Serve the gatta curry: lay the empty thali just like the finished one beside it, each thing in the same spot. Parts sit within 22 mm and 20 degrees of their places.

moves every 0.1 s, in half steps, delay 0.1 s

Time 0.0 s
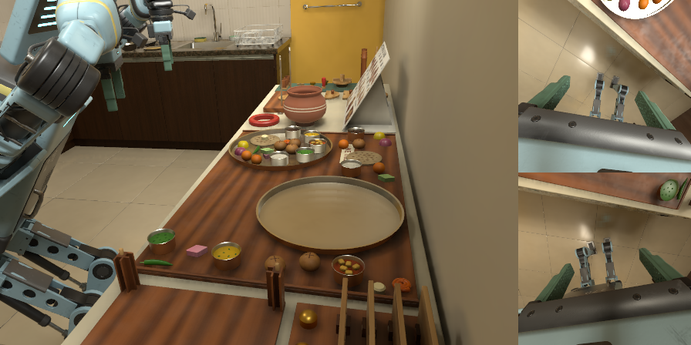C525 R410561490500600500516500401110e416530416 L428553564500600500516500401110e384525622

hold
B500500498
B501502493
B502504486
B503506479
B504507472
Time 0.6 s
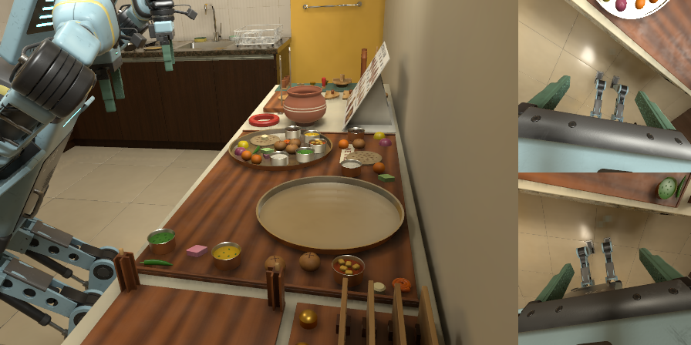C525 R409561488500600500513500401110e414530415 L429553562500600500513500401110e386525622

B504509466
B505510460
B506512454
B508514448
B508515442
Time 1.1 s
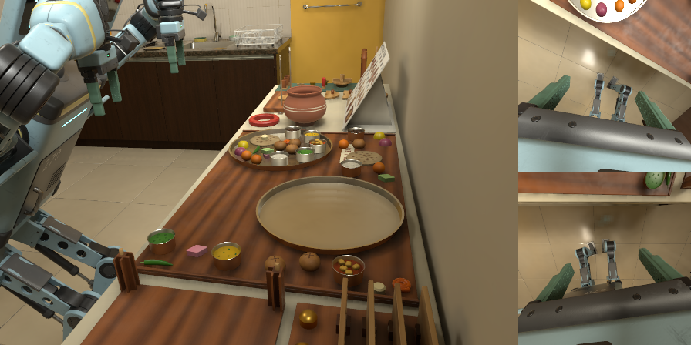C525 R407561481500600500499500400110e402530409 L438553551500600500498500400110e403525617

B509516437
B510517433
B510518429
B510519425
B511520422
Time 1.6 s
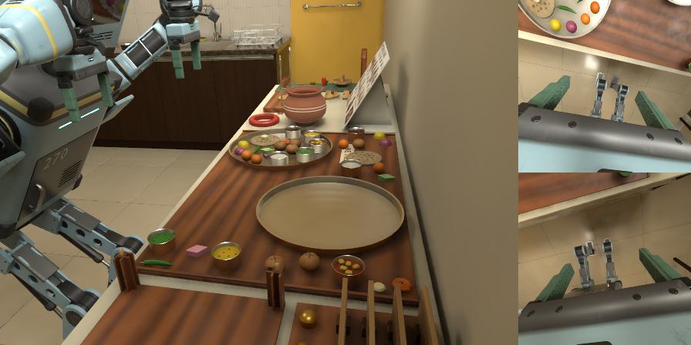C525 R402561470500600500474500403110e379530401 L449553530500600500474500404110e430525603

B512520420
B512521418
B512521416
B513521415
B513521415
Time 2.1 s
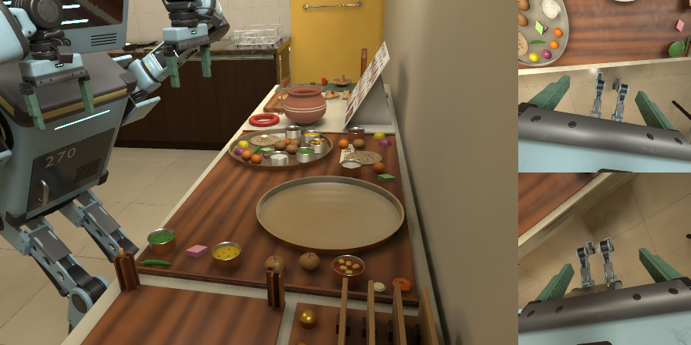C525 R391561459500600500446500416110e349530400 L454553502500600500445500416110e458525578

B512521416
B512521417
B512521419
B511520421
B511519423
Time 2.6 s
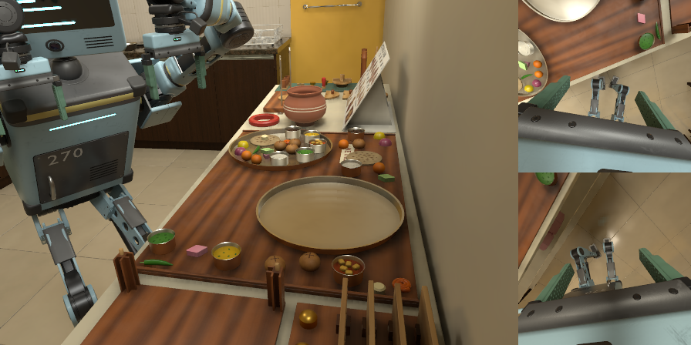C525 R377561452500600500422500437110e319530409 L450553473500600500422500437110e478525543

B511519426
B510518430
B509517434
B509516439
B508514444
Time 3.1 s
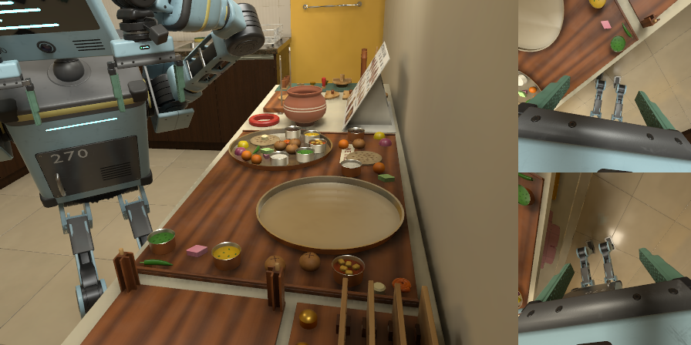C525 R364561449500600500408500460110e296530424 L440553450500600500408500460110e486525509

B507513449
B506511455
B505510462
B504508468
B503507475
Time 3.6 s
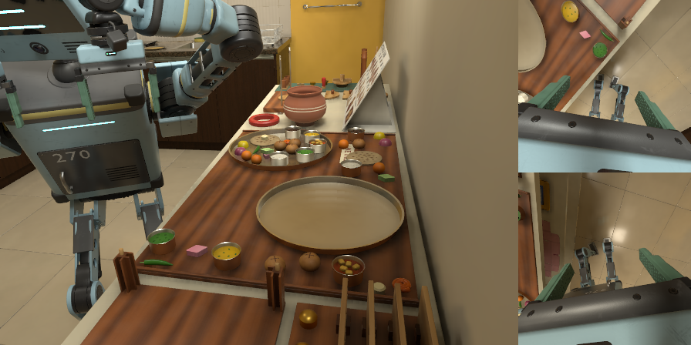C525 R355561449500600500403500477110e283530437 L430553437500600500403500477110e486525486

B503505481
B502503488
hold
hold
hold
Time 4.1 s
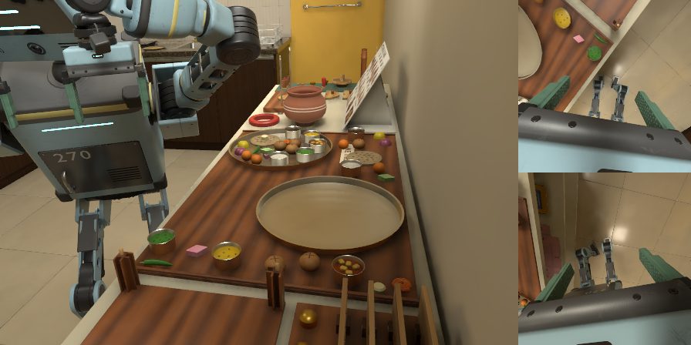C525 R353561449500600500402500481110e279530442 L427553433500600500402500482110e485525478

hold
L497500500
L492502500501498504500
L486502503502496510500
L480502503502494513500
L476504505502492516500e504500504
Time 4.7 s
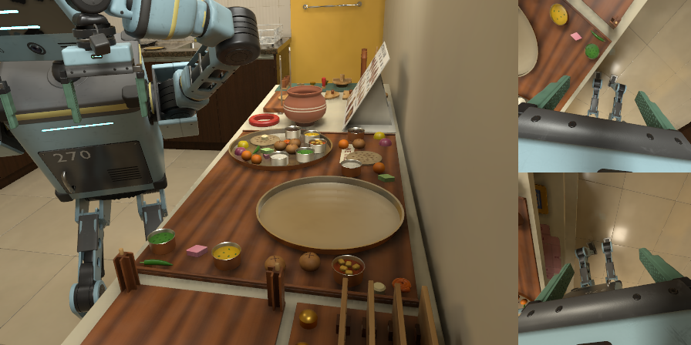C525 R353561449500600500402500481110e280530441 L425553434495600500402495480110e485525478

L468504505503492520500e506500506
L462500508503490523500e506500506
L455498509506486525500e506504503
L451494511508484530500e509506503
L446490512511482532500e510506504
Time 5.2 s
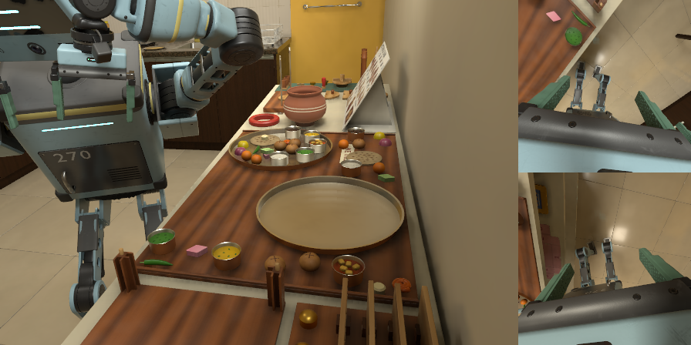C525 R353561449500600500402500481110e280530441 L416554435478597502407479471110e486526479

L444486515513480535500e510506504
L441480515518476539500e511508505
L439472514521474542500e513508507
L438464513525472543500e511508505
L441458510529468545500e511508505
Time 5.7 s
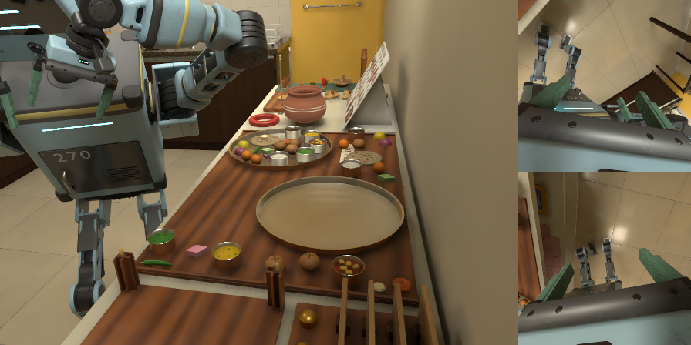C525 R353561449500600500402500481110e279530441 L401549439445583508426456448110e489527480

L444450507533466546500e513510507
L448442502538466547500e513510507
L455434498543466550500e516512507
L462430491549464550500e516512507
L473426482555462550500e514512508
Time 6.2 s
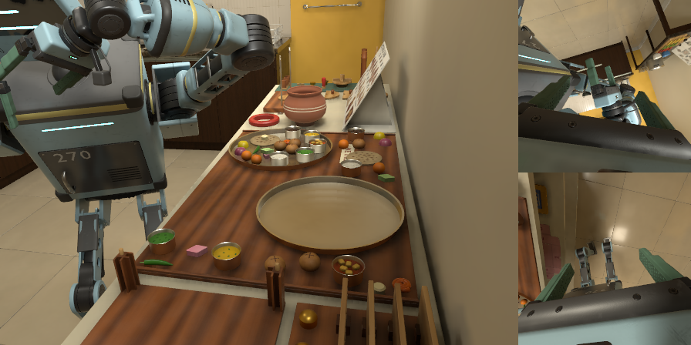C525 R353561449500600500402500481110e280530442 L386534441413549508468457416110e492529482

L482426472558462550500e516512510
L495428462562462551500e516512510
L506434453566462552500e516514510
L519442443569462552500e516514510
L528452436572462552500
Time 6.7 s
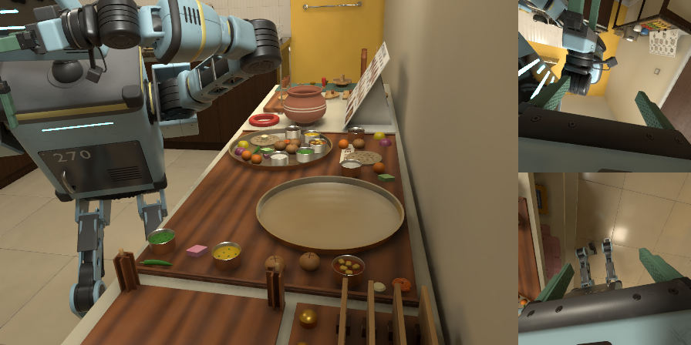C525 R353561449500600500402500481110e280530441 L383513431401501485515515402110e497533485

L538466431579464554500
L547482428585466556500
L551498427589468558500
L554518430592470560500
L557538435593470562500
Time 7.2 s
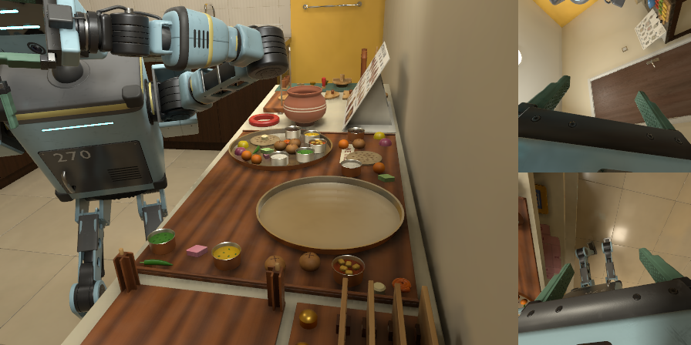C525 R353561449500600500402500481110e279530441 L393507414416481450515581443110e500536486

L560558441592470560500
L560574452589468558500e509516503
L559588462587466553500
L555598478586464552500
L552606492583462549500
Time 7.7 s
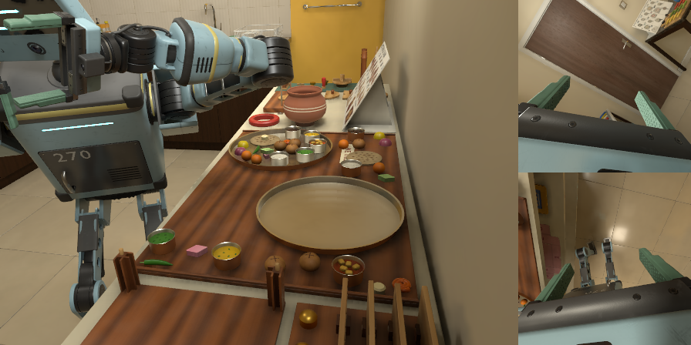C525 R353561449500600500402500481110e279530441 L409524399443500418468592523110e503541487

L551610507580460544500
L549610522577460538500
L545608534571460533500
L540604544568458527500
L539598554565458521500e506516500
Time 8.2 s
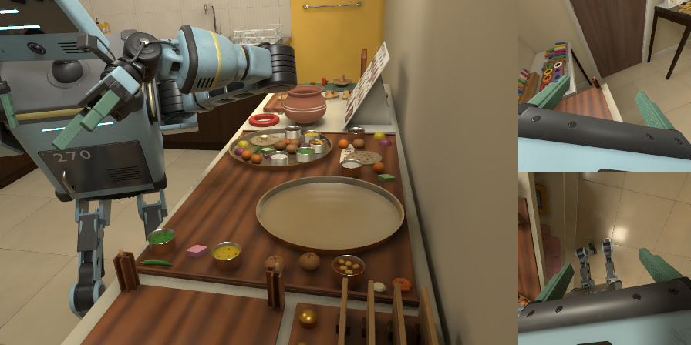C525 R353561449500600500402500481110e279530442 L422554402465545418424538553110e505545488

L535588562561460517500
L532580567557462513500
L532568570553464509500
L531560572548466505500e504512501
L528550569542468502500e503512500
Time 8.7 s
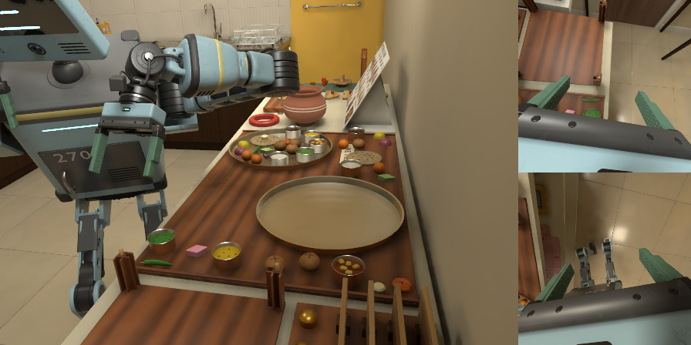C525 R353561449500600500402500481110e280530441 L432577419482581443405500530110e507548489

L527542565538470498500e504508501
L524532562534474497500e501510499
L521526556530478495500
L519520549524482495500
L516514541521484495500
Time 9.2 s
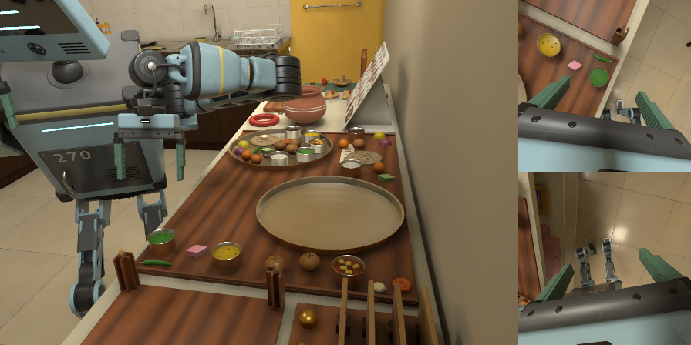C525 R353561449500600500402500481110e280530441 L439588436495596471400495503110e508551489

L513512535518488495500
L510508527514490497500e500508497
L507504518508494497500
L504504510506496497500
L501502504
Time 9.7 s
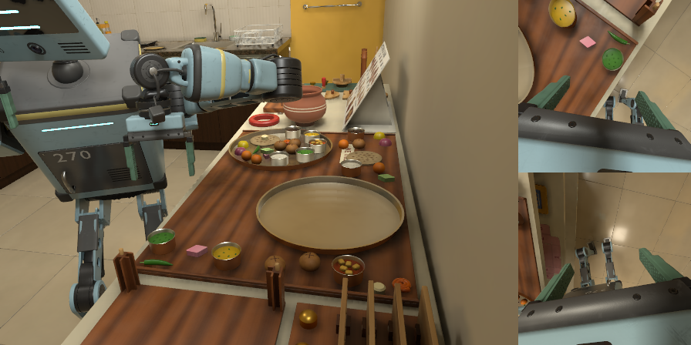C525 R353561449500600500402500481110e280530441 L443591445501599485400500492110e508552490

hold
hold
L498518490500500500466
L493538479
L489556468
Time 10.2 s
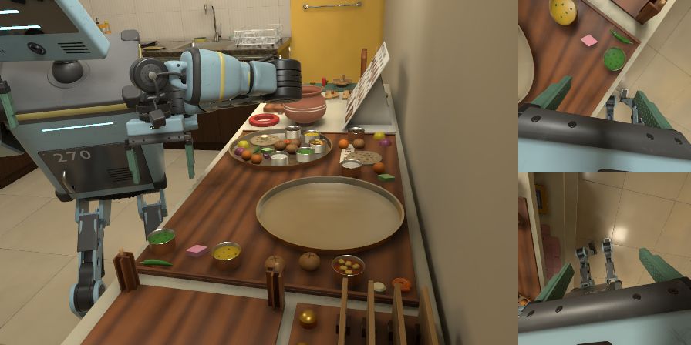C525 R353561449500600500402500481110e280530441 L442593444502599486400500491098e508553489

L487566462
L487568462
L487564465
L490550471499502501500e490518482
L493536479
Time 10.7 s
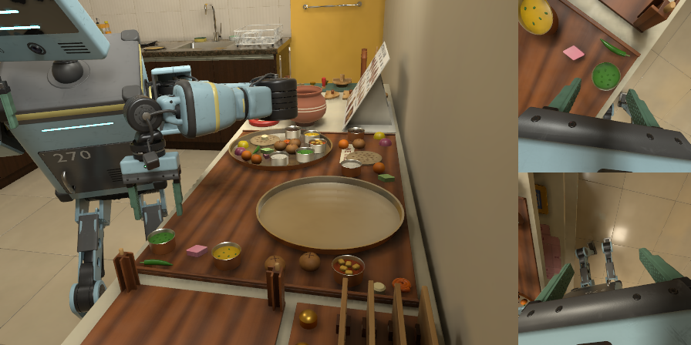C525 R353561449500600500402500481110e280530441 L439611435502599487400500491076e505561482

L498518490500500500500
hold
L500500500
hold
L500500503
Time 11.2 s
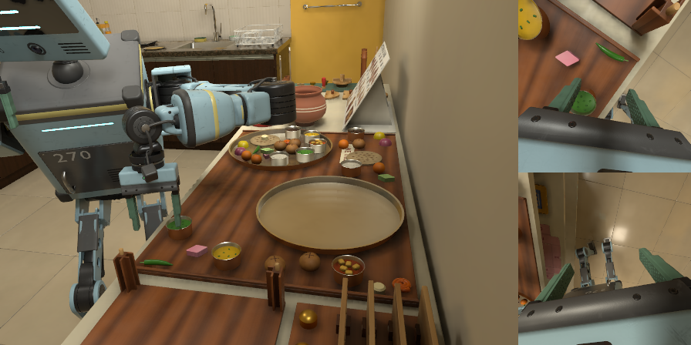C525 R353561449500600500402500481110e280530441 L438614433501599486400500492076e504562480

L509500517504500501500
L519502532510500501500
L525502543514500503500
L525502549514500503500
L522500543513500501500
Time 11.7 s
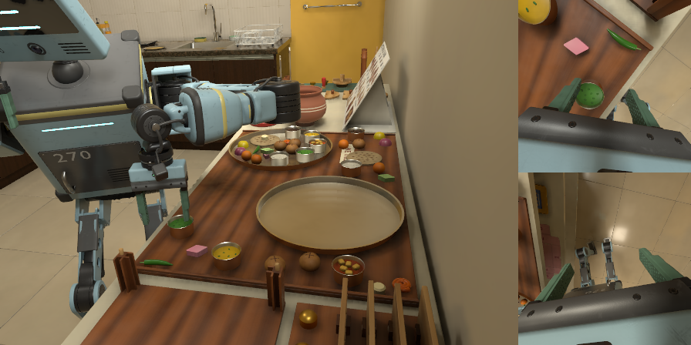C525 R353561449500600500402500481110e280530441 L442614440500600494400499492076e507563484

L516500532510498501500
L509500517
hold
hold
hold
hold
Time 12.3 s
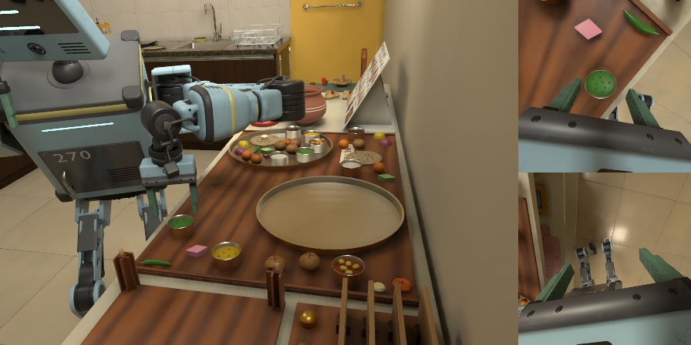C525 R353561449500600500402500481110e280530441 L445614446499600499400499491076e510564489

hold
L499500499
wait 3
L506512508501502499500
L510524515501502499496
L507534513
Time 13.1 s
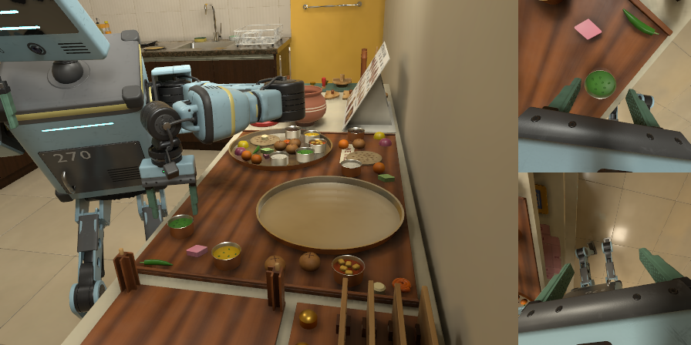C525 R353561449500600500402500481110e280530441 L446615446500600500400500491076e510564489

L503540506500500500496
L500534500500500500496e500508500
L500524500
L500512500500500500496
hold
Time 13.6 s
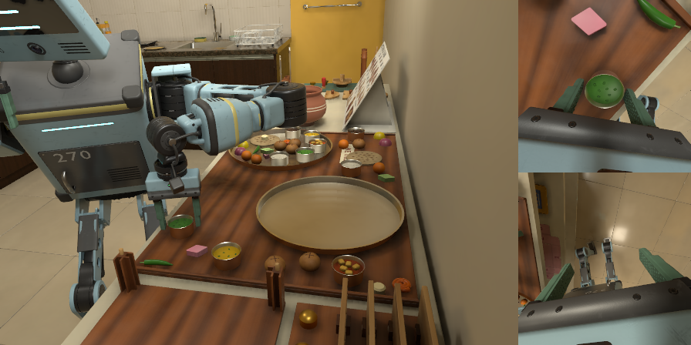C525 R353561449500600500402500481110e280530441 L447624448500600500400500492064e511568491

L500500500500500500496
hold
L500494500500500500496
L500474500
L504448499500500500496
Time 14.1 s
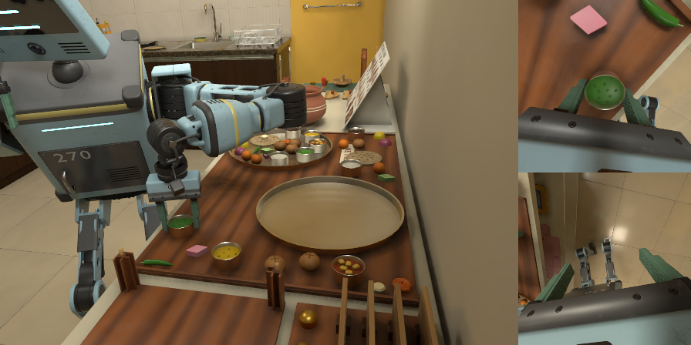C525 R353561449500600500402500481110e280530441 L447624448500600500400500491060e511567491

L525434497500494500500
L554434493500486500505
L580456491500480500500
L597480488500480500500
L604494487500480500500e521502559
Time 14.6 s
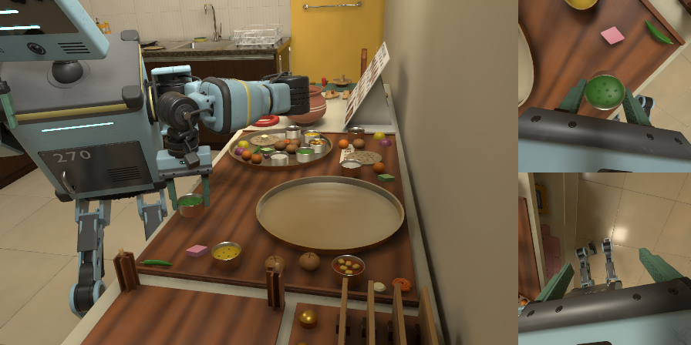C525 R353561449500600500402500481110e280530441 L457610447500600500402500483059e514563498

L607498487500480500500e517502555
L607498487499480499500e512504548
L606500488499480499500
L606500485499480499500
L606500485500480500500
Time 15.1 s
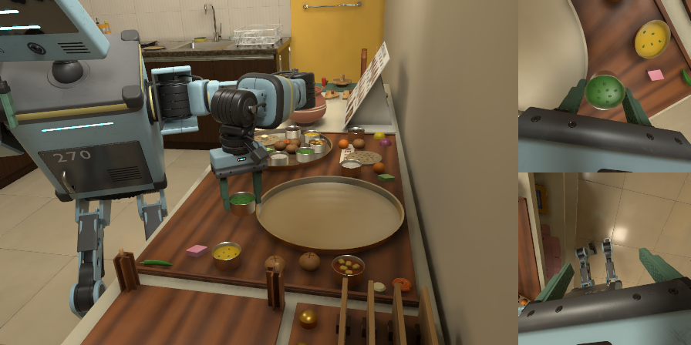C525 R353561449500600500402500481110e279530442 L486609443500600500407500464059e519565513

L607500487500480500500
L607500487499480499500
L607500487500480497500
L606498485500480497500e498494490
L607500484499480499500e498490484
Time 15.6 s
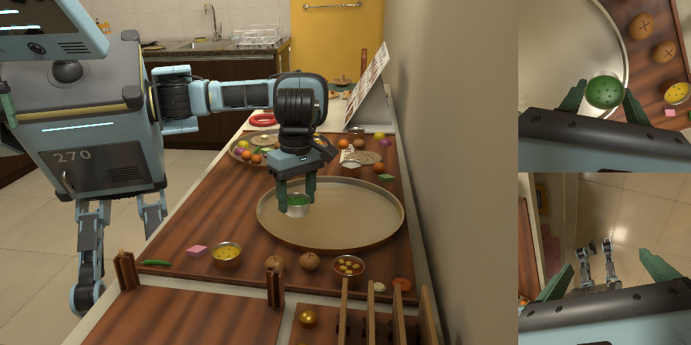C525 R353561449500600500402500481110e279530442 L516609439500600501415500447059e519566516

L606500482499480499500
L602506487499480499500
L593508487499482499500
L575512489499486499500
L549514489500490497500
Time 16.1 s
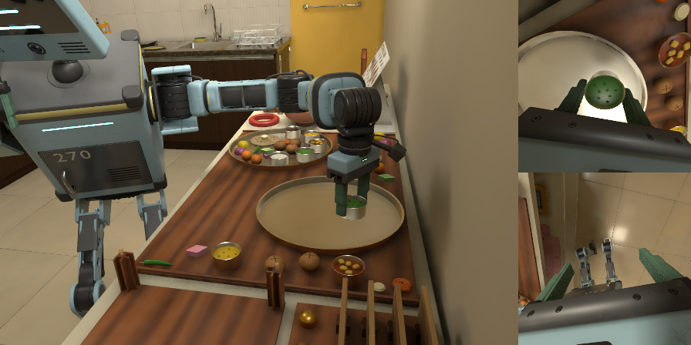C525 R353561449500600500402500481110e280530441 L546611436499600500427500431059e517565506

L524510492
hold
L500498500500500500500
hold
hold
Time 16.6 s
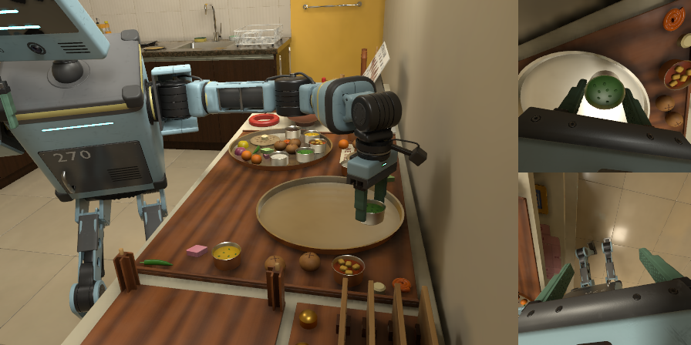C525 R353561449500600500402500481110e280530441 L551613435501600500429501429059e516565504

hold
hold
L503516508499500501500
L506532514
L507542513
L501544504
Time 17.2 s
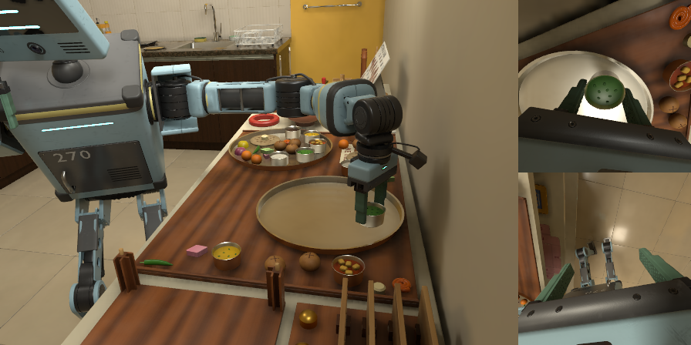C525 R353561449500600500402500481110e279530441 L551616437500600500429500429059e517567506

L500538500
L500526500500500500511
L500512500
hold
hold
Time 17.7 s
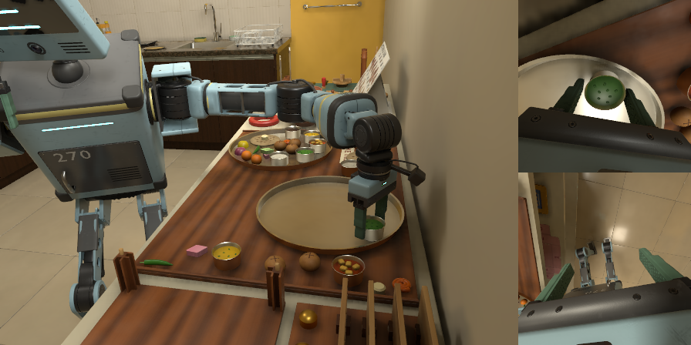C525 R353561449500600500402500481110e279530441 L552624437500600500429500429070e517570506

hold
hold
L500478500
L500454497499500499500e500480500
L504442476493502493500e497474489
L507446449486504486474
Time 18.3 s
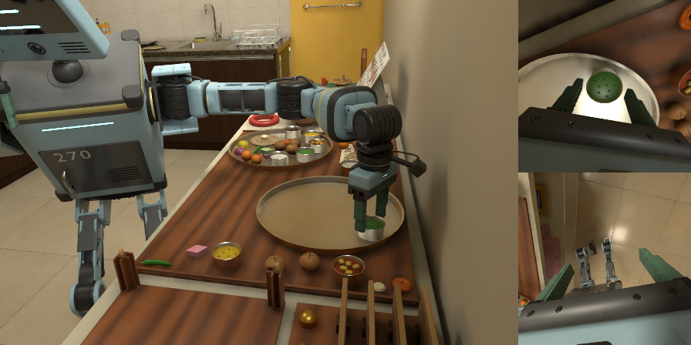C525 R353561449500600500402500481110e280530441 L552618436501600499429500429070e517568506

L511462422483504481500
L515482406480504478500
L515494398477506478500
L515498398477506478500
L514502405478504479500
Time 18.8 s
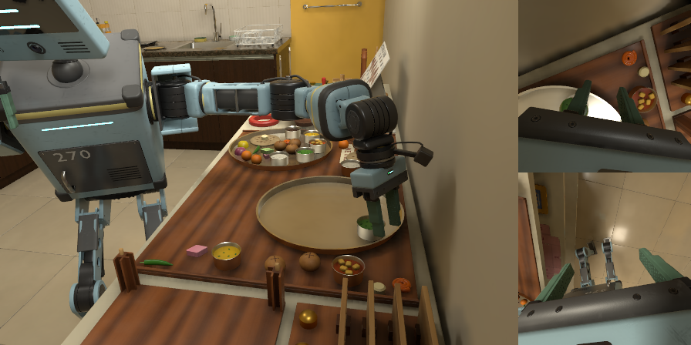C525 R353561449500600500402500481110e279530441 L555611411520596478425500433044e511565492

L512506415478504482500e476504452
L510512432483504486500e477504464
L508512455488502489500
L504508476493502493500
hold
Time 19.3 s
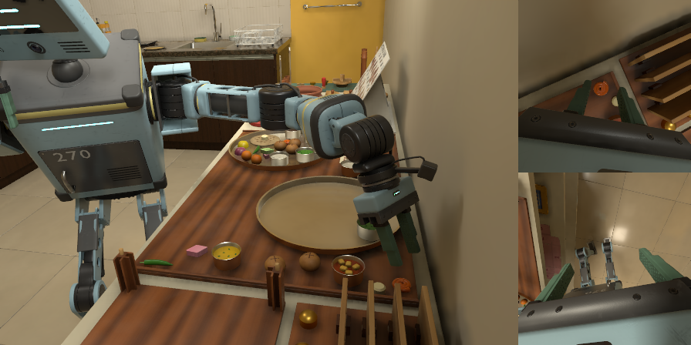C525 R353561449500600500402500481110e279529442 L557614395529589466424500435044e506566483

hold
hold
L501518501
L504538501
L506552503
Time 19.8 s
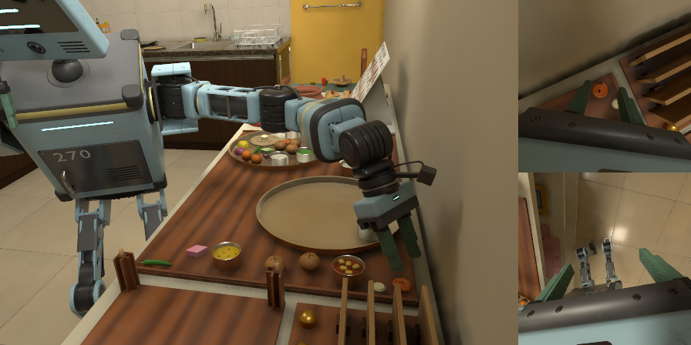C525 R353561449500600500402500481110e279530441 L557616395529589465423500436044e506568484

L504550501
L501542501
L500530500
L500516500500498500500
hold
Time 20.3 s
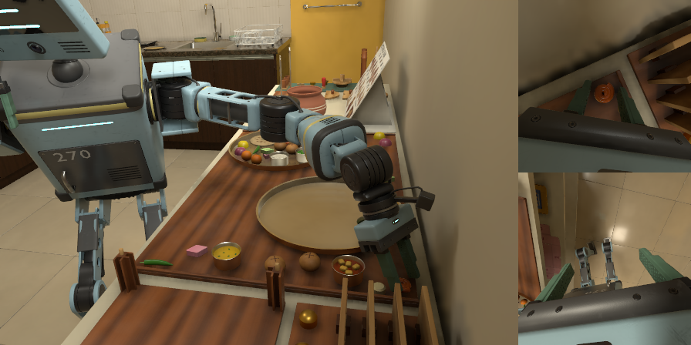C525 R353561449500600500402500481110e279530441 L558628396530589465424500435044e506573483

hold
L501498501500500500497
L501498501500500500496
L500500500500500500497
hold
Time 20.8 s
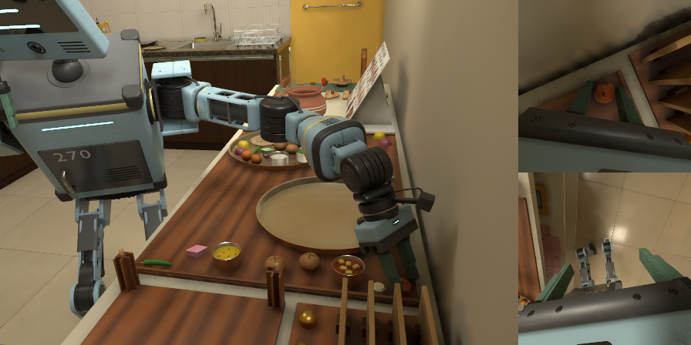C525 R353561449500600500402500481110e279530441 L558627396530589465424500435038e506573483

L500500500500500500497
hold
L500500500500500500497
hold
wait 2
L500474500
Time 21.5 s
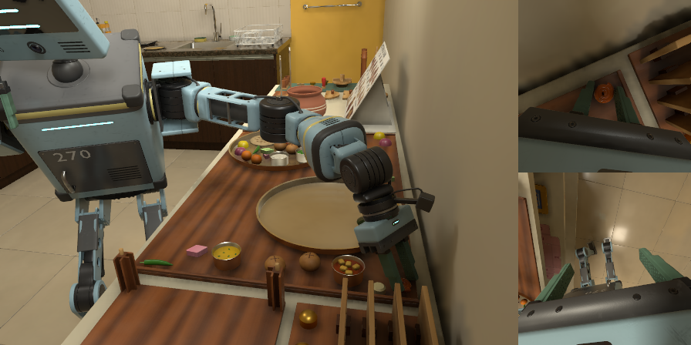C525 R353561449500600500402500481110e279530441 L558627396530589465424500435035e506573483

L500448503
L499434513500490500500
L495440526501478501500
L492458543501470501500e524472545
L490478557500466500500
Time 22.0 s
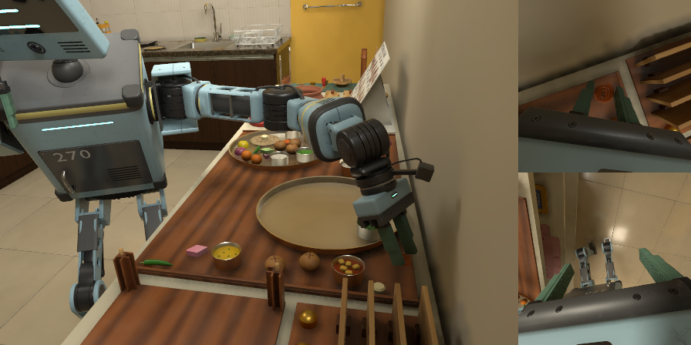C525 R353561449500600500402500481110e279530441 L557614399533589469431500427035e508568486

L489490564500464500500
L487496565501462501500
L487498565500462503500
L486500567500464503500
L486500567501464501500
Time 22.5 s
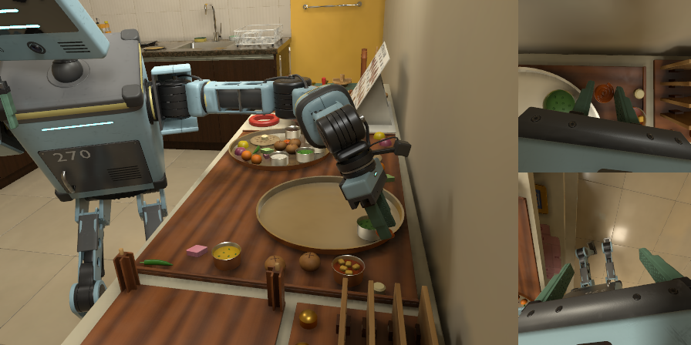C525 R353561449500600500402500481110e279530441 L554611418542589483463499407035e516566504

L486500567501464501500
L484502565501464501500
L486502567500462500500
L486502567500462500500e508496535
L486500567501464501500
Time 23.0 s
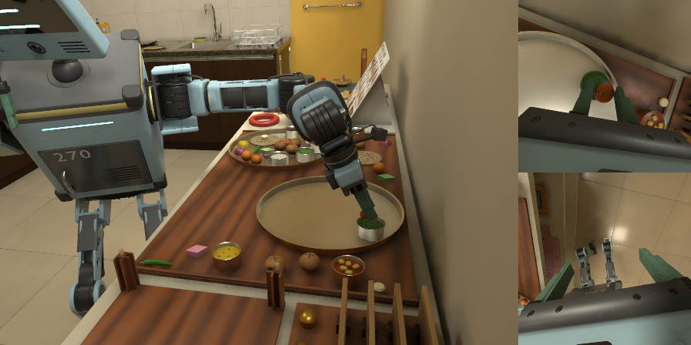C525 R353561449500600500402500481110e279530441 L551611435546589496493499400035e519567513

L484500565501464501500
L484502565501462501500
L484500565501462501500
L484500565501464501500
L484502565500464500500
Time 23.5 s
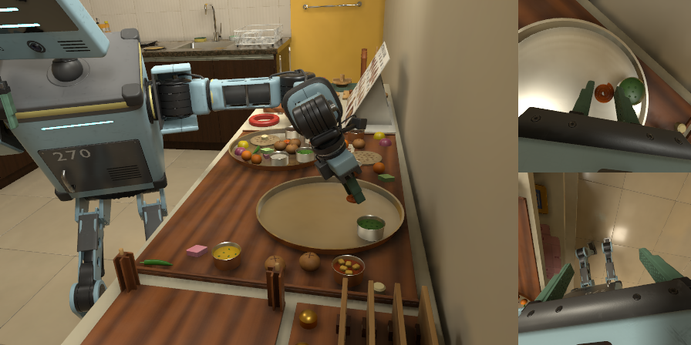C525 R353561449500600500402500481110e279529441 L547611453544589512528499404035e520567522

L484504565500464500500
L483504567501464501500
L483506564501464501500
L483510561501464501500
L484512557501468501500
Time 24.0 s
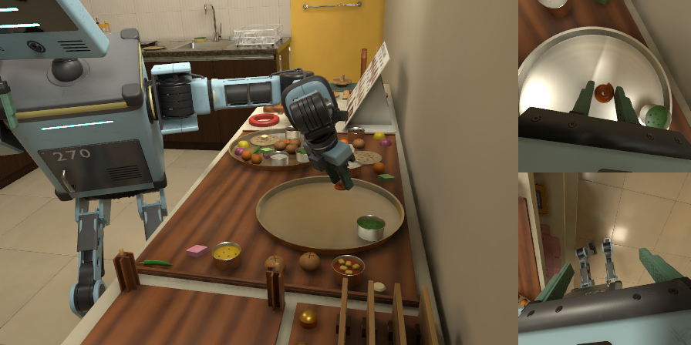C525 R353561449500600500402500481110e279529441 L542612470537589526558499419035e521568533

L487514543500474500500
L492512528500482500500
L496508513501490501500
hold
hold
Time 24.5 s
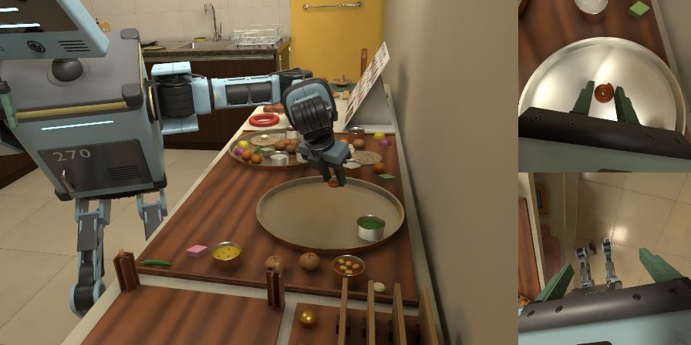C525 R353561449500600500402500481110e279529441 L540615479531589532572500430035e520569539

L500500500
L501502501
L503516500
L506532497
L504540499
L501540499
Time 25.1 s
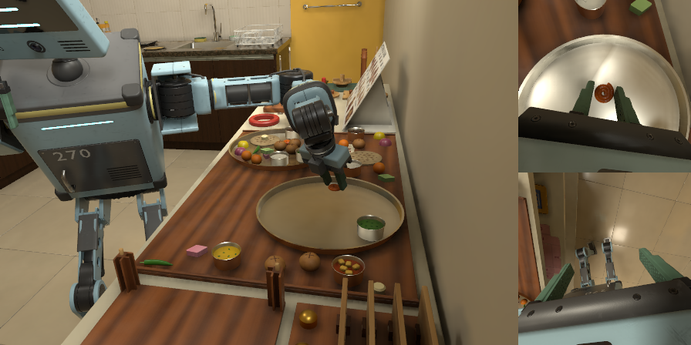C525 R353561449500600500402500481110e279529442 L541620479532589532572500430035e520569538

L500530500
L500522500500500500512
hold
hold
L500500500
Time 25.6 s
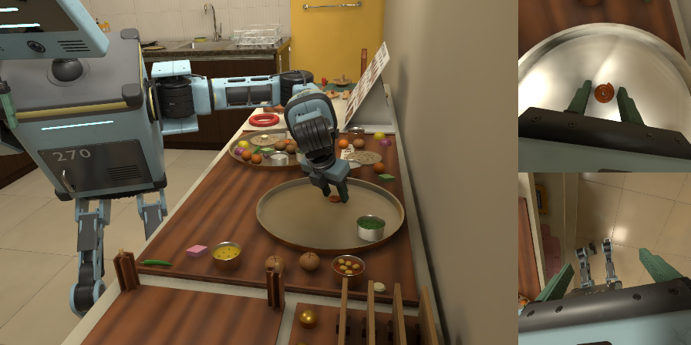C525 R353561449500600500402500481110e279529441 L541626479532589532572500430047e520570538

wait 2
L500474500
L501446504500500500530
L508432524496504501500
L515434548493508504500
L523456575492508509500
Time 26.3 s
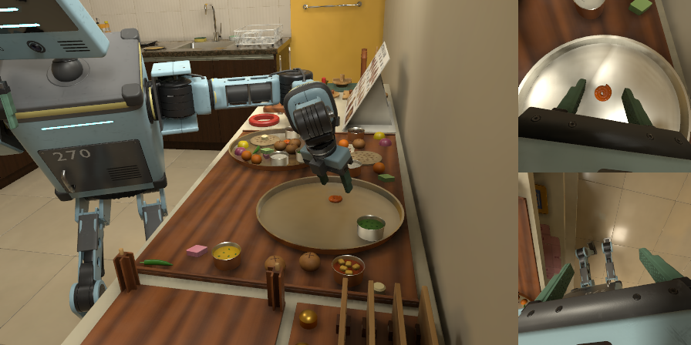C525 R353561449500600500402500481110e279529442 L542616480532590531571500429069e520569541

L526480591493508510500e475506598
L527496598492510509500e465504600
L527502598492510509500e458488598
L529502600493508510500e454478591
L532500600492508509500
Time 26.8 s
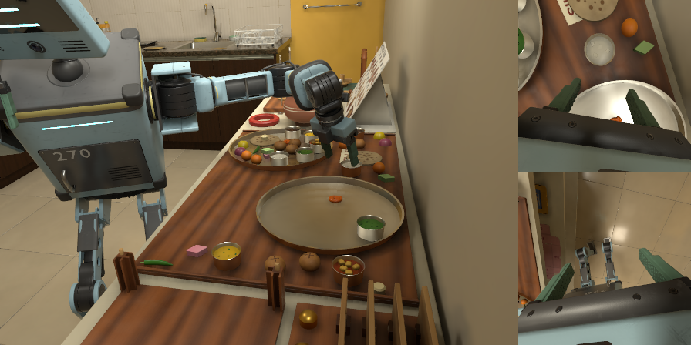C525 R353561449500600500402500481110e279529441 L549610504526594522564500424077e512568566

L530500598492510509500
L529502600493510510500
L530502598493508510500e456510555
L530502598493508510500
L530504598493510510500
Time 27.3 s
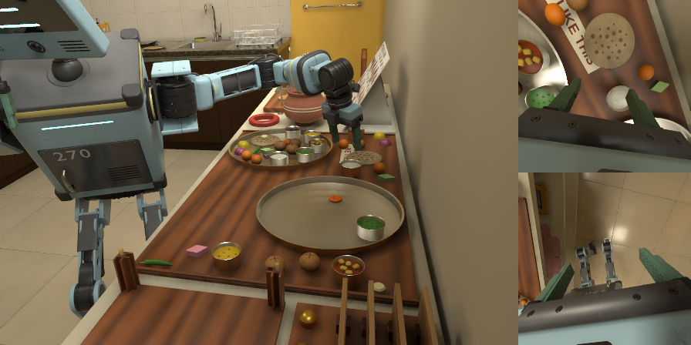C525 R353561449500600500402500481110e279529442 L557610532519597513558500418077e500566585

L530502601493510510500
L530500601495510509500e478506520
L529500600495510509500
L530502598495510509500
L532504600495508509500
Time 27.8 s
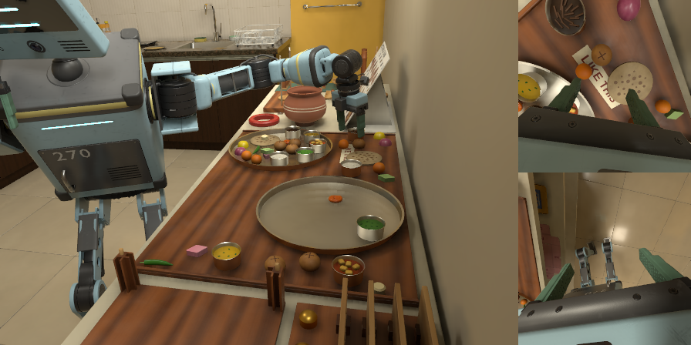C525 R353561449500600500402500481110e279529441 L566610559510599506550500413077e493568593

L530508596495508509500
L526512586495508509500
L520516569496508507500
L514518546499506504500
L508512524
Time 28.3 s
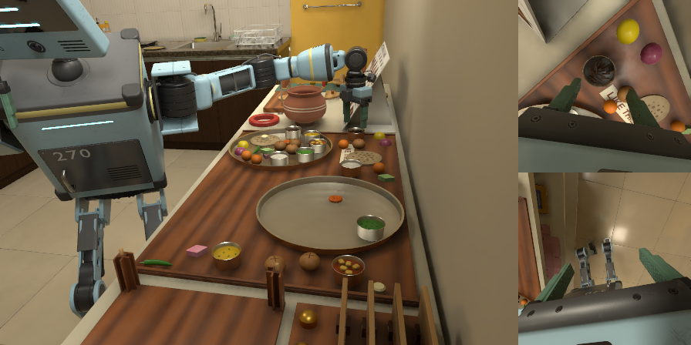C525 R353561449500600500402500481110e279529441 L573613583501600499544499410077e495567590

hold
hold
hold
hold
hold
L501500499
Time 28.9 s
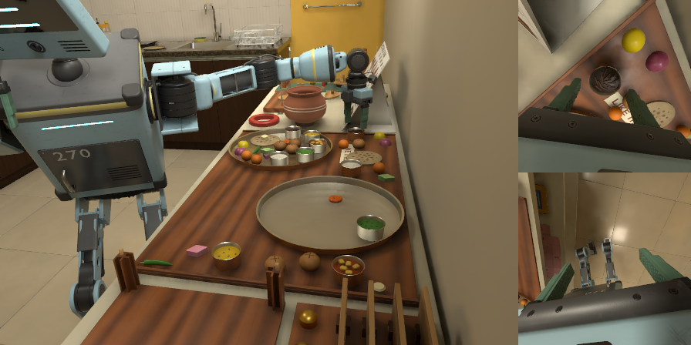C525 R353561449500600500402500481110e279529441 L574614586501600500543499410077e496567589

hold
L501500499
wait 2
L503514503501500501500
L506528503500500503496
L504534501
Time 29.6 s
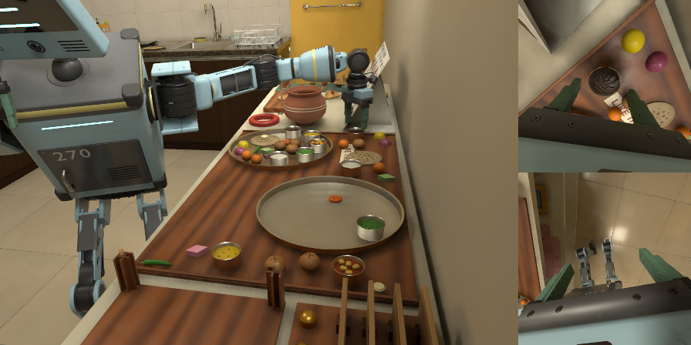C525 R353561449500600500402500481110e279529441 L574615586500600500543500410077e497568589

L500534500500500500496
L499528499501500499496
L500520500
L500510500500500500496
hold
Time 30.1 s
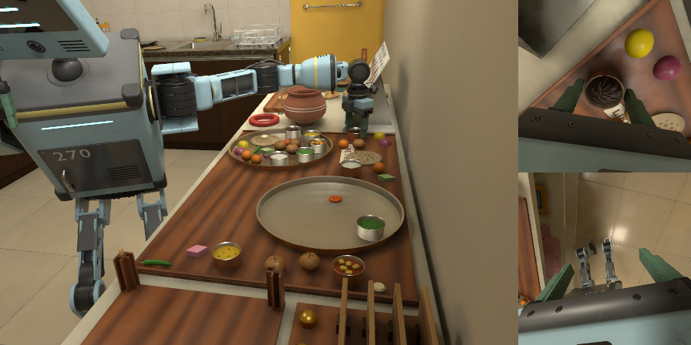C525 R353561449500600500402500481110e279529441 L574623587500600500543500410069e497571588

L500500500500500500496
hold
L500500500500500500496
hold
L500496500500500500496
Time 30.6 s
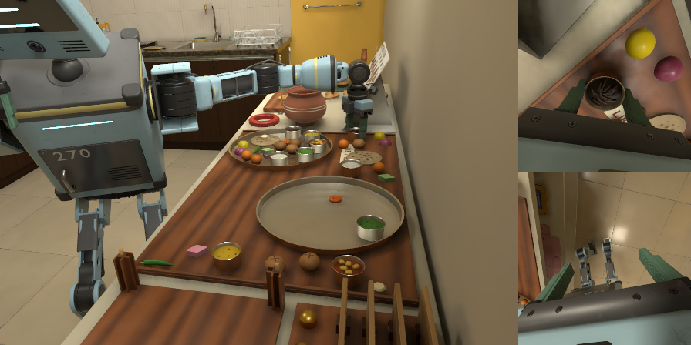C525 R353561449500600500402500481110e279529441 L574624587500600500543500410059e497571588

L500474500
L499450496500500500496
L493436479500498500500
L486434456500494500500
L477454428499492501500
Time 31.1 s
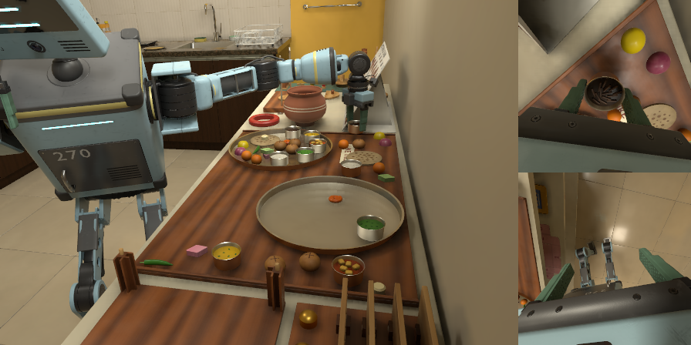C525 R353561449500600500402500481110e279529441 L574613583500600500544500410059e496566589

L471478409499490501500e493502507
L470492402500490500500e496510504
L468498400500490500500e501512499
L470502399499490501500
L470500399499490501500
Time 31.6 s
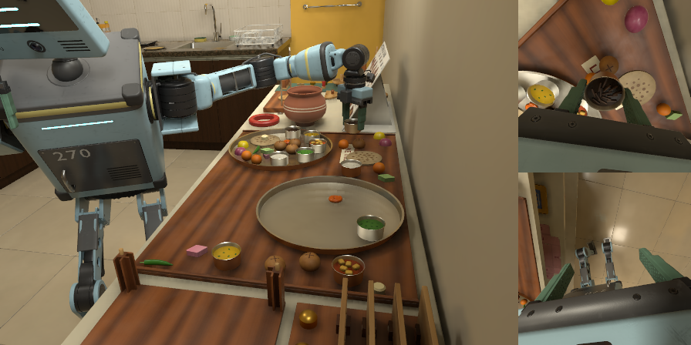C525 R353561449500600500402500481110e279529441 L567608561501600501551500414059e496567590

L470500399500490503500
L468500400499490501500
L468500400500490500500e528506471
L468500400500490500500e529506467
L471500400500490500500e532500461
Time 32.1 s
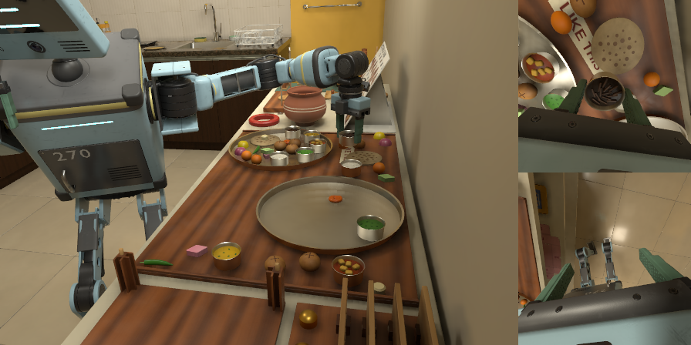C525 R353561449500600500402500481110e279529441 L558609534500600500559500419059e501567584

L470500402499490501500e533498454
L471500400499490501500e534498450
L470504402500490500500e534502447
L473504404500490500500e531500447
L474510414500492500500e527500449
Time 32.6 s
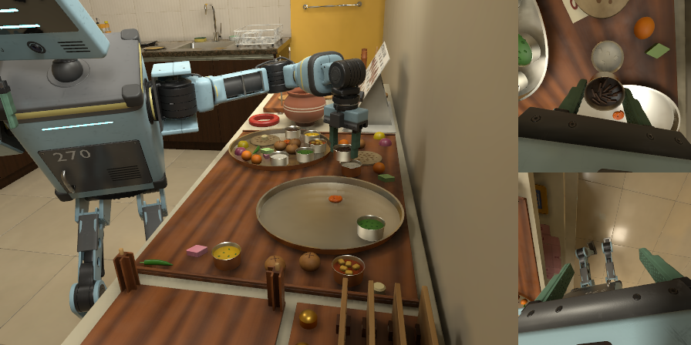C525 R353560449500600500402500481110e279529442 L550609507500600500566500425059e510567572

L480514434500494500500e520502459
L485514455500496500500
L494508477
hold
L500500500
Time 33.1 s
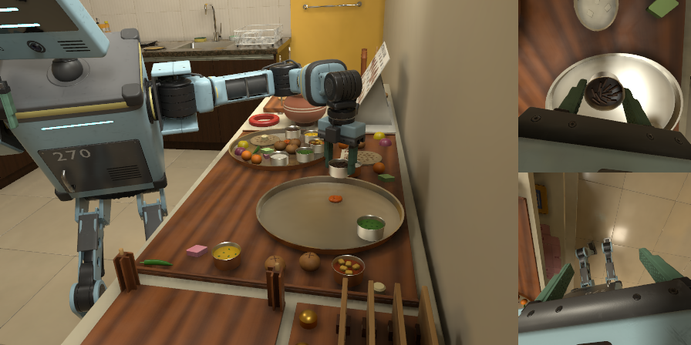C525 R353561449500600500402500481110e279529442 L545613491500600500570500429059e515567561

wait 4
L499498501
hold
hold
L500500500
hold
L503510500500498500500
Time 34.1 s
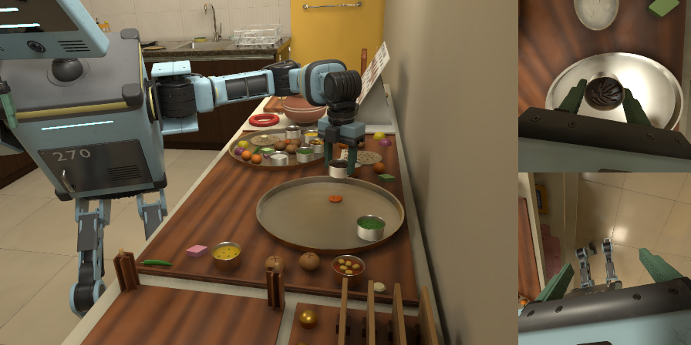C525 R353561449500600500402500481110e279529441 L545613491500600500570500429059e514567562

L504524499
L504536499500498500500
L501540499
L500536500
L500528500
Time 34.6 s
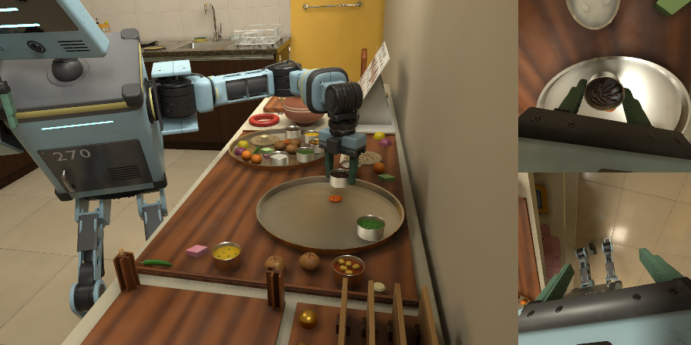C525 R353561449500600500402500481110e279529441 L545621491500600500571500430059e514567562

L500516500500500500511
L500506500
hold
hold
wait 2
L500474500
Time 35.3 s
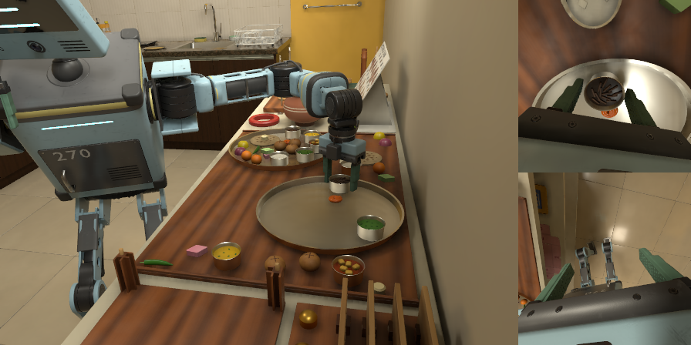C525 R353561449500600500402500481110e279529441 L546624491500600500571500430070e514567562

L503448506
L516438529503496497500e493502516
L531444557506492494486e488506527
L541464581507490493500
L549486594507490493500
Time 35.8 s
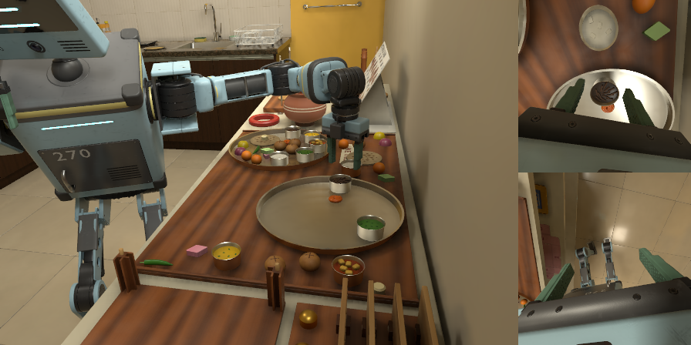C525 R353561449500600500402500481110e279529441 L550611499503600502574500432058e513567565

L550496598508490494500
L550500598508490494500
L550500598510490493500e478498534
L551500599510490493500
L550502598508490494500
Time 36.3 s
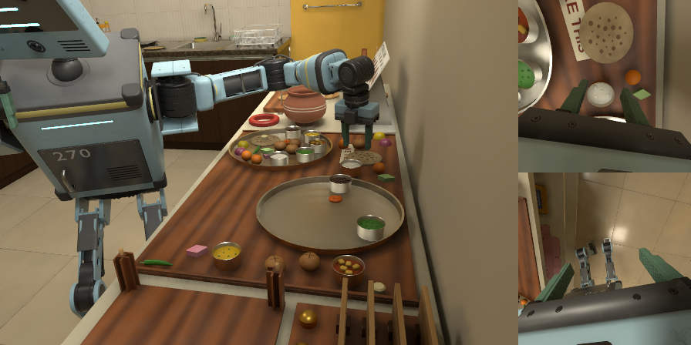C525 R353561449500600500402500481110e279529441 L564610526508599511580500440056e507566575

L550500598508490494500
L550500598510492493500
L550500598510490493500e489498512
L550500598508490494500e496500504
L551498599508490494500e497498500
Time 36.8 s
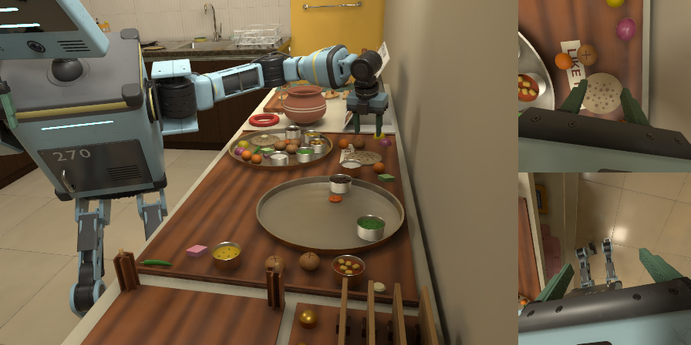C525 R353561449500600500402500481110e279529441 L578610553512597519585500447056e504564580

L551500599510490493500
L550504598510490493500
L549506594510490493500
L546510585510492496500
L535516567508494497500
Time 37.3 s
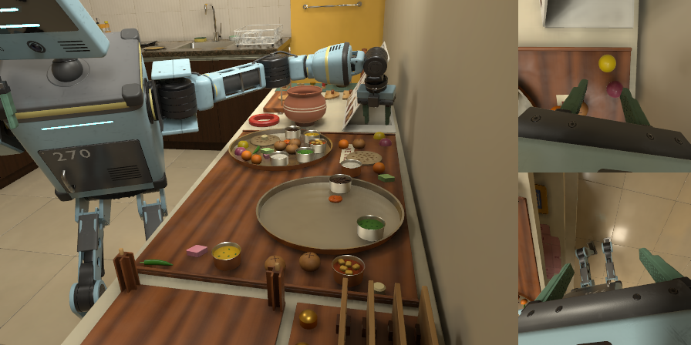C525 R353561449500600500402500481110e279529441 L591610580515595528590500455056e506563577

L524518545506496497500
L513510521503498497500
hold
L501500499
hold
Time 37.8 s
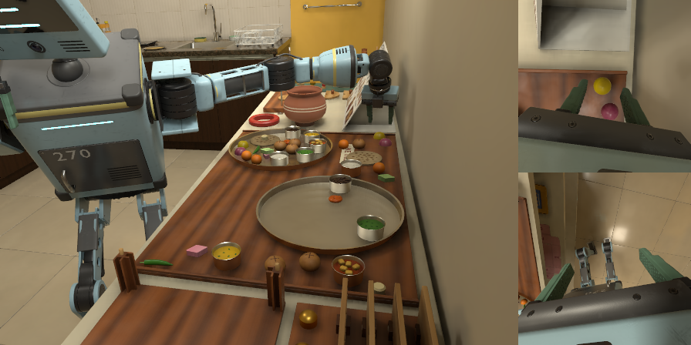C525 R353561449500600500402500481110e279529442 L595613588515594532591500458056e509564572

L500504500
L501518501
L501536501
L501546501
L500548500500500500497
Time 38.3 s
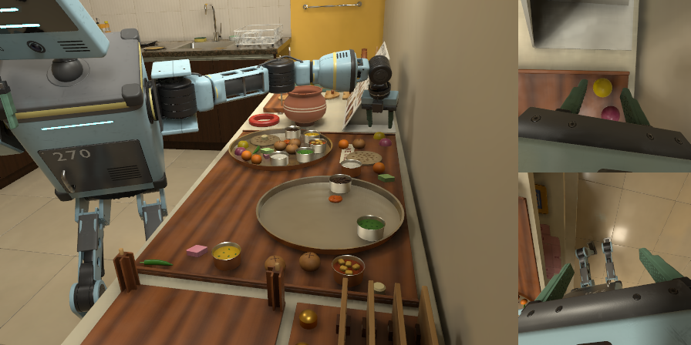C525 R353561449500600500402500481110e279529442 L595618588515594532591500458056e510566572

L500540500500500500496
L501528499
L500514497500500500497
hold
L500498500500500500497
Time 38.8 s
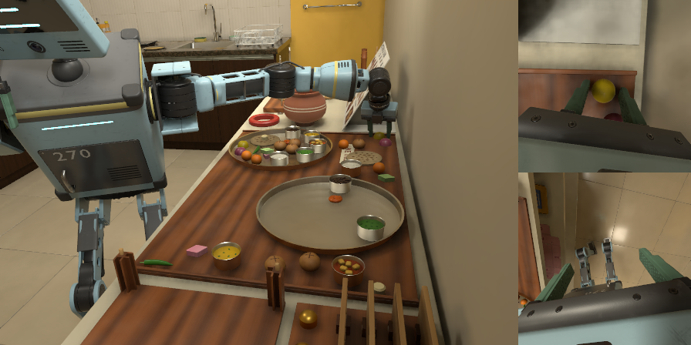C525 R353561449500600500402500481110e279529441 L595626588515593532591500458049e510570571

hold
L500500500500500500497
hold
L500500500500500500497
hold
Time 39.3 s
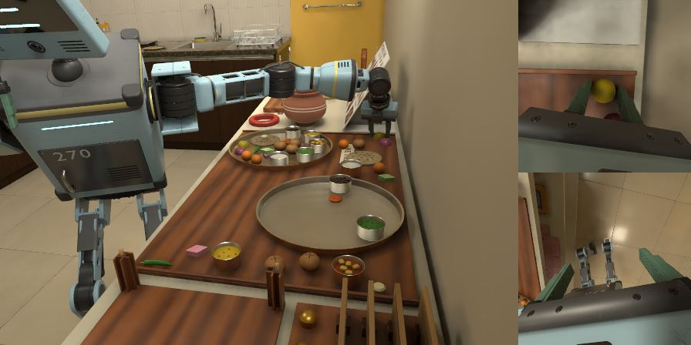C525 R353561449500600500402500481110e279529441 L595626588515593532591500458040e510570571

L500500500500500500497
hold
L500500500500500500497
hold
L500496500
L500472500
L497446497
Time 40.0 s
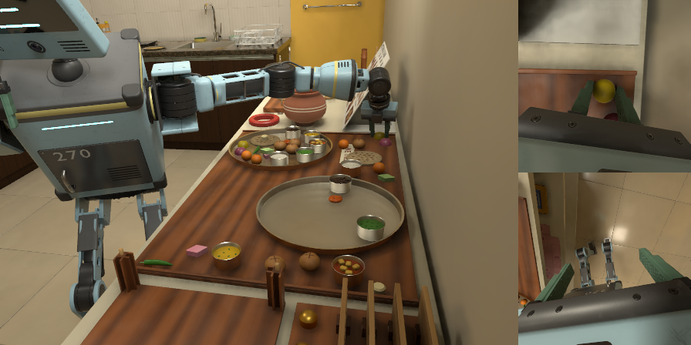C525 R353561449500600500402500481110e279529441 L595625588515593532591500458037e510570571

L483438481500510500500
L467440462500520500500
L452456443500524500500
L441478429500526500500
L432494418500528500500e459500549
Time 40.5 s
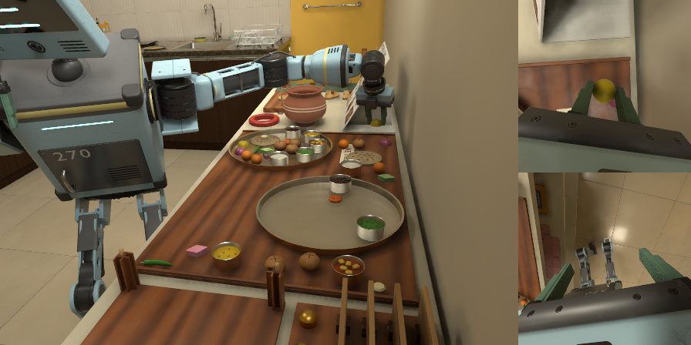C525 R353561449500600500402500481110e279529442 L588611578520593530584500445037e501562584

L430500414500530500500
L429504409499530501500
L428504411500530503500
L428502411500530503500
L428502411499530501500e490506510
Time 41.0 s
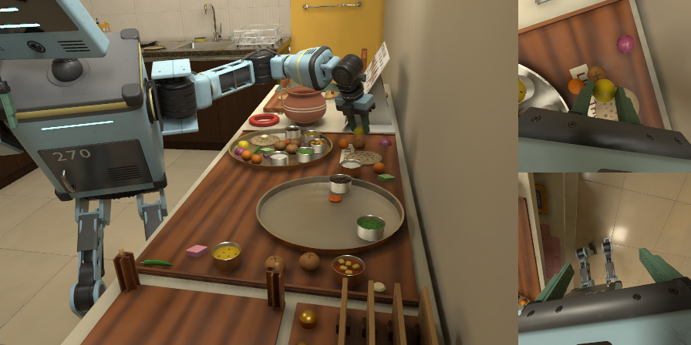C525 R353561449500600500402500481110e279529441 L569610555528593524565500424037e493562591

L428504411499530501500e497508503
L428504411499530501500e504504496
L426502410499530501500e508506494
L428500411499530501500e515506487
L429502409500530500500
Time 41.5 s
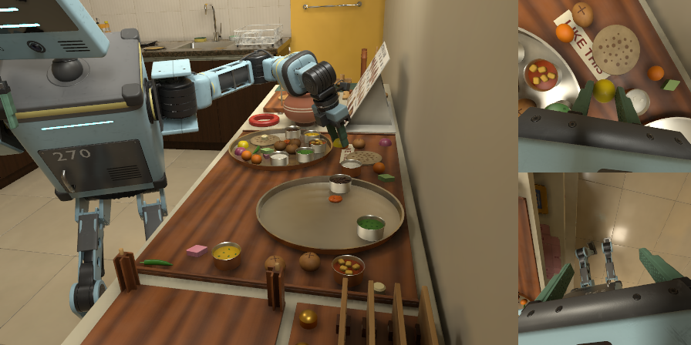C525 R353561449500600500402500481110e279529442 L551611534533593516544500410037e494563591

L429502409500530500500
L429500412499530501500
L430500414500530503500e540508455
L430502414501530501500e546510447
L428502411500532500500e547508437
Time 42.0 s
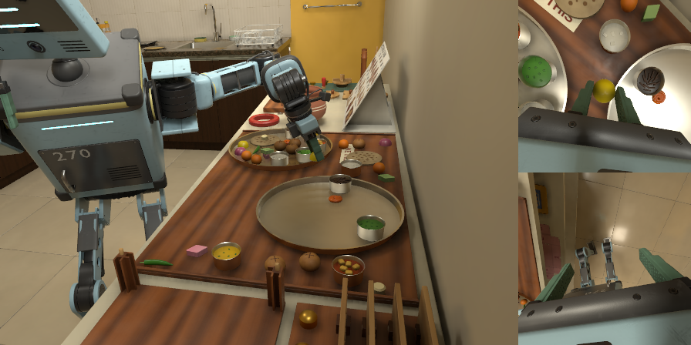C525 R353561449500600500402500481110e279529441 L532611510536593506517500401037e502563583

L428500411500532500500e548506430
L429500412500530500500e549510420
L432504415500528500500
L435510418500528500500
L446514432500524500500
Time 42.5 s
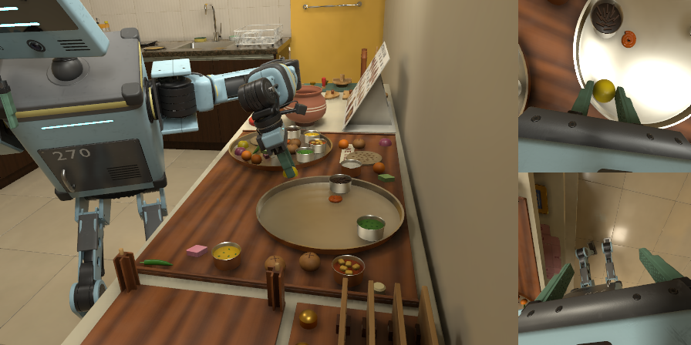C525 R353561449500600500402500481110e279529442 L512612486536593496489500401037e514565562

L459516450499518501500
L475512471499510501500
hold
L499502499500502500500
hold
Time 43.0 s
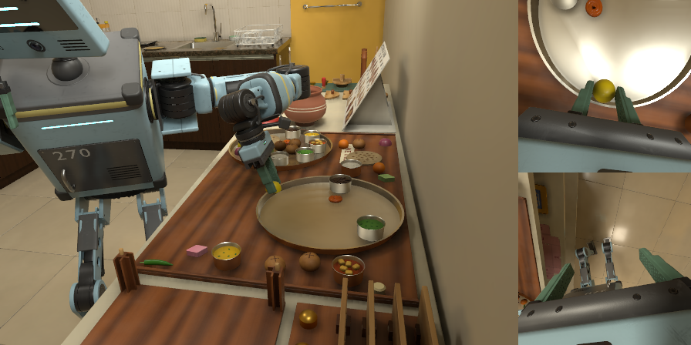C525 R353561449500600500402500481110e279529442 L502615474535593491475500403037e519567547

hold
L501510499
L504524496
L504536496
L503540497
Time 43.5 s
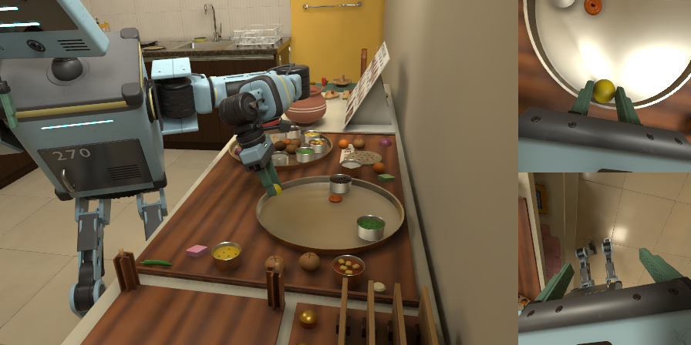C525 R353561449500600500402500481110e279529442 L503617473535593491474500403037e519567547

L500536500
L500526500499500501513
L500516500
L500504500500500500500
hold
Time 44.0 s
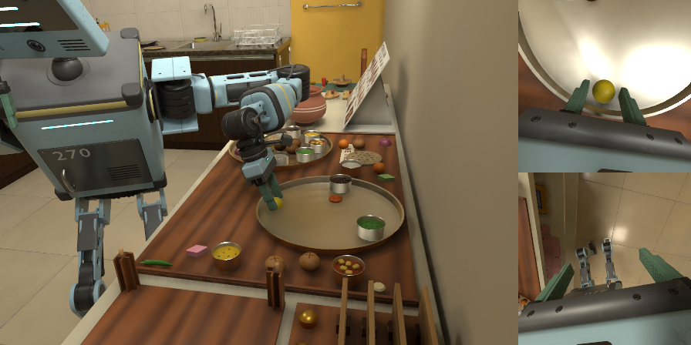C525 R353561449500600500402500481110e279529442 L503626473534593490474500403050e519567547

hold
hold
L500478500
L499454496500502500526
L493436482501508504500
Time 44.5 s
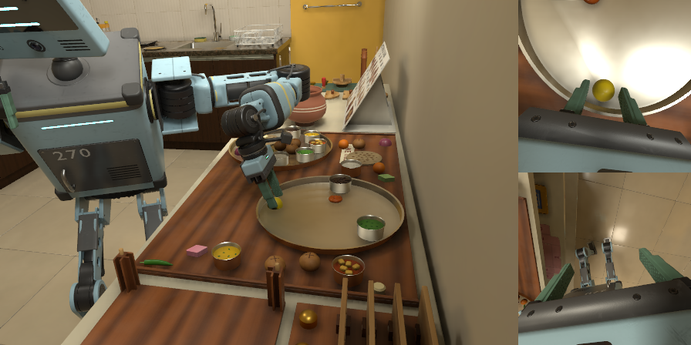C525 R353561449500600500402500481110e279529442 L503622473535593491474500403051e519567547

L482434464504514510500
L471454438504520513500
L464476419506522514500
L460492412506522514500
L459498410506522514500
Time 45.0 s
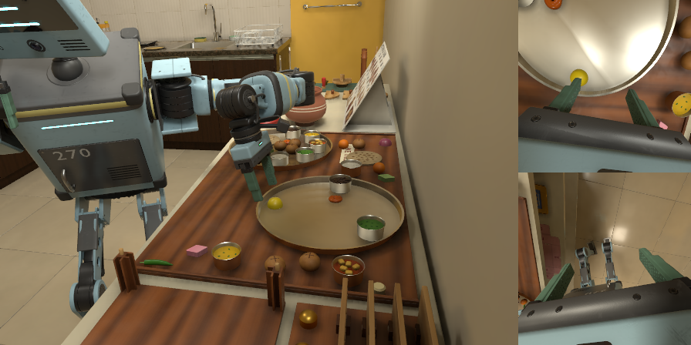C525 R353561449500600500402500481110e279529442 L496610458523597490459500409076e521568533

L459500410506524514500e490506398
L459500410509524514500e485504403
L459502410507522513500e478504404
L459506410507522513500e473504407
L462510416507522513500
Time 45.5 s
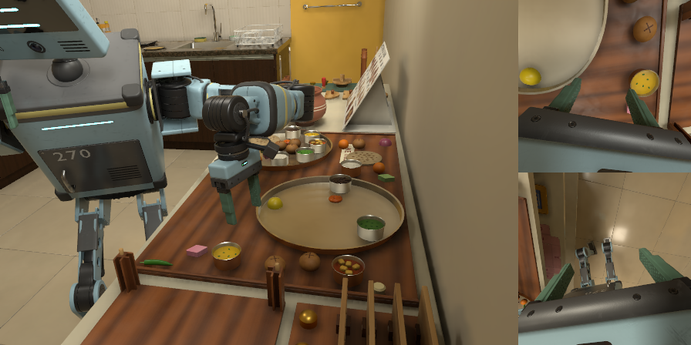C525 R353560449500600500402500481110e279529442 L484611434508599494441500419076e517570506

L466512426507520510500
L473514444506514508500
L481516462503510506500
L491510480501506501500
L500504494500502500500
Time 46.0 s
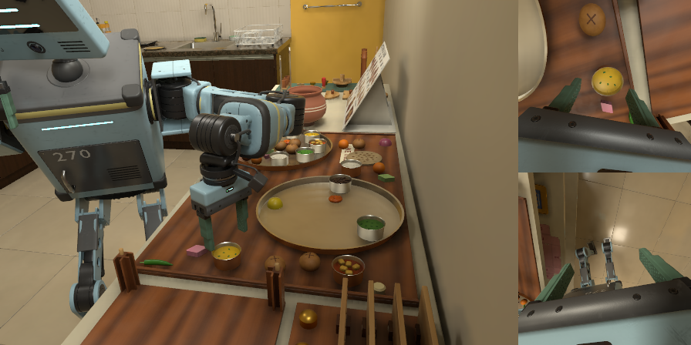C525 R353561449500600500402500481110e279529441 L476615418500600500430500429076e509572488

L501500501
hold
L500500500
hold
L499508499
L494522497
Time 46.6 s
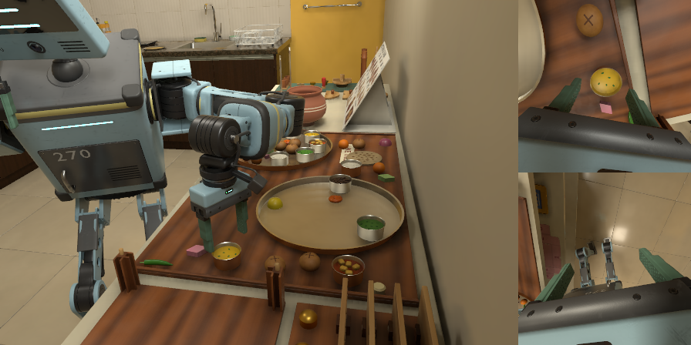C525 R353561449500600500402500481110e279530441 L476615418500600500429500429076e509572487

L494532497
L497538497
L500534500500500500496
L500526500
L500516500500500500496
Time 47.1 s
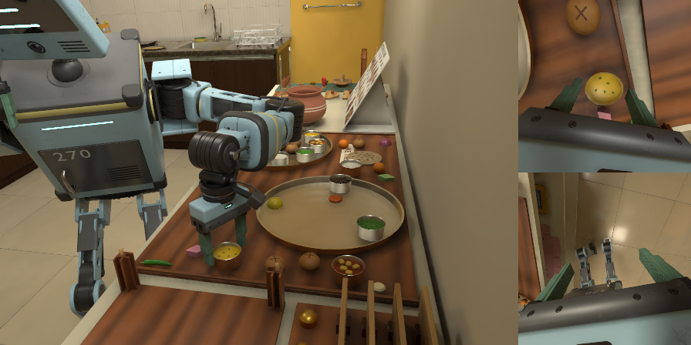C525 R353561449500600500402500481110e279530442 L475623418500600500429500429072e508576487

hold
L500502500500500500496
hold
L500500500500500500496
hold
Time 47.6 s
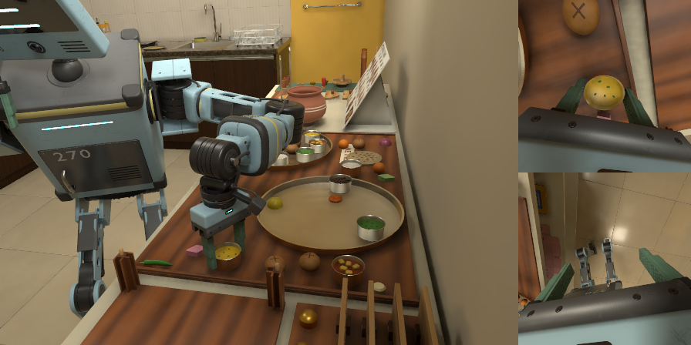C525 R353561449500600500402500481110e279530442 L475625418500600500429500429064e508577487

L500500500500500500496
hold
L500500500500500500496
hold
L500486500500500500505
L500460500
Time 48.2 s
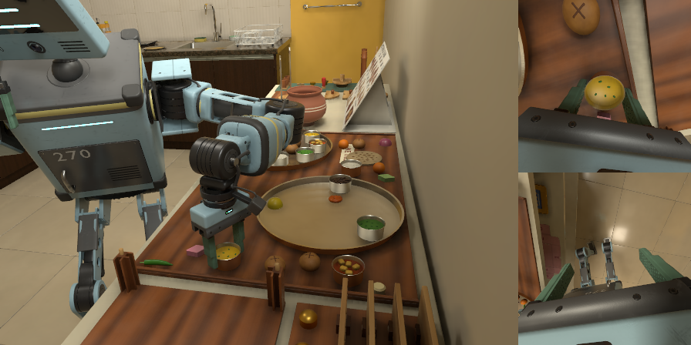C525 R353561449500600500402500481110e279530441 L475625418500600500429500429059e508577487

L511440508500496500500e504470504
L530432521500488500500
L553444537500480500500
L572468552501476501500
L583488561501474501500
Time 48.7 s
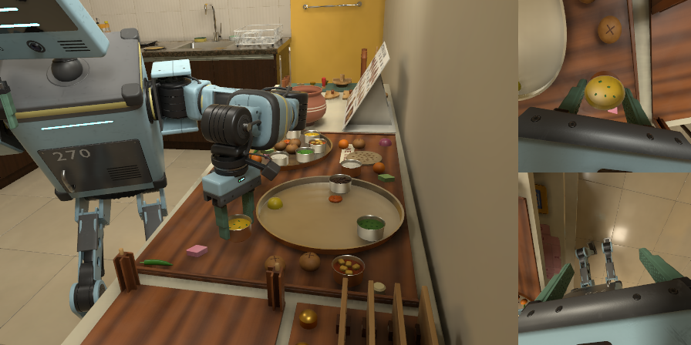C525 R353561449500600500402500481110e279529441 L484611423500600500437500422059e511571492

L587496562500474500500
L586500561500476500500
L586500561500476500500
L587500562500474500500
L587500562500474500500
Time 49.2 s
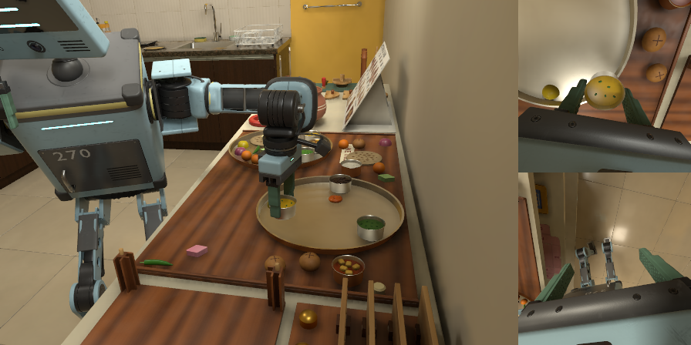C525 R353561449500600500402500481110e279529441 L510610442500600500460500408059e520570517

L586500561500474500500
L586498561500476500500
L586498561500476500500
L587500559500474500500
L587500559501474499500
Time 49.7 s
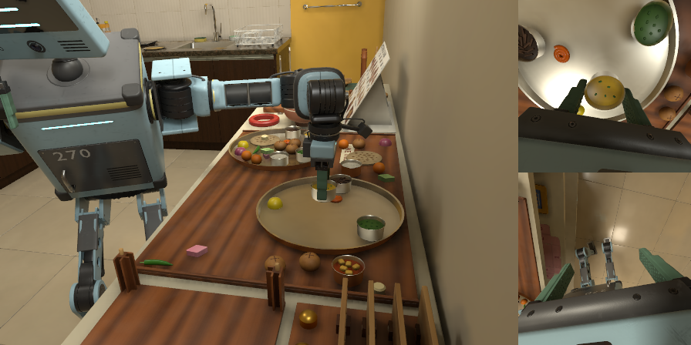C525 R353561449500600500402500481110e279529441 L534610458499600500483499402059e521568533

L589502561501474499500
L586504561500476500500
L582508556500478500500
L569512547500480500500
L550514534499484499500
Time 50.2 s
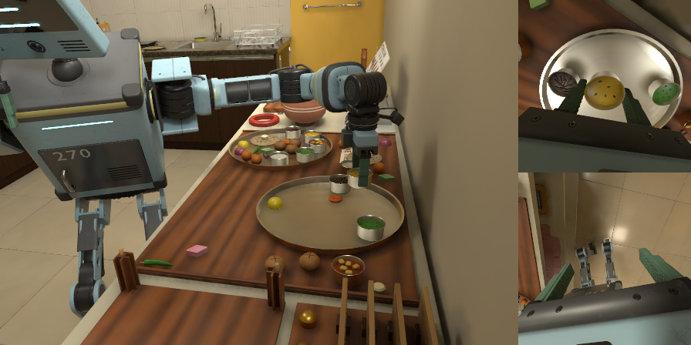C525 R353561449500600500402500481110e279529441 L555611472499600500503500400059e520567540

L530512521500490497500
L511506508
hold
hold
hold
L500516500
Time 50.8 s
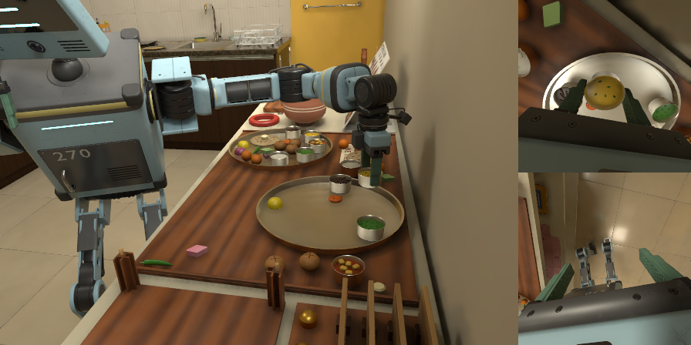C525 R353561449500600500402500481110e279529441 L560613476500600500509500400059e520567542

L501534499
L501542499501500501500
L499540499
L499532499
L500522500500500500511
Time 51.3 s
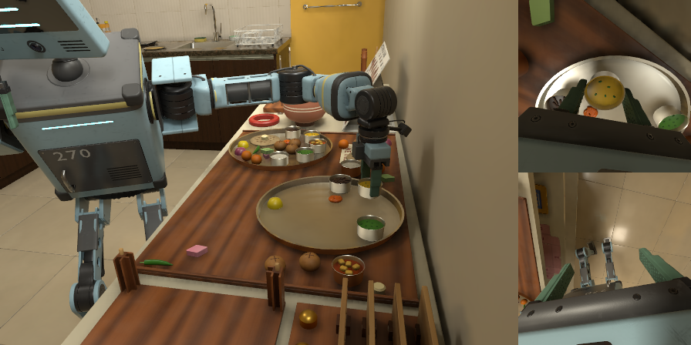C525 R353561449500600500402500481110e279529441 L560621476500600501509501400059e520568541

L500510500
hold
hold
hold
hold
L500476500
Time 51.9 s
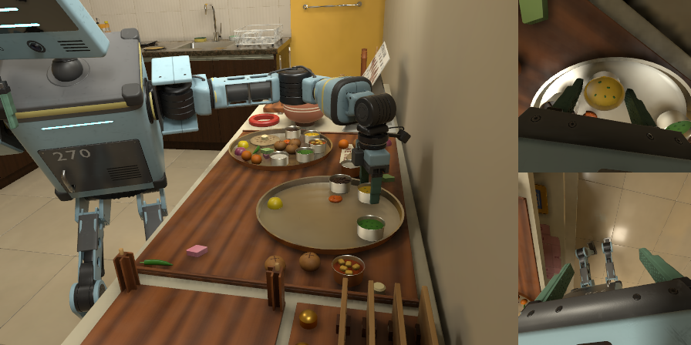C525 R353561449500600500402500481110e279529441 L560624476500600501509501400070e520568541

L500452506
L502442527499494499500
L504444551499490499540
L507462576499486501500
L506482592499484501500
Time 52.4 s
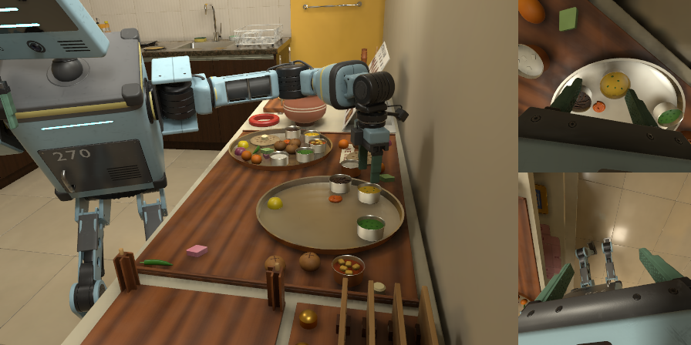C525 R353561449500600500402500481110e279529441 L561612483500600500514500401081e519566546

L506496600501484501500e475484575
L506500597501486501500e472490570
L508502599500486500500e470486566
L508500599500484500500e467484563
L506502600500484500500e466492561
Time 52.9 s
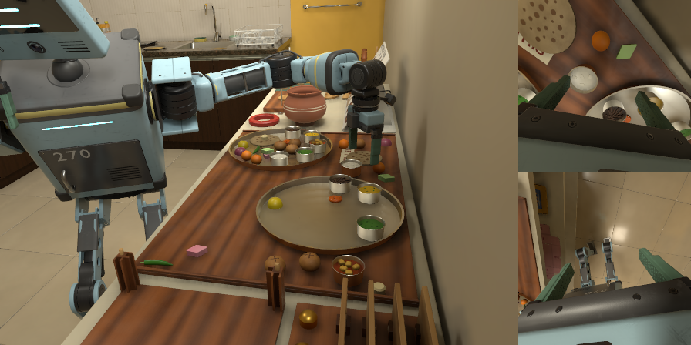C525 R353561449500600500402500481110e279530441 L563610510500600500528500404110e512561566

L506504597500486500500
L507510593500486500500
L507512582500486500500
L505514564500490500500
L504516542500492500500
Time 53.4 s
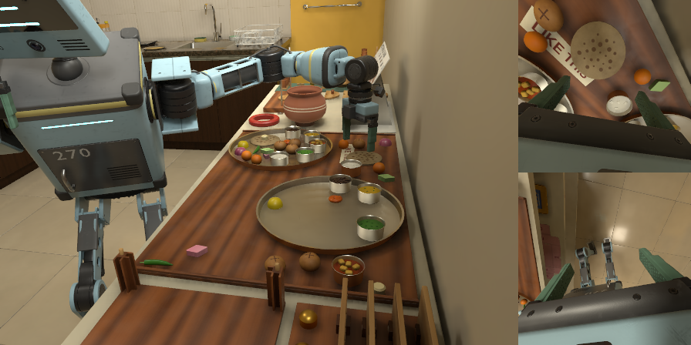C525 R353561449500600500402500481110e279529441 L565612535500600499540499409110e503559580

L502510521
L500504508
hold
hold
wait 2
L500500497
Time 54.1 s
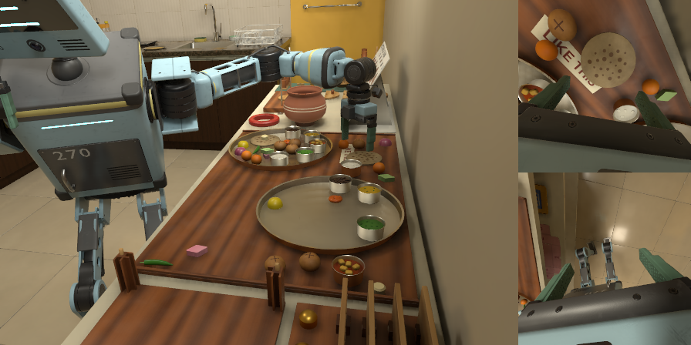C525 R353561449500600500402500481110e279529442 L566614539500600500543499410110e501559583

hold
L501500499
hold
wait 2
L501514501
L501530501
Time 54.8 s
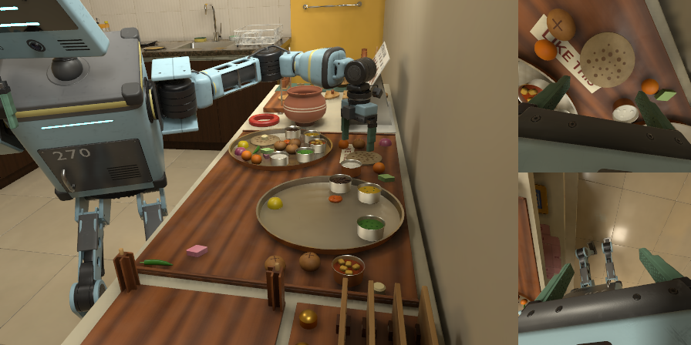C525 R353561449500600500402500481110e279529442 L566614539500600500543499410110e501559583

L504538501
L504540501
L501540501501500501500
L503538503e504516496
L516524507
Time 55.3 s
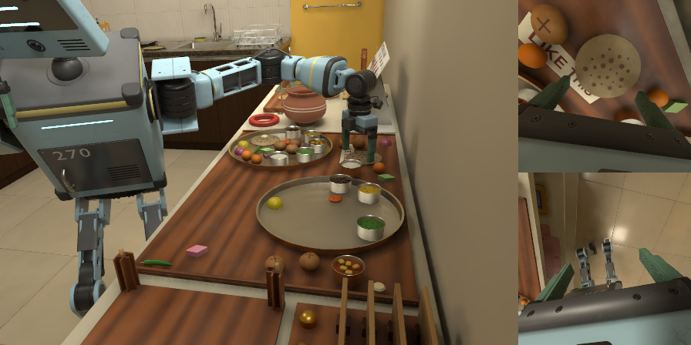C525 R353561449500600500402500481110e279529441 L567624539500600500543500410110e502560582

L526510511
L527502512
L520500511
L511498505
hold
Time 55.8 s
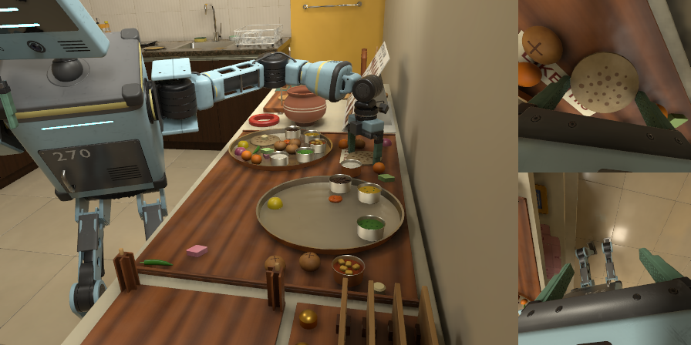C525 R353561449500600500402500481110e279529442 L572627542500600500543500410110e505563579

hold
L500500500499500499497
hold
L500500500500500500497
hold
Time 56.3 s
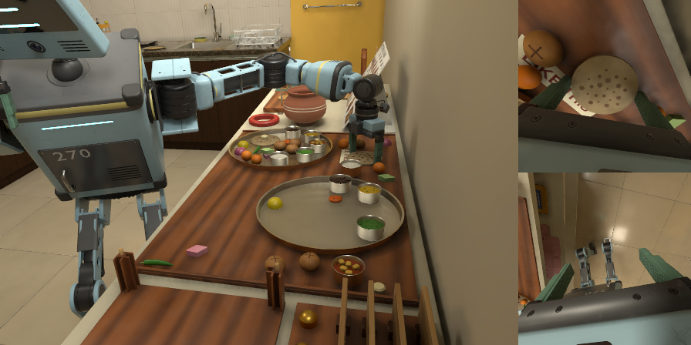C525 R353561449500600500402500481110e279529441 L573627542500600500543500409107e505563579

hold
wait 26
L500474500
L497448497500502500500
L483436483500512500500
L467436465500522500500
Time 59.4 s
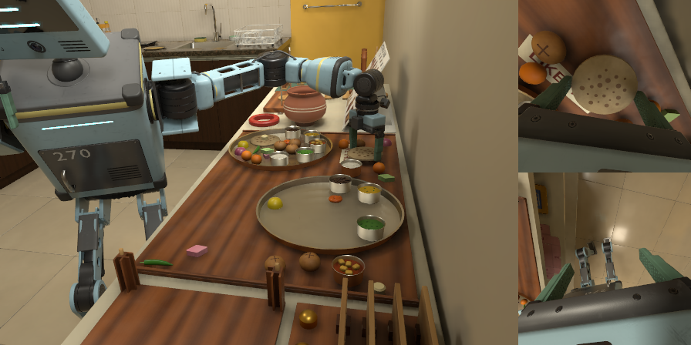C525 R353561449500600500402500481110e279529441 L572622542500600500542500409106e504561579

L451454444500528500500
L436476431500532500500e493498507
L431492422500532500500e500504500
L429498421500532500500e506504494
L428502419499532501500e510506490
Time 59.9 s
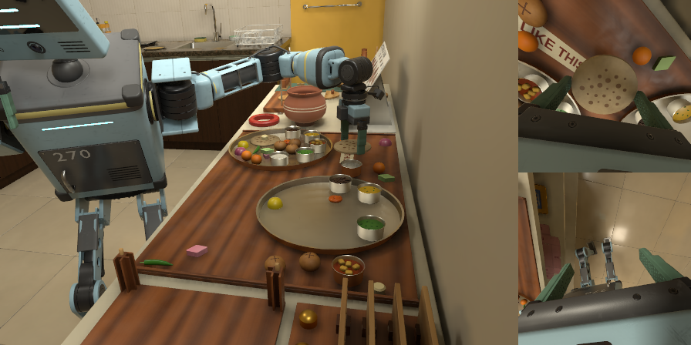C525 R353561449500600500402500481110e279530441 L558612527500600500518500402106e503559581

L429502421499532501500
L429500421501532501500
L429500421501534501500
L431502422500534500500
L432502424499532501500e527514457
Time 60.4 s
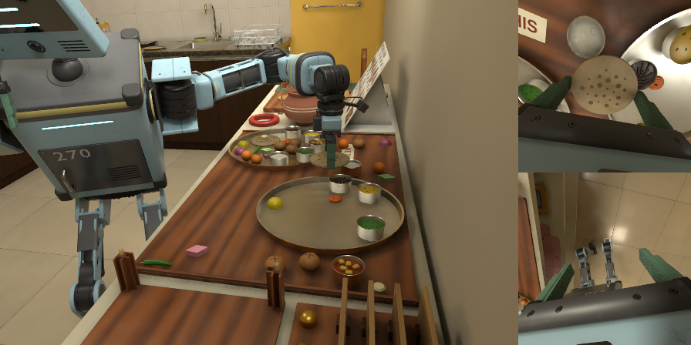C525 R353561449500600500402500481110e279529442 L539612505500600501487501401106e507559575

L434506428499530501500
L441510432500528500500
L454514447500522500500
L467514462499516501500
L484510482
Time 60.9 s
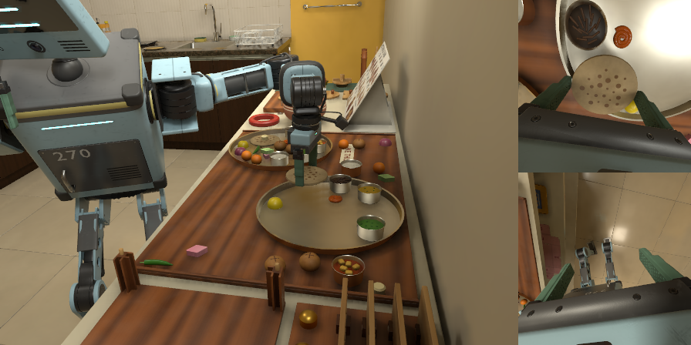C525 R353561449500600500402500481110e279529442 L522614486500600501461501408106e514562563

L496502496500502500500
hold
hold
L500500500
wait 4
L503518500
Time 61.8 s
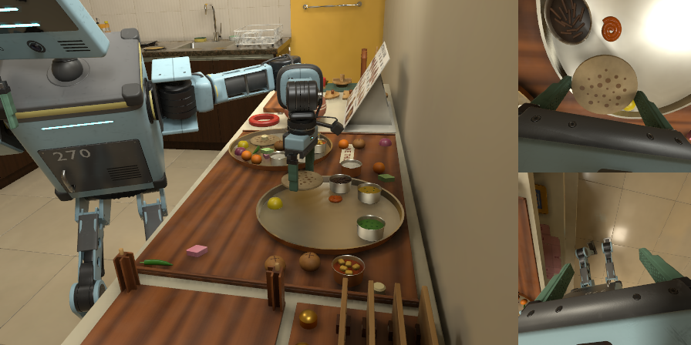C525 R353561449500600500402500481110e279529441 L520616484500600500458500409106e514562561

L506534497
L504542499
L501540499
L500532500
L500522500499500499504
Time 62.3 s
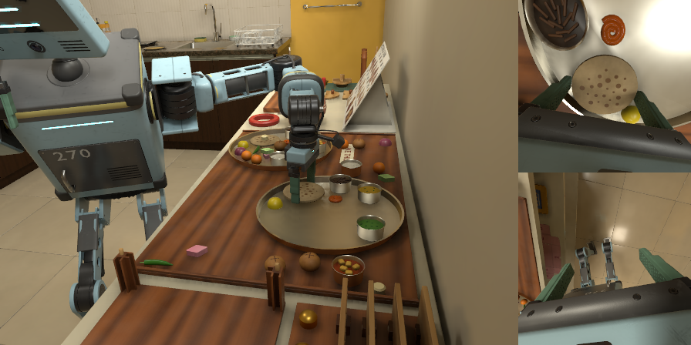C525 R353561449500600500402500481110e279529441 L521625484500600500458500409106e515562560

L500512500
hold
hold
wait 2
L500476500e499506507
L503452503500500500466
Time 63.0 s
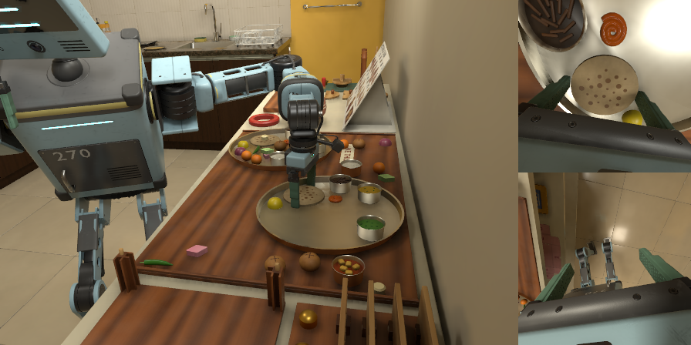C525 R353561449500600500402500481110e279529441 L521626484500600500458500409110e515562560

L513436512
L526434525
L546450542
L562472557e482498536
L569488564
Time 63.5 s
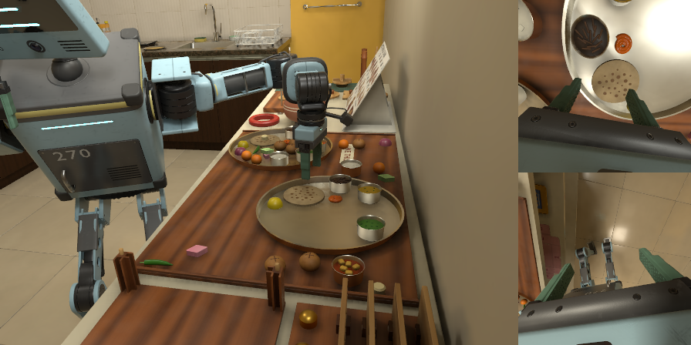C525 R353561449500600500402500481110e279529441 L528611490500600500458500409076e513561565

L571496565
L572502566500500500500
L571506565
L566510561500498500500
L560512553e495502509
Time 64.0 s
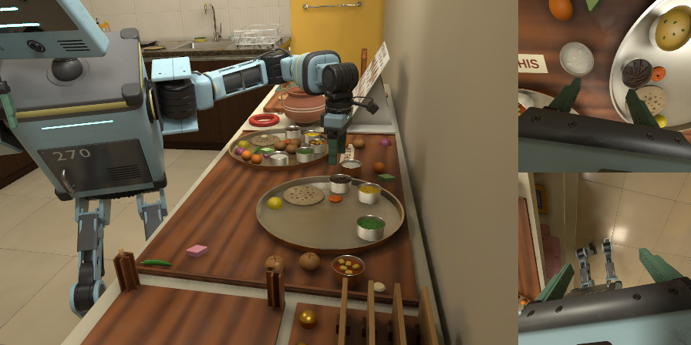C525 R353561449500600500402500481110e279529442 L548611508500600500458500409076e508560574

L547514540e496510507
L532516528e497508506
L516510515e500498500
Le499498501
hold
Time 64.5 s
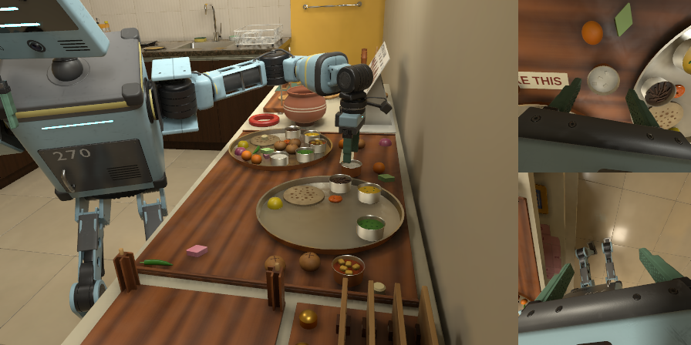C525 R353561449500600500402500481110e279529442 L557614517499600500458500409076e507561575

hold
L501516501
L504530501500502500500
L503538500
L500538500500500500496
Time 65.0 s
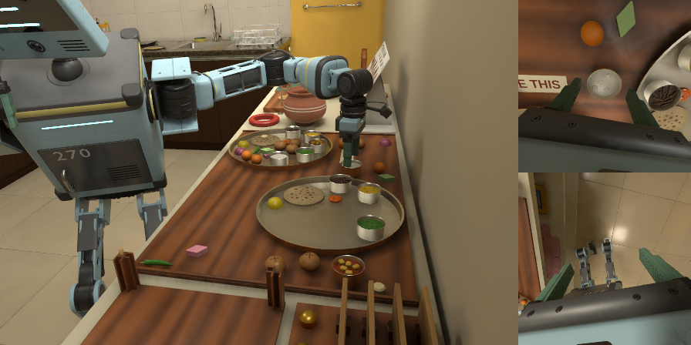C525 R353561449500600500402500481110e279529441 L557618517500600500458500409076e507561575

L500530500
L500522500
hold
L499504499
hold
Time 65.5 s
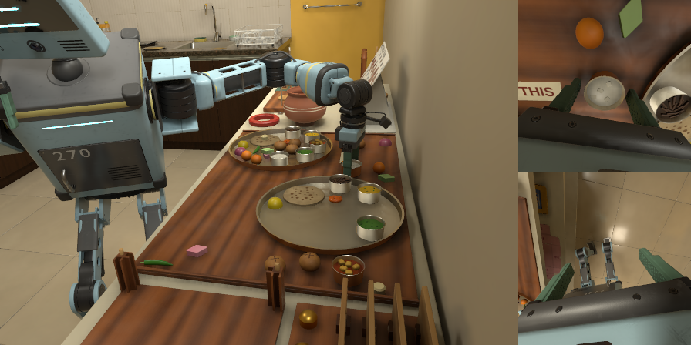C525 R353561449500600500402500481110e279529441 L557624517500600500458500409073e507561575

L500500500500500500496
hold
L500500500500500500496
hold
L500500500500500500496
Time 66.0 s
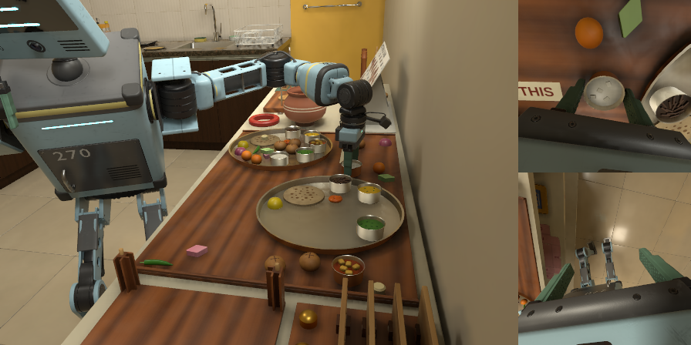C525 R353561449500600500402500481110e279529441 L557624517500600500458500409064e507561575

hold
L500496500500500500496
L500474500
L500450497499502499496
L493434479499512499500e505498491
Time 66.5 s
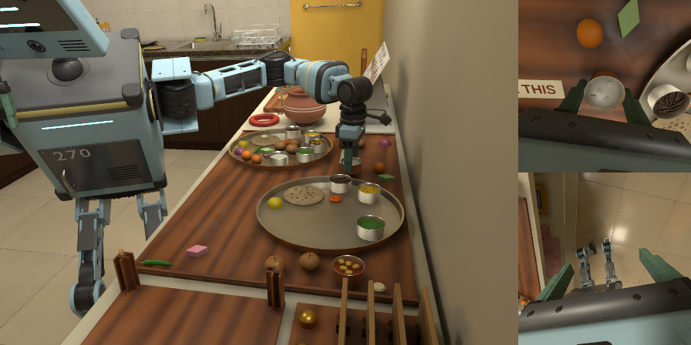C525 R353561449500600500402500481110e279529441 L557621516500600500458500409059e507561575

L485434455500522500505e516502474
L480456428500530500500e526506458
L474480409500534500500e533506443
L471492400500534500500e533512437
L471498400500534500500
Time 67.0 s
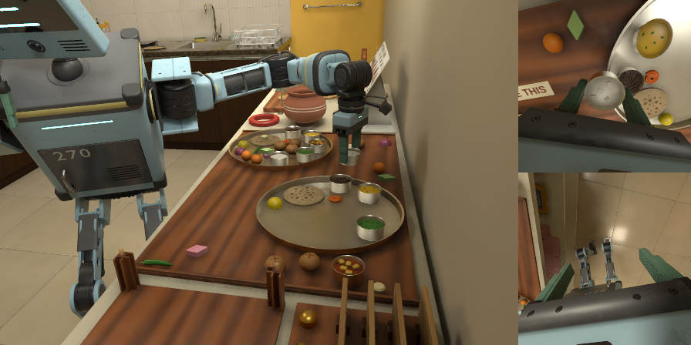C525 R353561449500600500402500481110e279529442 L552609499500600500437500422059e512561567

L470498399499534499500
L471500400500534500500
L471500400500534500500
L470500399499534499500
L471500400499534499500
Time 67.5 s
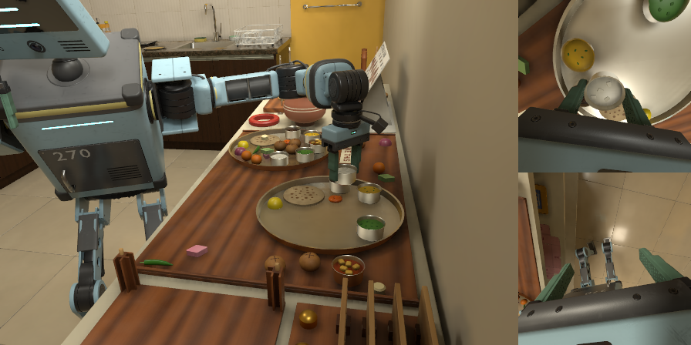C525 R353561449500600500402500481110e279529442 L544609472500600500416500446059e519566547

L471500400499534499500
L471500400499534499500
L471502400500532500500e497510405
L473506404500532500500
L476508413499530499500
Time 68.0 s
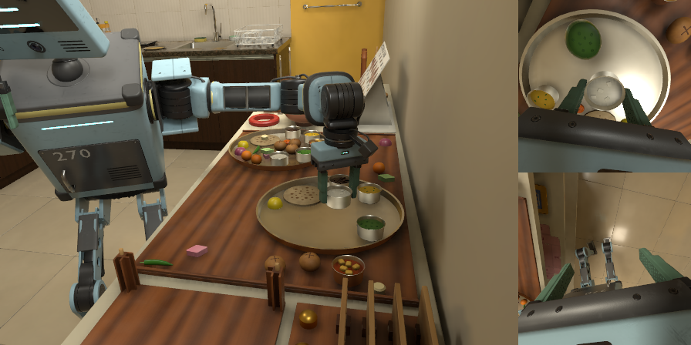C525 R353561449500600500402500481110e279529442 L535610442499600500402499478059e519571516

L480514434499524499500
L486514454499516499500
L494510477
L498502493500502500500
hold
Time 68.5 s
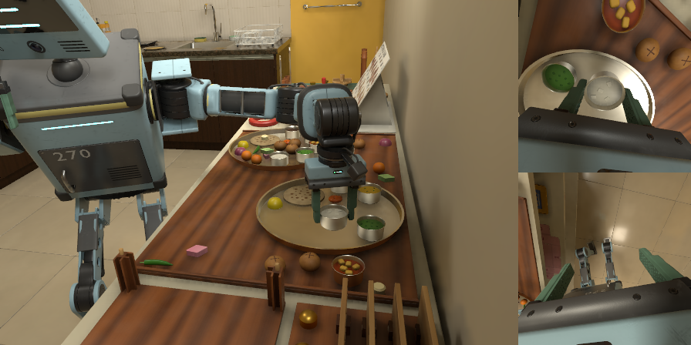C525 R353561449500600500402500481110e279529442 L531613431500600500400500491059e517572506

hold
L500516500
L500534497
L500544497
L501542499
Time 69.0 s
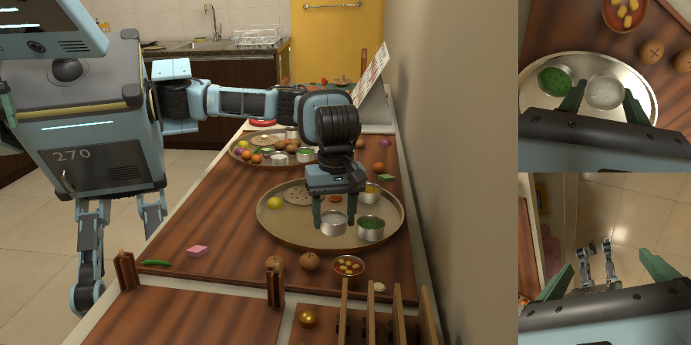C525 R353561449500600500402500481110e279529441 L531619431500600500400500491059e517574506

L500532500
L500522500500500500511
L500510500
hold
hold
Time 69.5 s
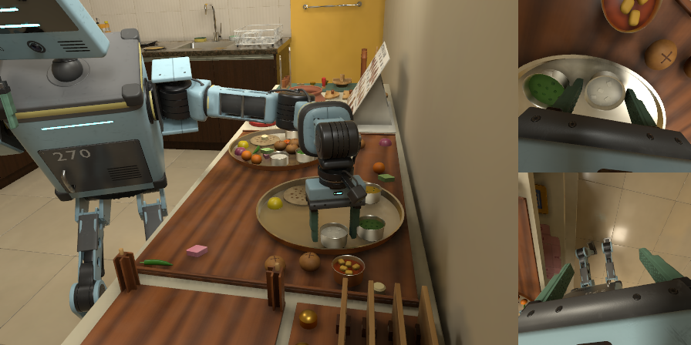C525 R353561449500600500402500481110e279529441 L531625431500600500400500491070e517576507

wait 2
L500476500
L501452496499498499500
L502446474491490497500
L506458448486480497506
L510476426482474496500e486488456
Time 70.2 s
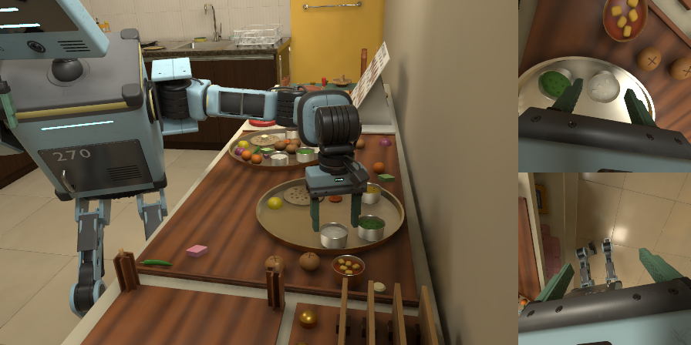C525 R353561449500600500402500481110e279529441 L532616427501600496401500486070e517574505

L511492416480472495500
L513500418479472493500
L510502423481474493500
L509504439486478495500
L506502456489484495500
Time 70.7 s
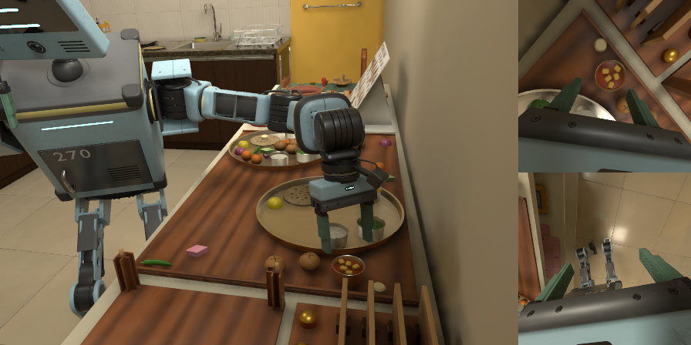C525 R353561449500600500402500481110e279529441 L534614406508598480407500462076e512573492

L505502477
hold
hold
hold
L496514501499500501500
L492530503499500501496
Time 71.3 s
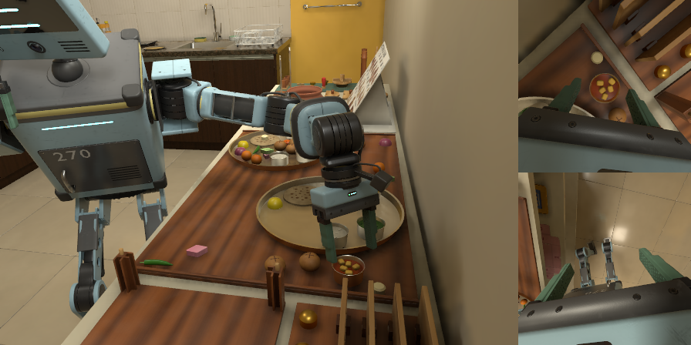C525 R353561449500600500402500481110e279529441 L535615402511597477409501458076e509573489

L493538502
L497538500500500500496
L500532500
L500524500500500500496
hold
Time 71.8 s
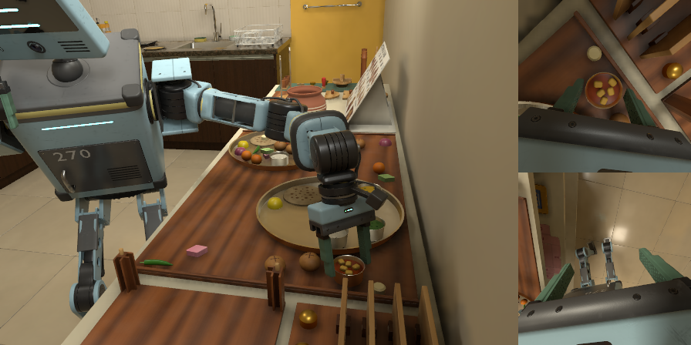C525 R353561449500600500402500481110e279530441 L534623403511597477409500458068e510577490

L500504500500500500496
hold
L501500501500500500496
hold
L500494500500500500496
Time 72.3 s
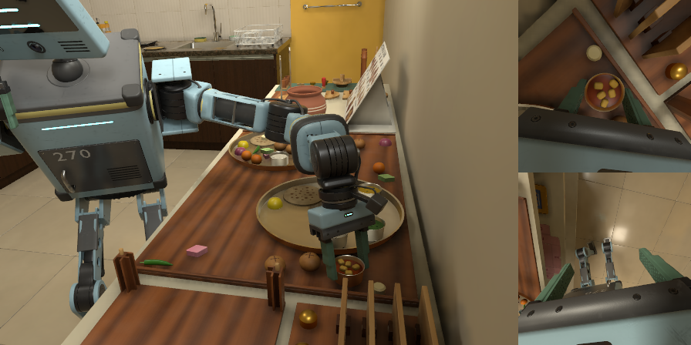C525 R353561449500600500402500481110e279529442 L534625403511597476409500458059e510578490

L500472500
L501446504500498500505
L513432527500488500500
L528434552500476500500e521472542
L544456576500468500500e528478563
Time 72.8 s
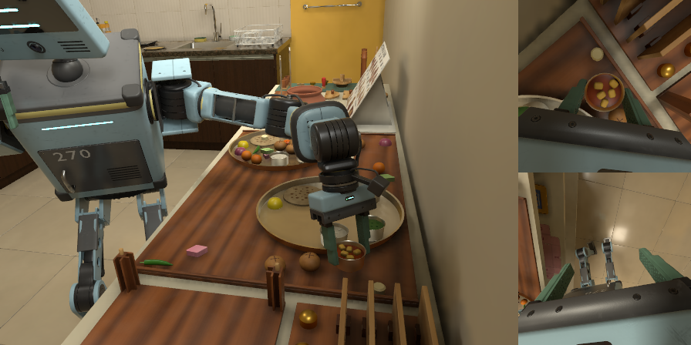C525 R353561449500600500402500481110e279529442 L535615405512597477411500454059e511575492

L553482592500466500500
L556496598501466501500
L556498598501464501500
L553502598501464501500
L554504597500466500500
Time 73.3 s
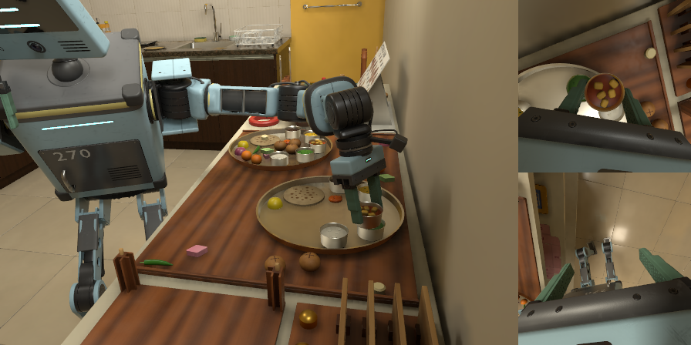C525 R353561449500600500402500481110e279529441 L549609428519597482430500429059e518572511

L554506594500466500500
L550510587500468500500
L537514569501476501500
L525516546501482501500
L512510522
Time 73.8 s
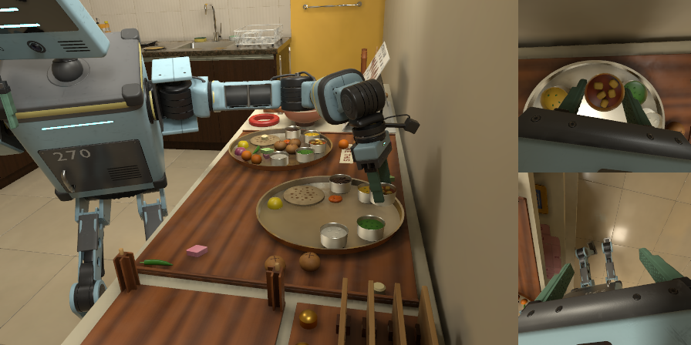C525 R353561449500600500402500481110e279529441 L563611452523597488454500411059e521570529

hold
hold
hold
hold
L503516500500498500500
L503534500
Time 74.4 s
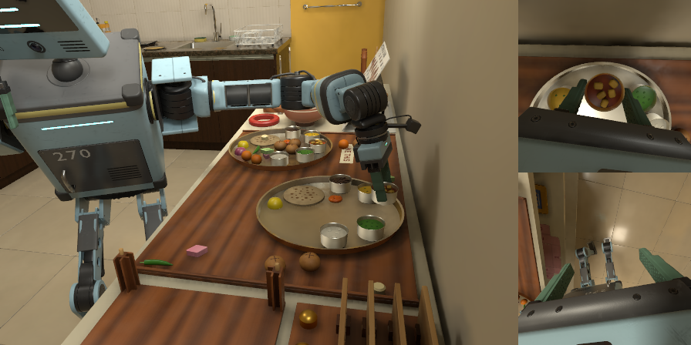C525 R353561449500600500402500481110e279529441 L564613455523597489457500410059e521570531

L501542499
L501538499
L500530500
L499524501500500500511
hold
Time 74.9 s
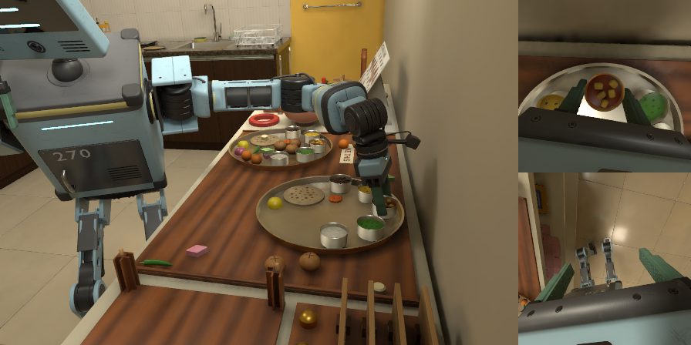C525 R353561449500600500402500481110e279529441 L565622455524597489458500409059e521571531

L500502500
hold
hold
hold
L500472500
L499446496499502499470
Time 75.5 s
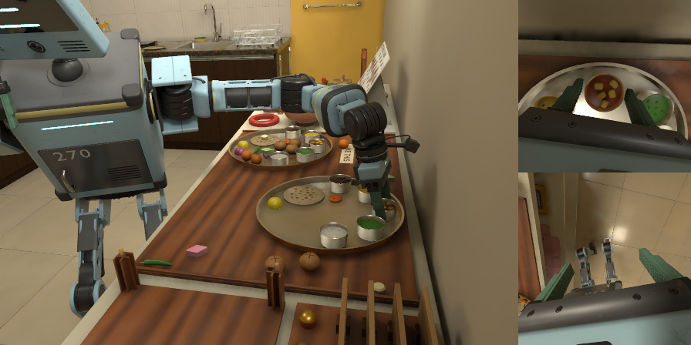C525 R353561449500600500402500481110e279529441 L565623455524597490458500409070e521571532

L494440475497516497500
L488452452497530494500
L483470431496536493500e501496462
L479484421496538493500e498498453
L479492418496538493500
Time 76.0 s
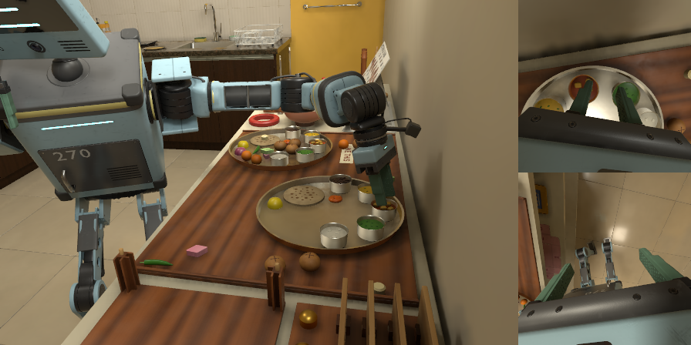C525 R353561449500600500402500481110e279529442 L562611443524595481439500421040e521570526

L479498418494538494500
L477498417494538494500
L477498417494538494500
L477500417493536496500
L477500417490536496500
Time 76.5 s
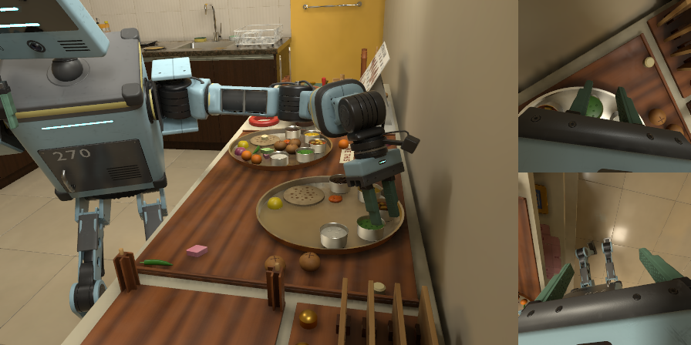C525 R353561449500600500402500481110e279529441 L555610421519593469415500447040e518572511

L476500418491538495500
L476502418493538496500
L476506421491536497500
L477512428491534497500
L483514445494526497500
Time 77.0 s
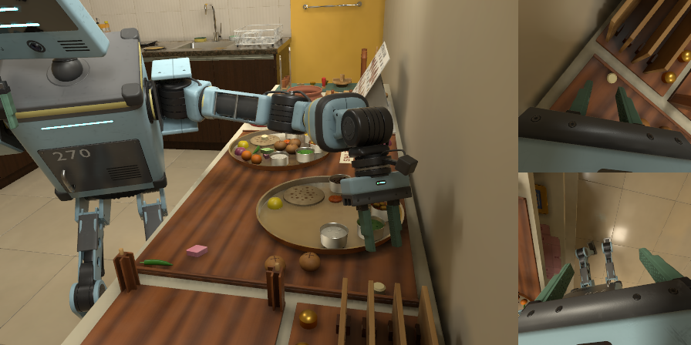C525 R353561449500600500402500481110e279529442 L548612399508590457402499479040e512574494

L489512462496518499500
L497508480497510500500
hold
L500500500
hold
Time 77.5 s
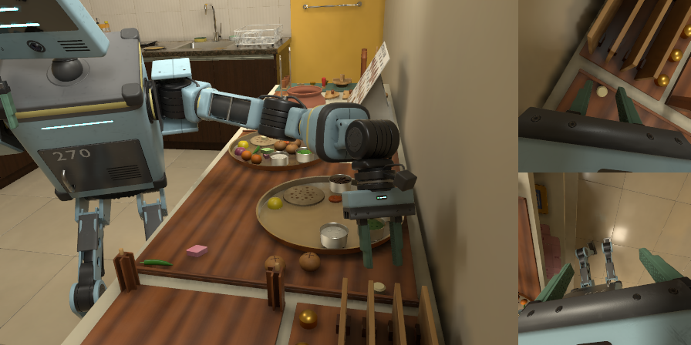C525 R353561449500600500402500481110e279529441 L546614392503589454400499491040e507574484

hold
hold
L499518501501500499500
L497534503
L497544503
L497542503500500500497e504514513
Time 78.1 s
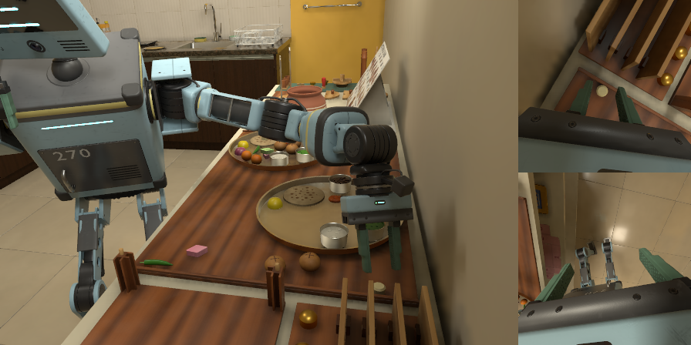C525 R353561449500600500402500481110e279529441 L546618393504589455400500491040e507576485

L499534501500500500496
L501524501
L500514500500500500497
hold
L500500500500500500497
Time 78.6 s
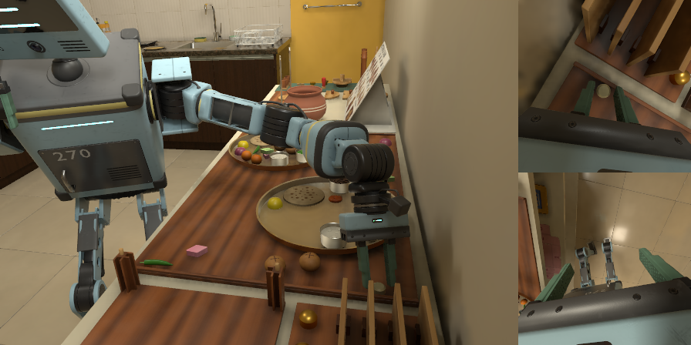C525 R353561449500600500402500481110e279529441 L545626393504589455400500491033e507579486

hold
L500500500500500500497
hold
L500500500500500500497
hold
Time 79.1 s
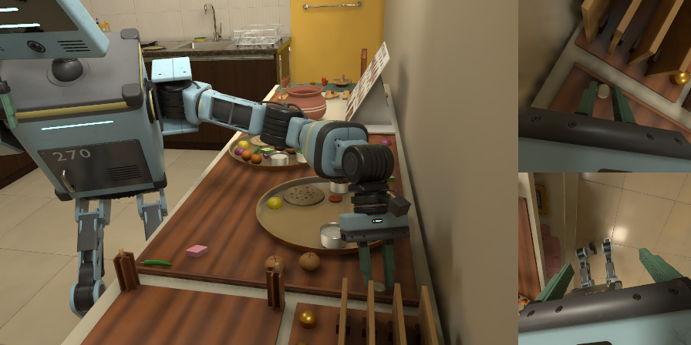C525 R353561449500600500402500481110e279529441 L545626393504589455400500491027e507579486

L500500500500500500497
hold
L500500500
L500502500500500500497
L500498500
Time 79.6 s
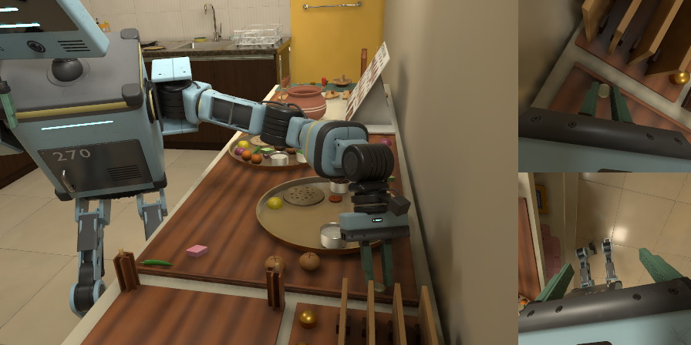C525 R353561449500600500402500481110e279529441 L545626393504589455400500491021e507579486

L501476499500500500497
L501464499
L500478500500500500497
L499496501
L500500500500500500497
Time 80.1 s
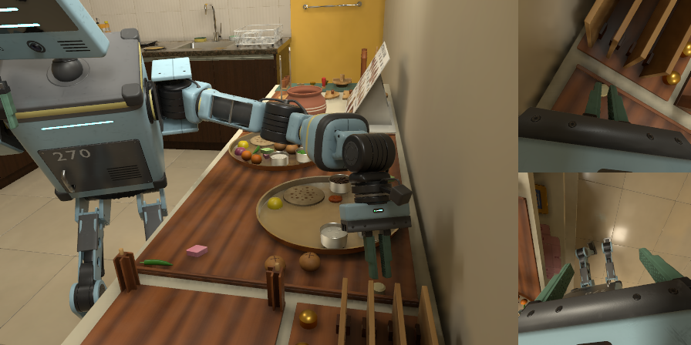C525 R353561449500600500402500481110e279529441 L545621393504589455400500491012e508577486

hold
L500500500500500500497
hold
hold
L500486500500502500500
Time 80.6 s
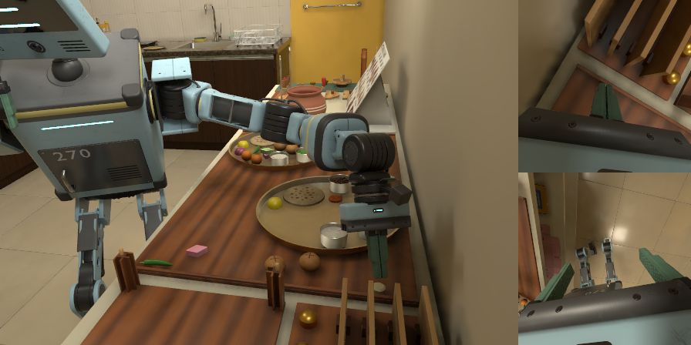C525 R353561449500600500402500481110e279529441 L545621393504589455400500491000e508577486

L499472499499504499531
L499470499494510500500
L499482499492520500500
L499490499489524500500
L497492497489524500500
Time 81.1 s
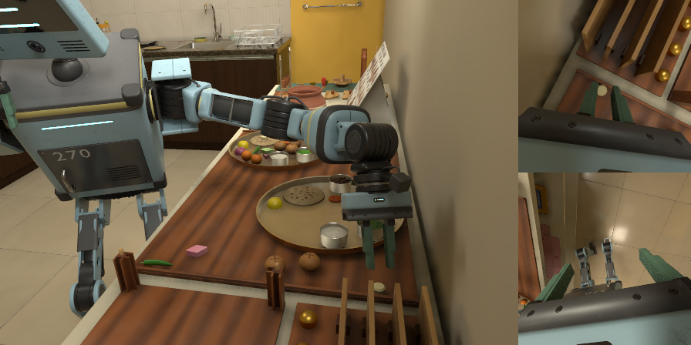C525 R353561449500600500402500481110e279529441 L545616393500588452400500500030e508575487

L499492499492518500500
L497494497494514500500
L499498499497508500500
hold
hold
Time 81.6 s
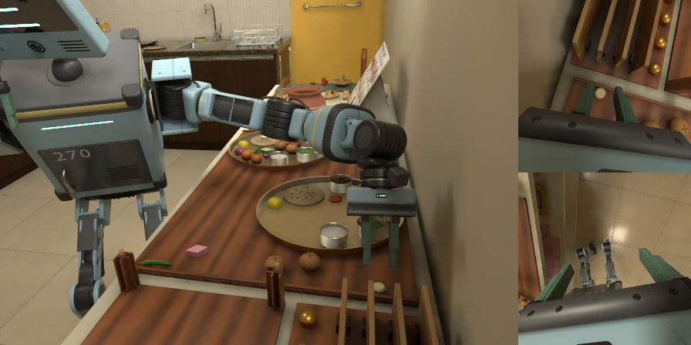C525 R353561449500600500402500481110e279529441 L545614392492584446401500515032e508576487

hold
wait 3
L501518501
L503536500499502501500
L503546500
L501548499
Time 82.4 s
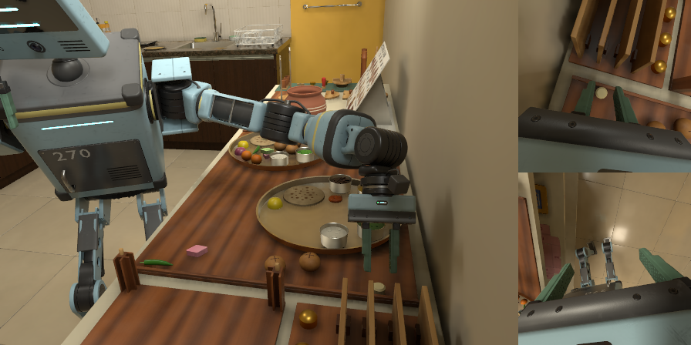C525 R353561449500600500402500481110e279529441 L545619393491584446401500516032e508577487

L500540500
L500528500
L500514500
hold
hold
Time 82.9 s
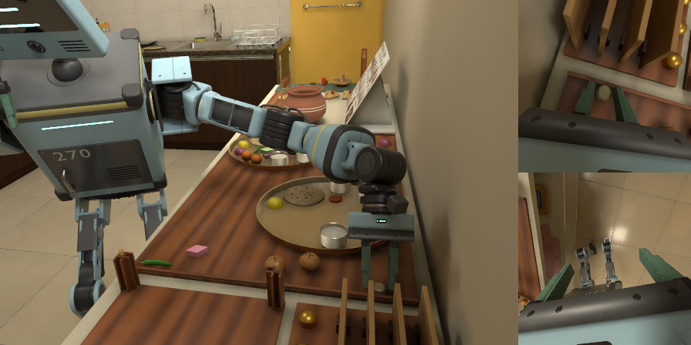C525 R353561449500600500402500481110e279529441 L545627393491584446401500516032e507581486

L500500500500500500497
hold
L500500500500500500497
hold
L500500500500500500497
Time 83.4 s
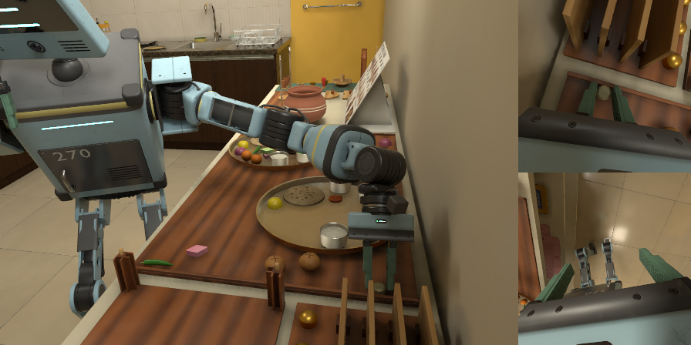C525 R353561449500600500402500481110e279529441 L545627393491584446401500516026e507581486

hold
hold
L500500500500500500497
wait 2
L500474500
L499446504500498500500
L493434524500494500500
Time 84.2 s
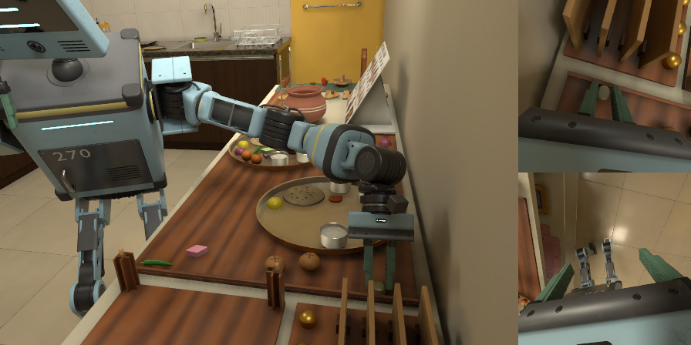C525 R353561449500600500402500481110e279529441 L545625392491584446401500516023e507581486

L488440547500492500500e541482578
L482458568500490500500
L476480583501490501500
L472494592501488501500
L469500601501488501500
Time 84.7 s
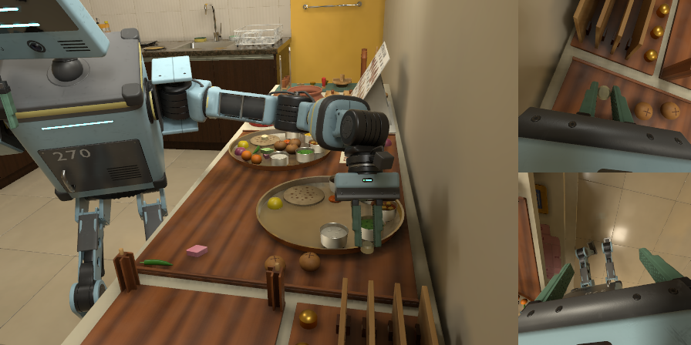C525 R353561449500600500402500481110e279529441 L542612406496584445400500508023e517577507

L468502605501488501500
L468502605500486503500
L468502605500486503500
L470502607501486501500
L471502605501486501500e475450604
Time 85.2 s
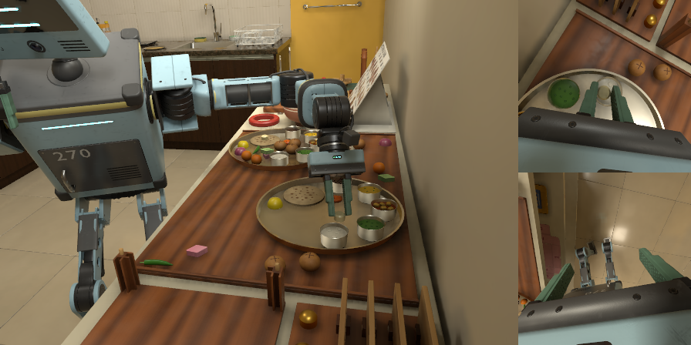C525 R353561449500600500402500481110e279529441 L534611433503583445400501495023e520568540

L471502605501488501500
L471502605500488503500
L469502604500486503500
L469504601501486501500
L474508597501488501500e441464579
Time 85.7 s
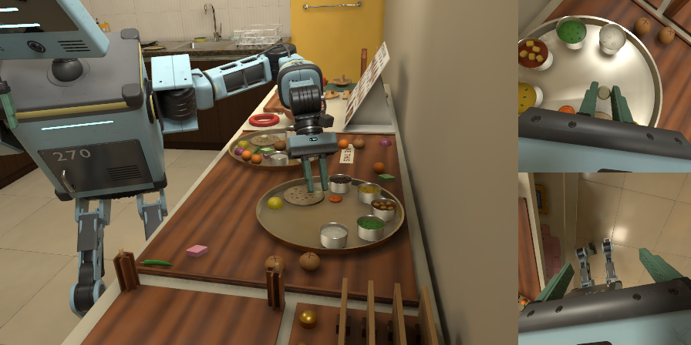C525 R353561449500600500402500481110e279529441 L526611462510584446402500483023e510553567

L478514581501490501500e446476568
L483516558500492500500e458484546
L489514534500494500500e475490526
L496506516
hold
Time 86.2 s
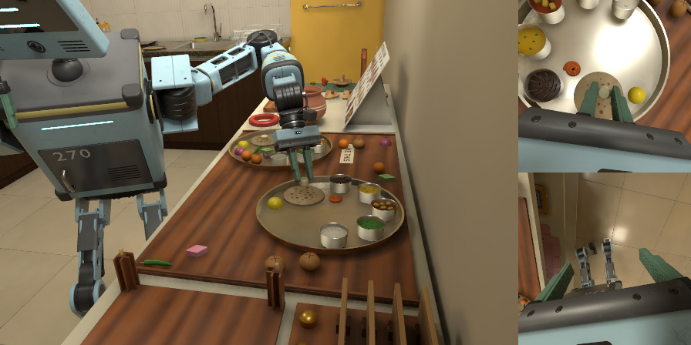C525 R353561449500600500402500481110e279529441 L521614481515584447404500474023e498547583

hold
hold
L503514497
L504528496501502501500
L504534496
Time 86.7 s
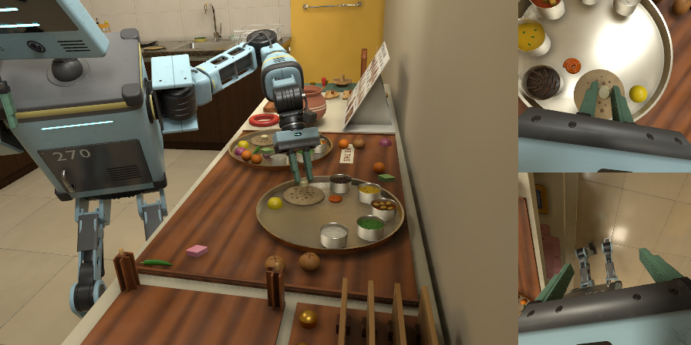C525 R353561449500600500402500481110e279529441 L521616481514584447404500474023e498547583

L500532497500500500500
L500526500
L500516500500500500511
L500508500
hold
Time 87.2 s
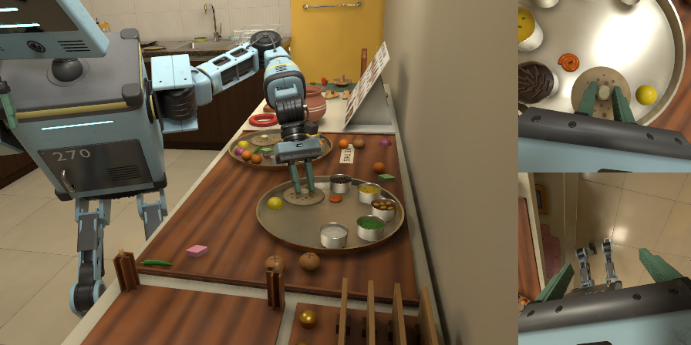C525 R353561449500600500402500481110e279529441 L522622481514584448403500474033e500548580

hold
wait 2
L500476500
L503450506501498501517e485494516
L513442532509488503500e472486526
L528448560513478504500e462478530
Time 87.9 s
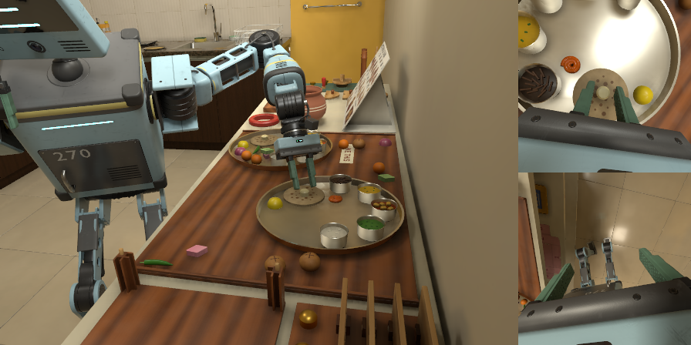C525 R353561449500600500402500481110e279529441 L522618481514584448404500474039e499547582

L538466581516474507500e458474532
L543486594517472508500e458476529
L544498598517472508500e461480526
L546502600516472510500
L546502600516472510500
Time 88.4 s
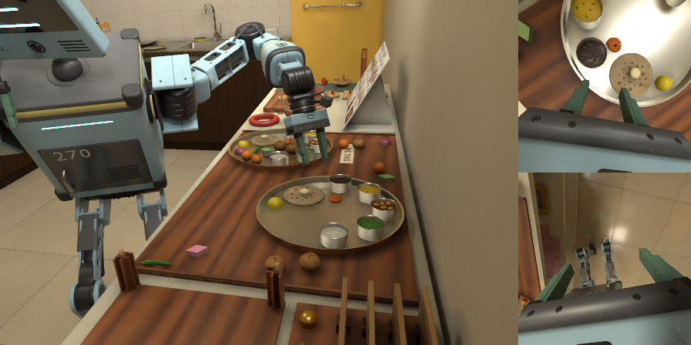C525 R353561449500600500402500481110e279529441 L532610503519592465413500451051e488541590

L544502598516472510500
L544502598514472511500
L543502600513474512500
L543502597513474512500
L543502597514472514500e503498497
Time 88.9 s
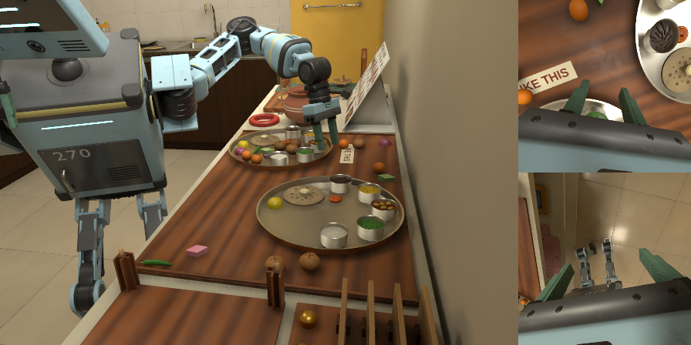C525 R353561449500600500402500481110e279529441 L545610530517597482428500431051e482537593

L543502600513472515500
L542504598512472514500
L540508591510474513500
L537514583509476514500
L527516565507482513500
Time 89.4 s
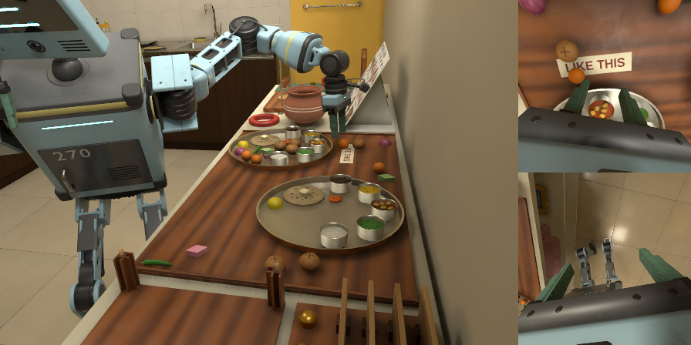C525 R353561449500600500402500481110e279529442 L557611559505600497450500413051e486538591

L519516543506488508500
L510510521503492503500
hold
L500500500
hold
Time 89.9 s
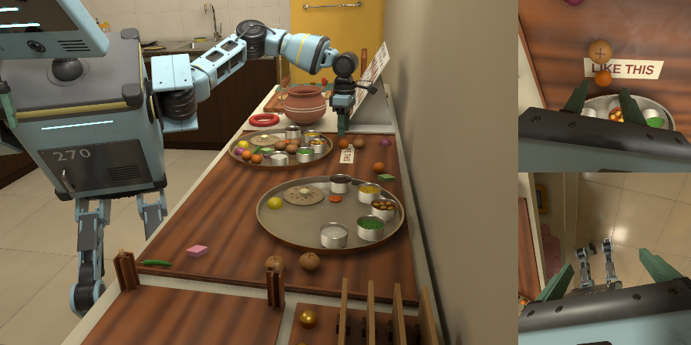C525 R353561449500600500402500481110e279529441 L560614567500600500458500409051e489540589

L500504500
L503518503
L504534504500502500497
L504544501500502500496
L501546499500500500497
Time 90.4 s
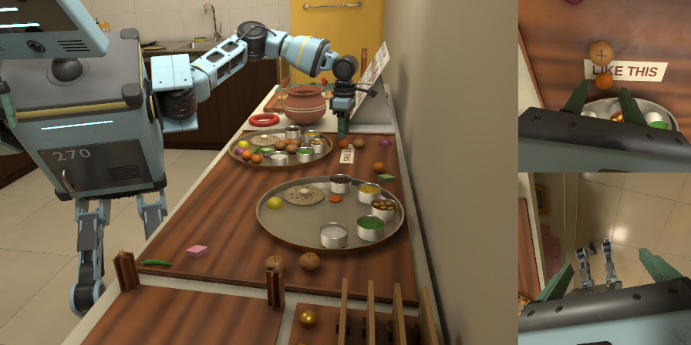C525 R353561449500600500402500481110e279529441 L561617567500600500458500409048e490542589

L500538500
L500526500500500500497
L500512500
L500504500500500500497
hold
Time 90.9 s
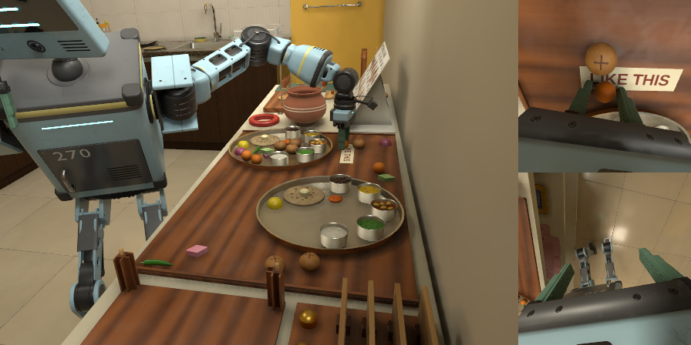C525 R353561449500600500402500481110e279529441 L561626567500600500457500410042e492545589

L500500500500500500497
hold
L500500500500500500497
hold
L500500500500500500497
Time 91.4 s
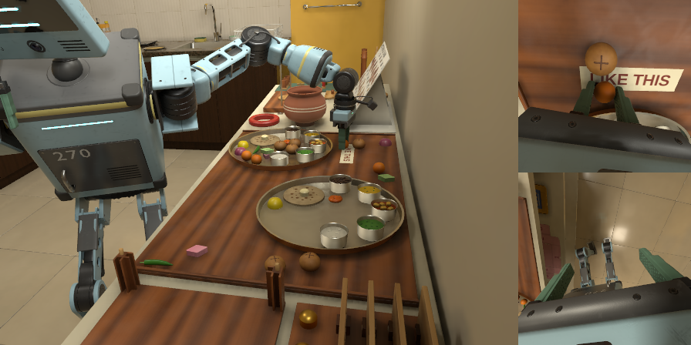C525 R353561449500600500402500481110e279529441 L561626567500600500457500410033e492545589

hold
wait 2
L500496500
L500472500
L497446497
L487434473501494499500
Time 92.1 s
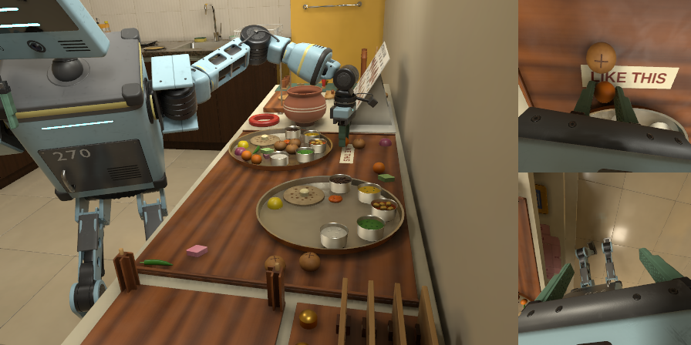C525 R353561449500600500402500481110e279529441 L561622567500600500457500409032e491544589

L476436447500488500500
L465458421501484501500
L457482406501484501500
L454496398500484500500
L456498396499484501500
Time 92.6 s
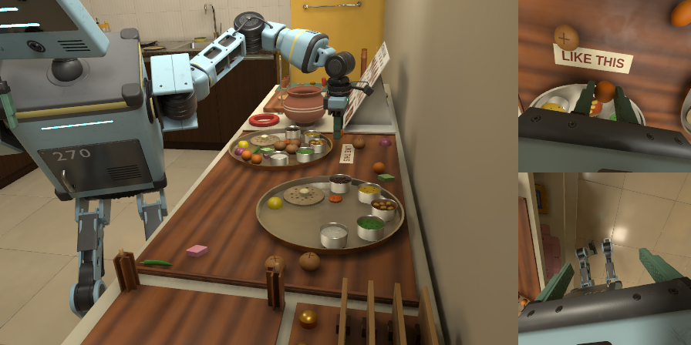C525 R353561449500600500402500481110e279529441 L553611548500600501469501405032e488534586

L456500399499482501500
L456500399500482500500e522490468
L454500398501484501500
L454500398500484503500
L456500399499484501500
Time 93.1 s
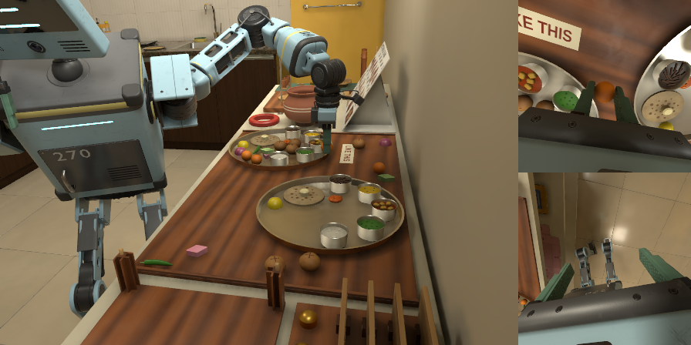C525 R353561449500600500402500481110e279529441 L540611520500600501484501401032e493529578

L456500399500484500500
L457500398500482500500
L457502398500482500500
L457500398500484500500
L456500399500484500500
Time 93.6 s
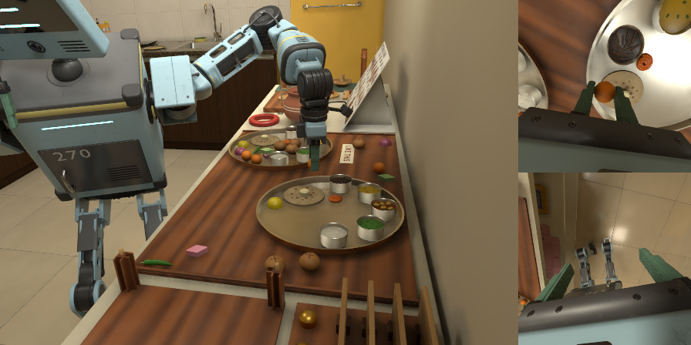C525 R353561449500600500402500481110e279529442 L528612492500600501500501400032e503530563

L457500398500484500500e547544434
L457500400500484500500e550566434
L466500420499488499500e541570445
L478500442499492499500
L481500454499494499500
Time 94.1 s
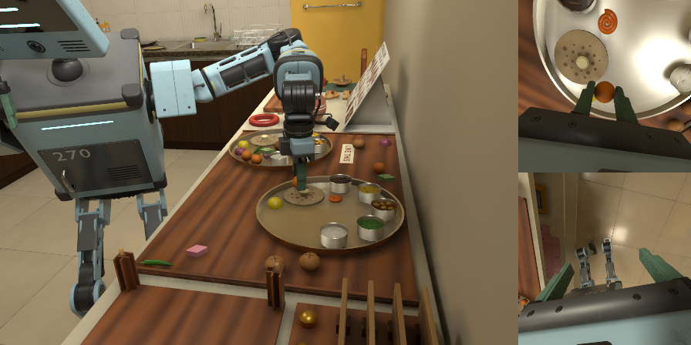C525 R353561449500600500402500481110e279529441 L516612467500600501514501401032e516546543

L481500457499492501500e511520460
L481502454499492501500e499480452
L478504445500492500500e487442438
L473506441500490500500e477428425
L473510441499490499500e477444428
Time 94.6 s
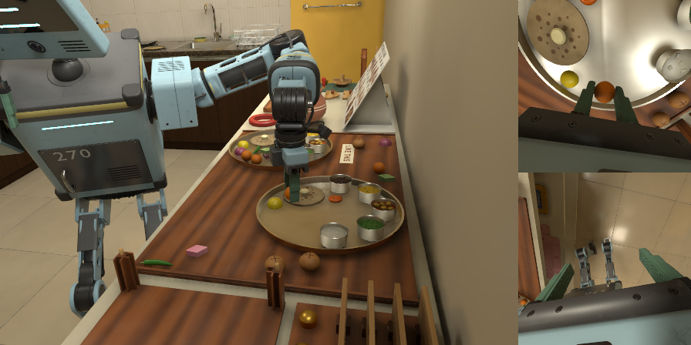C525 R353561449500600500402500481110e279529441 L511613455500600501521501402032e516543532

L478514448499492499500e482468438
L485514461499494501500
L491508480
hold
hold
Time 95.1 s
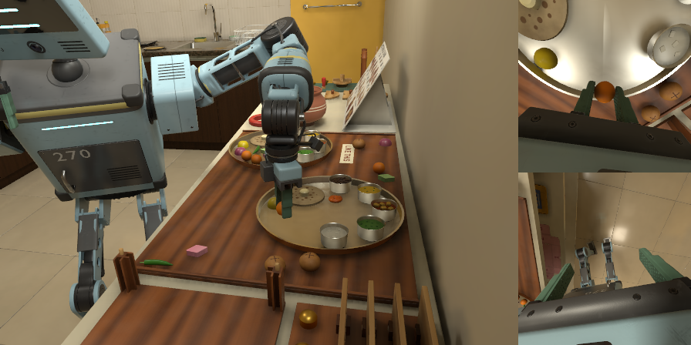C525 R353561449500600500402500481110e279529441 L506616445500600501526501403032e512534517

hold
L500516497
L499534496499500499500
L500542497
L500538500
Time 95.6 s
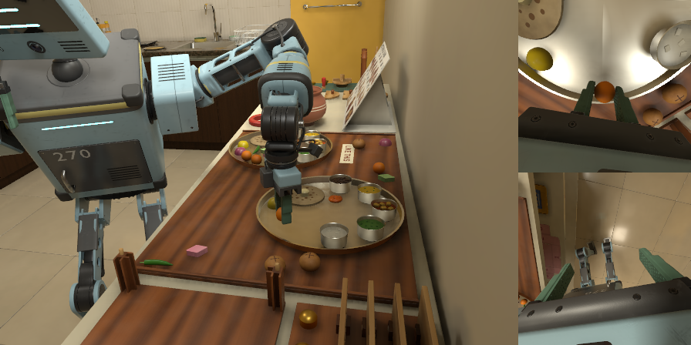C525 R353561449500600500402500481110e279529442 L506620444500600500526500403032e512535516

L500530500
L500522500500500500512
L500512500
hold
hold
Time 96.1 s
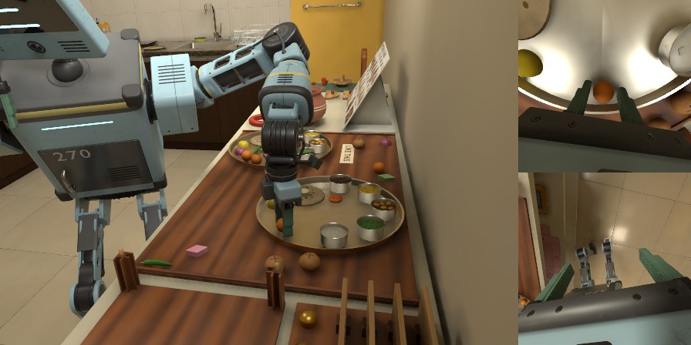C525 R353561449500600500402500481110e279529441 L506626444500600500526500403044e513537514

hold
hold
L500472500
L496444499500500500474
L473432491500506500500
L444436480500512500500
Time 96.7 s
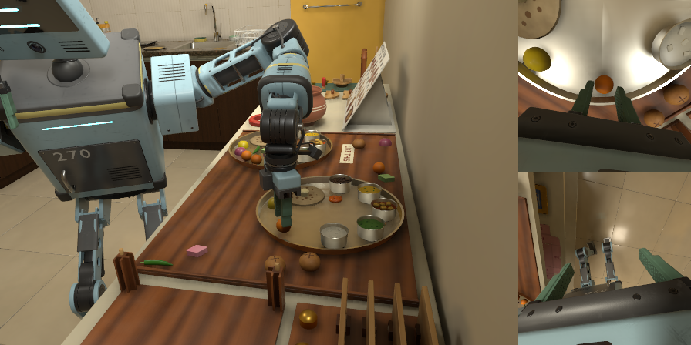C525 R353561449500600500402500481110e279529441 L505619444500600500525500403029e512536516

L420456470500516500500
L406480465500516500500
L399496464501516501500
L397500462501516501500
L396500461500516500500e469496431
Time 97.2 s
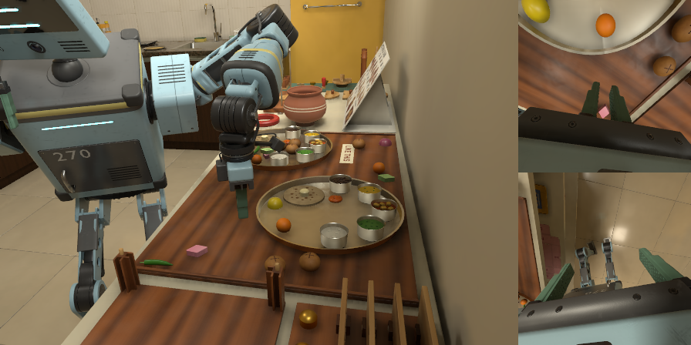C525 R353561449500600500402500481110e279529441 L481611436500600500511500401018e504526505

L396500461500518500500e479518433
L399502464500518500500e482530432
L400504462500516500500e479536430
L403506462499516501500e476542430
L409512465499514501500e473546433
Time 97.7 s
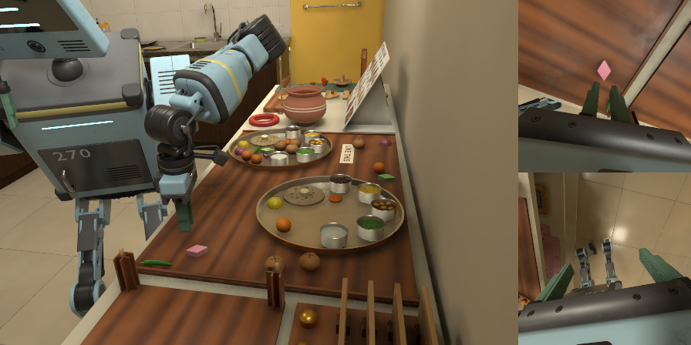C525 R353561449500600500402500481110e279529442 L453611425501600500495500400018e497530486

L429516473499512501500e478544445
L452518481500508500500e484534462
L476512491500504500500e491518480
hold
hold
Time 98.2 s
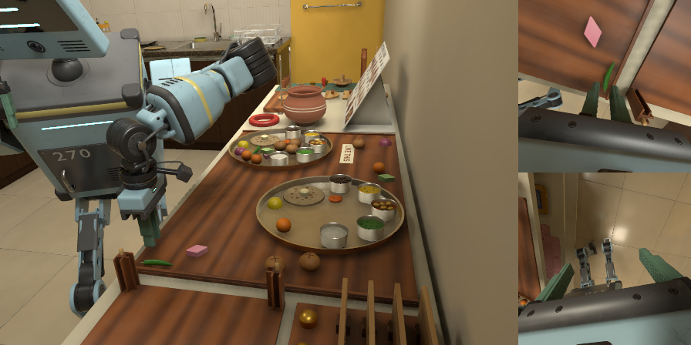C525 R353561449500600500402500481110e279529441 L439615420500600500488500401018e491539473

hold
L503514497499506501504e507518498
L504526496499514501500e511536494
L504532496500516500500e508538491
L504532496500514500500e504526493
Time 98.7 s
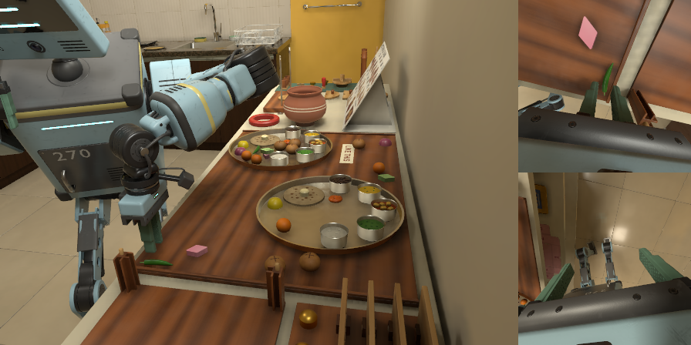C525 R353561449500600500402500481110e279529441 L439618420500600500481500402022e492543473

L503530497e500514494
L501526499
L500520500
L500516500
L501510504
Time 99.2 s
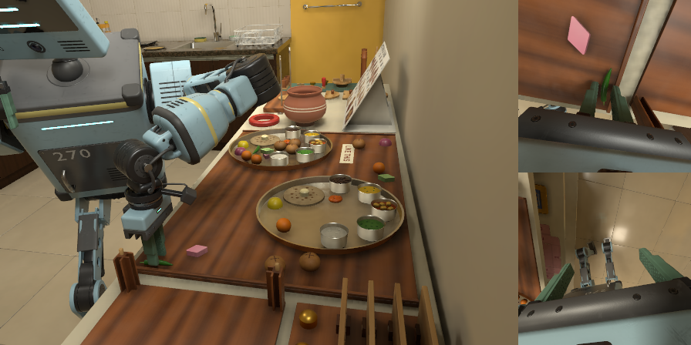C525 R353561449500600500402500481110e279529441 L440626419500600500477500403022e492548471

L502506507
L502502510
L503500511
L503500511
L502500507
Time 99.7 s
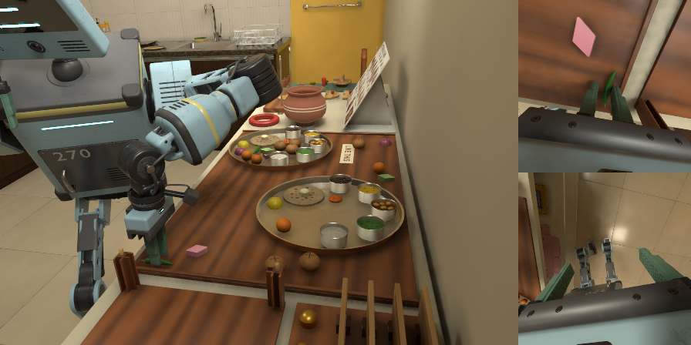C525 R353561449500600500402500481110e279529441 L440626422500600500477500403022e494548472

L500502503
L499504499
L499506496
L500506494
L500504497
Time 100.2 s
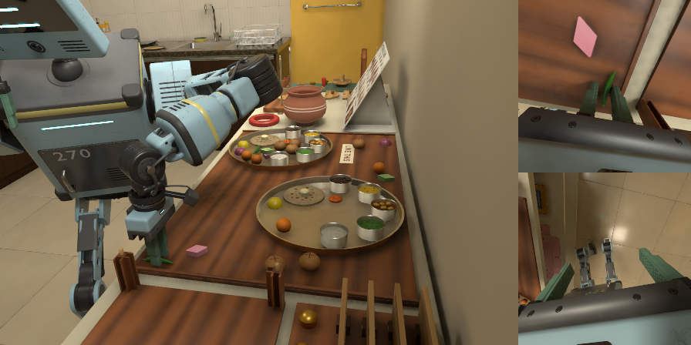C525 R353561449500600500402500481110e279529441 L440628421500600500477500403022e494548472

L500502500
L500500500500500500497
L500500500
L500500500500500500497
hold
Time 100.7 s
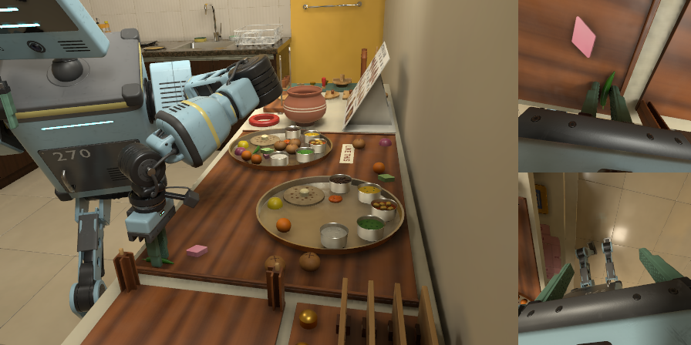C525 R353561449500600500402500481110e279529441 L440628421500600500477500403016e493548472

L500500500500500500497
hold
L500500500500500500497
hold
L500500500500500500497
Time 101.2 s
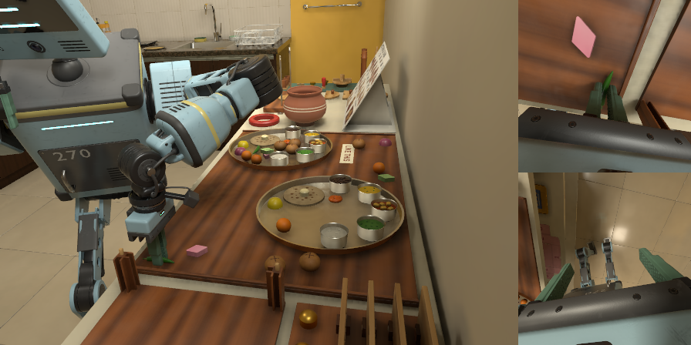C525 R353561449500600500402500481110e279529441 L440628421500600500477500403011e493548472

hold
hold
hold
L500472500
L501446501500504500500
L511436508500516500500
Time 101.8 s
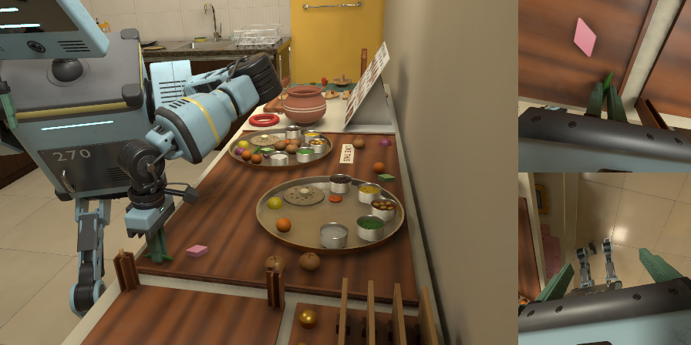C525 R353561449500600500402500481110e279529441 L441624421500600500476500403010e494547473

L526444516500526500500e525488532
L543460525501534501500
L557478530501538501500
L560490533500538500500
L561496534500538500500
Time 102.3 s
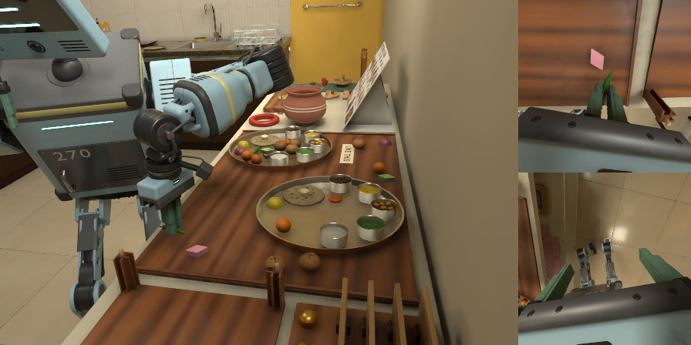C525 R353561449500600500402500481110e279529441 L451613427499600500450500413010e501544482

L561498534500538500500
L561500534500538500500
L560500536500538500500
L561500534500538500500e531526557
L561500534500538500500
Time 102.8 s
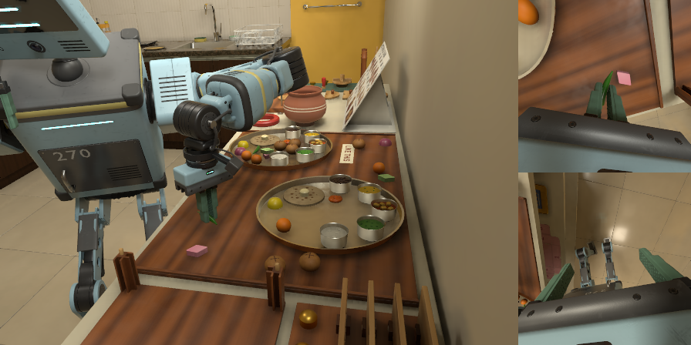C525 R353561449500600500402500481110e279529441 L468612437499600500423499436010e511548498

L560500533500538500500
L560500533501538499500
L561500534501538499500
L561500534500538500500
L561500534500538500500
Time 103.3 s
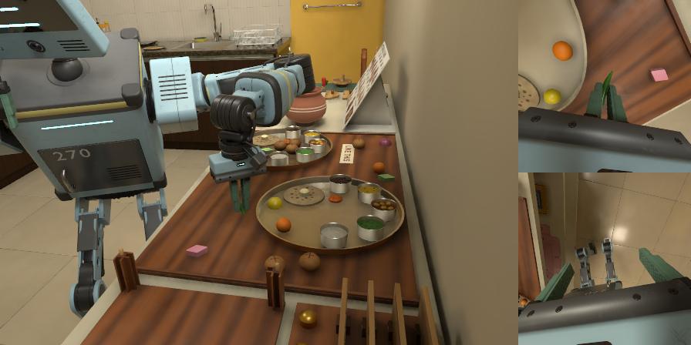C525 R353561449500600500402500481110e279529442 L485612446500600500405500467010e518554514

L561502534500538500500
L560502533500538500500
L561502531499538499500
L561504534499538499500
L559508531500538500500
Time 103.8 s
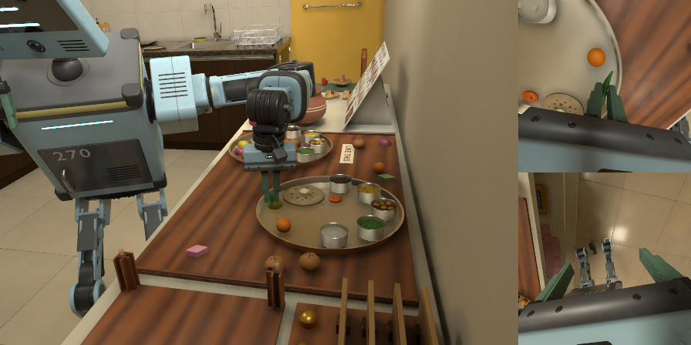C525 R353561449500600500402500481110e279529442 L502613455500600500400500502010e520561528

L554512530501536499500
L543512522501528499500
L530510515500518500500
L514506508500510500500
hold
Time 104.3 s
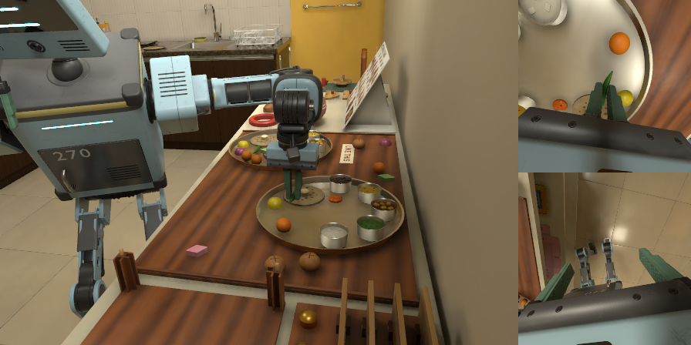C525 R353561449500600500402500481110e279529442 L514616462500600501404499527010e520567537

hold
hold
hold
L501508499499494499500
L501518499499490499500
L501526499499492501500
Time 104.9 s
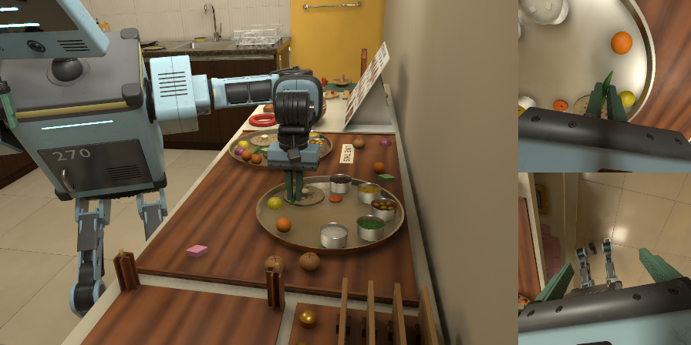C525 R353561449500600500402500481110e279529441 L514617461501600500403501525010e520568538

L501532499499494501500
L500536500
L500534500500498500500
L500526500
L500516500500500500512
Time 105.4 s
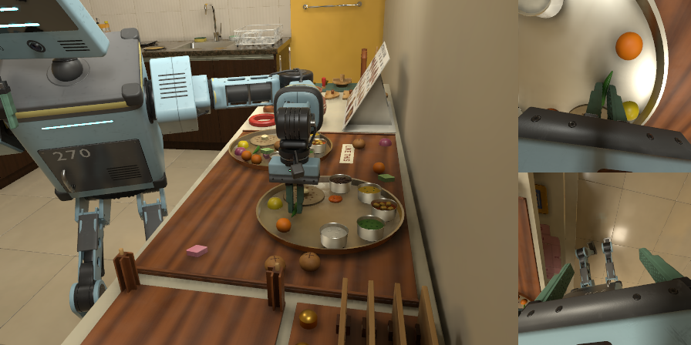C525 R353561449500600500402500481110e279529441 L514625461500600500402500522010e520569538

L500510500
hold
L500500500
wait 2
L500476500
L497450500500502500519
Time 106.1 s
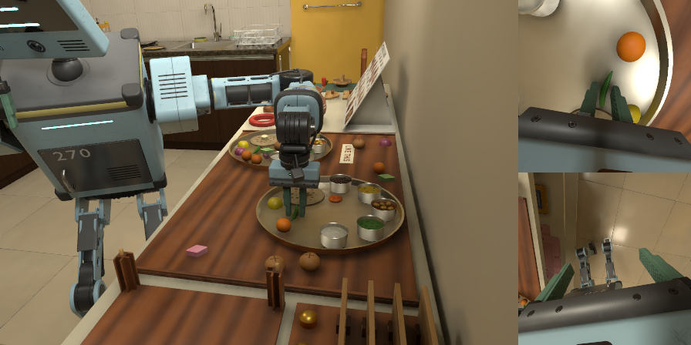C525 R353561449500600500402500481110e279529441 L514627461500600500402500522022e520569538

L481434490500508500500
L463430478500518500500
L441448463500524500500e503468450
L423474453500526500500e500466439
L414492451501526499500e496462429
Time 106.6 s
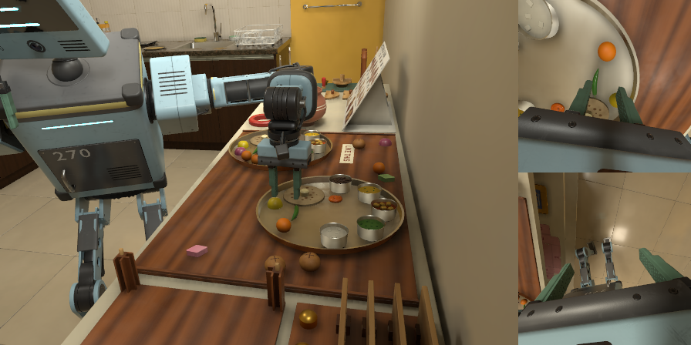C525 R353561449500600500402500481110e279529441 L506612457500600499406500533041e520564532

L414496448500526500500e491462425
L414500448501526501500
L414500448500526500500
L413502447500526500500
L414504448499526501500
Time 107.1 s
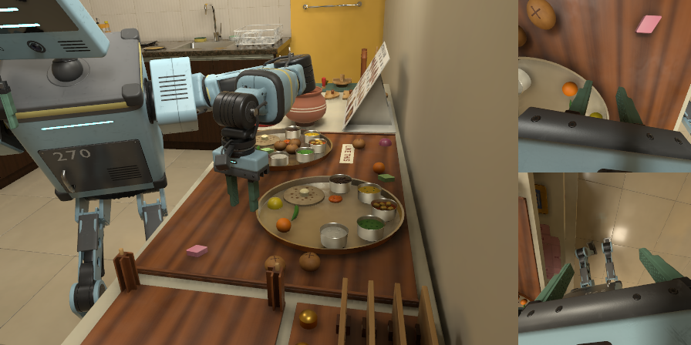C525 R353561449500600500402500481110e279529441 L483611443501600500417500555041e517553511

L420508451499524501500e469484423
L427512455500522500500e467492427
L444516466500518500500
L461516477499512501500
L481510488499506501500
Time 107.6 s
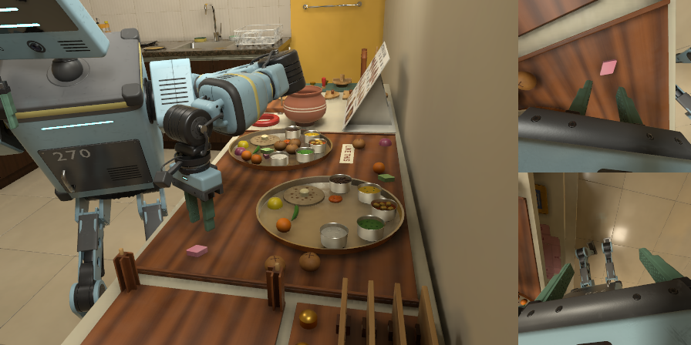C525 R353561449500600500402500481110e279529442 L462613430500600500430500572041e508549491

hold
hold
hold
L500518497
L499538496501500499497
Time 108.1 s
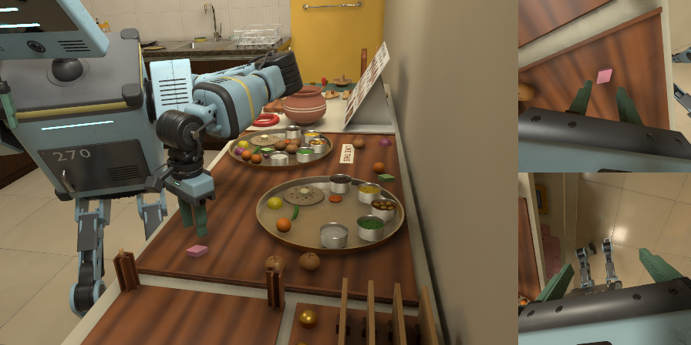C525 R353561449500600500402500481110e279529441 L459616428500600499432500574041e507549489

L499548496
L499548496500500500497
L501540499
L500528500500500500497
L500514500
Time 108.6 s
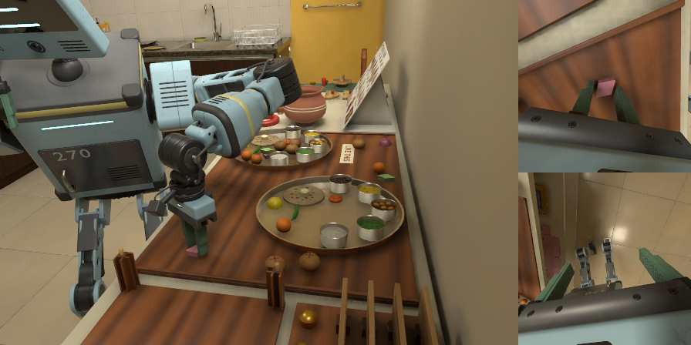C525 R353561449500600500402500481110e279529441 L459627428500600500432500574032e506553486

L500504500500500500497
hold
L500500500499500501497
hold
L500500500500500500497
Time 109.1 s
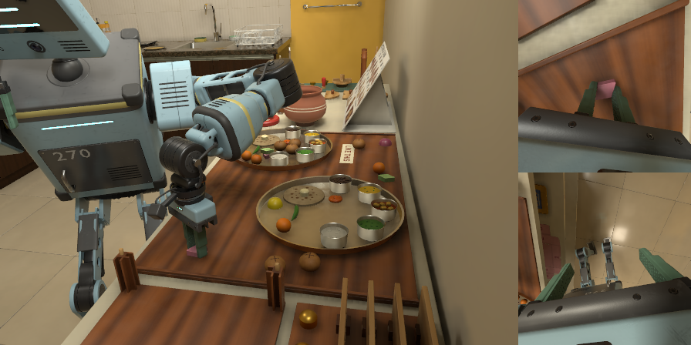C525 R353561449500600500402500481110e279529441 L459628428500600500432500574026e506553486

hold
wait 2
L500496500
L500474500
L503448500500498500500e503484511
L516438507500486500500e509484522
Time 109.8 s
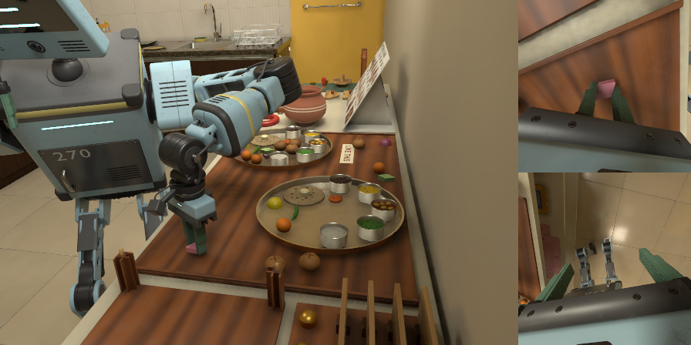C525 R353561449500600500402500481110e279529441 L459624428500600500432500574025e506552486

L533442512500474500500e515484534
L551458519500468500500e521494542
L565476521500464500500
L571490524500462500500
L573498525500462500500
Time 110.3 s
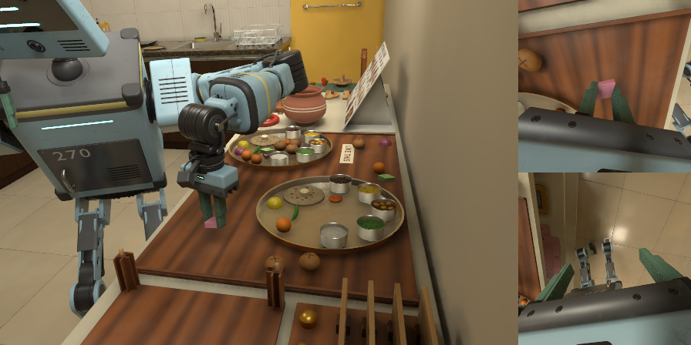C525 R353561449500600500402500481110e279529441 L472612432500600500415500553025e511549496

L575500525501464499500
L575500525501464499500
L574500524500462500500
L573500525500462500500
L573500525500464500500e512524542
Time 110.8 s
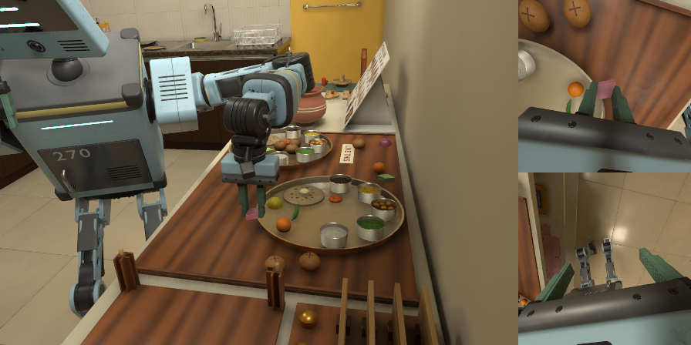C525 R353561449500600500402500481110e279529442 L492612439500600500402500520025e517553510

L574502524500464500500
L574504524500464500500
L573504523500464500500
L570508523501464499500
L564510520501468499500
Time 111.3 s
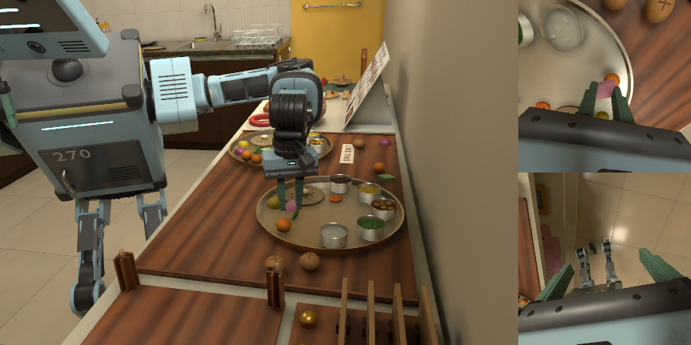C525 R353561449500600500402500481110e279529442 L514614446500600500402500482025e520559523

L550512517500474500500
L536514512500482500500
L517508505500490500500
L504502501
hold
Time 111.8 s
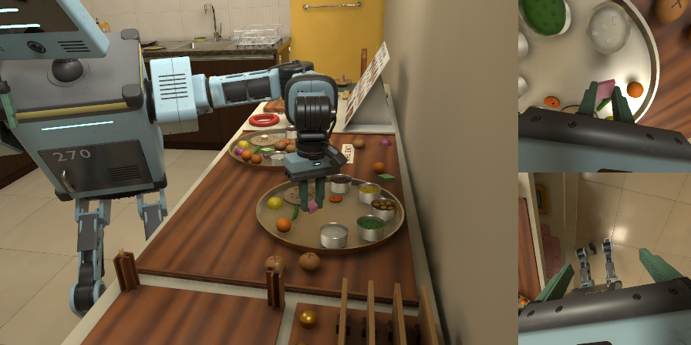C525 R353561449500600500402500481110e279530442 L522616449499600500405499468025e520561526

hold
L501516499500500497500
L503534500
L501544501
L500542500
L500532500
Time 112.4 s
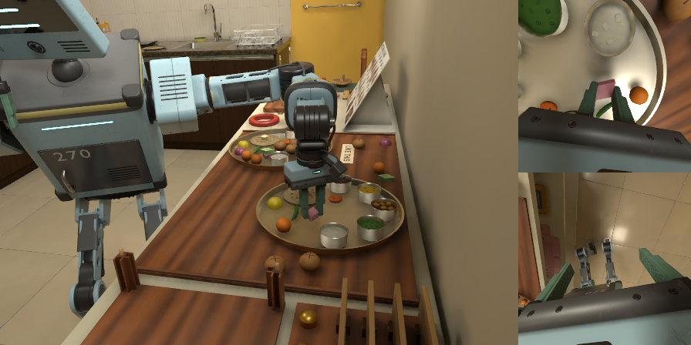C525 R353561449500600500402500481110e279529441 L523622449501600501405501468025e520562526

L500522500500502500511
L500510500
hold
hold
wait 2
L500478500
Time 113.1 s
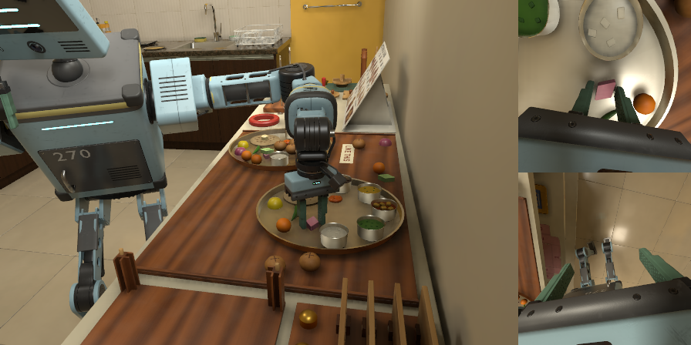C525 R353561449500600500402500481110e279529441 L523627449501600500405501469036e520563525

L500456497
L497438486500504500500
L497436469500508500522e497480472
L492452442500512500500e492476445
L490476418500514500500
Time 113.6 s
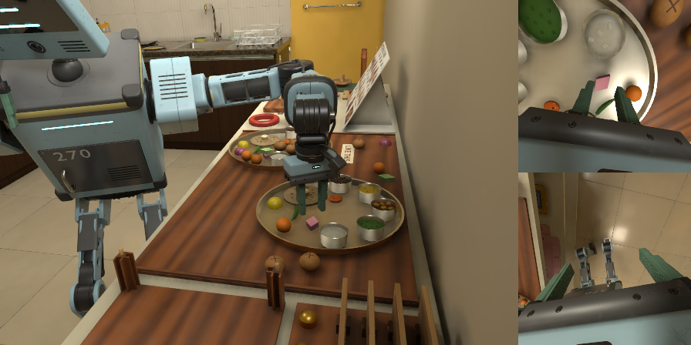C525 R353561449500600500402500481110e279529442 L522615446501600500404500472036e520560523

L487492407500514500500
L487500407500514500500
L490506413499514501500
L490510421497514500500
L492514439499510499500
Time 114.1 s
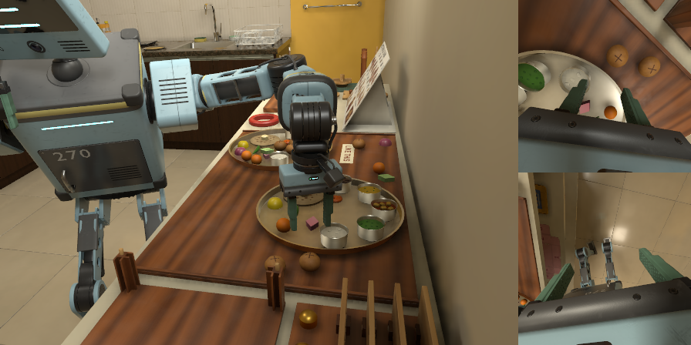C525 R353561449500600500402500481110e279529442 L519613422499600500401500485058e513553499

L495514459500508500500
L498508479
hold
hold
L501500501
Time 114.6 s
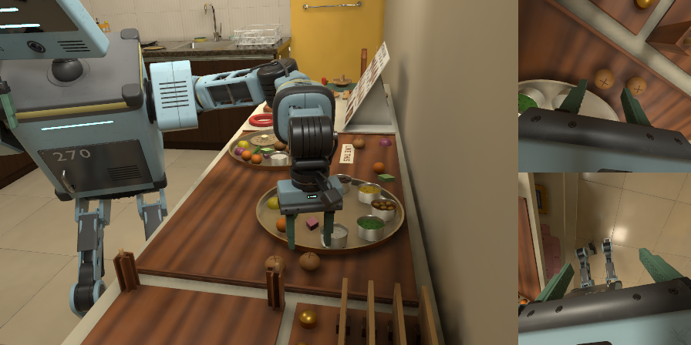C525 R353561449500600500402500481110e279529442 L517615413499600500400499491058e508553489

L501504501
L503518500499500499500
L503534500499500499497
L501544499
L500548500500500500497
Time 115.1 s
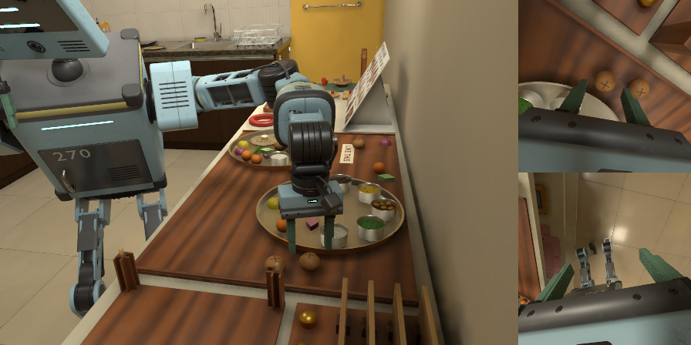C525 R353561449500600500402500481110e279529441 L518620413500600499400500491055e508556489

L500540500
L500528500500500500497
L500514500
L500504500500500500497
hold
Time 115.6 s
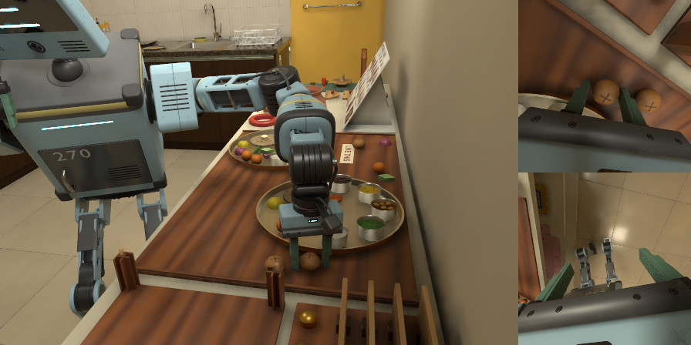C525 R353561449500600500402500481110e279529441 L518628413500600500400500491049e508558488

L500500500500500500497
hold
L500500500500500500497
hold
hold
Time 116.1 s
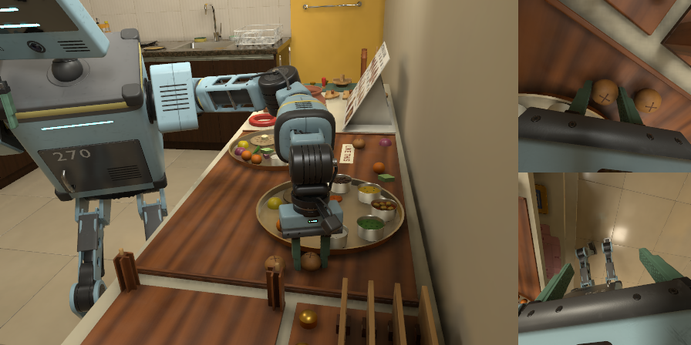C525 R353561449500600500402500481110e279529441 L518628413500600500400500491041e508558488

hold
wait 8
L500476500
L500452503
L506434511500494500497
L516432527500486500496
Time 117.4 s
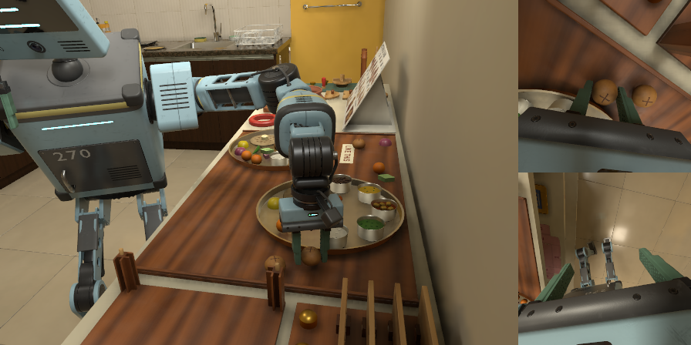C525 R353561449500600500402500481110e279529441 L518623413500600499400500491040e509556489

L531450552500478500509e525492555
L544474573500474500497
L551492582501472501496
L550496584501472501509
L548502583500472500497
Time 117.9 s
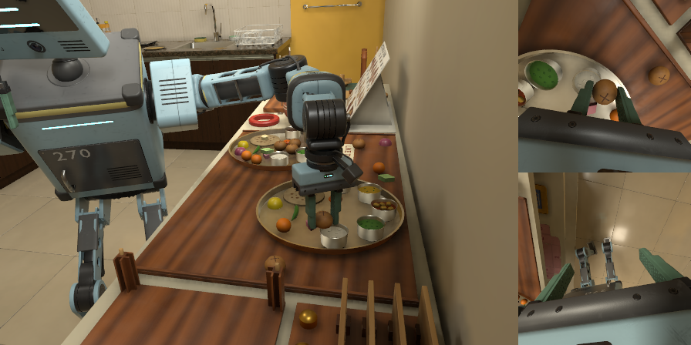C525 R353561449500600500402500481110e279529441 L527612428500600499404500471037e515554504

L548506583500472500500
L545510577501474501500
L541512567501476501496
L532516550501480499509
L522516535501486499500
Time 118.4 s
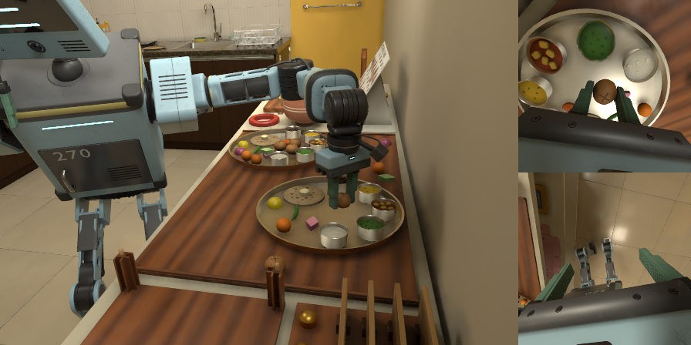C525 R353561449500600500402500481110e279529441 L540614449500600499415499448036e520560523

L510510518500494500497
L503504506500498500509
L500500500500500500500
hold
hold
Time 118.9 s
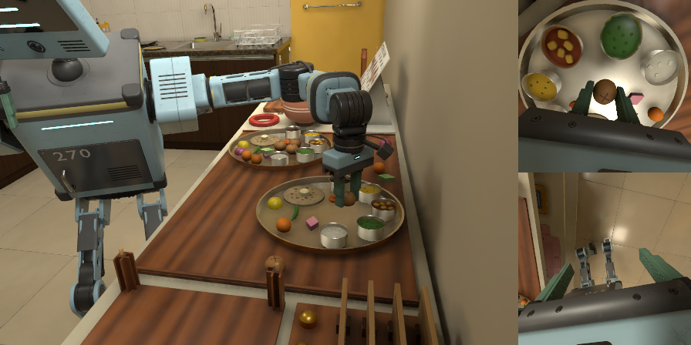C525 R353561449500600500402500481110e279529441 L543616454500600500418500443036e520562528

hold
L503516500
L504532501
L504542501
L500540500
L500532500
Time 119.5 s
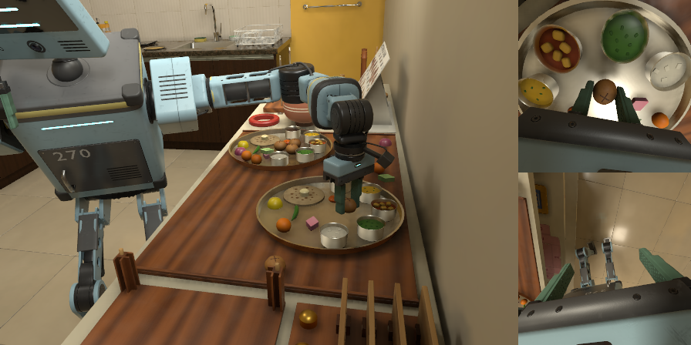C525 R353561449500600500402500481110e279529441 L543622454500600500418500443036e520563527

L500522500501500501516
hold
hold
hold
L500500500
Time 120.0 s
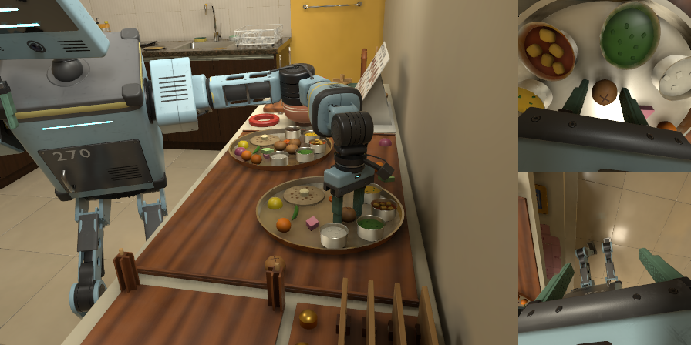C525 R353561449500600500402500481110e279529441 L543627454500600500418500443052e520563527

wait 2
L500476500
L501450504
L510434515499500499500
L523434533499502499488
L539452554500504500500
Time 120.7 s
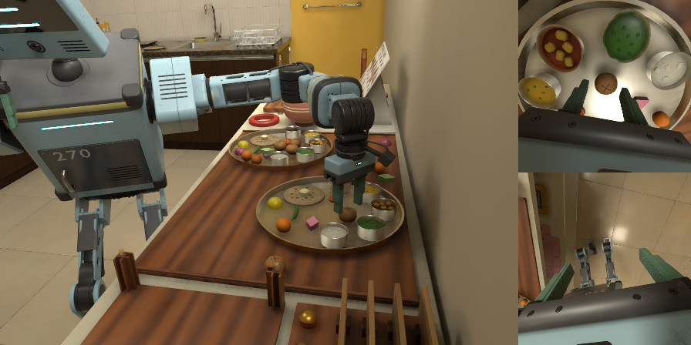C525 R353561449500600500402500481110e279529441 L544618455500600500418500443052e520562528

L552476573
L558492581500502500500
L557498582500504500500
L557500582501504499500
L558500581501504499500
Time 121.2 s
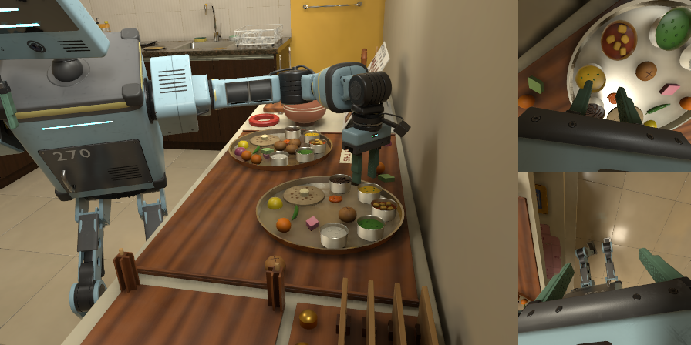C525 R353561449500600500402500481110e279529441 L558611474499600499416499445040e520569540

L558500578
L557504580499504499500e496514527
L554508577
L549512570501502499500
L539514552501502499500
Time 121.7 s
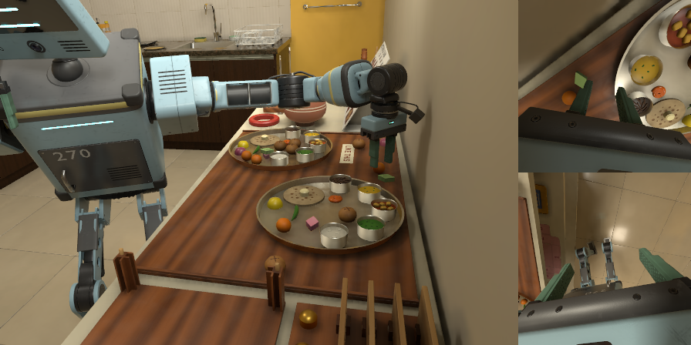C525 R353561449500600500402500481110e279529441 L573612496500600499415499448040e519574548

L528516535
L513510518
hold
hold
hold
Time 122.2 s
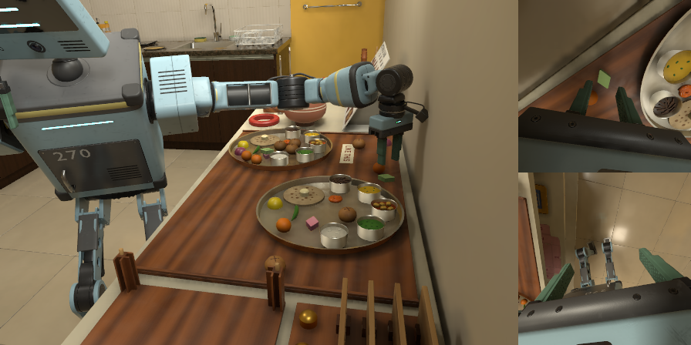C525 R353561449500600500402500481110e279529441 L579615505500600500414500449040e518575549

hold
L500520500500502500500
L499540501500504500500
L500550503
L499550501500502500497
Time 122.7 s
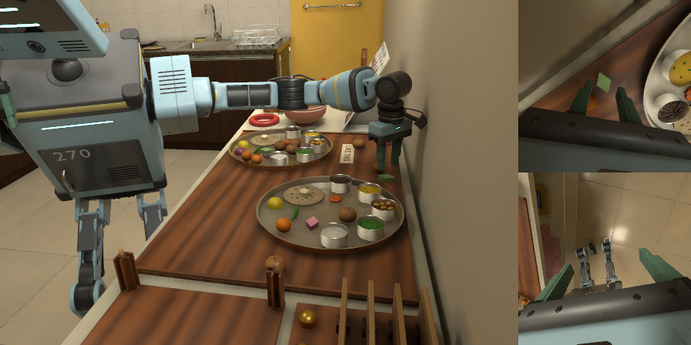C525 R353561449500600500402500481110e279529441 L579620505500600500413500450040e518576550

L499542501500500500496
L500530500500500500497
L500514500
L500504500500500500497
hold
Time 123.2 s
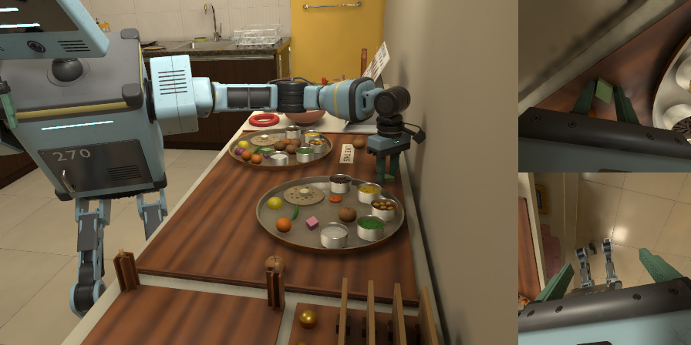C525 R353561449500600500402500481110e279529441 L579628505500600500413500451031e517578551

L500500500500500500497
hold
L500500500500500500497
hold
L500500500500500500497
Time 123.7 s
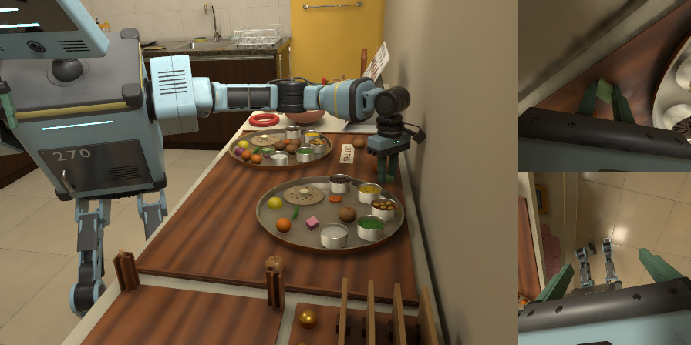C525 R353561449500600500402500481110e279529441 L579628505500600500413500451025e517578551

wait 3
L500496500
L500474500
L497450497
L483434483500498500500
L464434465500496500500
L445454444500494500500
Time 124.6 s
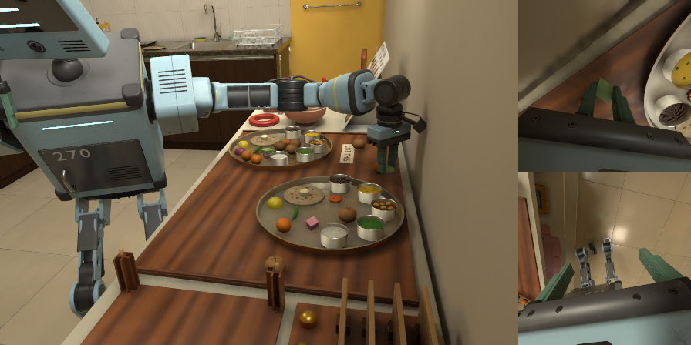C525 R353561449500600500402500481110e279529441 L577619504500600500413500450025e518577551

L431480433501492501500
L425494428501492501500
L424500427500492503500
L422500425499492501500
L422500422499492501500
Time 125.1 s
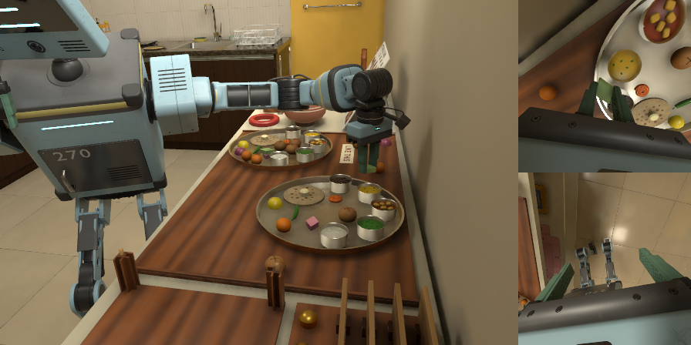C525 R353561449500600500402500481110e279529441 L560613486500600500417500444025e518576548

L424502424500492503500
L425502425500492503500
L424502427499492501500
L424504427499492501500
L428508431501494501500
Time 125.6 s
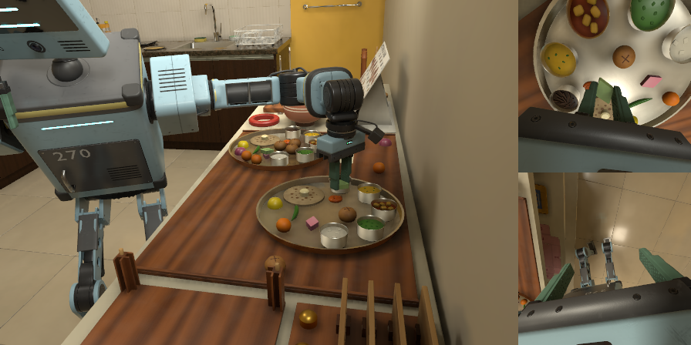C525 R353561449500600500402500481110e279529441 L539613465500600500421500438025e520568539

L435510435501494501500e502470446
L449514449499494501500
L465516467
L483508483
hold
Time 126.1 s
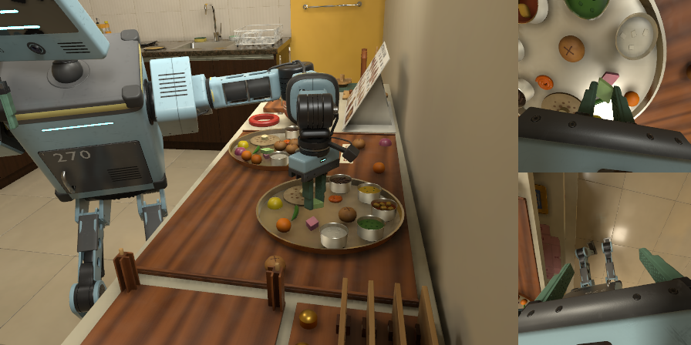C525 R353561449500600500402500481110e279530441 L523616450500600500425500434025e520561527

hold
hold
L501512499500498500500
L501526499
L501530499501498499500
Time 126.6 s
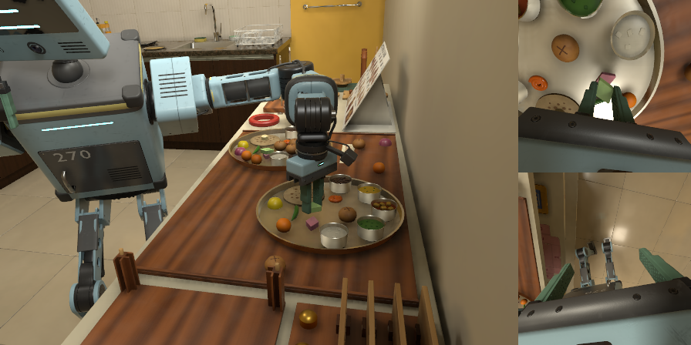C525 R353561449500600500402500481110e279530441 L523618449500600500425499434025e520561527

L500528500
L500522500
L500516500500500500511
hold
hold
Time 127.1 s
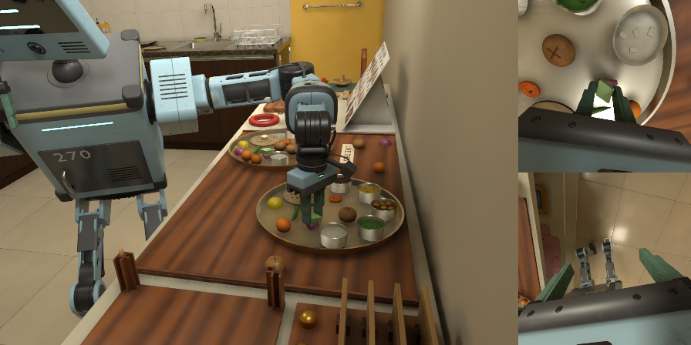C525 R353561449500600500402500481110e279530441 L523624449500600500425500433035e520562526

hold
L500500500
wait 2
L500476500
L503452503
L517442522
L535446545500500500514
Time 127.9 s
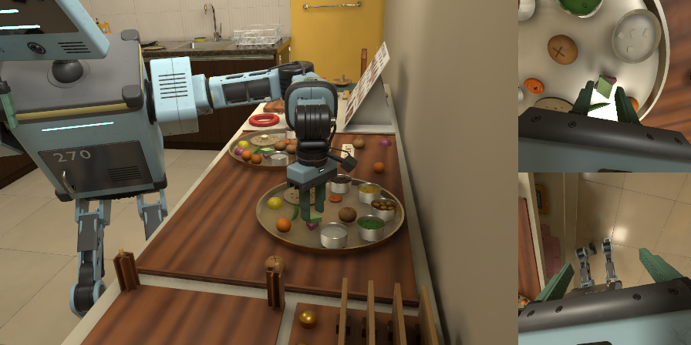C525 R353561449500600500402500481110e279530441 L523619449500600500426500433036e520561526

L551466563
L559486574500498500500
L562496579e496544559
L562498579500498500500e494536555
L564500578e491532550
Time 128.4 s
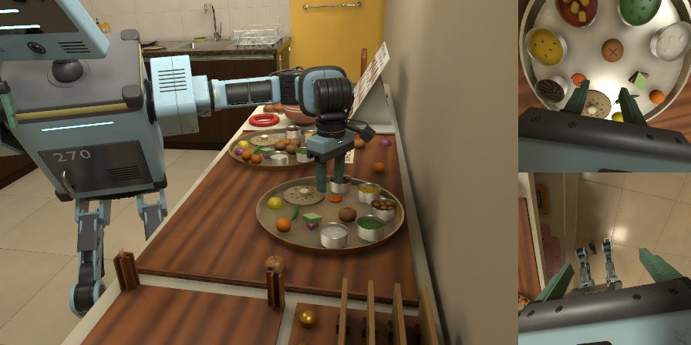C525 R353561449500600500402500481110e279530441 L536611466500600500426500432050e520570540

L564502578501498499500
L564500578
L564498578500498500500
L562500579500498500500
L564500578
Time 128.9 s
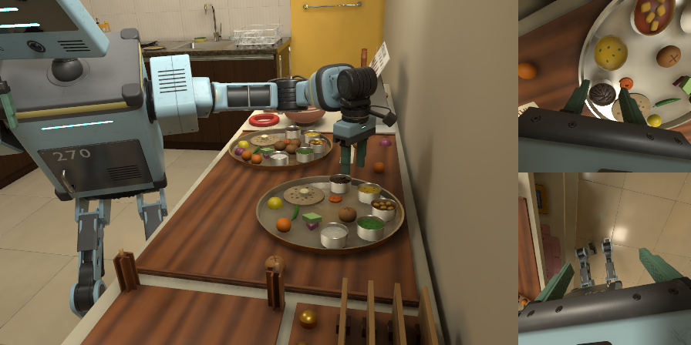C525 R353561449500600500402500481110e279529441 L554611488499600500427499431050e517578552

L564502578501498499500
L564504578
L559508574500498497500
L555512567
L543514550501498499500e497496506
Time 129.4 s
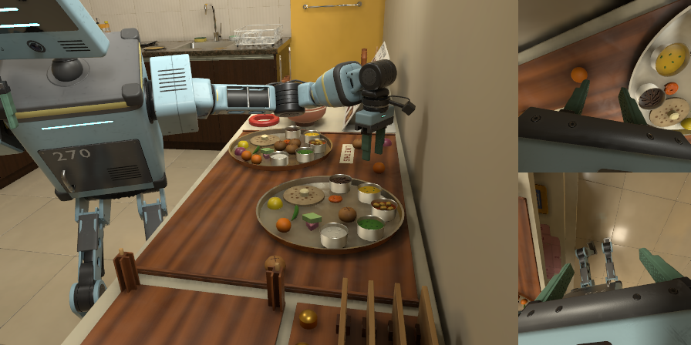C525 R353561449500600500402500481110e279529441 L570612509499600500429499430050e515582556

L529514533e499494504
L516510515e500494503
hold
hold
hold
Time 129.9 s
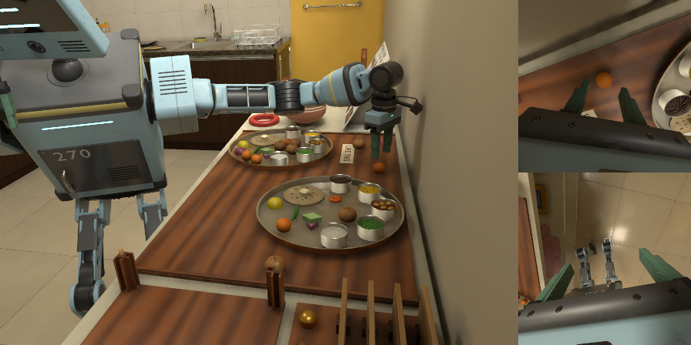C525 R353561449500600500402500481110e279529441 L577615518500600500429500429050e515581557

L499518501
L497536503499498499497
L497546503
L499548501
L499540499500500500497
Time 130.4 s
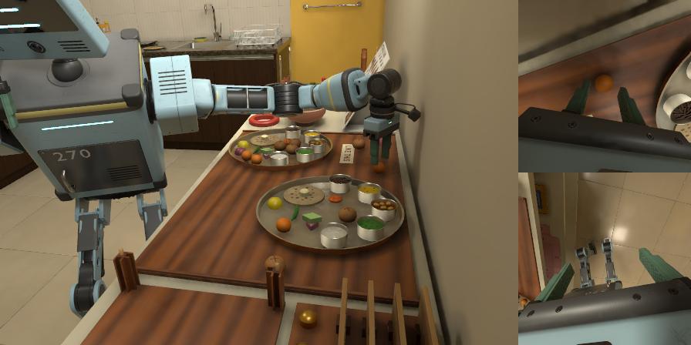C525 R353561449500600500402500481110e279529441 L577621518501600500430500429047e514584559

L499528499
L500514500500500500497
hold
L500500500499500501497
hold
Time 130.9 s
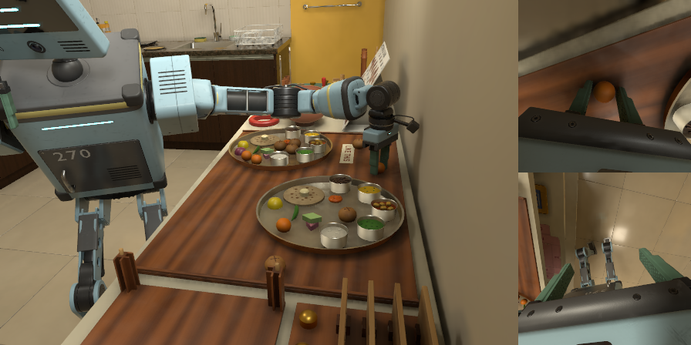C525 R353561449500600500402500481110e279529441 L577627518500600500430500429041e513585560

L500500500500500500497
hold
L500500500500500500497
hold
hold
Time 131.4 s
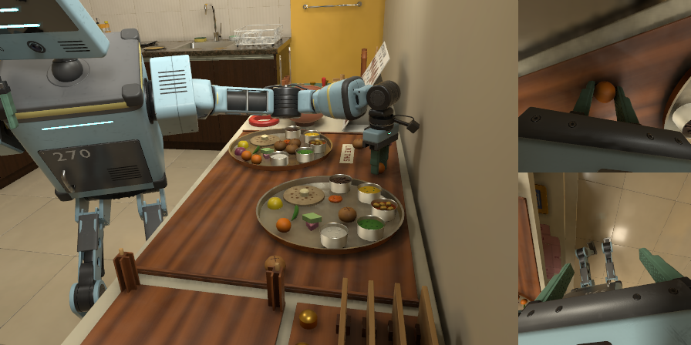C525 R353561449500600500402500481110e279529441 L577627518500600500430500429033e513585560

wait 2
L500500500500500500497
L500496500500500500496
L500474500500500500508
L497448497500502500500
L485434480501510499500
L470436460501518499500
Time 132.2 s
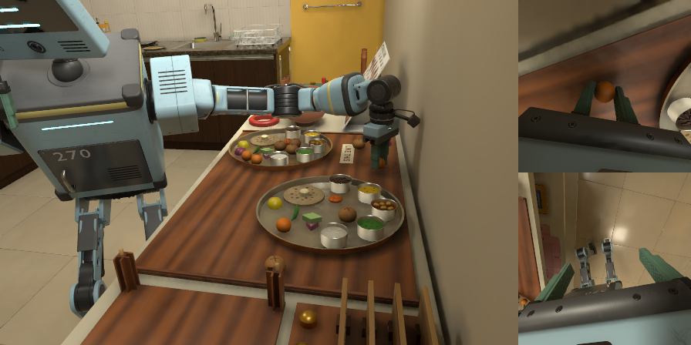C525 R353561449500600500402500481110e279529441 L576620518500600499429500430032e514583559

L452456437500522500500
L441478423501524501500
L436494416501526501500
L433500414499526501500
L435502415499524501500
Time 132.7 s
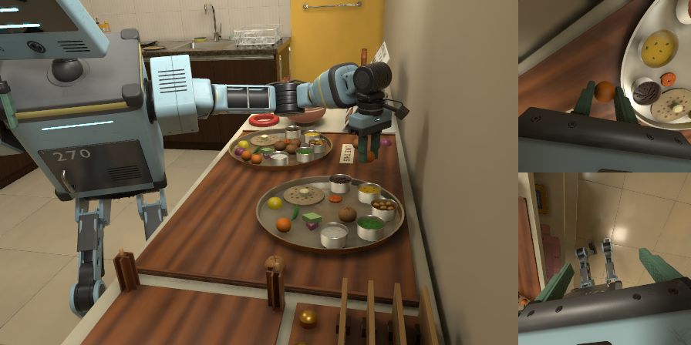C525 R353561449500600500402500481110e279529441 L564612501501600501416501445032e516581556

L435500415499526501500
L435500415499526501500
L433500414500526500500
L435500415500524500500
L435502415499524501500
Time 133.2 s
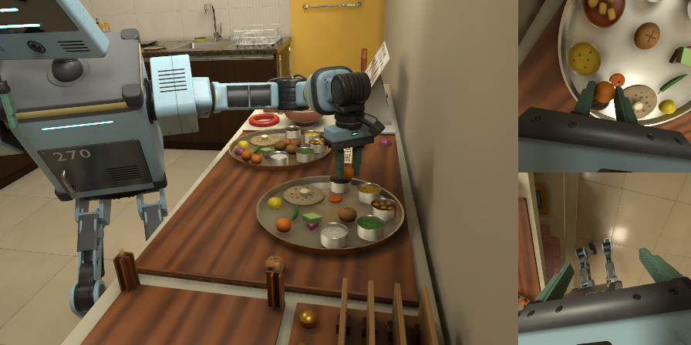C525 R353561449500600500402500481110e279529441 L546612478501600500406501467032e519575547

L435502415499526501500
L435500415500526500500
L436500414500524500500
L438502415499524501500e499460426
L440506421499524501500
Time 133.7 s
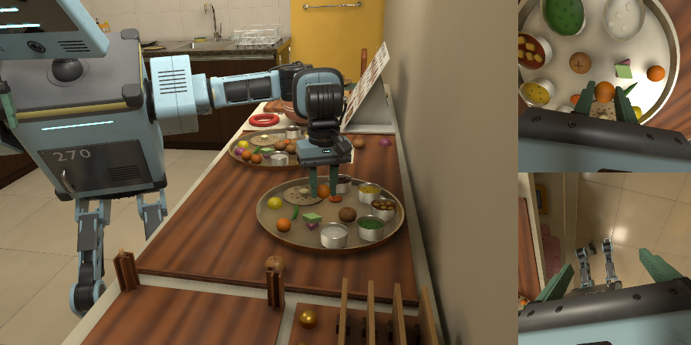C525 R353561449500600500402500481110e279529441 L528612454501600500401501490032e520562530

L445512428500522500500
L458514443500518500500
L471516461500512500500
L485510480499506501500
hold
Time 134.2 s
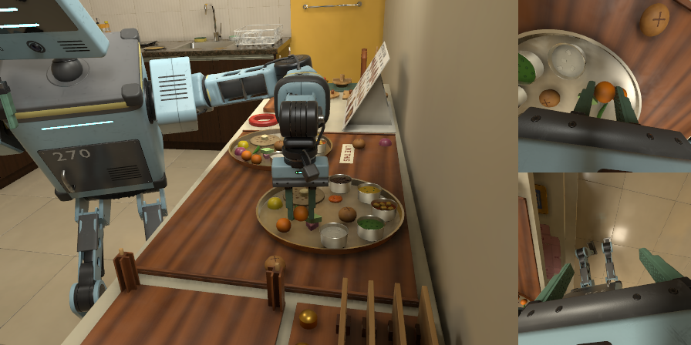C525 R353561449500600500402500481110e279529441 L514616436500600500400500509032e518555513

hold
hold
hold
L501516499
L501532499
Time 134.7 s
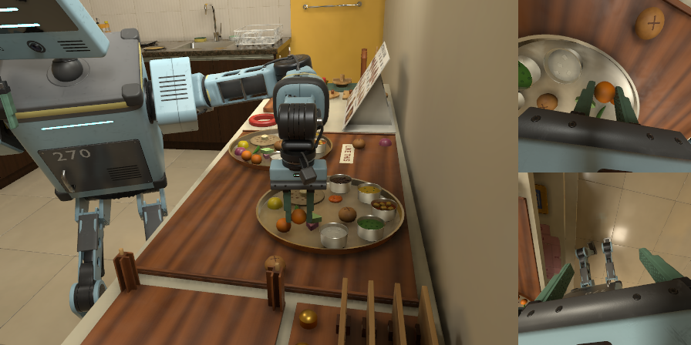C525 R353561449500600500402500481110e279529441 L514616436500600500400500509032e518555513

L501540499
L499536499
L499528499
L499522501500500500510
hold
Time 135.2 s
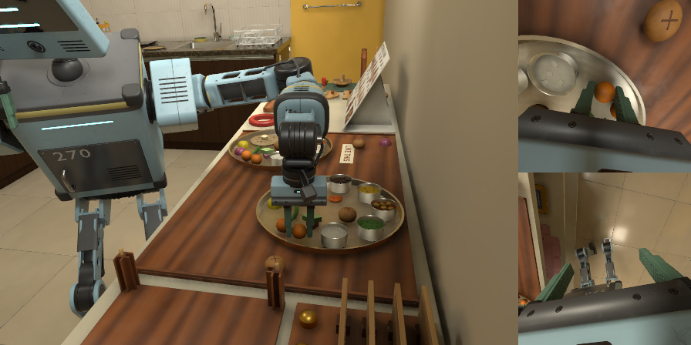C525 R353561449500600500402500481110e279529441 L514625436500600500400500509032e518557512

L500504500
hold
hold
hold
L500476500
L500454497499500499500
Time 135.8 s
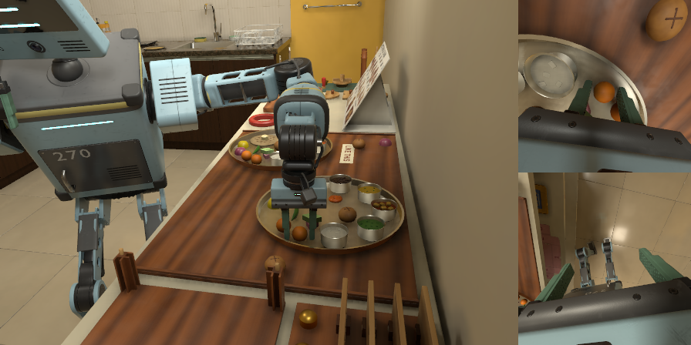C525 R353561449500600500402500481110e279529441 L514625436500600500400500509042e518557512

L491442483496500499500
L481444468494500500516
L469462443492500500500e488486463
L460486426487500502500
L459504422487498502500
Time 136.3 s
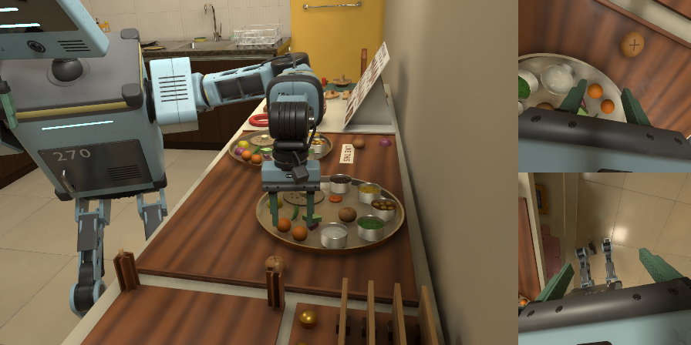C525 R353561449500600500402500481110e279529441 L509613426500600494400501509058e516553508

L462506427490498502500
L471506444492500500500
L479504461493500502500
L488502480496500501500
hold
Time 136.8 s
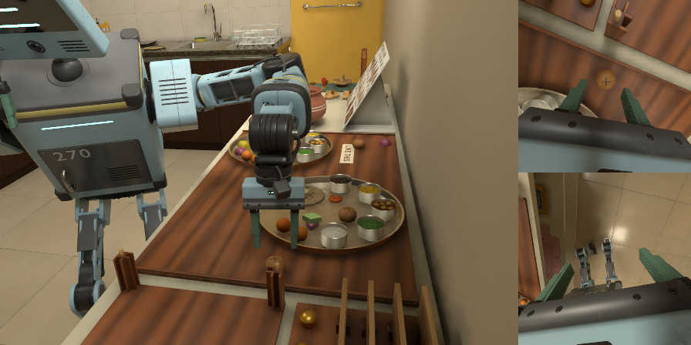C525 R353561449500600500402500481110e279529441 L501615411499599486400500508058e511551495

L500500500
hold
L500502500
L500518497
L501536496500500500497
L500548497
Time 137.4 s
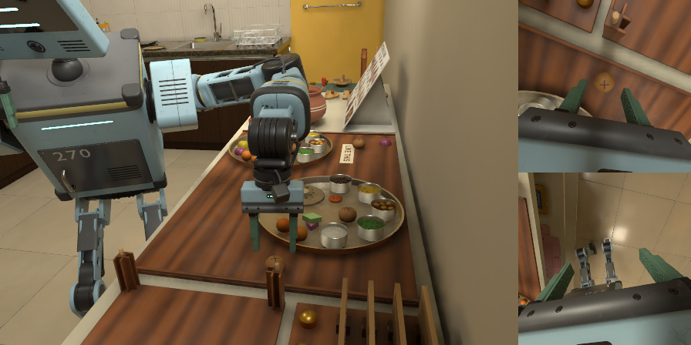C525 R353561449500600500402500481110e279529441 L501618410499599486400500508055e510552494

L500548500500500500497
L500540500
L501528499499500499497
L500514500
L500504500500500500497
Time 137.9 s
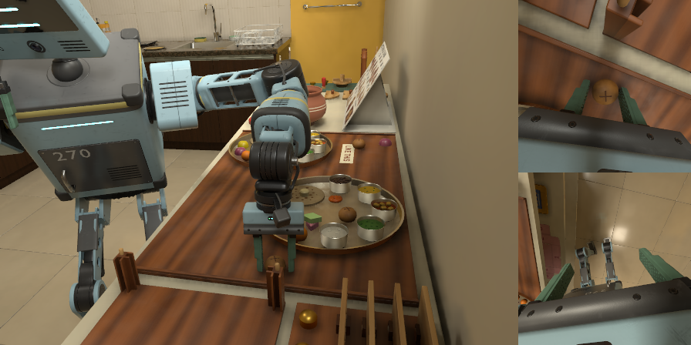C525 R353561449500600500402500481110e279529441 L501628410499599486400501508049e510555493

hold
L500500500500500500497
hold
L500500500500500500497
hold
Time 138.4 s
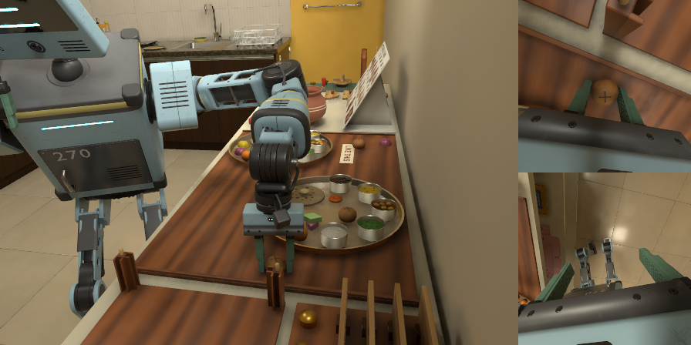C525 R353561449500600500402500481110e279529441 L501628410499599486400501508042e510555493

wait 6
L500498500500500500497
L500498500500500500496
L500500500500500500509
L500500500500500500497
hold
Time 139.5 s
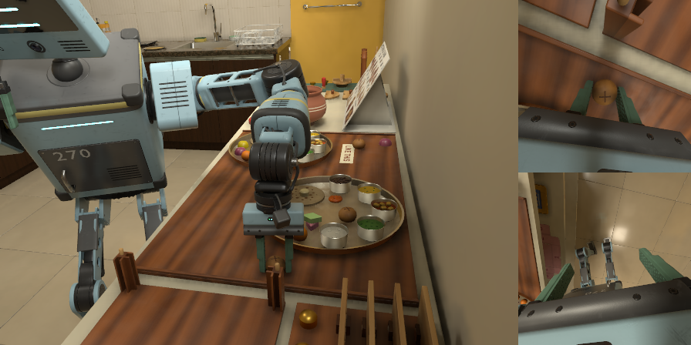C525 R353561449500600500402500481110e279529441 L501628410499599486400501508039e510555493

hold
L500500500500500500509
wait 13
L500472500
L504444504
L517432522500504500500
L533438546500506500500e522496555
L552458567500508500500
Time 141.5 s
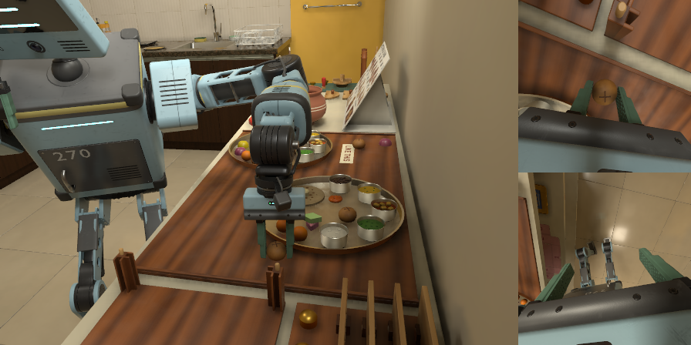C525 R353561449500600500402500481110e279529441 L502618412499599486400501509039e511552496

L567480581500508500500
L568496585501508501500
L567500586501506501500
L567500586500508500500
L570500586500508500500
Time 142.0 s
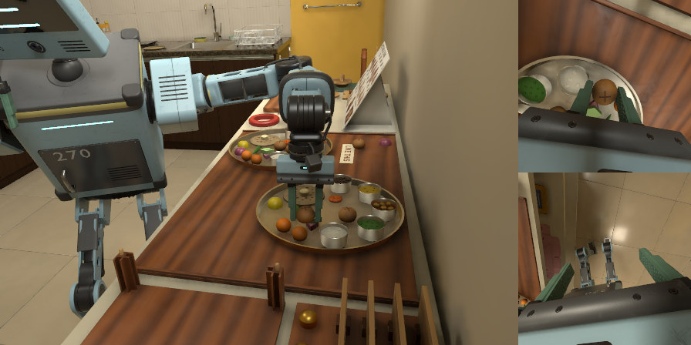C525 R353561449500600500402500481110e279529441 L519612433498599486401500516039e519557518

L570502586500508500500
L568504585500506500500
L567506581501506499500
L561510575501506499500
L548514560500506500500
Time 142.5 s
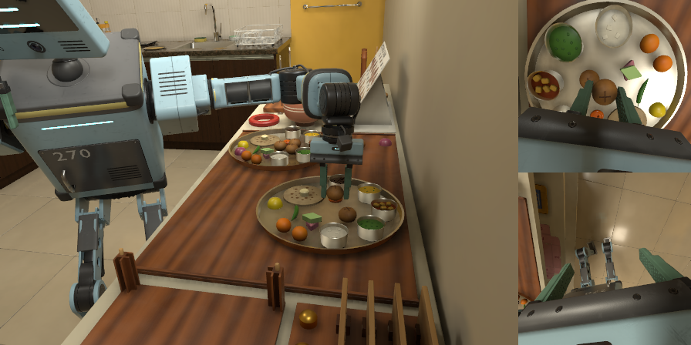C525 R353561449500600500402500481110e279529441 L538613457497599486403500523039e520568538

L533516540500504500500
L517508519
hold
L500500500
hold
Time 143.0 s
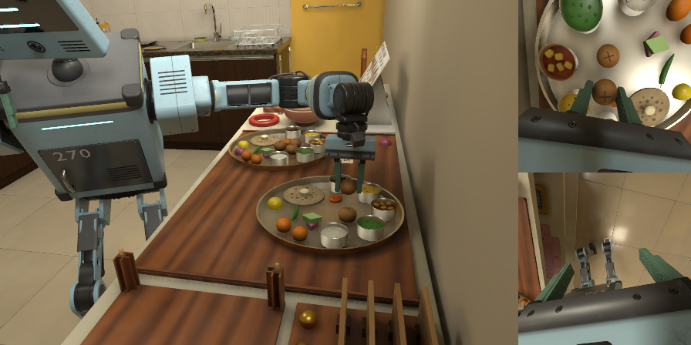C525 R353561449500600500402500481110e279529441 L546615466496599486403500526039e519573544

L500504500
L500518500
L500532500
L500540500
L500542500
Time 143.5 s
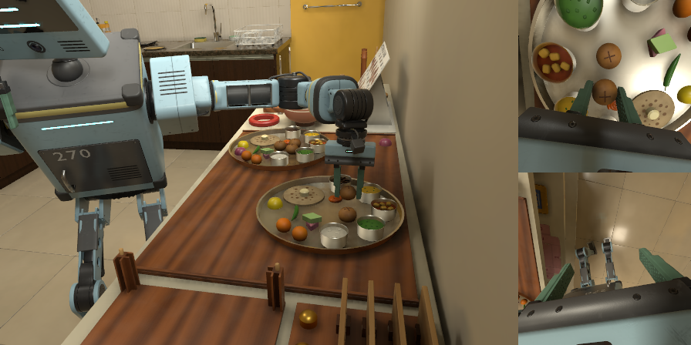C525 R353561449500600500402500481110e279529441 L546620466496599486403500526039e519573545

L500534500
L500524500500500500513
hold
hold
hold
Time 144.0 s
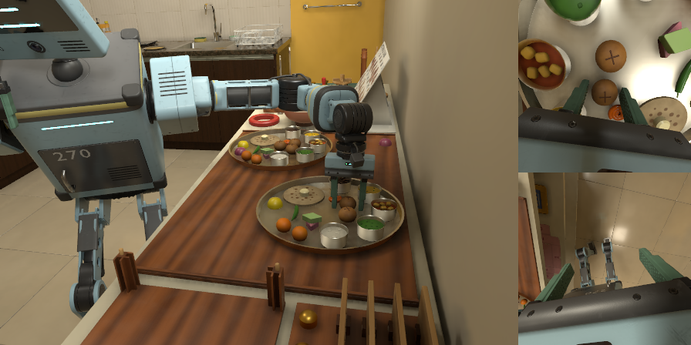C525 R353561449500600500402500481110e279529441 L546627466496599487403500526052e519574545

L500500500
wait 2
L500474500
L501446504
L506432523501490499500
L512434545504478499506e496506521
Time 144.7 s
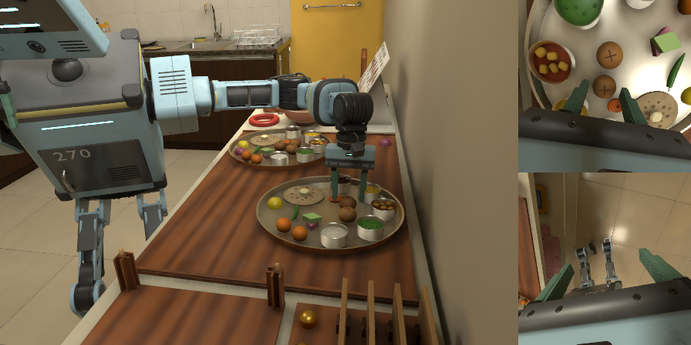C525 R353561449500600500402500481110e279529441 L546619467497599486403500525052e519574545

L521454573504470501500e489516540
L527478593504466501500e481536554
L529492603506464500500e477544556
L529498603506464500500e476540551
L529502603504464501500e474528553
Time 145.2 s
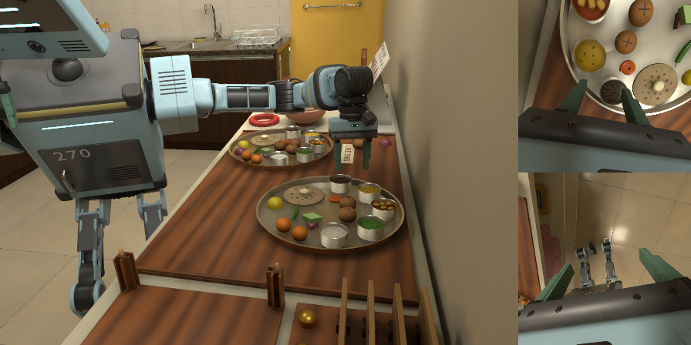C525 R353561449500600500402500481110e279529441 L552610490500599490400500495058e516581556

L527502604504466501500e473504560
L527502604504466501500e473488560
L527502604506464503500e473476557
L527502604506464503500e473466554
L529500603504464501500e473466551
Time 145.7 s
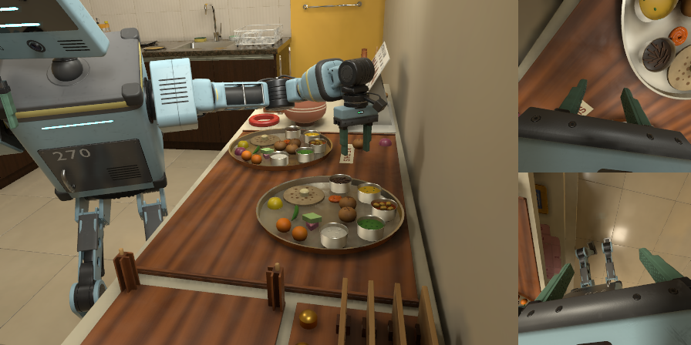C525 R353561449500600500402500481110e279529441 L560611518502600494407499462058e508581572

L529500603504464501500e477480539
L529498603504466501500
L529500603504466501500
L526506603503464503500
L526508597503466503500
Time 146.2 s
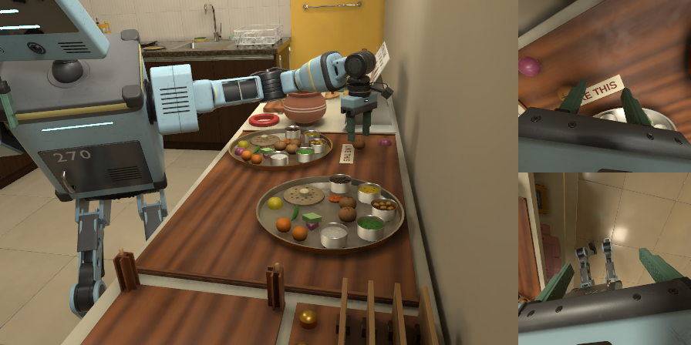C525 R353561449500600500402500481110e279530441 L568610546502600498425500434058e502577582

L524512590503470503500
L520516569503476503500
L514518546501482501500
L508512524503490500500
hold
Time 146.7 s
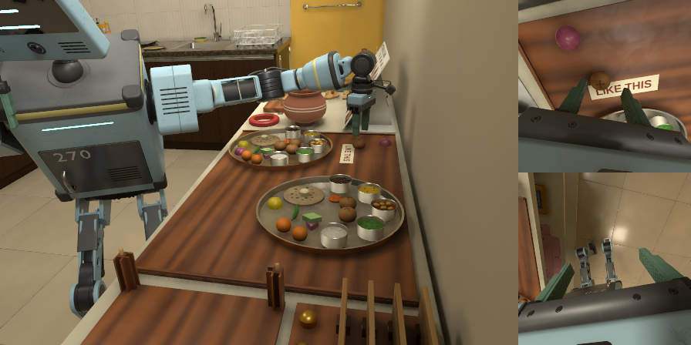C525 R353561449500600500402500481110e279530441 L573614566499600499442499418058e501577584

hold
hold
L497518503
L496536507499500499497
L497546506
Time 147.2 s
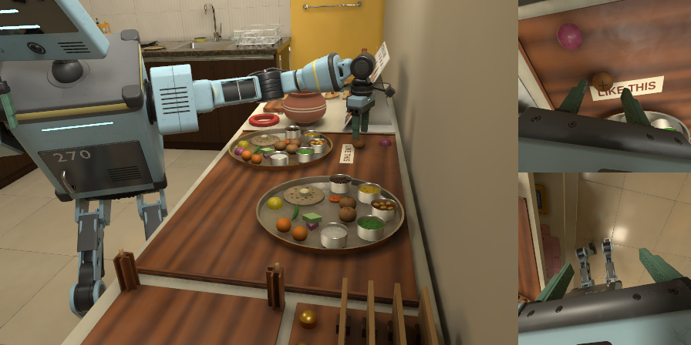C525 R353561449500600500402500481110e279530441 L573617566500600500443500418058e500577584

L500546503500500500496
L501540499
L500528500500500500497
L500514500
L500504500500500500497
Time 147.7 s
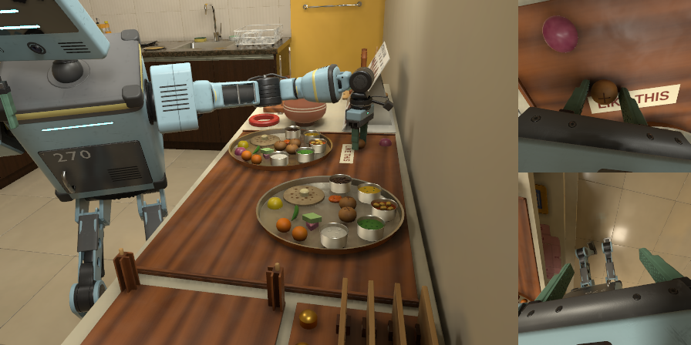C525 R353561449500600500402500481110e279530441 L573627567500600500443500418051e499582585

hold
L500500500500500500497
hold
L500500500500500500497
hold
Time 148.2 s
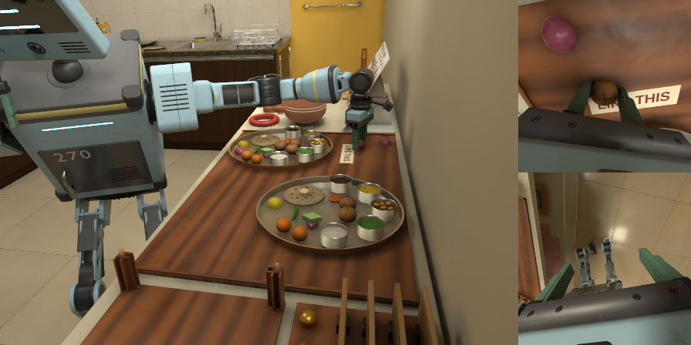C525 R353561449500600500402500481110e279530441 L573627567500600500442500418042e499582585

L500500500500500500497
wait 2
L499500501500500500496
L499500501500500500509
L500500500500500500497
L500500500500500500496
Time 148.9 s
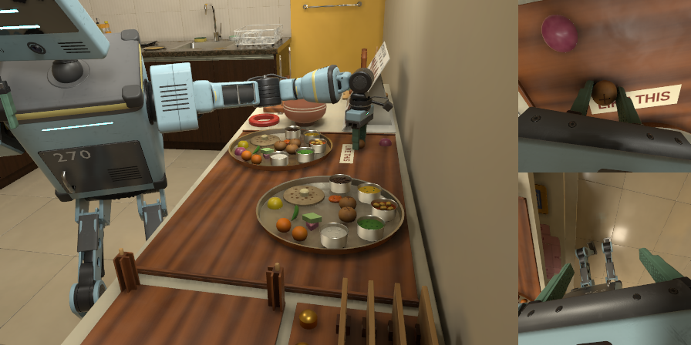C525 R353561449500600500402500481110e279530441 L572627567500600500442500418039e498582585

L500500500500500500509
L500500500500500500497
hold
hold
L500500500500500500496
L500500500500500500509
hold
L500500500500500500497
L500500500500500500509
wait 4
L500496500
L500474500
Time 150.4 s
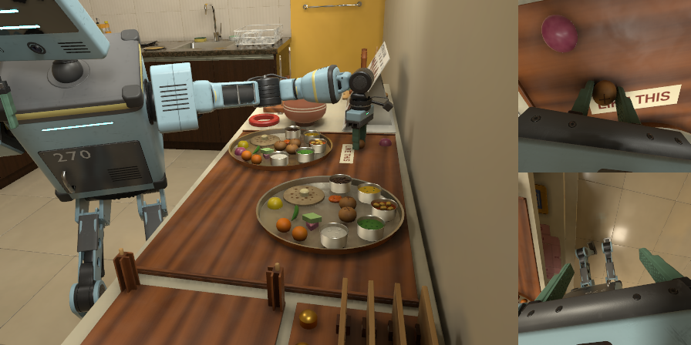C525 R353561449500600500402500481110e279530441 L573627567500600500442500418037e498582585

L500452497e506474500
L493438479500496500500
L484434456500494500500
L473454430500492500500
L466478412501492501500e506484497
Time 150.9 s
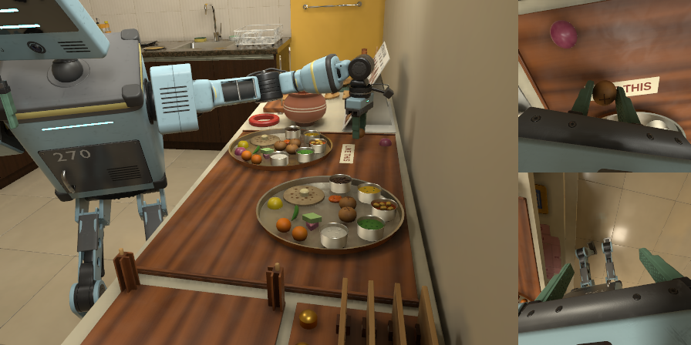C525 R353561449500600500402500481110e279530441 L571614562501600500445500417037e499577585

L463494406500492503500e508484494
L463500403499490501500e512496487
L463502403499490501500e517504480
L464500402499492501500e522498474
L463500403500492500500
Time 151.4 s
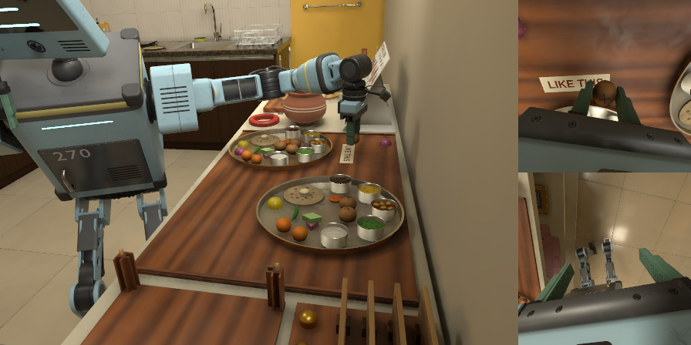C525 R353561449500600500402500481110e279529441 L561612537500600500452500412037e502576582

L463500403500490500500
L464500405499490501500
L464500402499490501500
L464500402500492500500
L463500403501492501500
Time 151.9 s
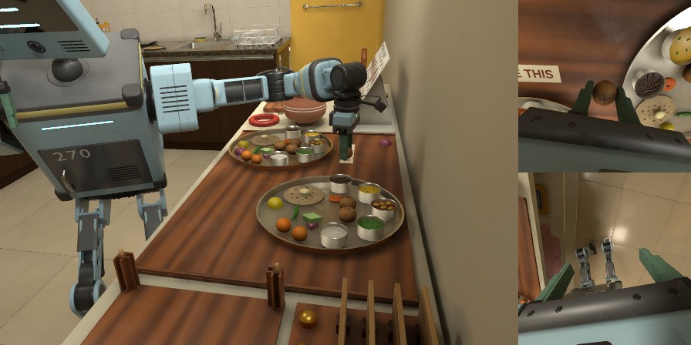C525 R353561449500600500402500481110e279529442 L550612507500600500461500408037e511575569

L464500405500490500500
L466500403500490500500
L466500403499490501500
L464502405499492501500
L466506409500492500500
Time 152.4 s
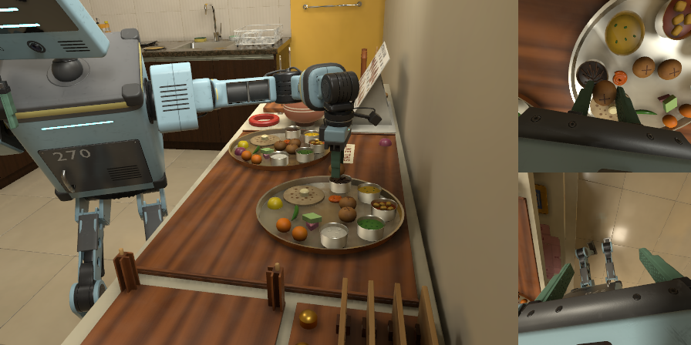C525 R353561449500600500402500481110e279529442 L542612484500600500468500405037e517572555

L469510417500492500500
L476514435500494500500
L484516456500496500500
L493510479
hold
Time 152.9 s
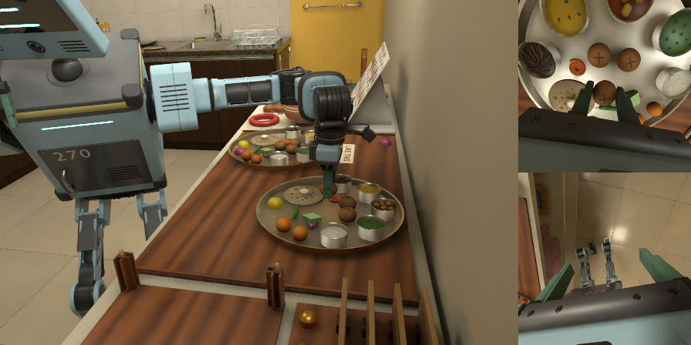C525 R353561449500600500402500481110e279529441 L534616464500600501474501403037e520568539

hold
hold
hold
L501516499499500499500
L503534500
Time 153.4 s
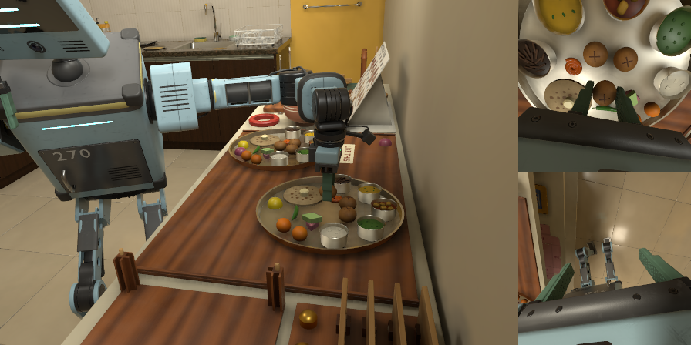C525 R353561449500600500402500481110e279529441 L534616463500600500474500403037e520568538

L501542501
L500540500
L497532500
L500522500499500501516
L500512500
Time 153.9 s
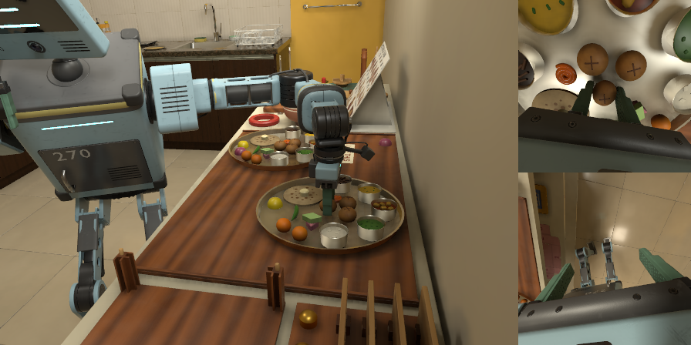C525 R353561449500600500402500481110e279529441 L534626463501600500474500403037e520569539

hold
hold
hold
hold
hold
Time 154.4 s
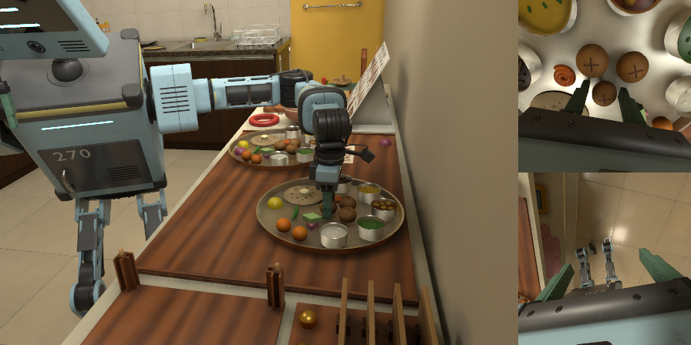C525 R353561449500600500402500481110e279529441 L534627463500600499474499403053e520569539

hold
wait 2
L500474500
L501446504501498499506
L512430520500494497500
L525430541499492496500
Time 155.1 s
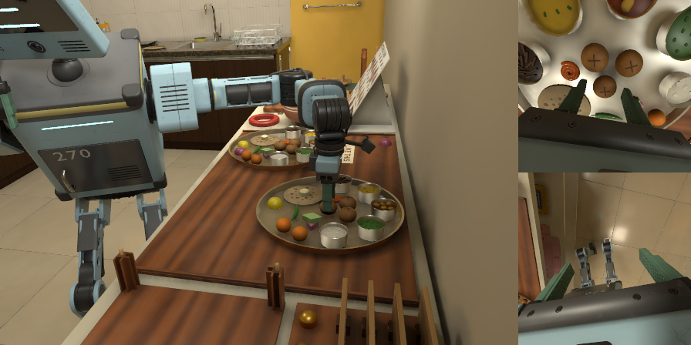C525 R353561449500600500402500481110e279529441 L534619464501600500475500403059e520569539

L538450564499490496500
L548474583500488494500e489512564
L553492589498486493500e484512568
L553498592498488493500
L553500592500488494500
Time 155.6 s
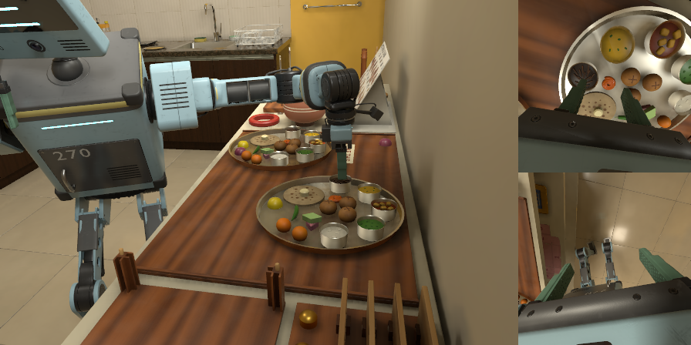C525 R353561449500600500402500481110e279529441 L546610484506600498486499401059e517571553

L554500591501488493500
L554502591501488493500
L554500591500488494500e477508547
L554498591500486494500e478504540
L553500592501486493500e479506536
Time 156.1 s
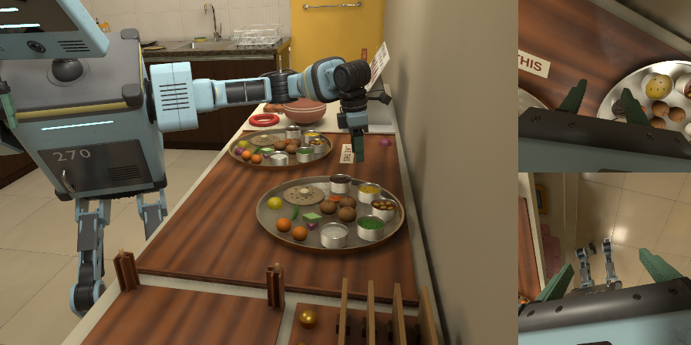C525 R353561449500600500402500481110e279529441 L561610509511599499497500400059e511576568

L553502592501488493500e481506531
L554502594501488493500e481506529
L554498591500488492500e486500523
L553500589501488493500e489498517
L553500592501488493500e493496513
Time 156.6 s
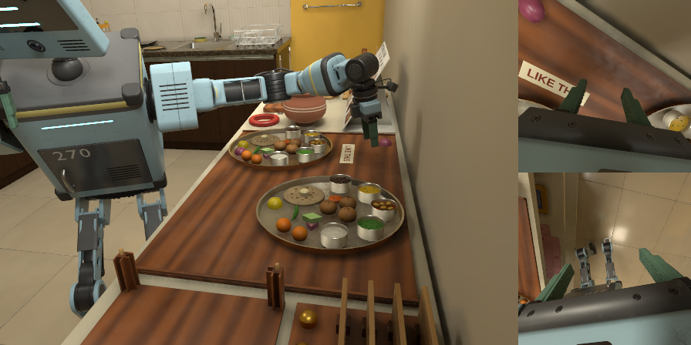C525 R353561449500600500402500481110e279529441 L575610534518598501509500400059e506577576

L554498591501488493500
L554500594501486493500
L554504591501486493500
L551508588501488493500
L548510580503490494500
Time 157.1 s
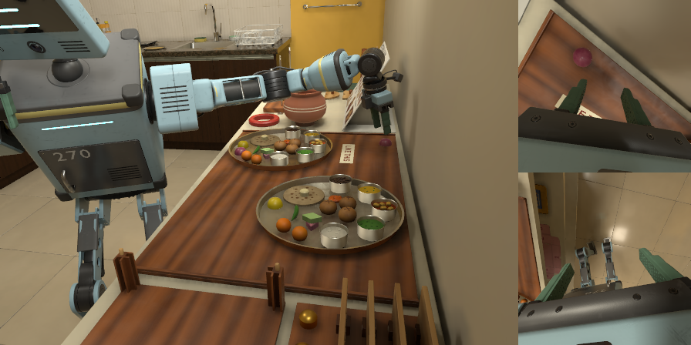C525 R353561449500600500402500481110e279530441 L590610560522597504521500402059e505576578

L538514561503492494500
L526516542501494496500
L515510520
L504504504501498499500
hold
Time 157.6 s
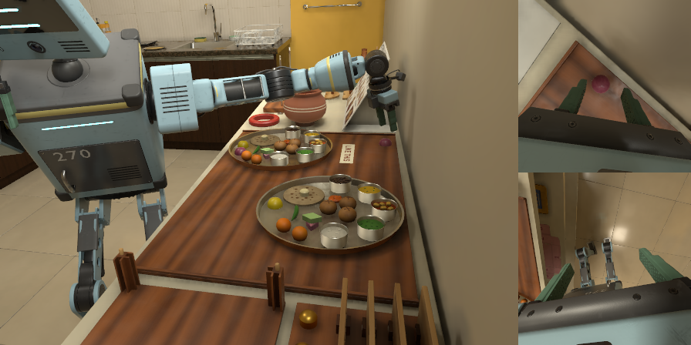C525 R353561449500600500402500481110e279530441 L597613572525597507526500403059e508575574

hold
L500518503
L497538506500500500497
L497550506
L499550501499502501497
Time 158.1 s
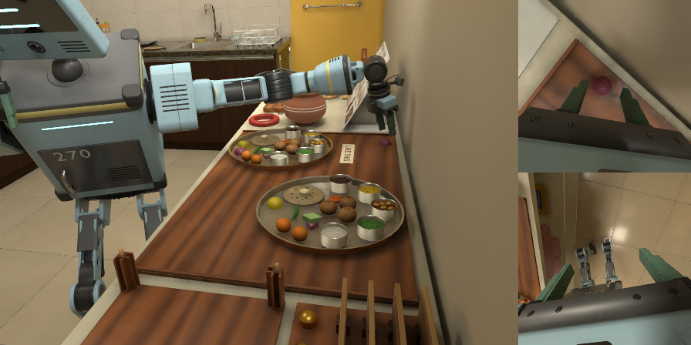C525 R353561449500600500402500481110e279530441 L596619573525597507527501404056e507576575

L500540500
L500528500499500499497
L500516500
L500506500500500500497
hold
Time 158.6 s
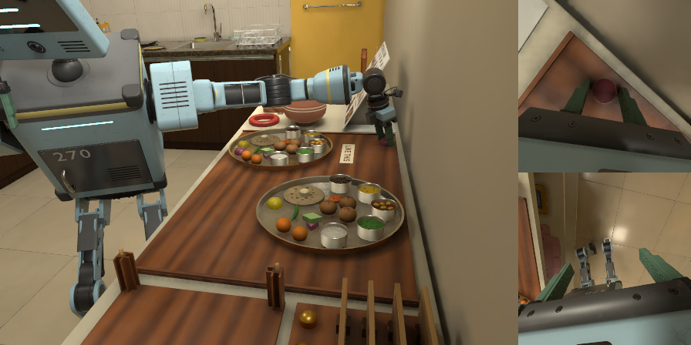C525 R353561449500600500402500481110e279530441 L596627573525597507526500403046e506580576

L500498500500500500497
hold
L500500500500500500497
hold
L500500500500500500497
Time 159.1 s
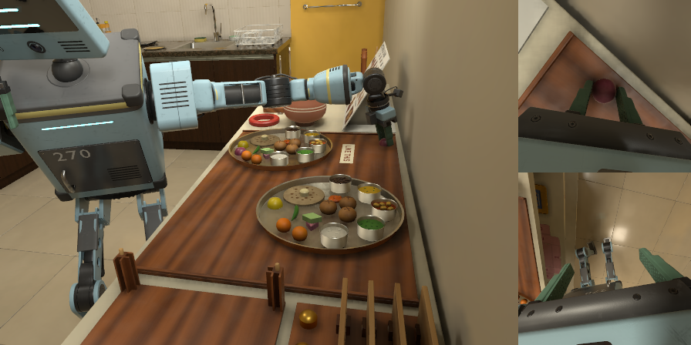C525 R353561449500600500402500481110e279530441 L596627573525597507526500403040e506580576

L500500500
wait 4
L500496500
L500474500e500482503
L497450497
L484436482500502500500
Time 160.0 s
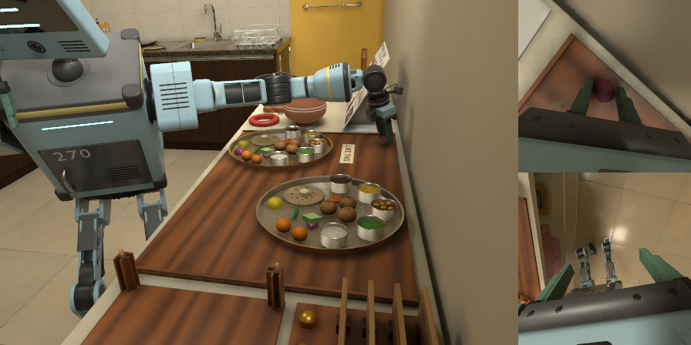C525 R353561449500600500402500481110e279529441 L596623573525597507526500403039e506579576

L467436462500504500500
L449456443501506501500
L436480428501508501500
L431494419499508501500
L429500418499506501500
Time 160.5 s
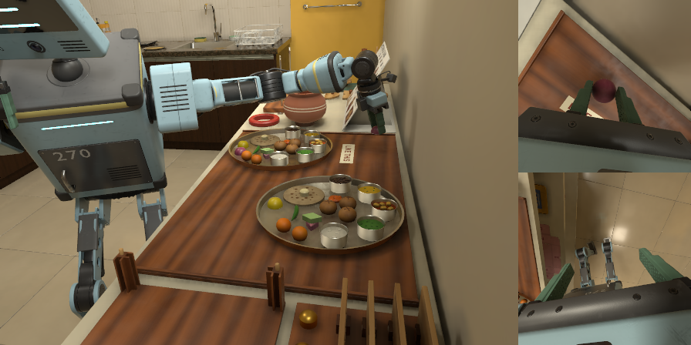C525 R353561449500600500402500481110e279529441 L585611559526596506521500402039e502577582

L430502416500506503500e488506513
L430502416500508503500
L431502419499508501500
L431502419499508501500
L429502418500506503500
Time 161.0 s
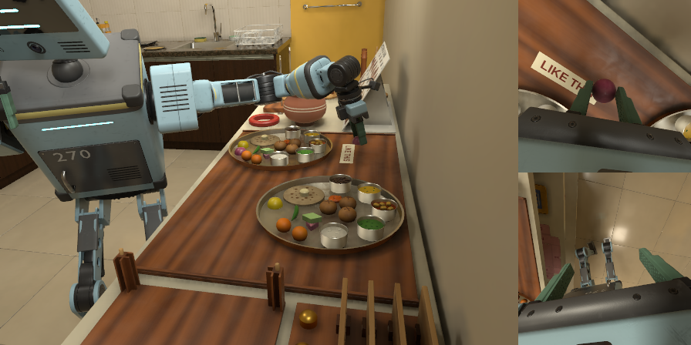C525 R353561449500600500402500481110e279530441 L566611537526596504515500401039e499580586

L430502416499506501500
L432502418500508500500
L432502418500508500500
L432500418500508503500e526488470
L432500418500508503500
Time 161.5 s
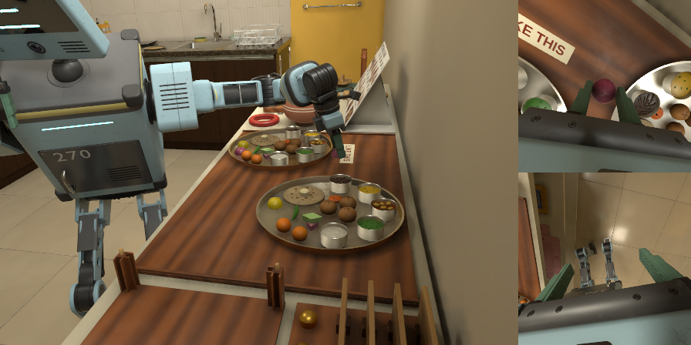C525 R353561449500600500402500481110e279530441 L548612515527596502508500400039e502581581

L432500421500506500500
L432500421500506500500
L432500421499508501500
L433500419499508501500
L432500421500506500500
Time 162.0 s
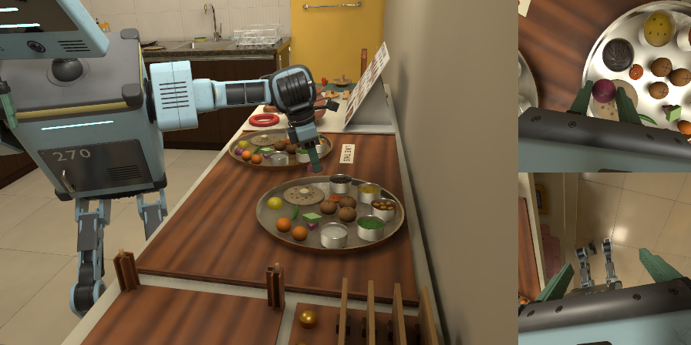C525 R353561449500600500402500481110e279529441 L529612492526597500501500400039e511577569

L433500422501506501500
L433500419501508501500
L435502421500508500500
L436508425500506500500
L442510430499506501500
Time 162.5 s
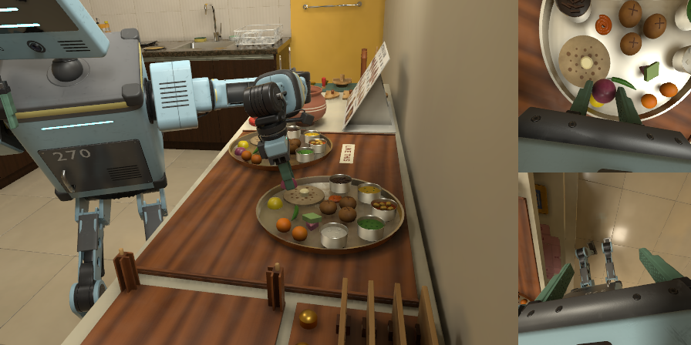C525 R353561449500600500402500481110e279529441 L511612471526596499495501400039e519570546

L455514446499506501500
L471514464
L484510482
hold
L500500500
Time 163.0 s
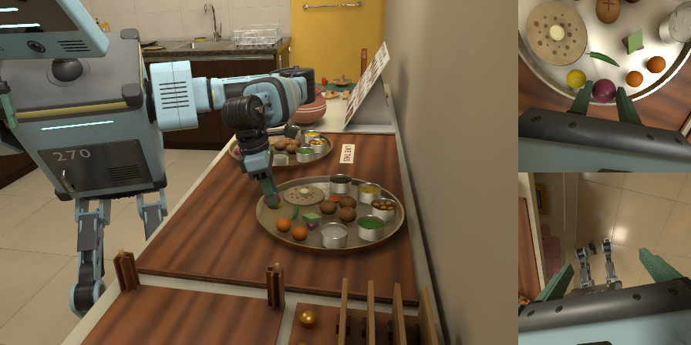C525 R353561449500600500402500481110e279529441 L501615460526597498492500400039e521565530

hold
L501502499
L501516499500502500500
L503532500
L503542500
L501542499
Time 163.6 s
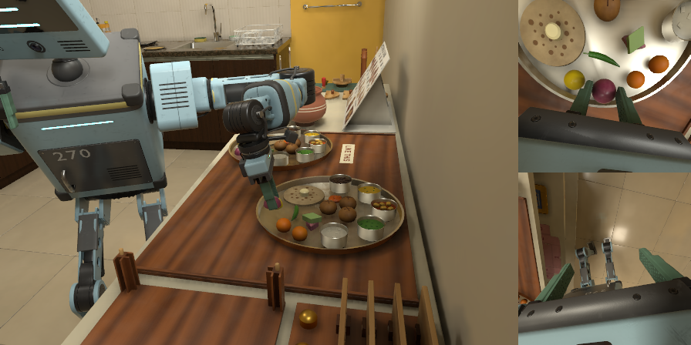C525 R353561449500600500402500481110e279529441 L502619460526597498491500400039e521566530

L500532500
L500522500500500500511
L500512500
hold
hold
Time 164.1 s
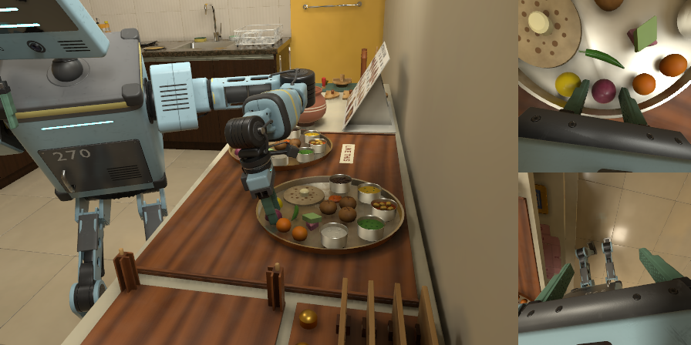C525 R353561449500600500402500481110e279529441 L502627460526597498491500400050e521567530

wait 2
L500476500
L500448500
L497424500
L494412500500500503540
Re500500500 L487404502500500506540e500488492
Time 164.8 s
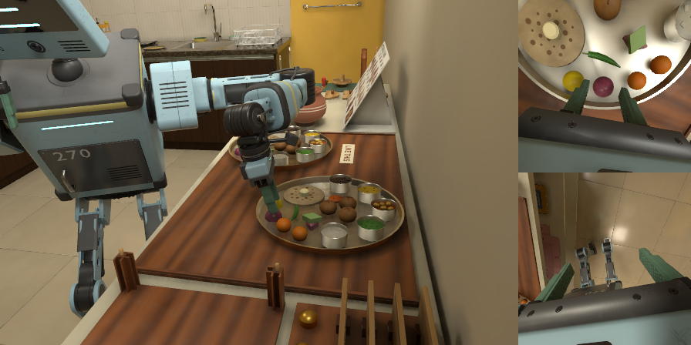C525 R353561449500600500402500481110e279529441 L502617460526597498491500400050e521566530

L479404505500500506540
L463412506501502504540
L448420508501500504528
L431444511501500504500
L424470513501500504500
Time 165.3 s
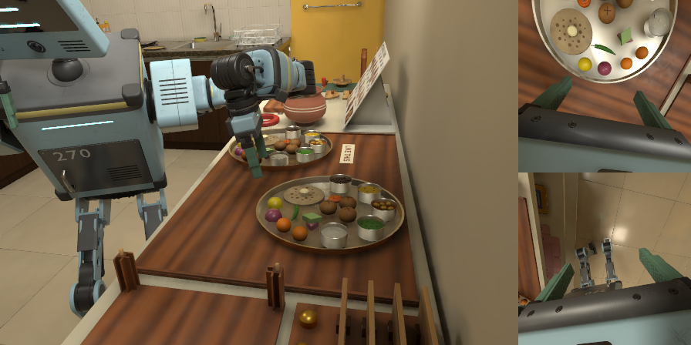C525 R353561449500600500402500481110e279529441 L493592461521598497491499400110e520560525

L434488511501500504500
L452498507
L475500503
Le500502494
hold
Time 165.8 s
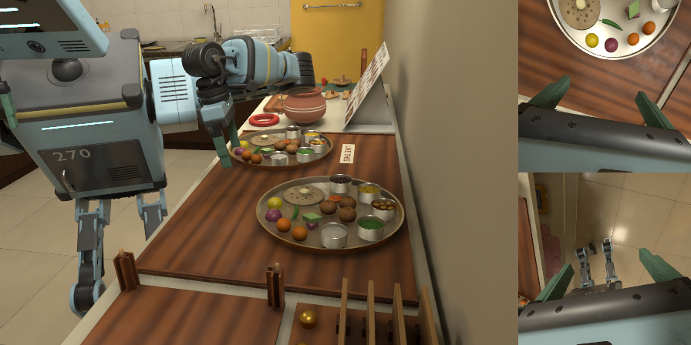C525 R353561449500600500402500481110e279529441 L478588463518598498491500400110e519555519

hold
hold
hold
hold
hold
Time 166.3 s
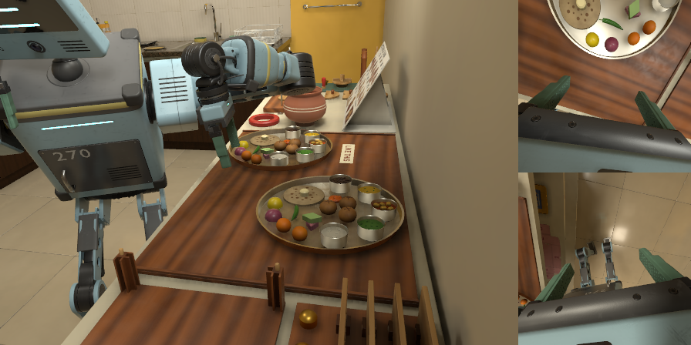C525 R353561449500600500402500481110e279529441 L478588463518598498491500400110e519555518

hold
hold
hold
hold
hold
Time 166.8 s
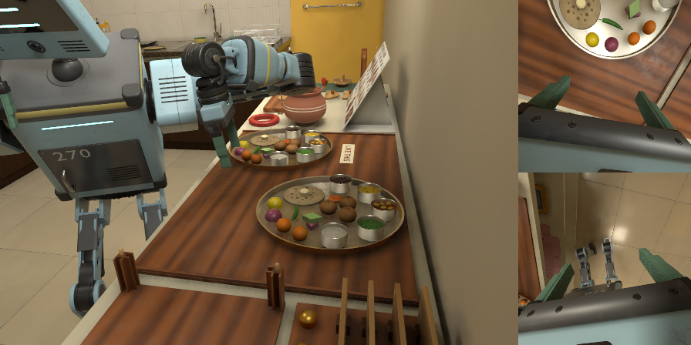C525 R353561449500600500402500481110e279529441 L478588463518598498491500400110e519555519

done
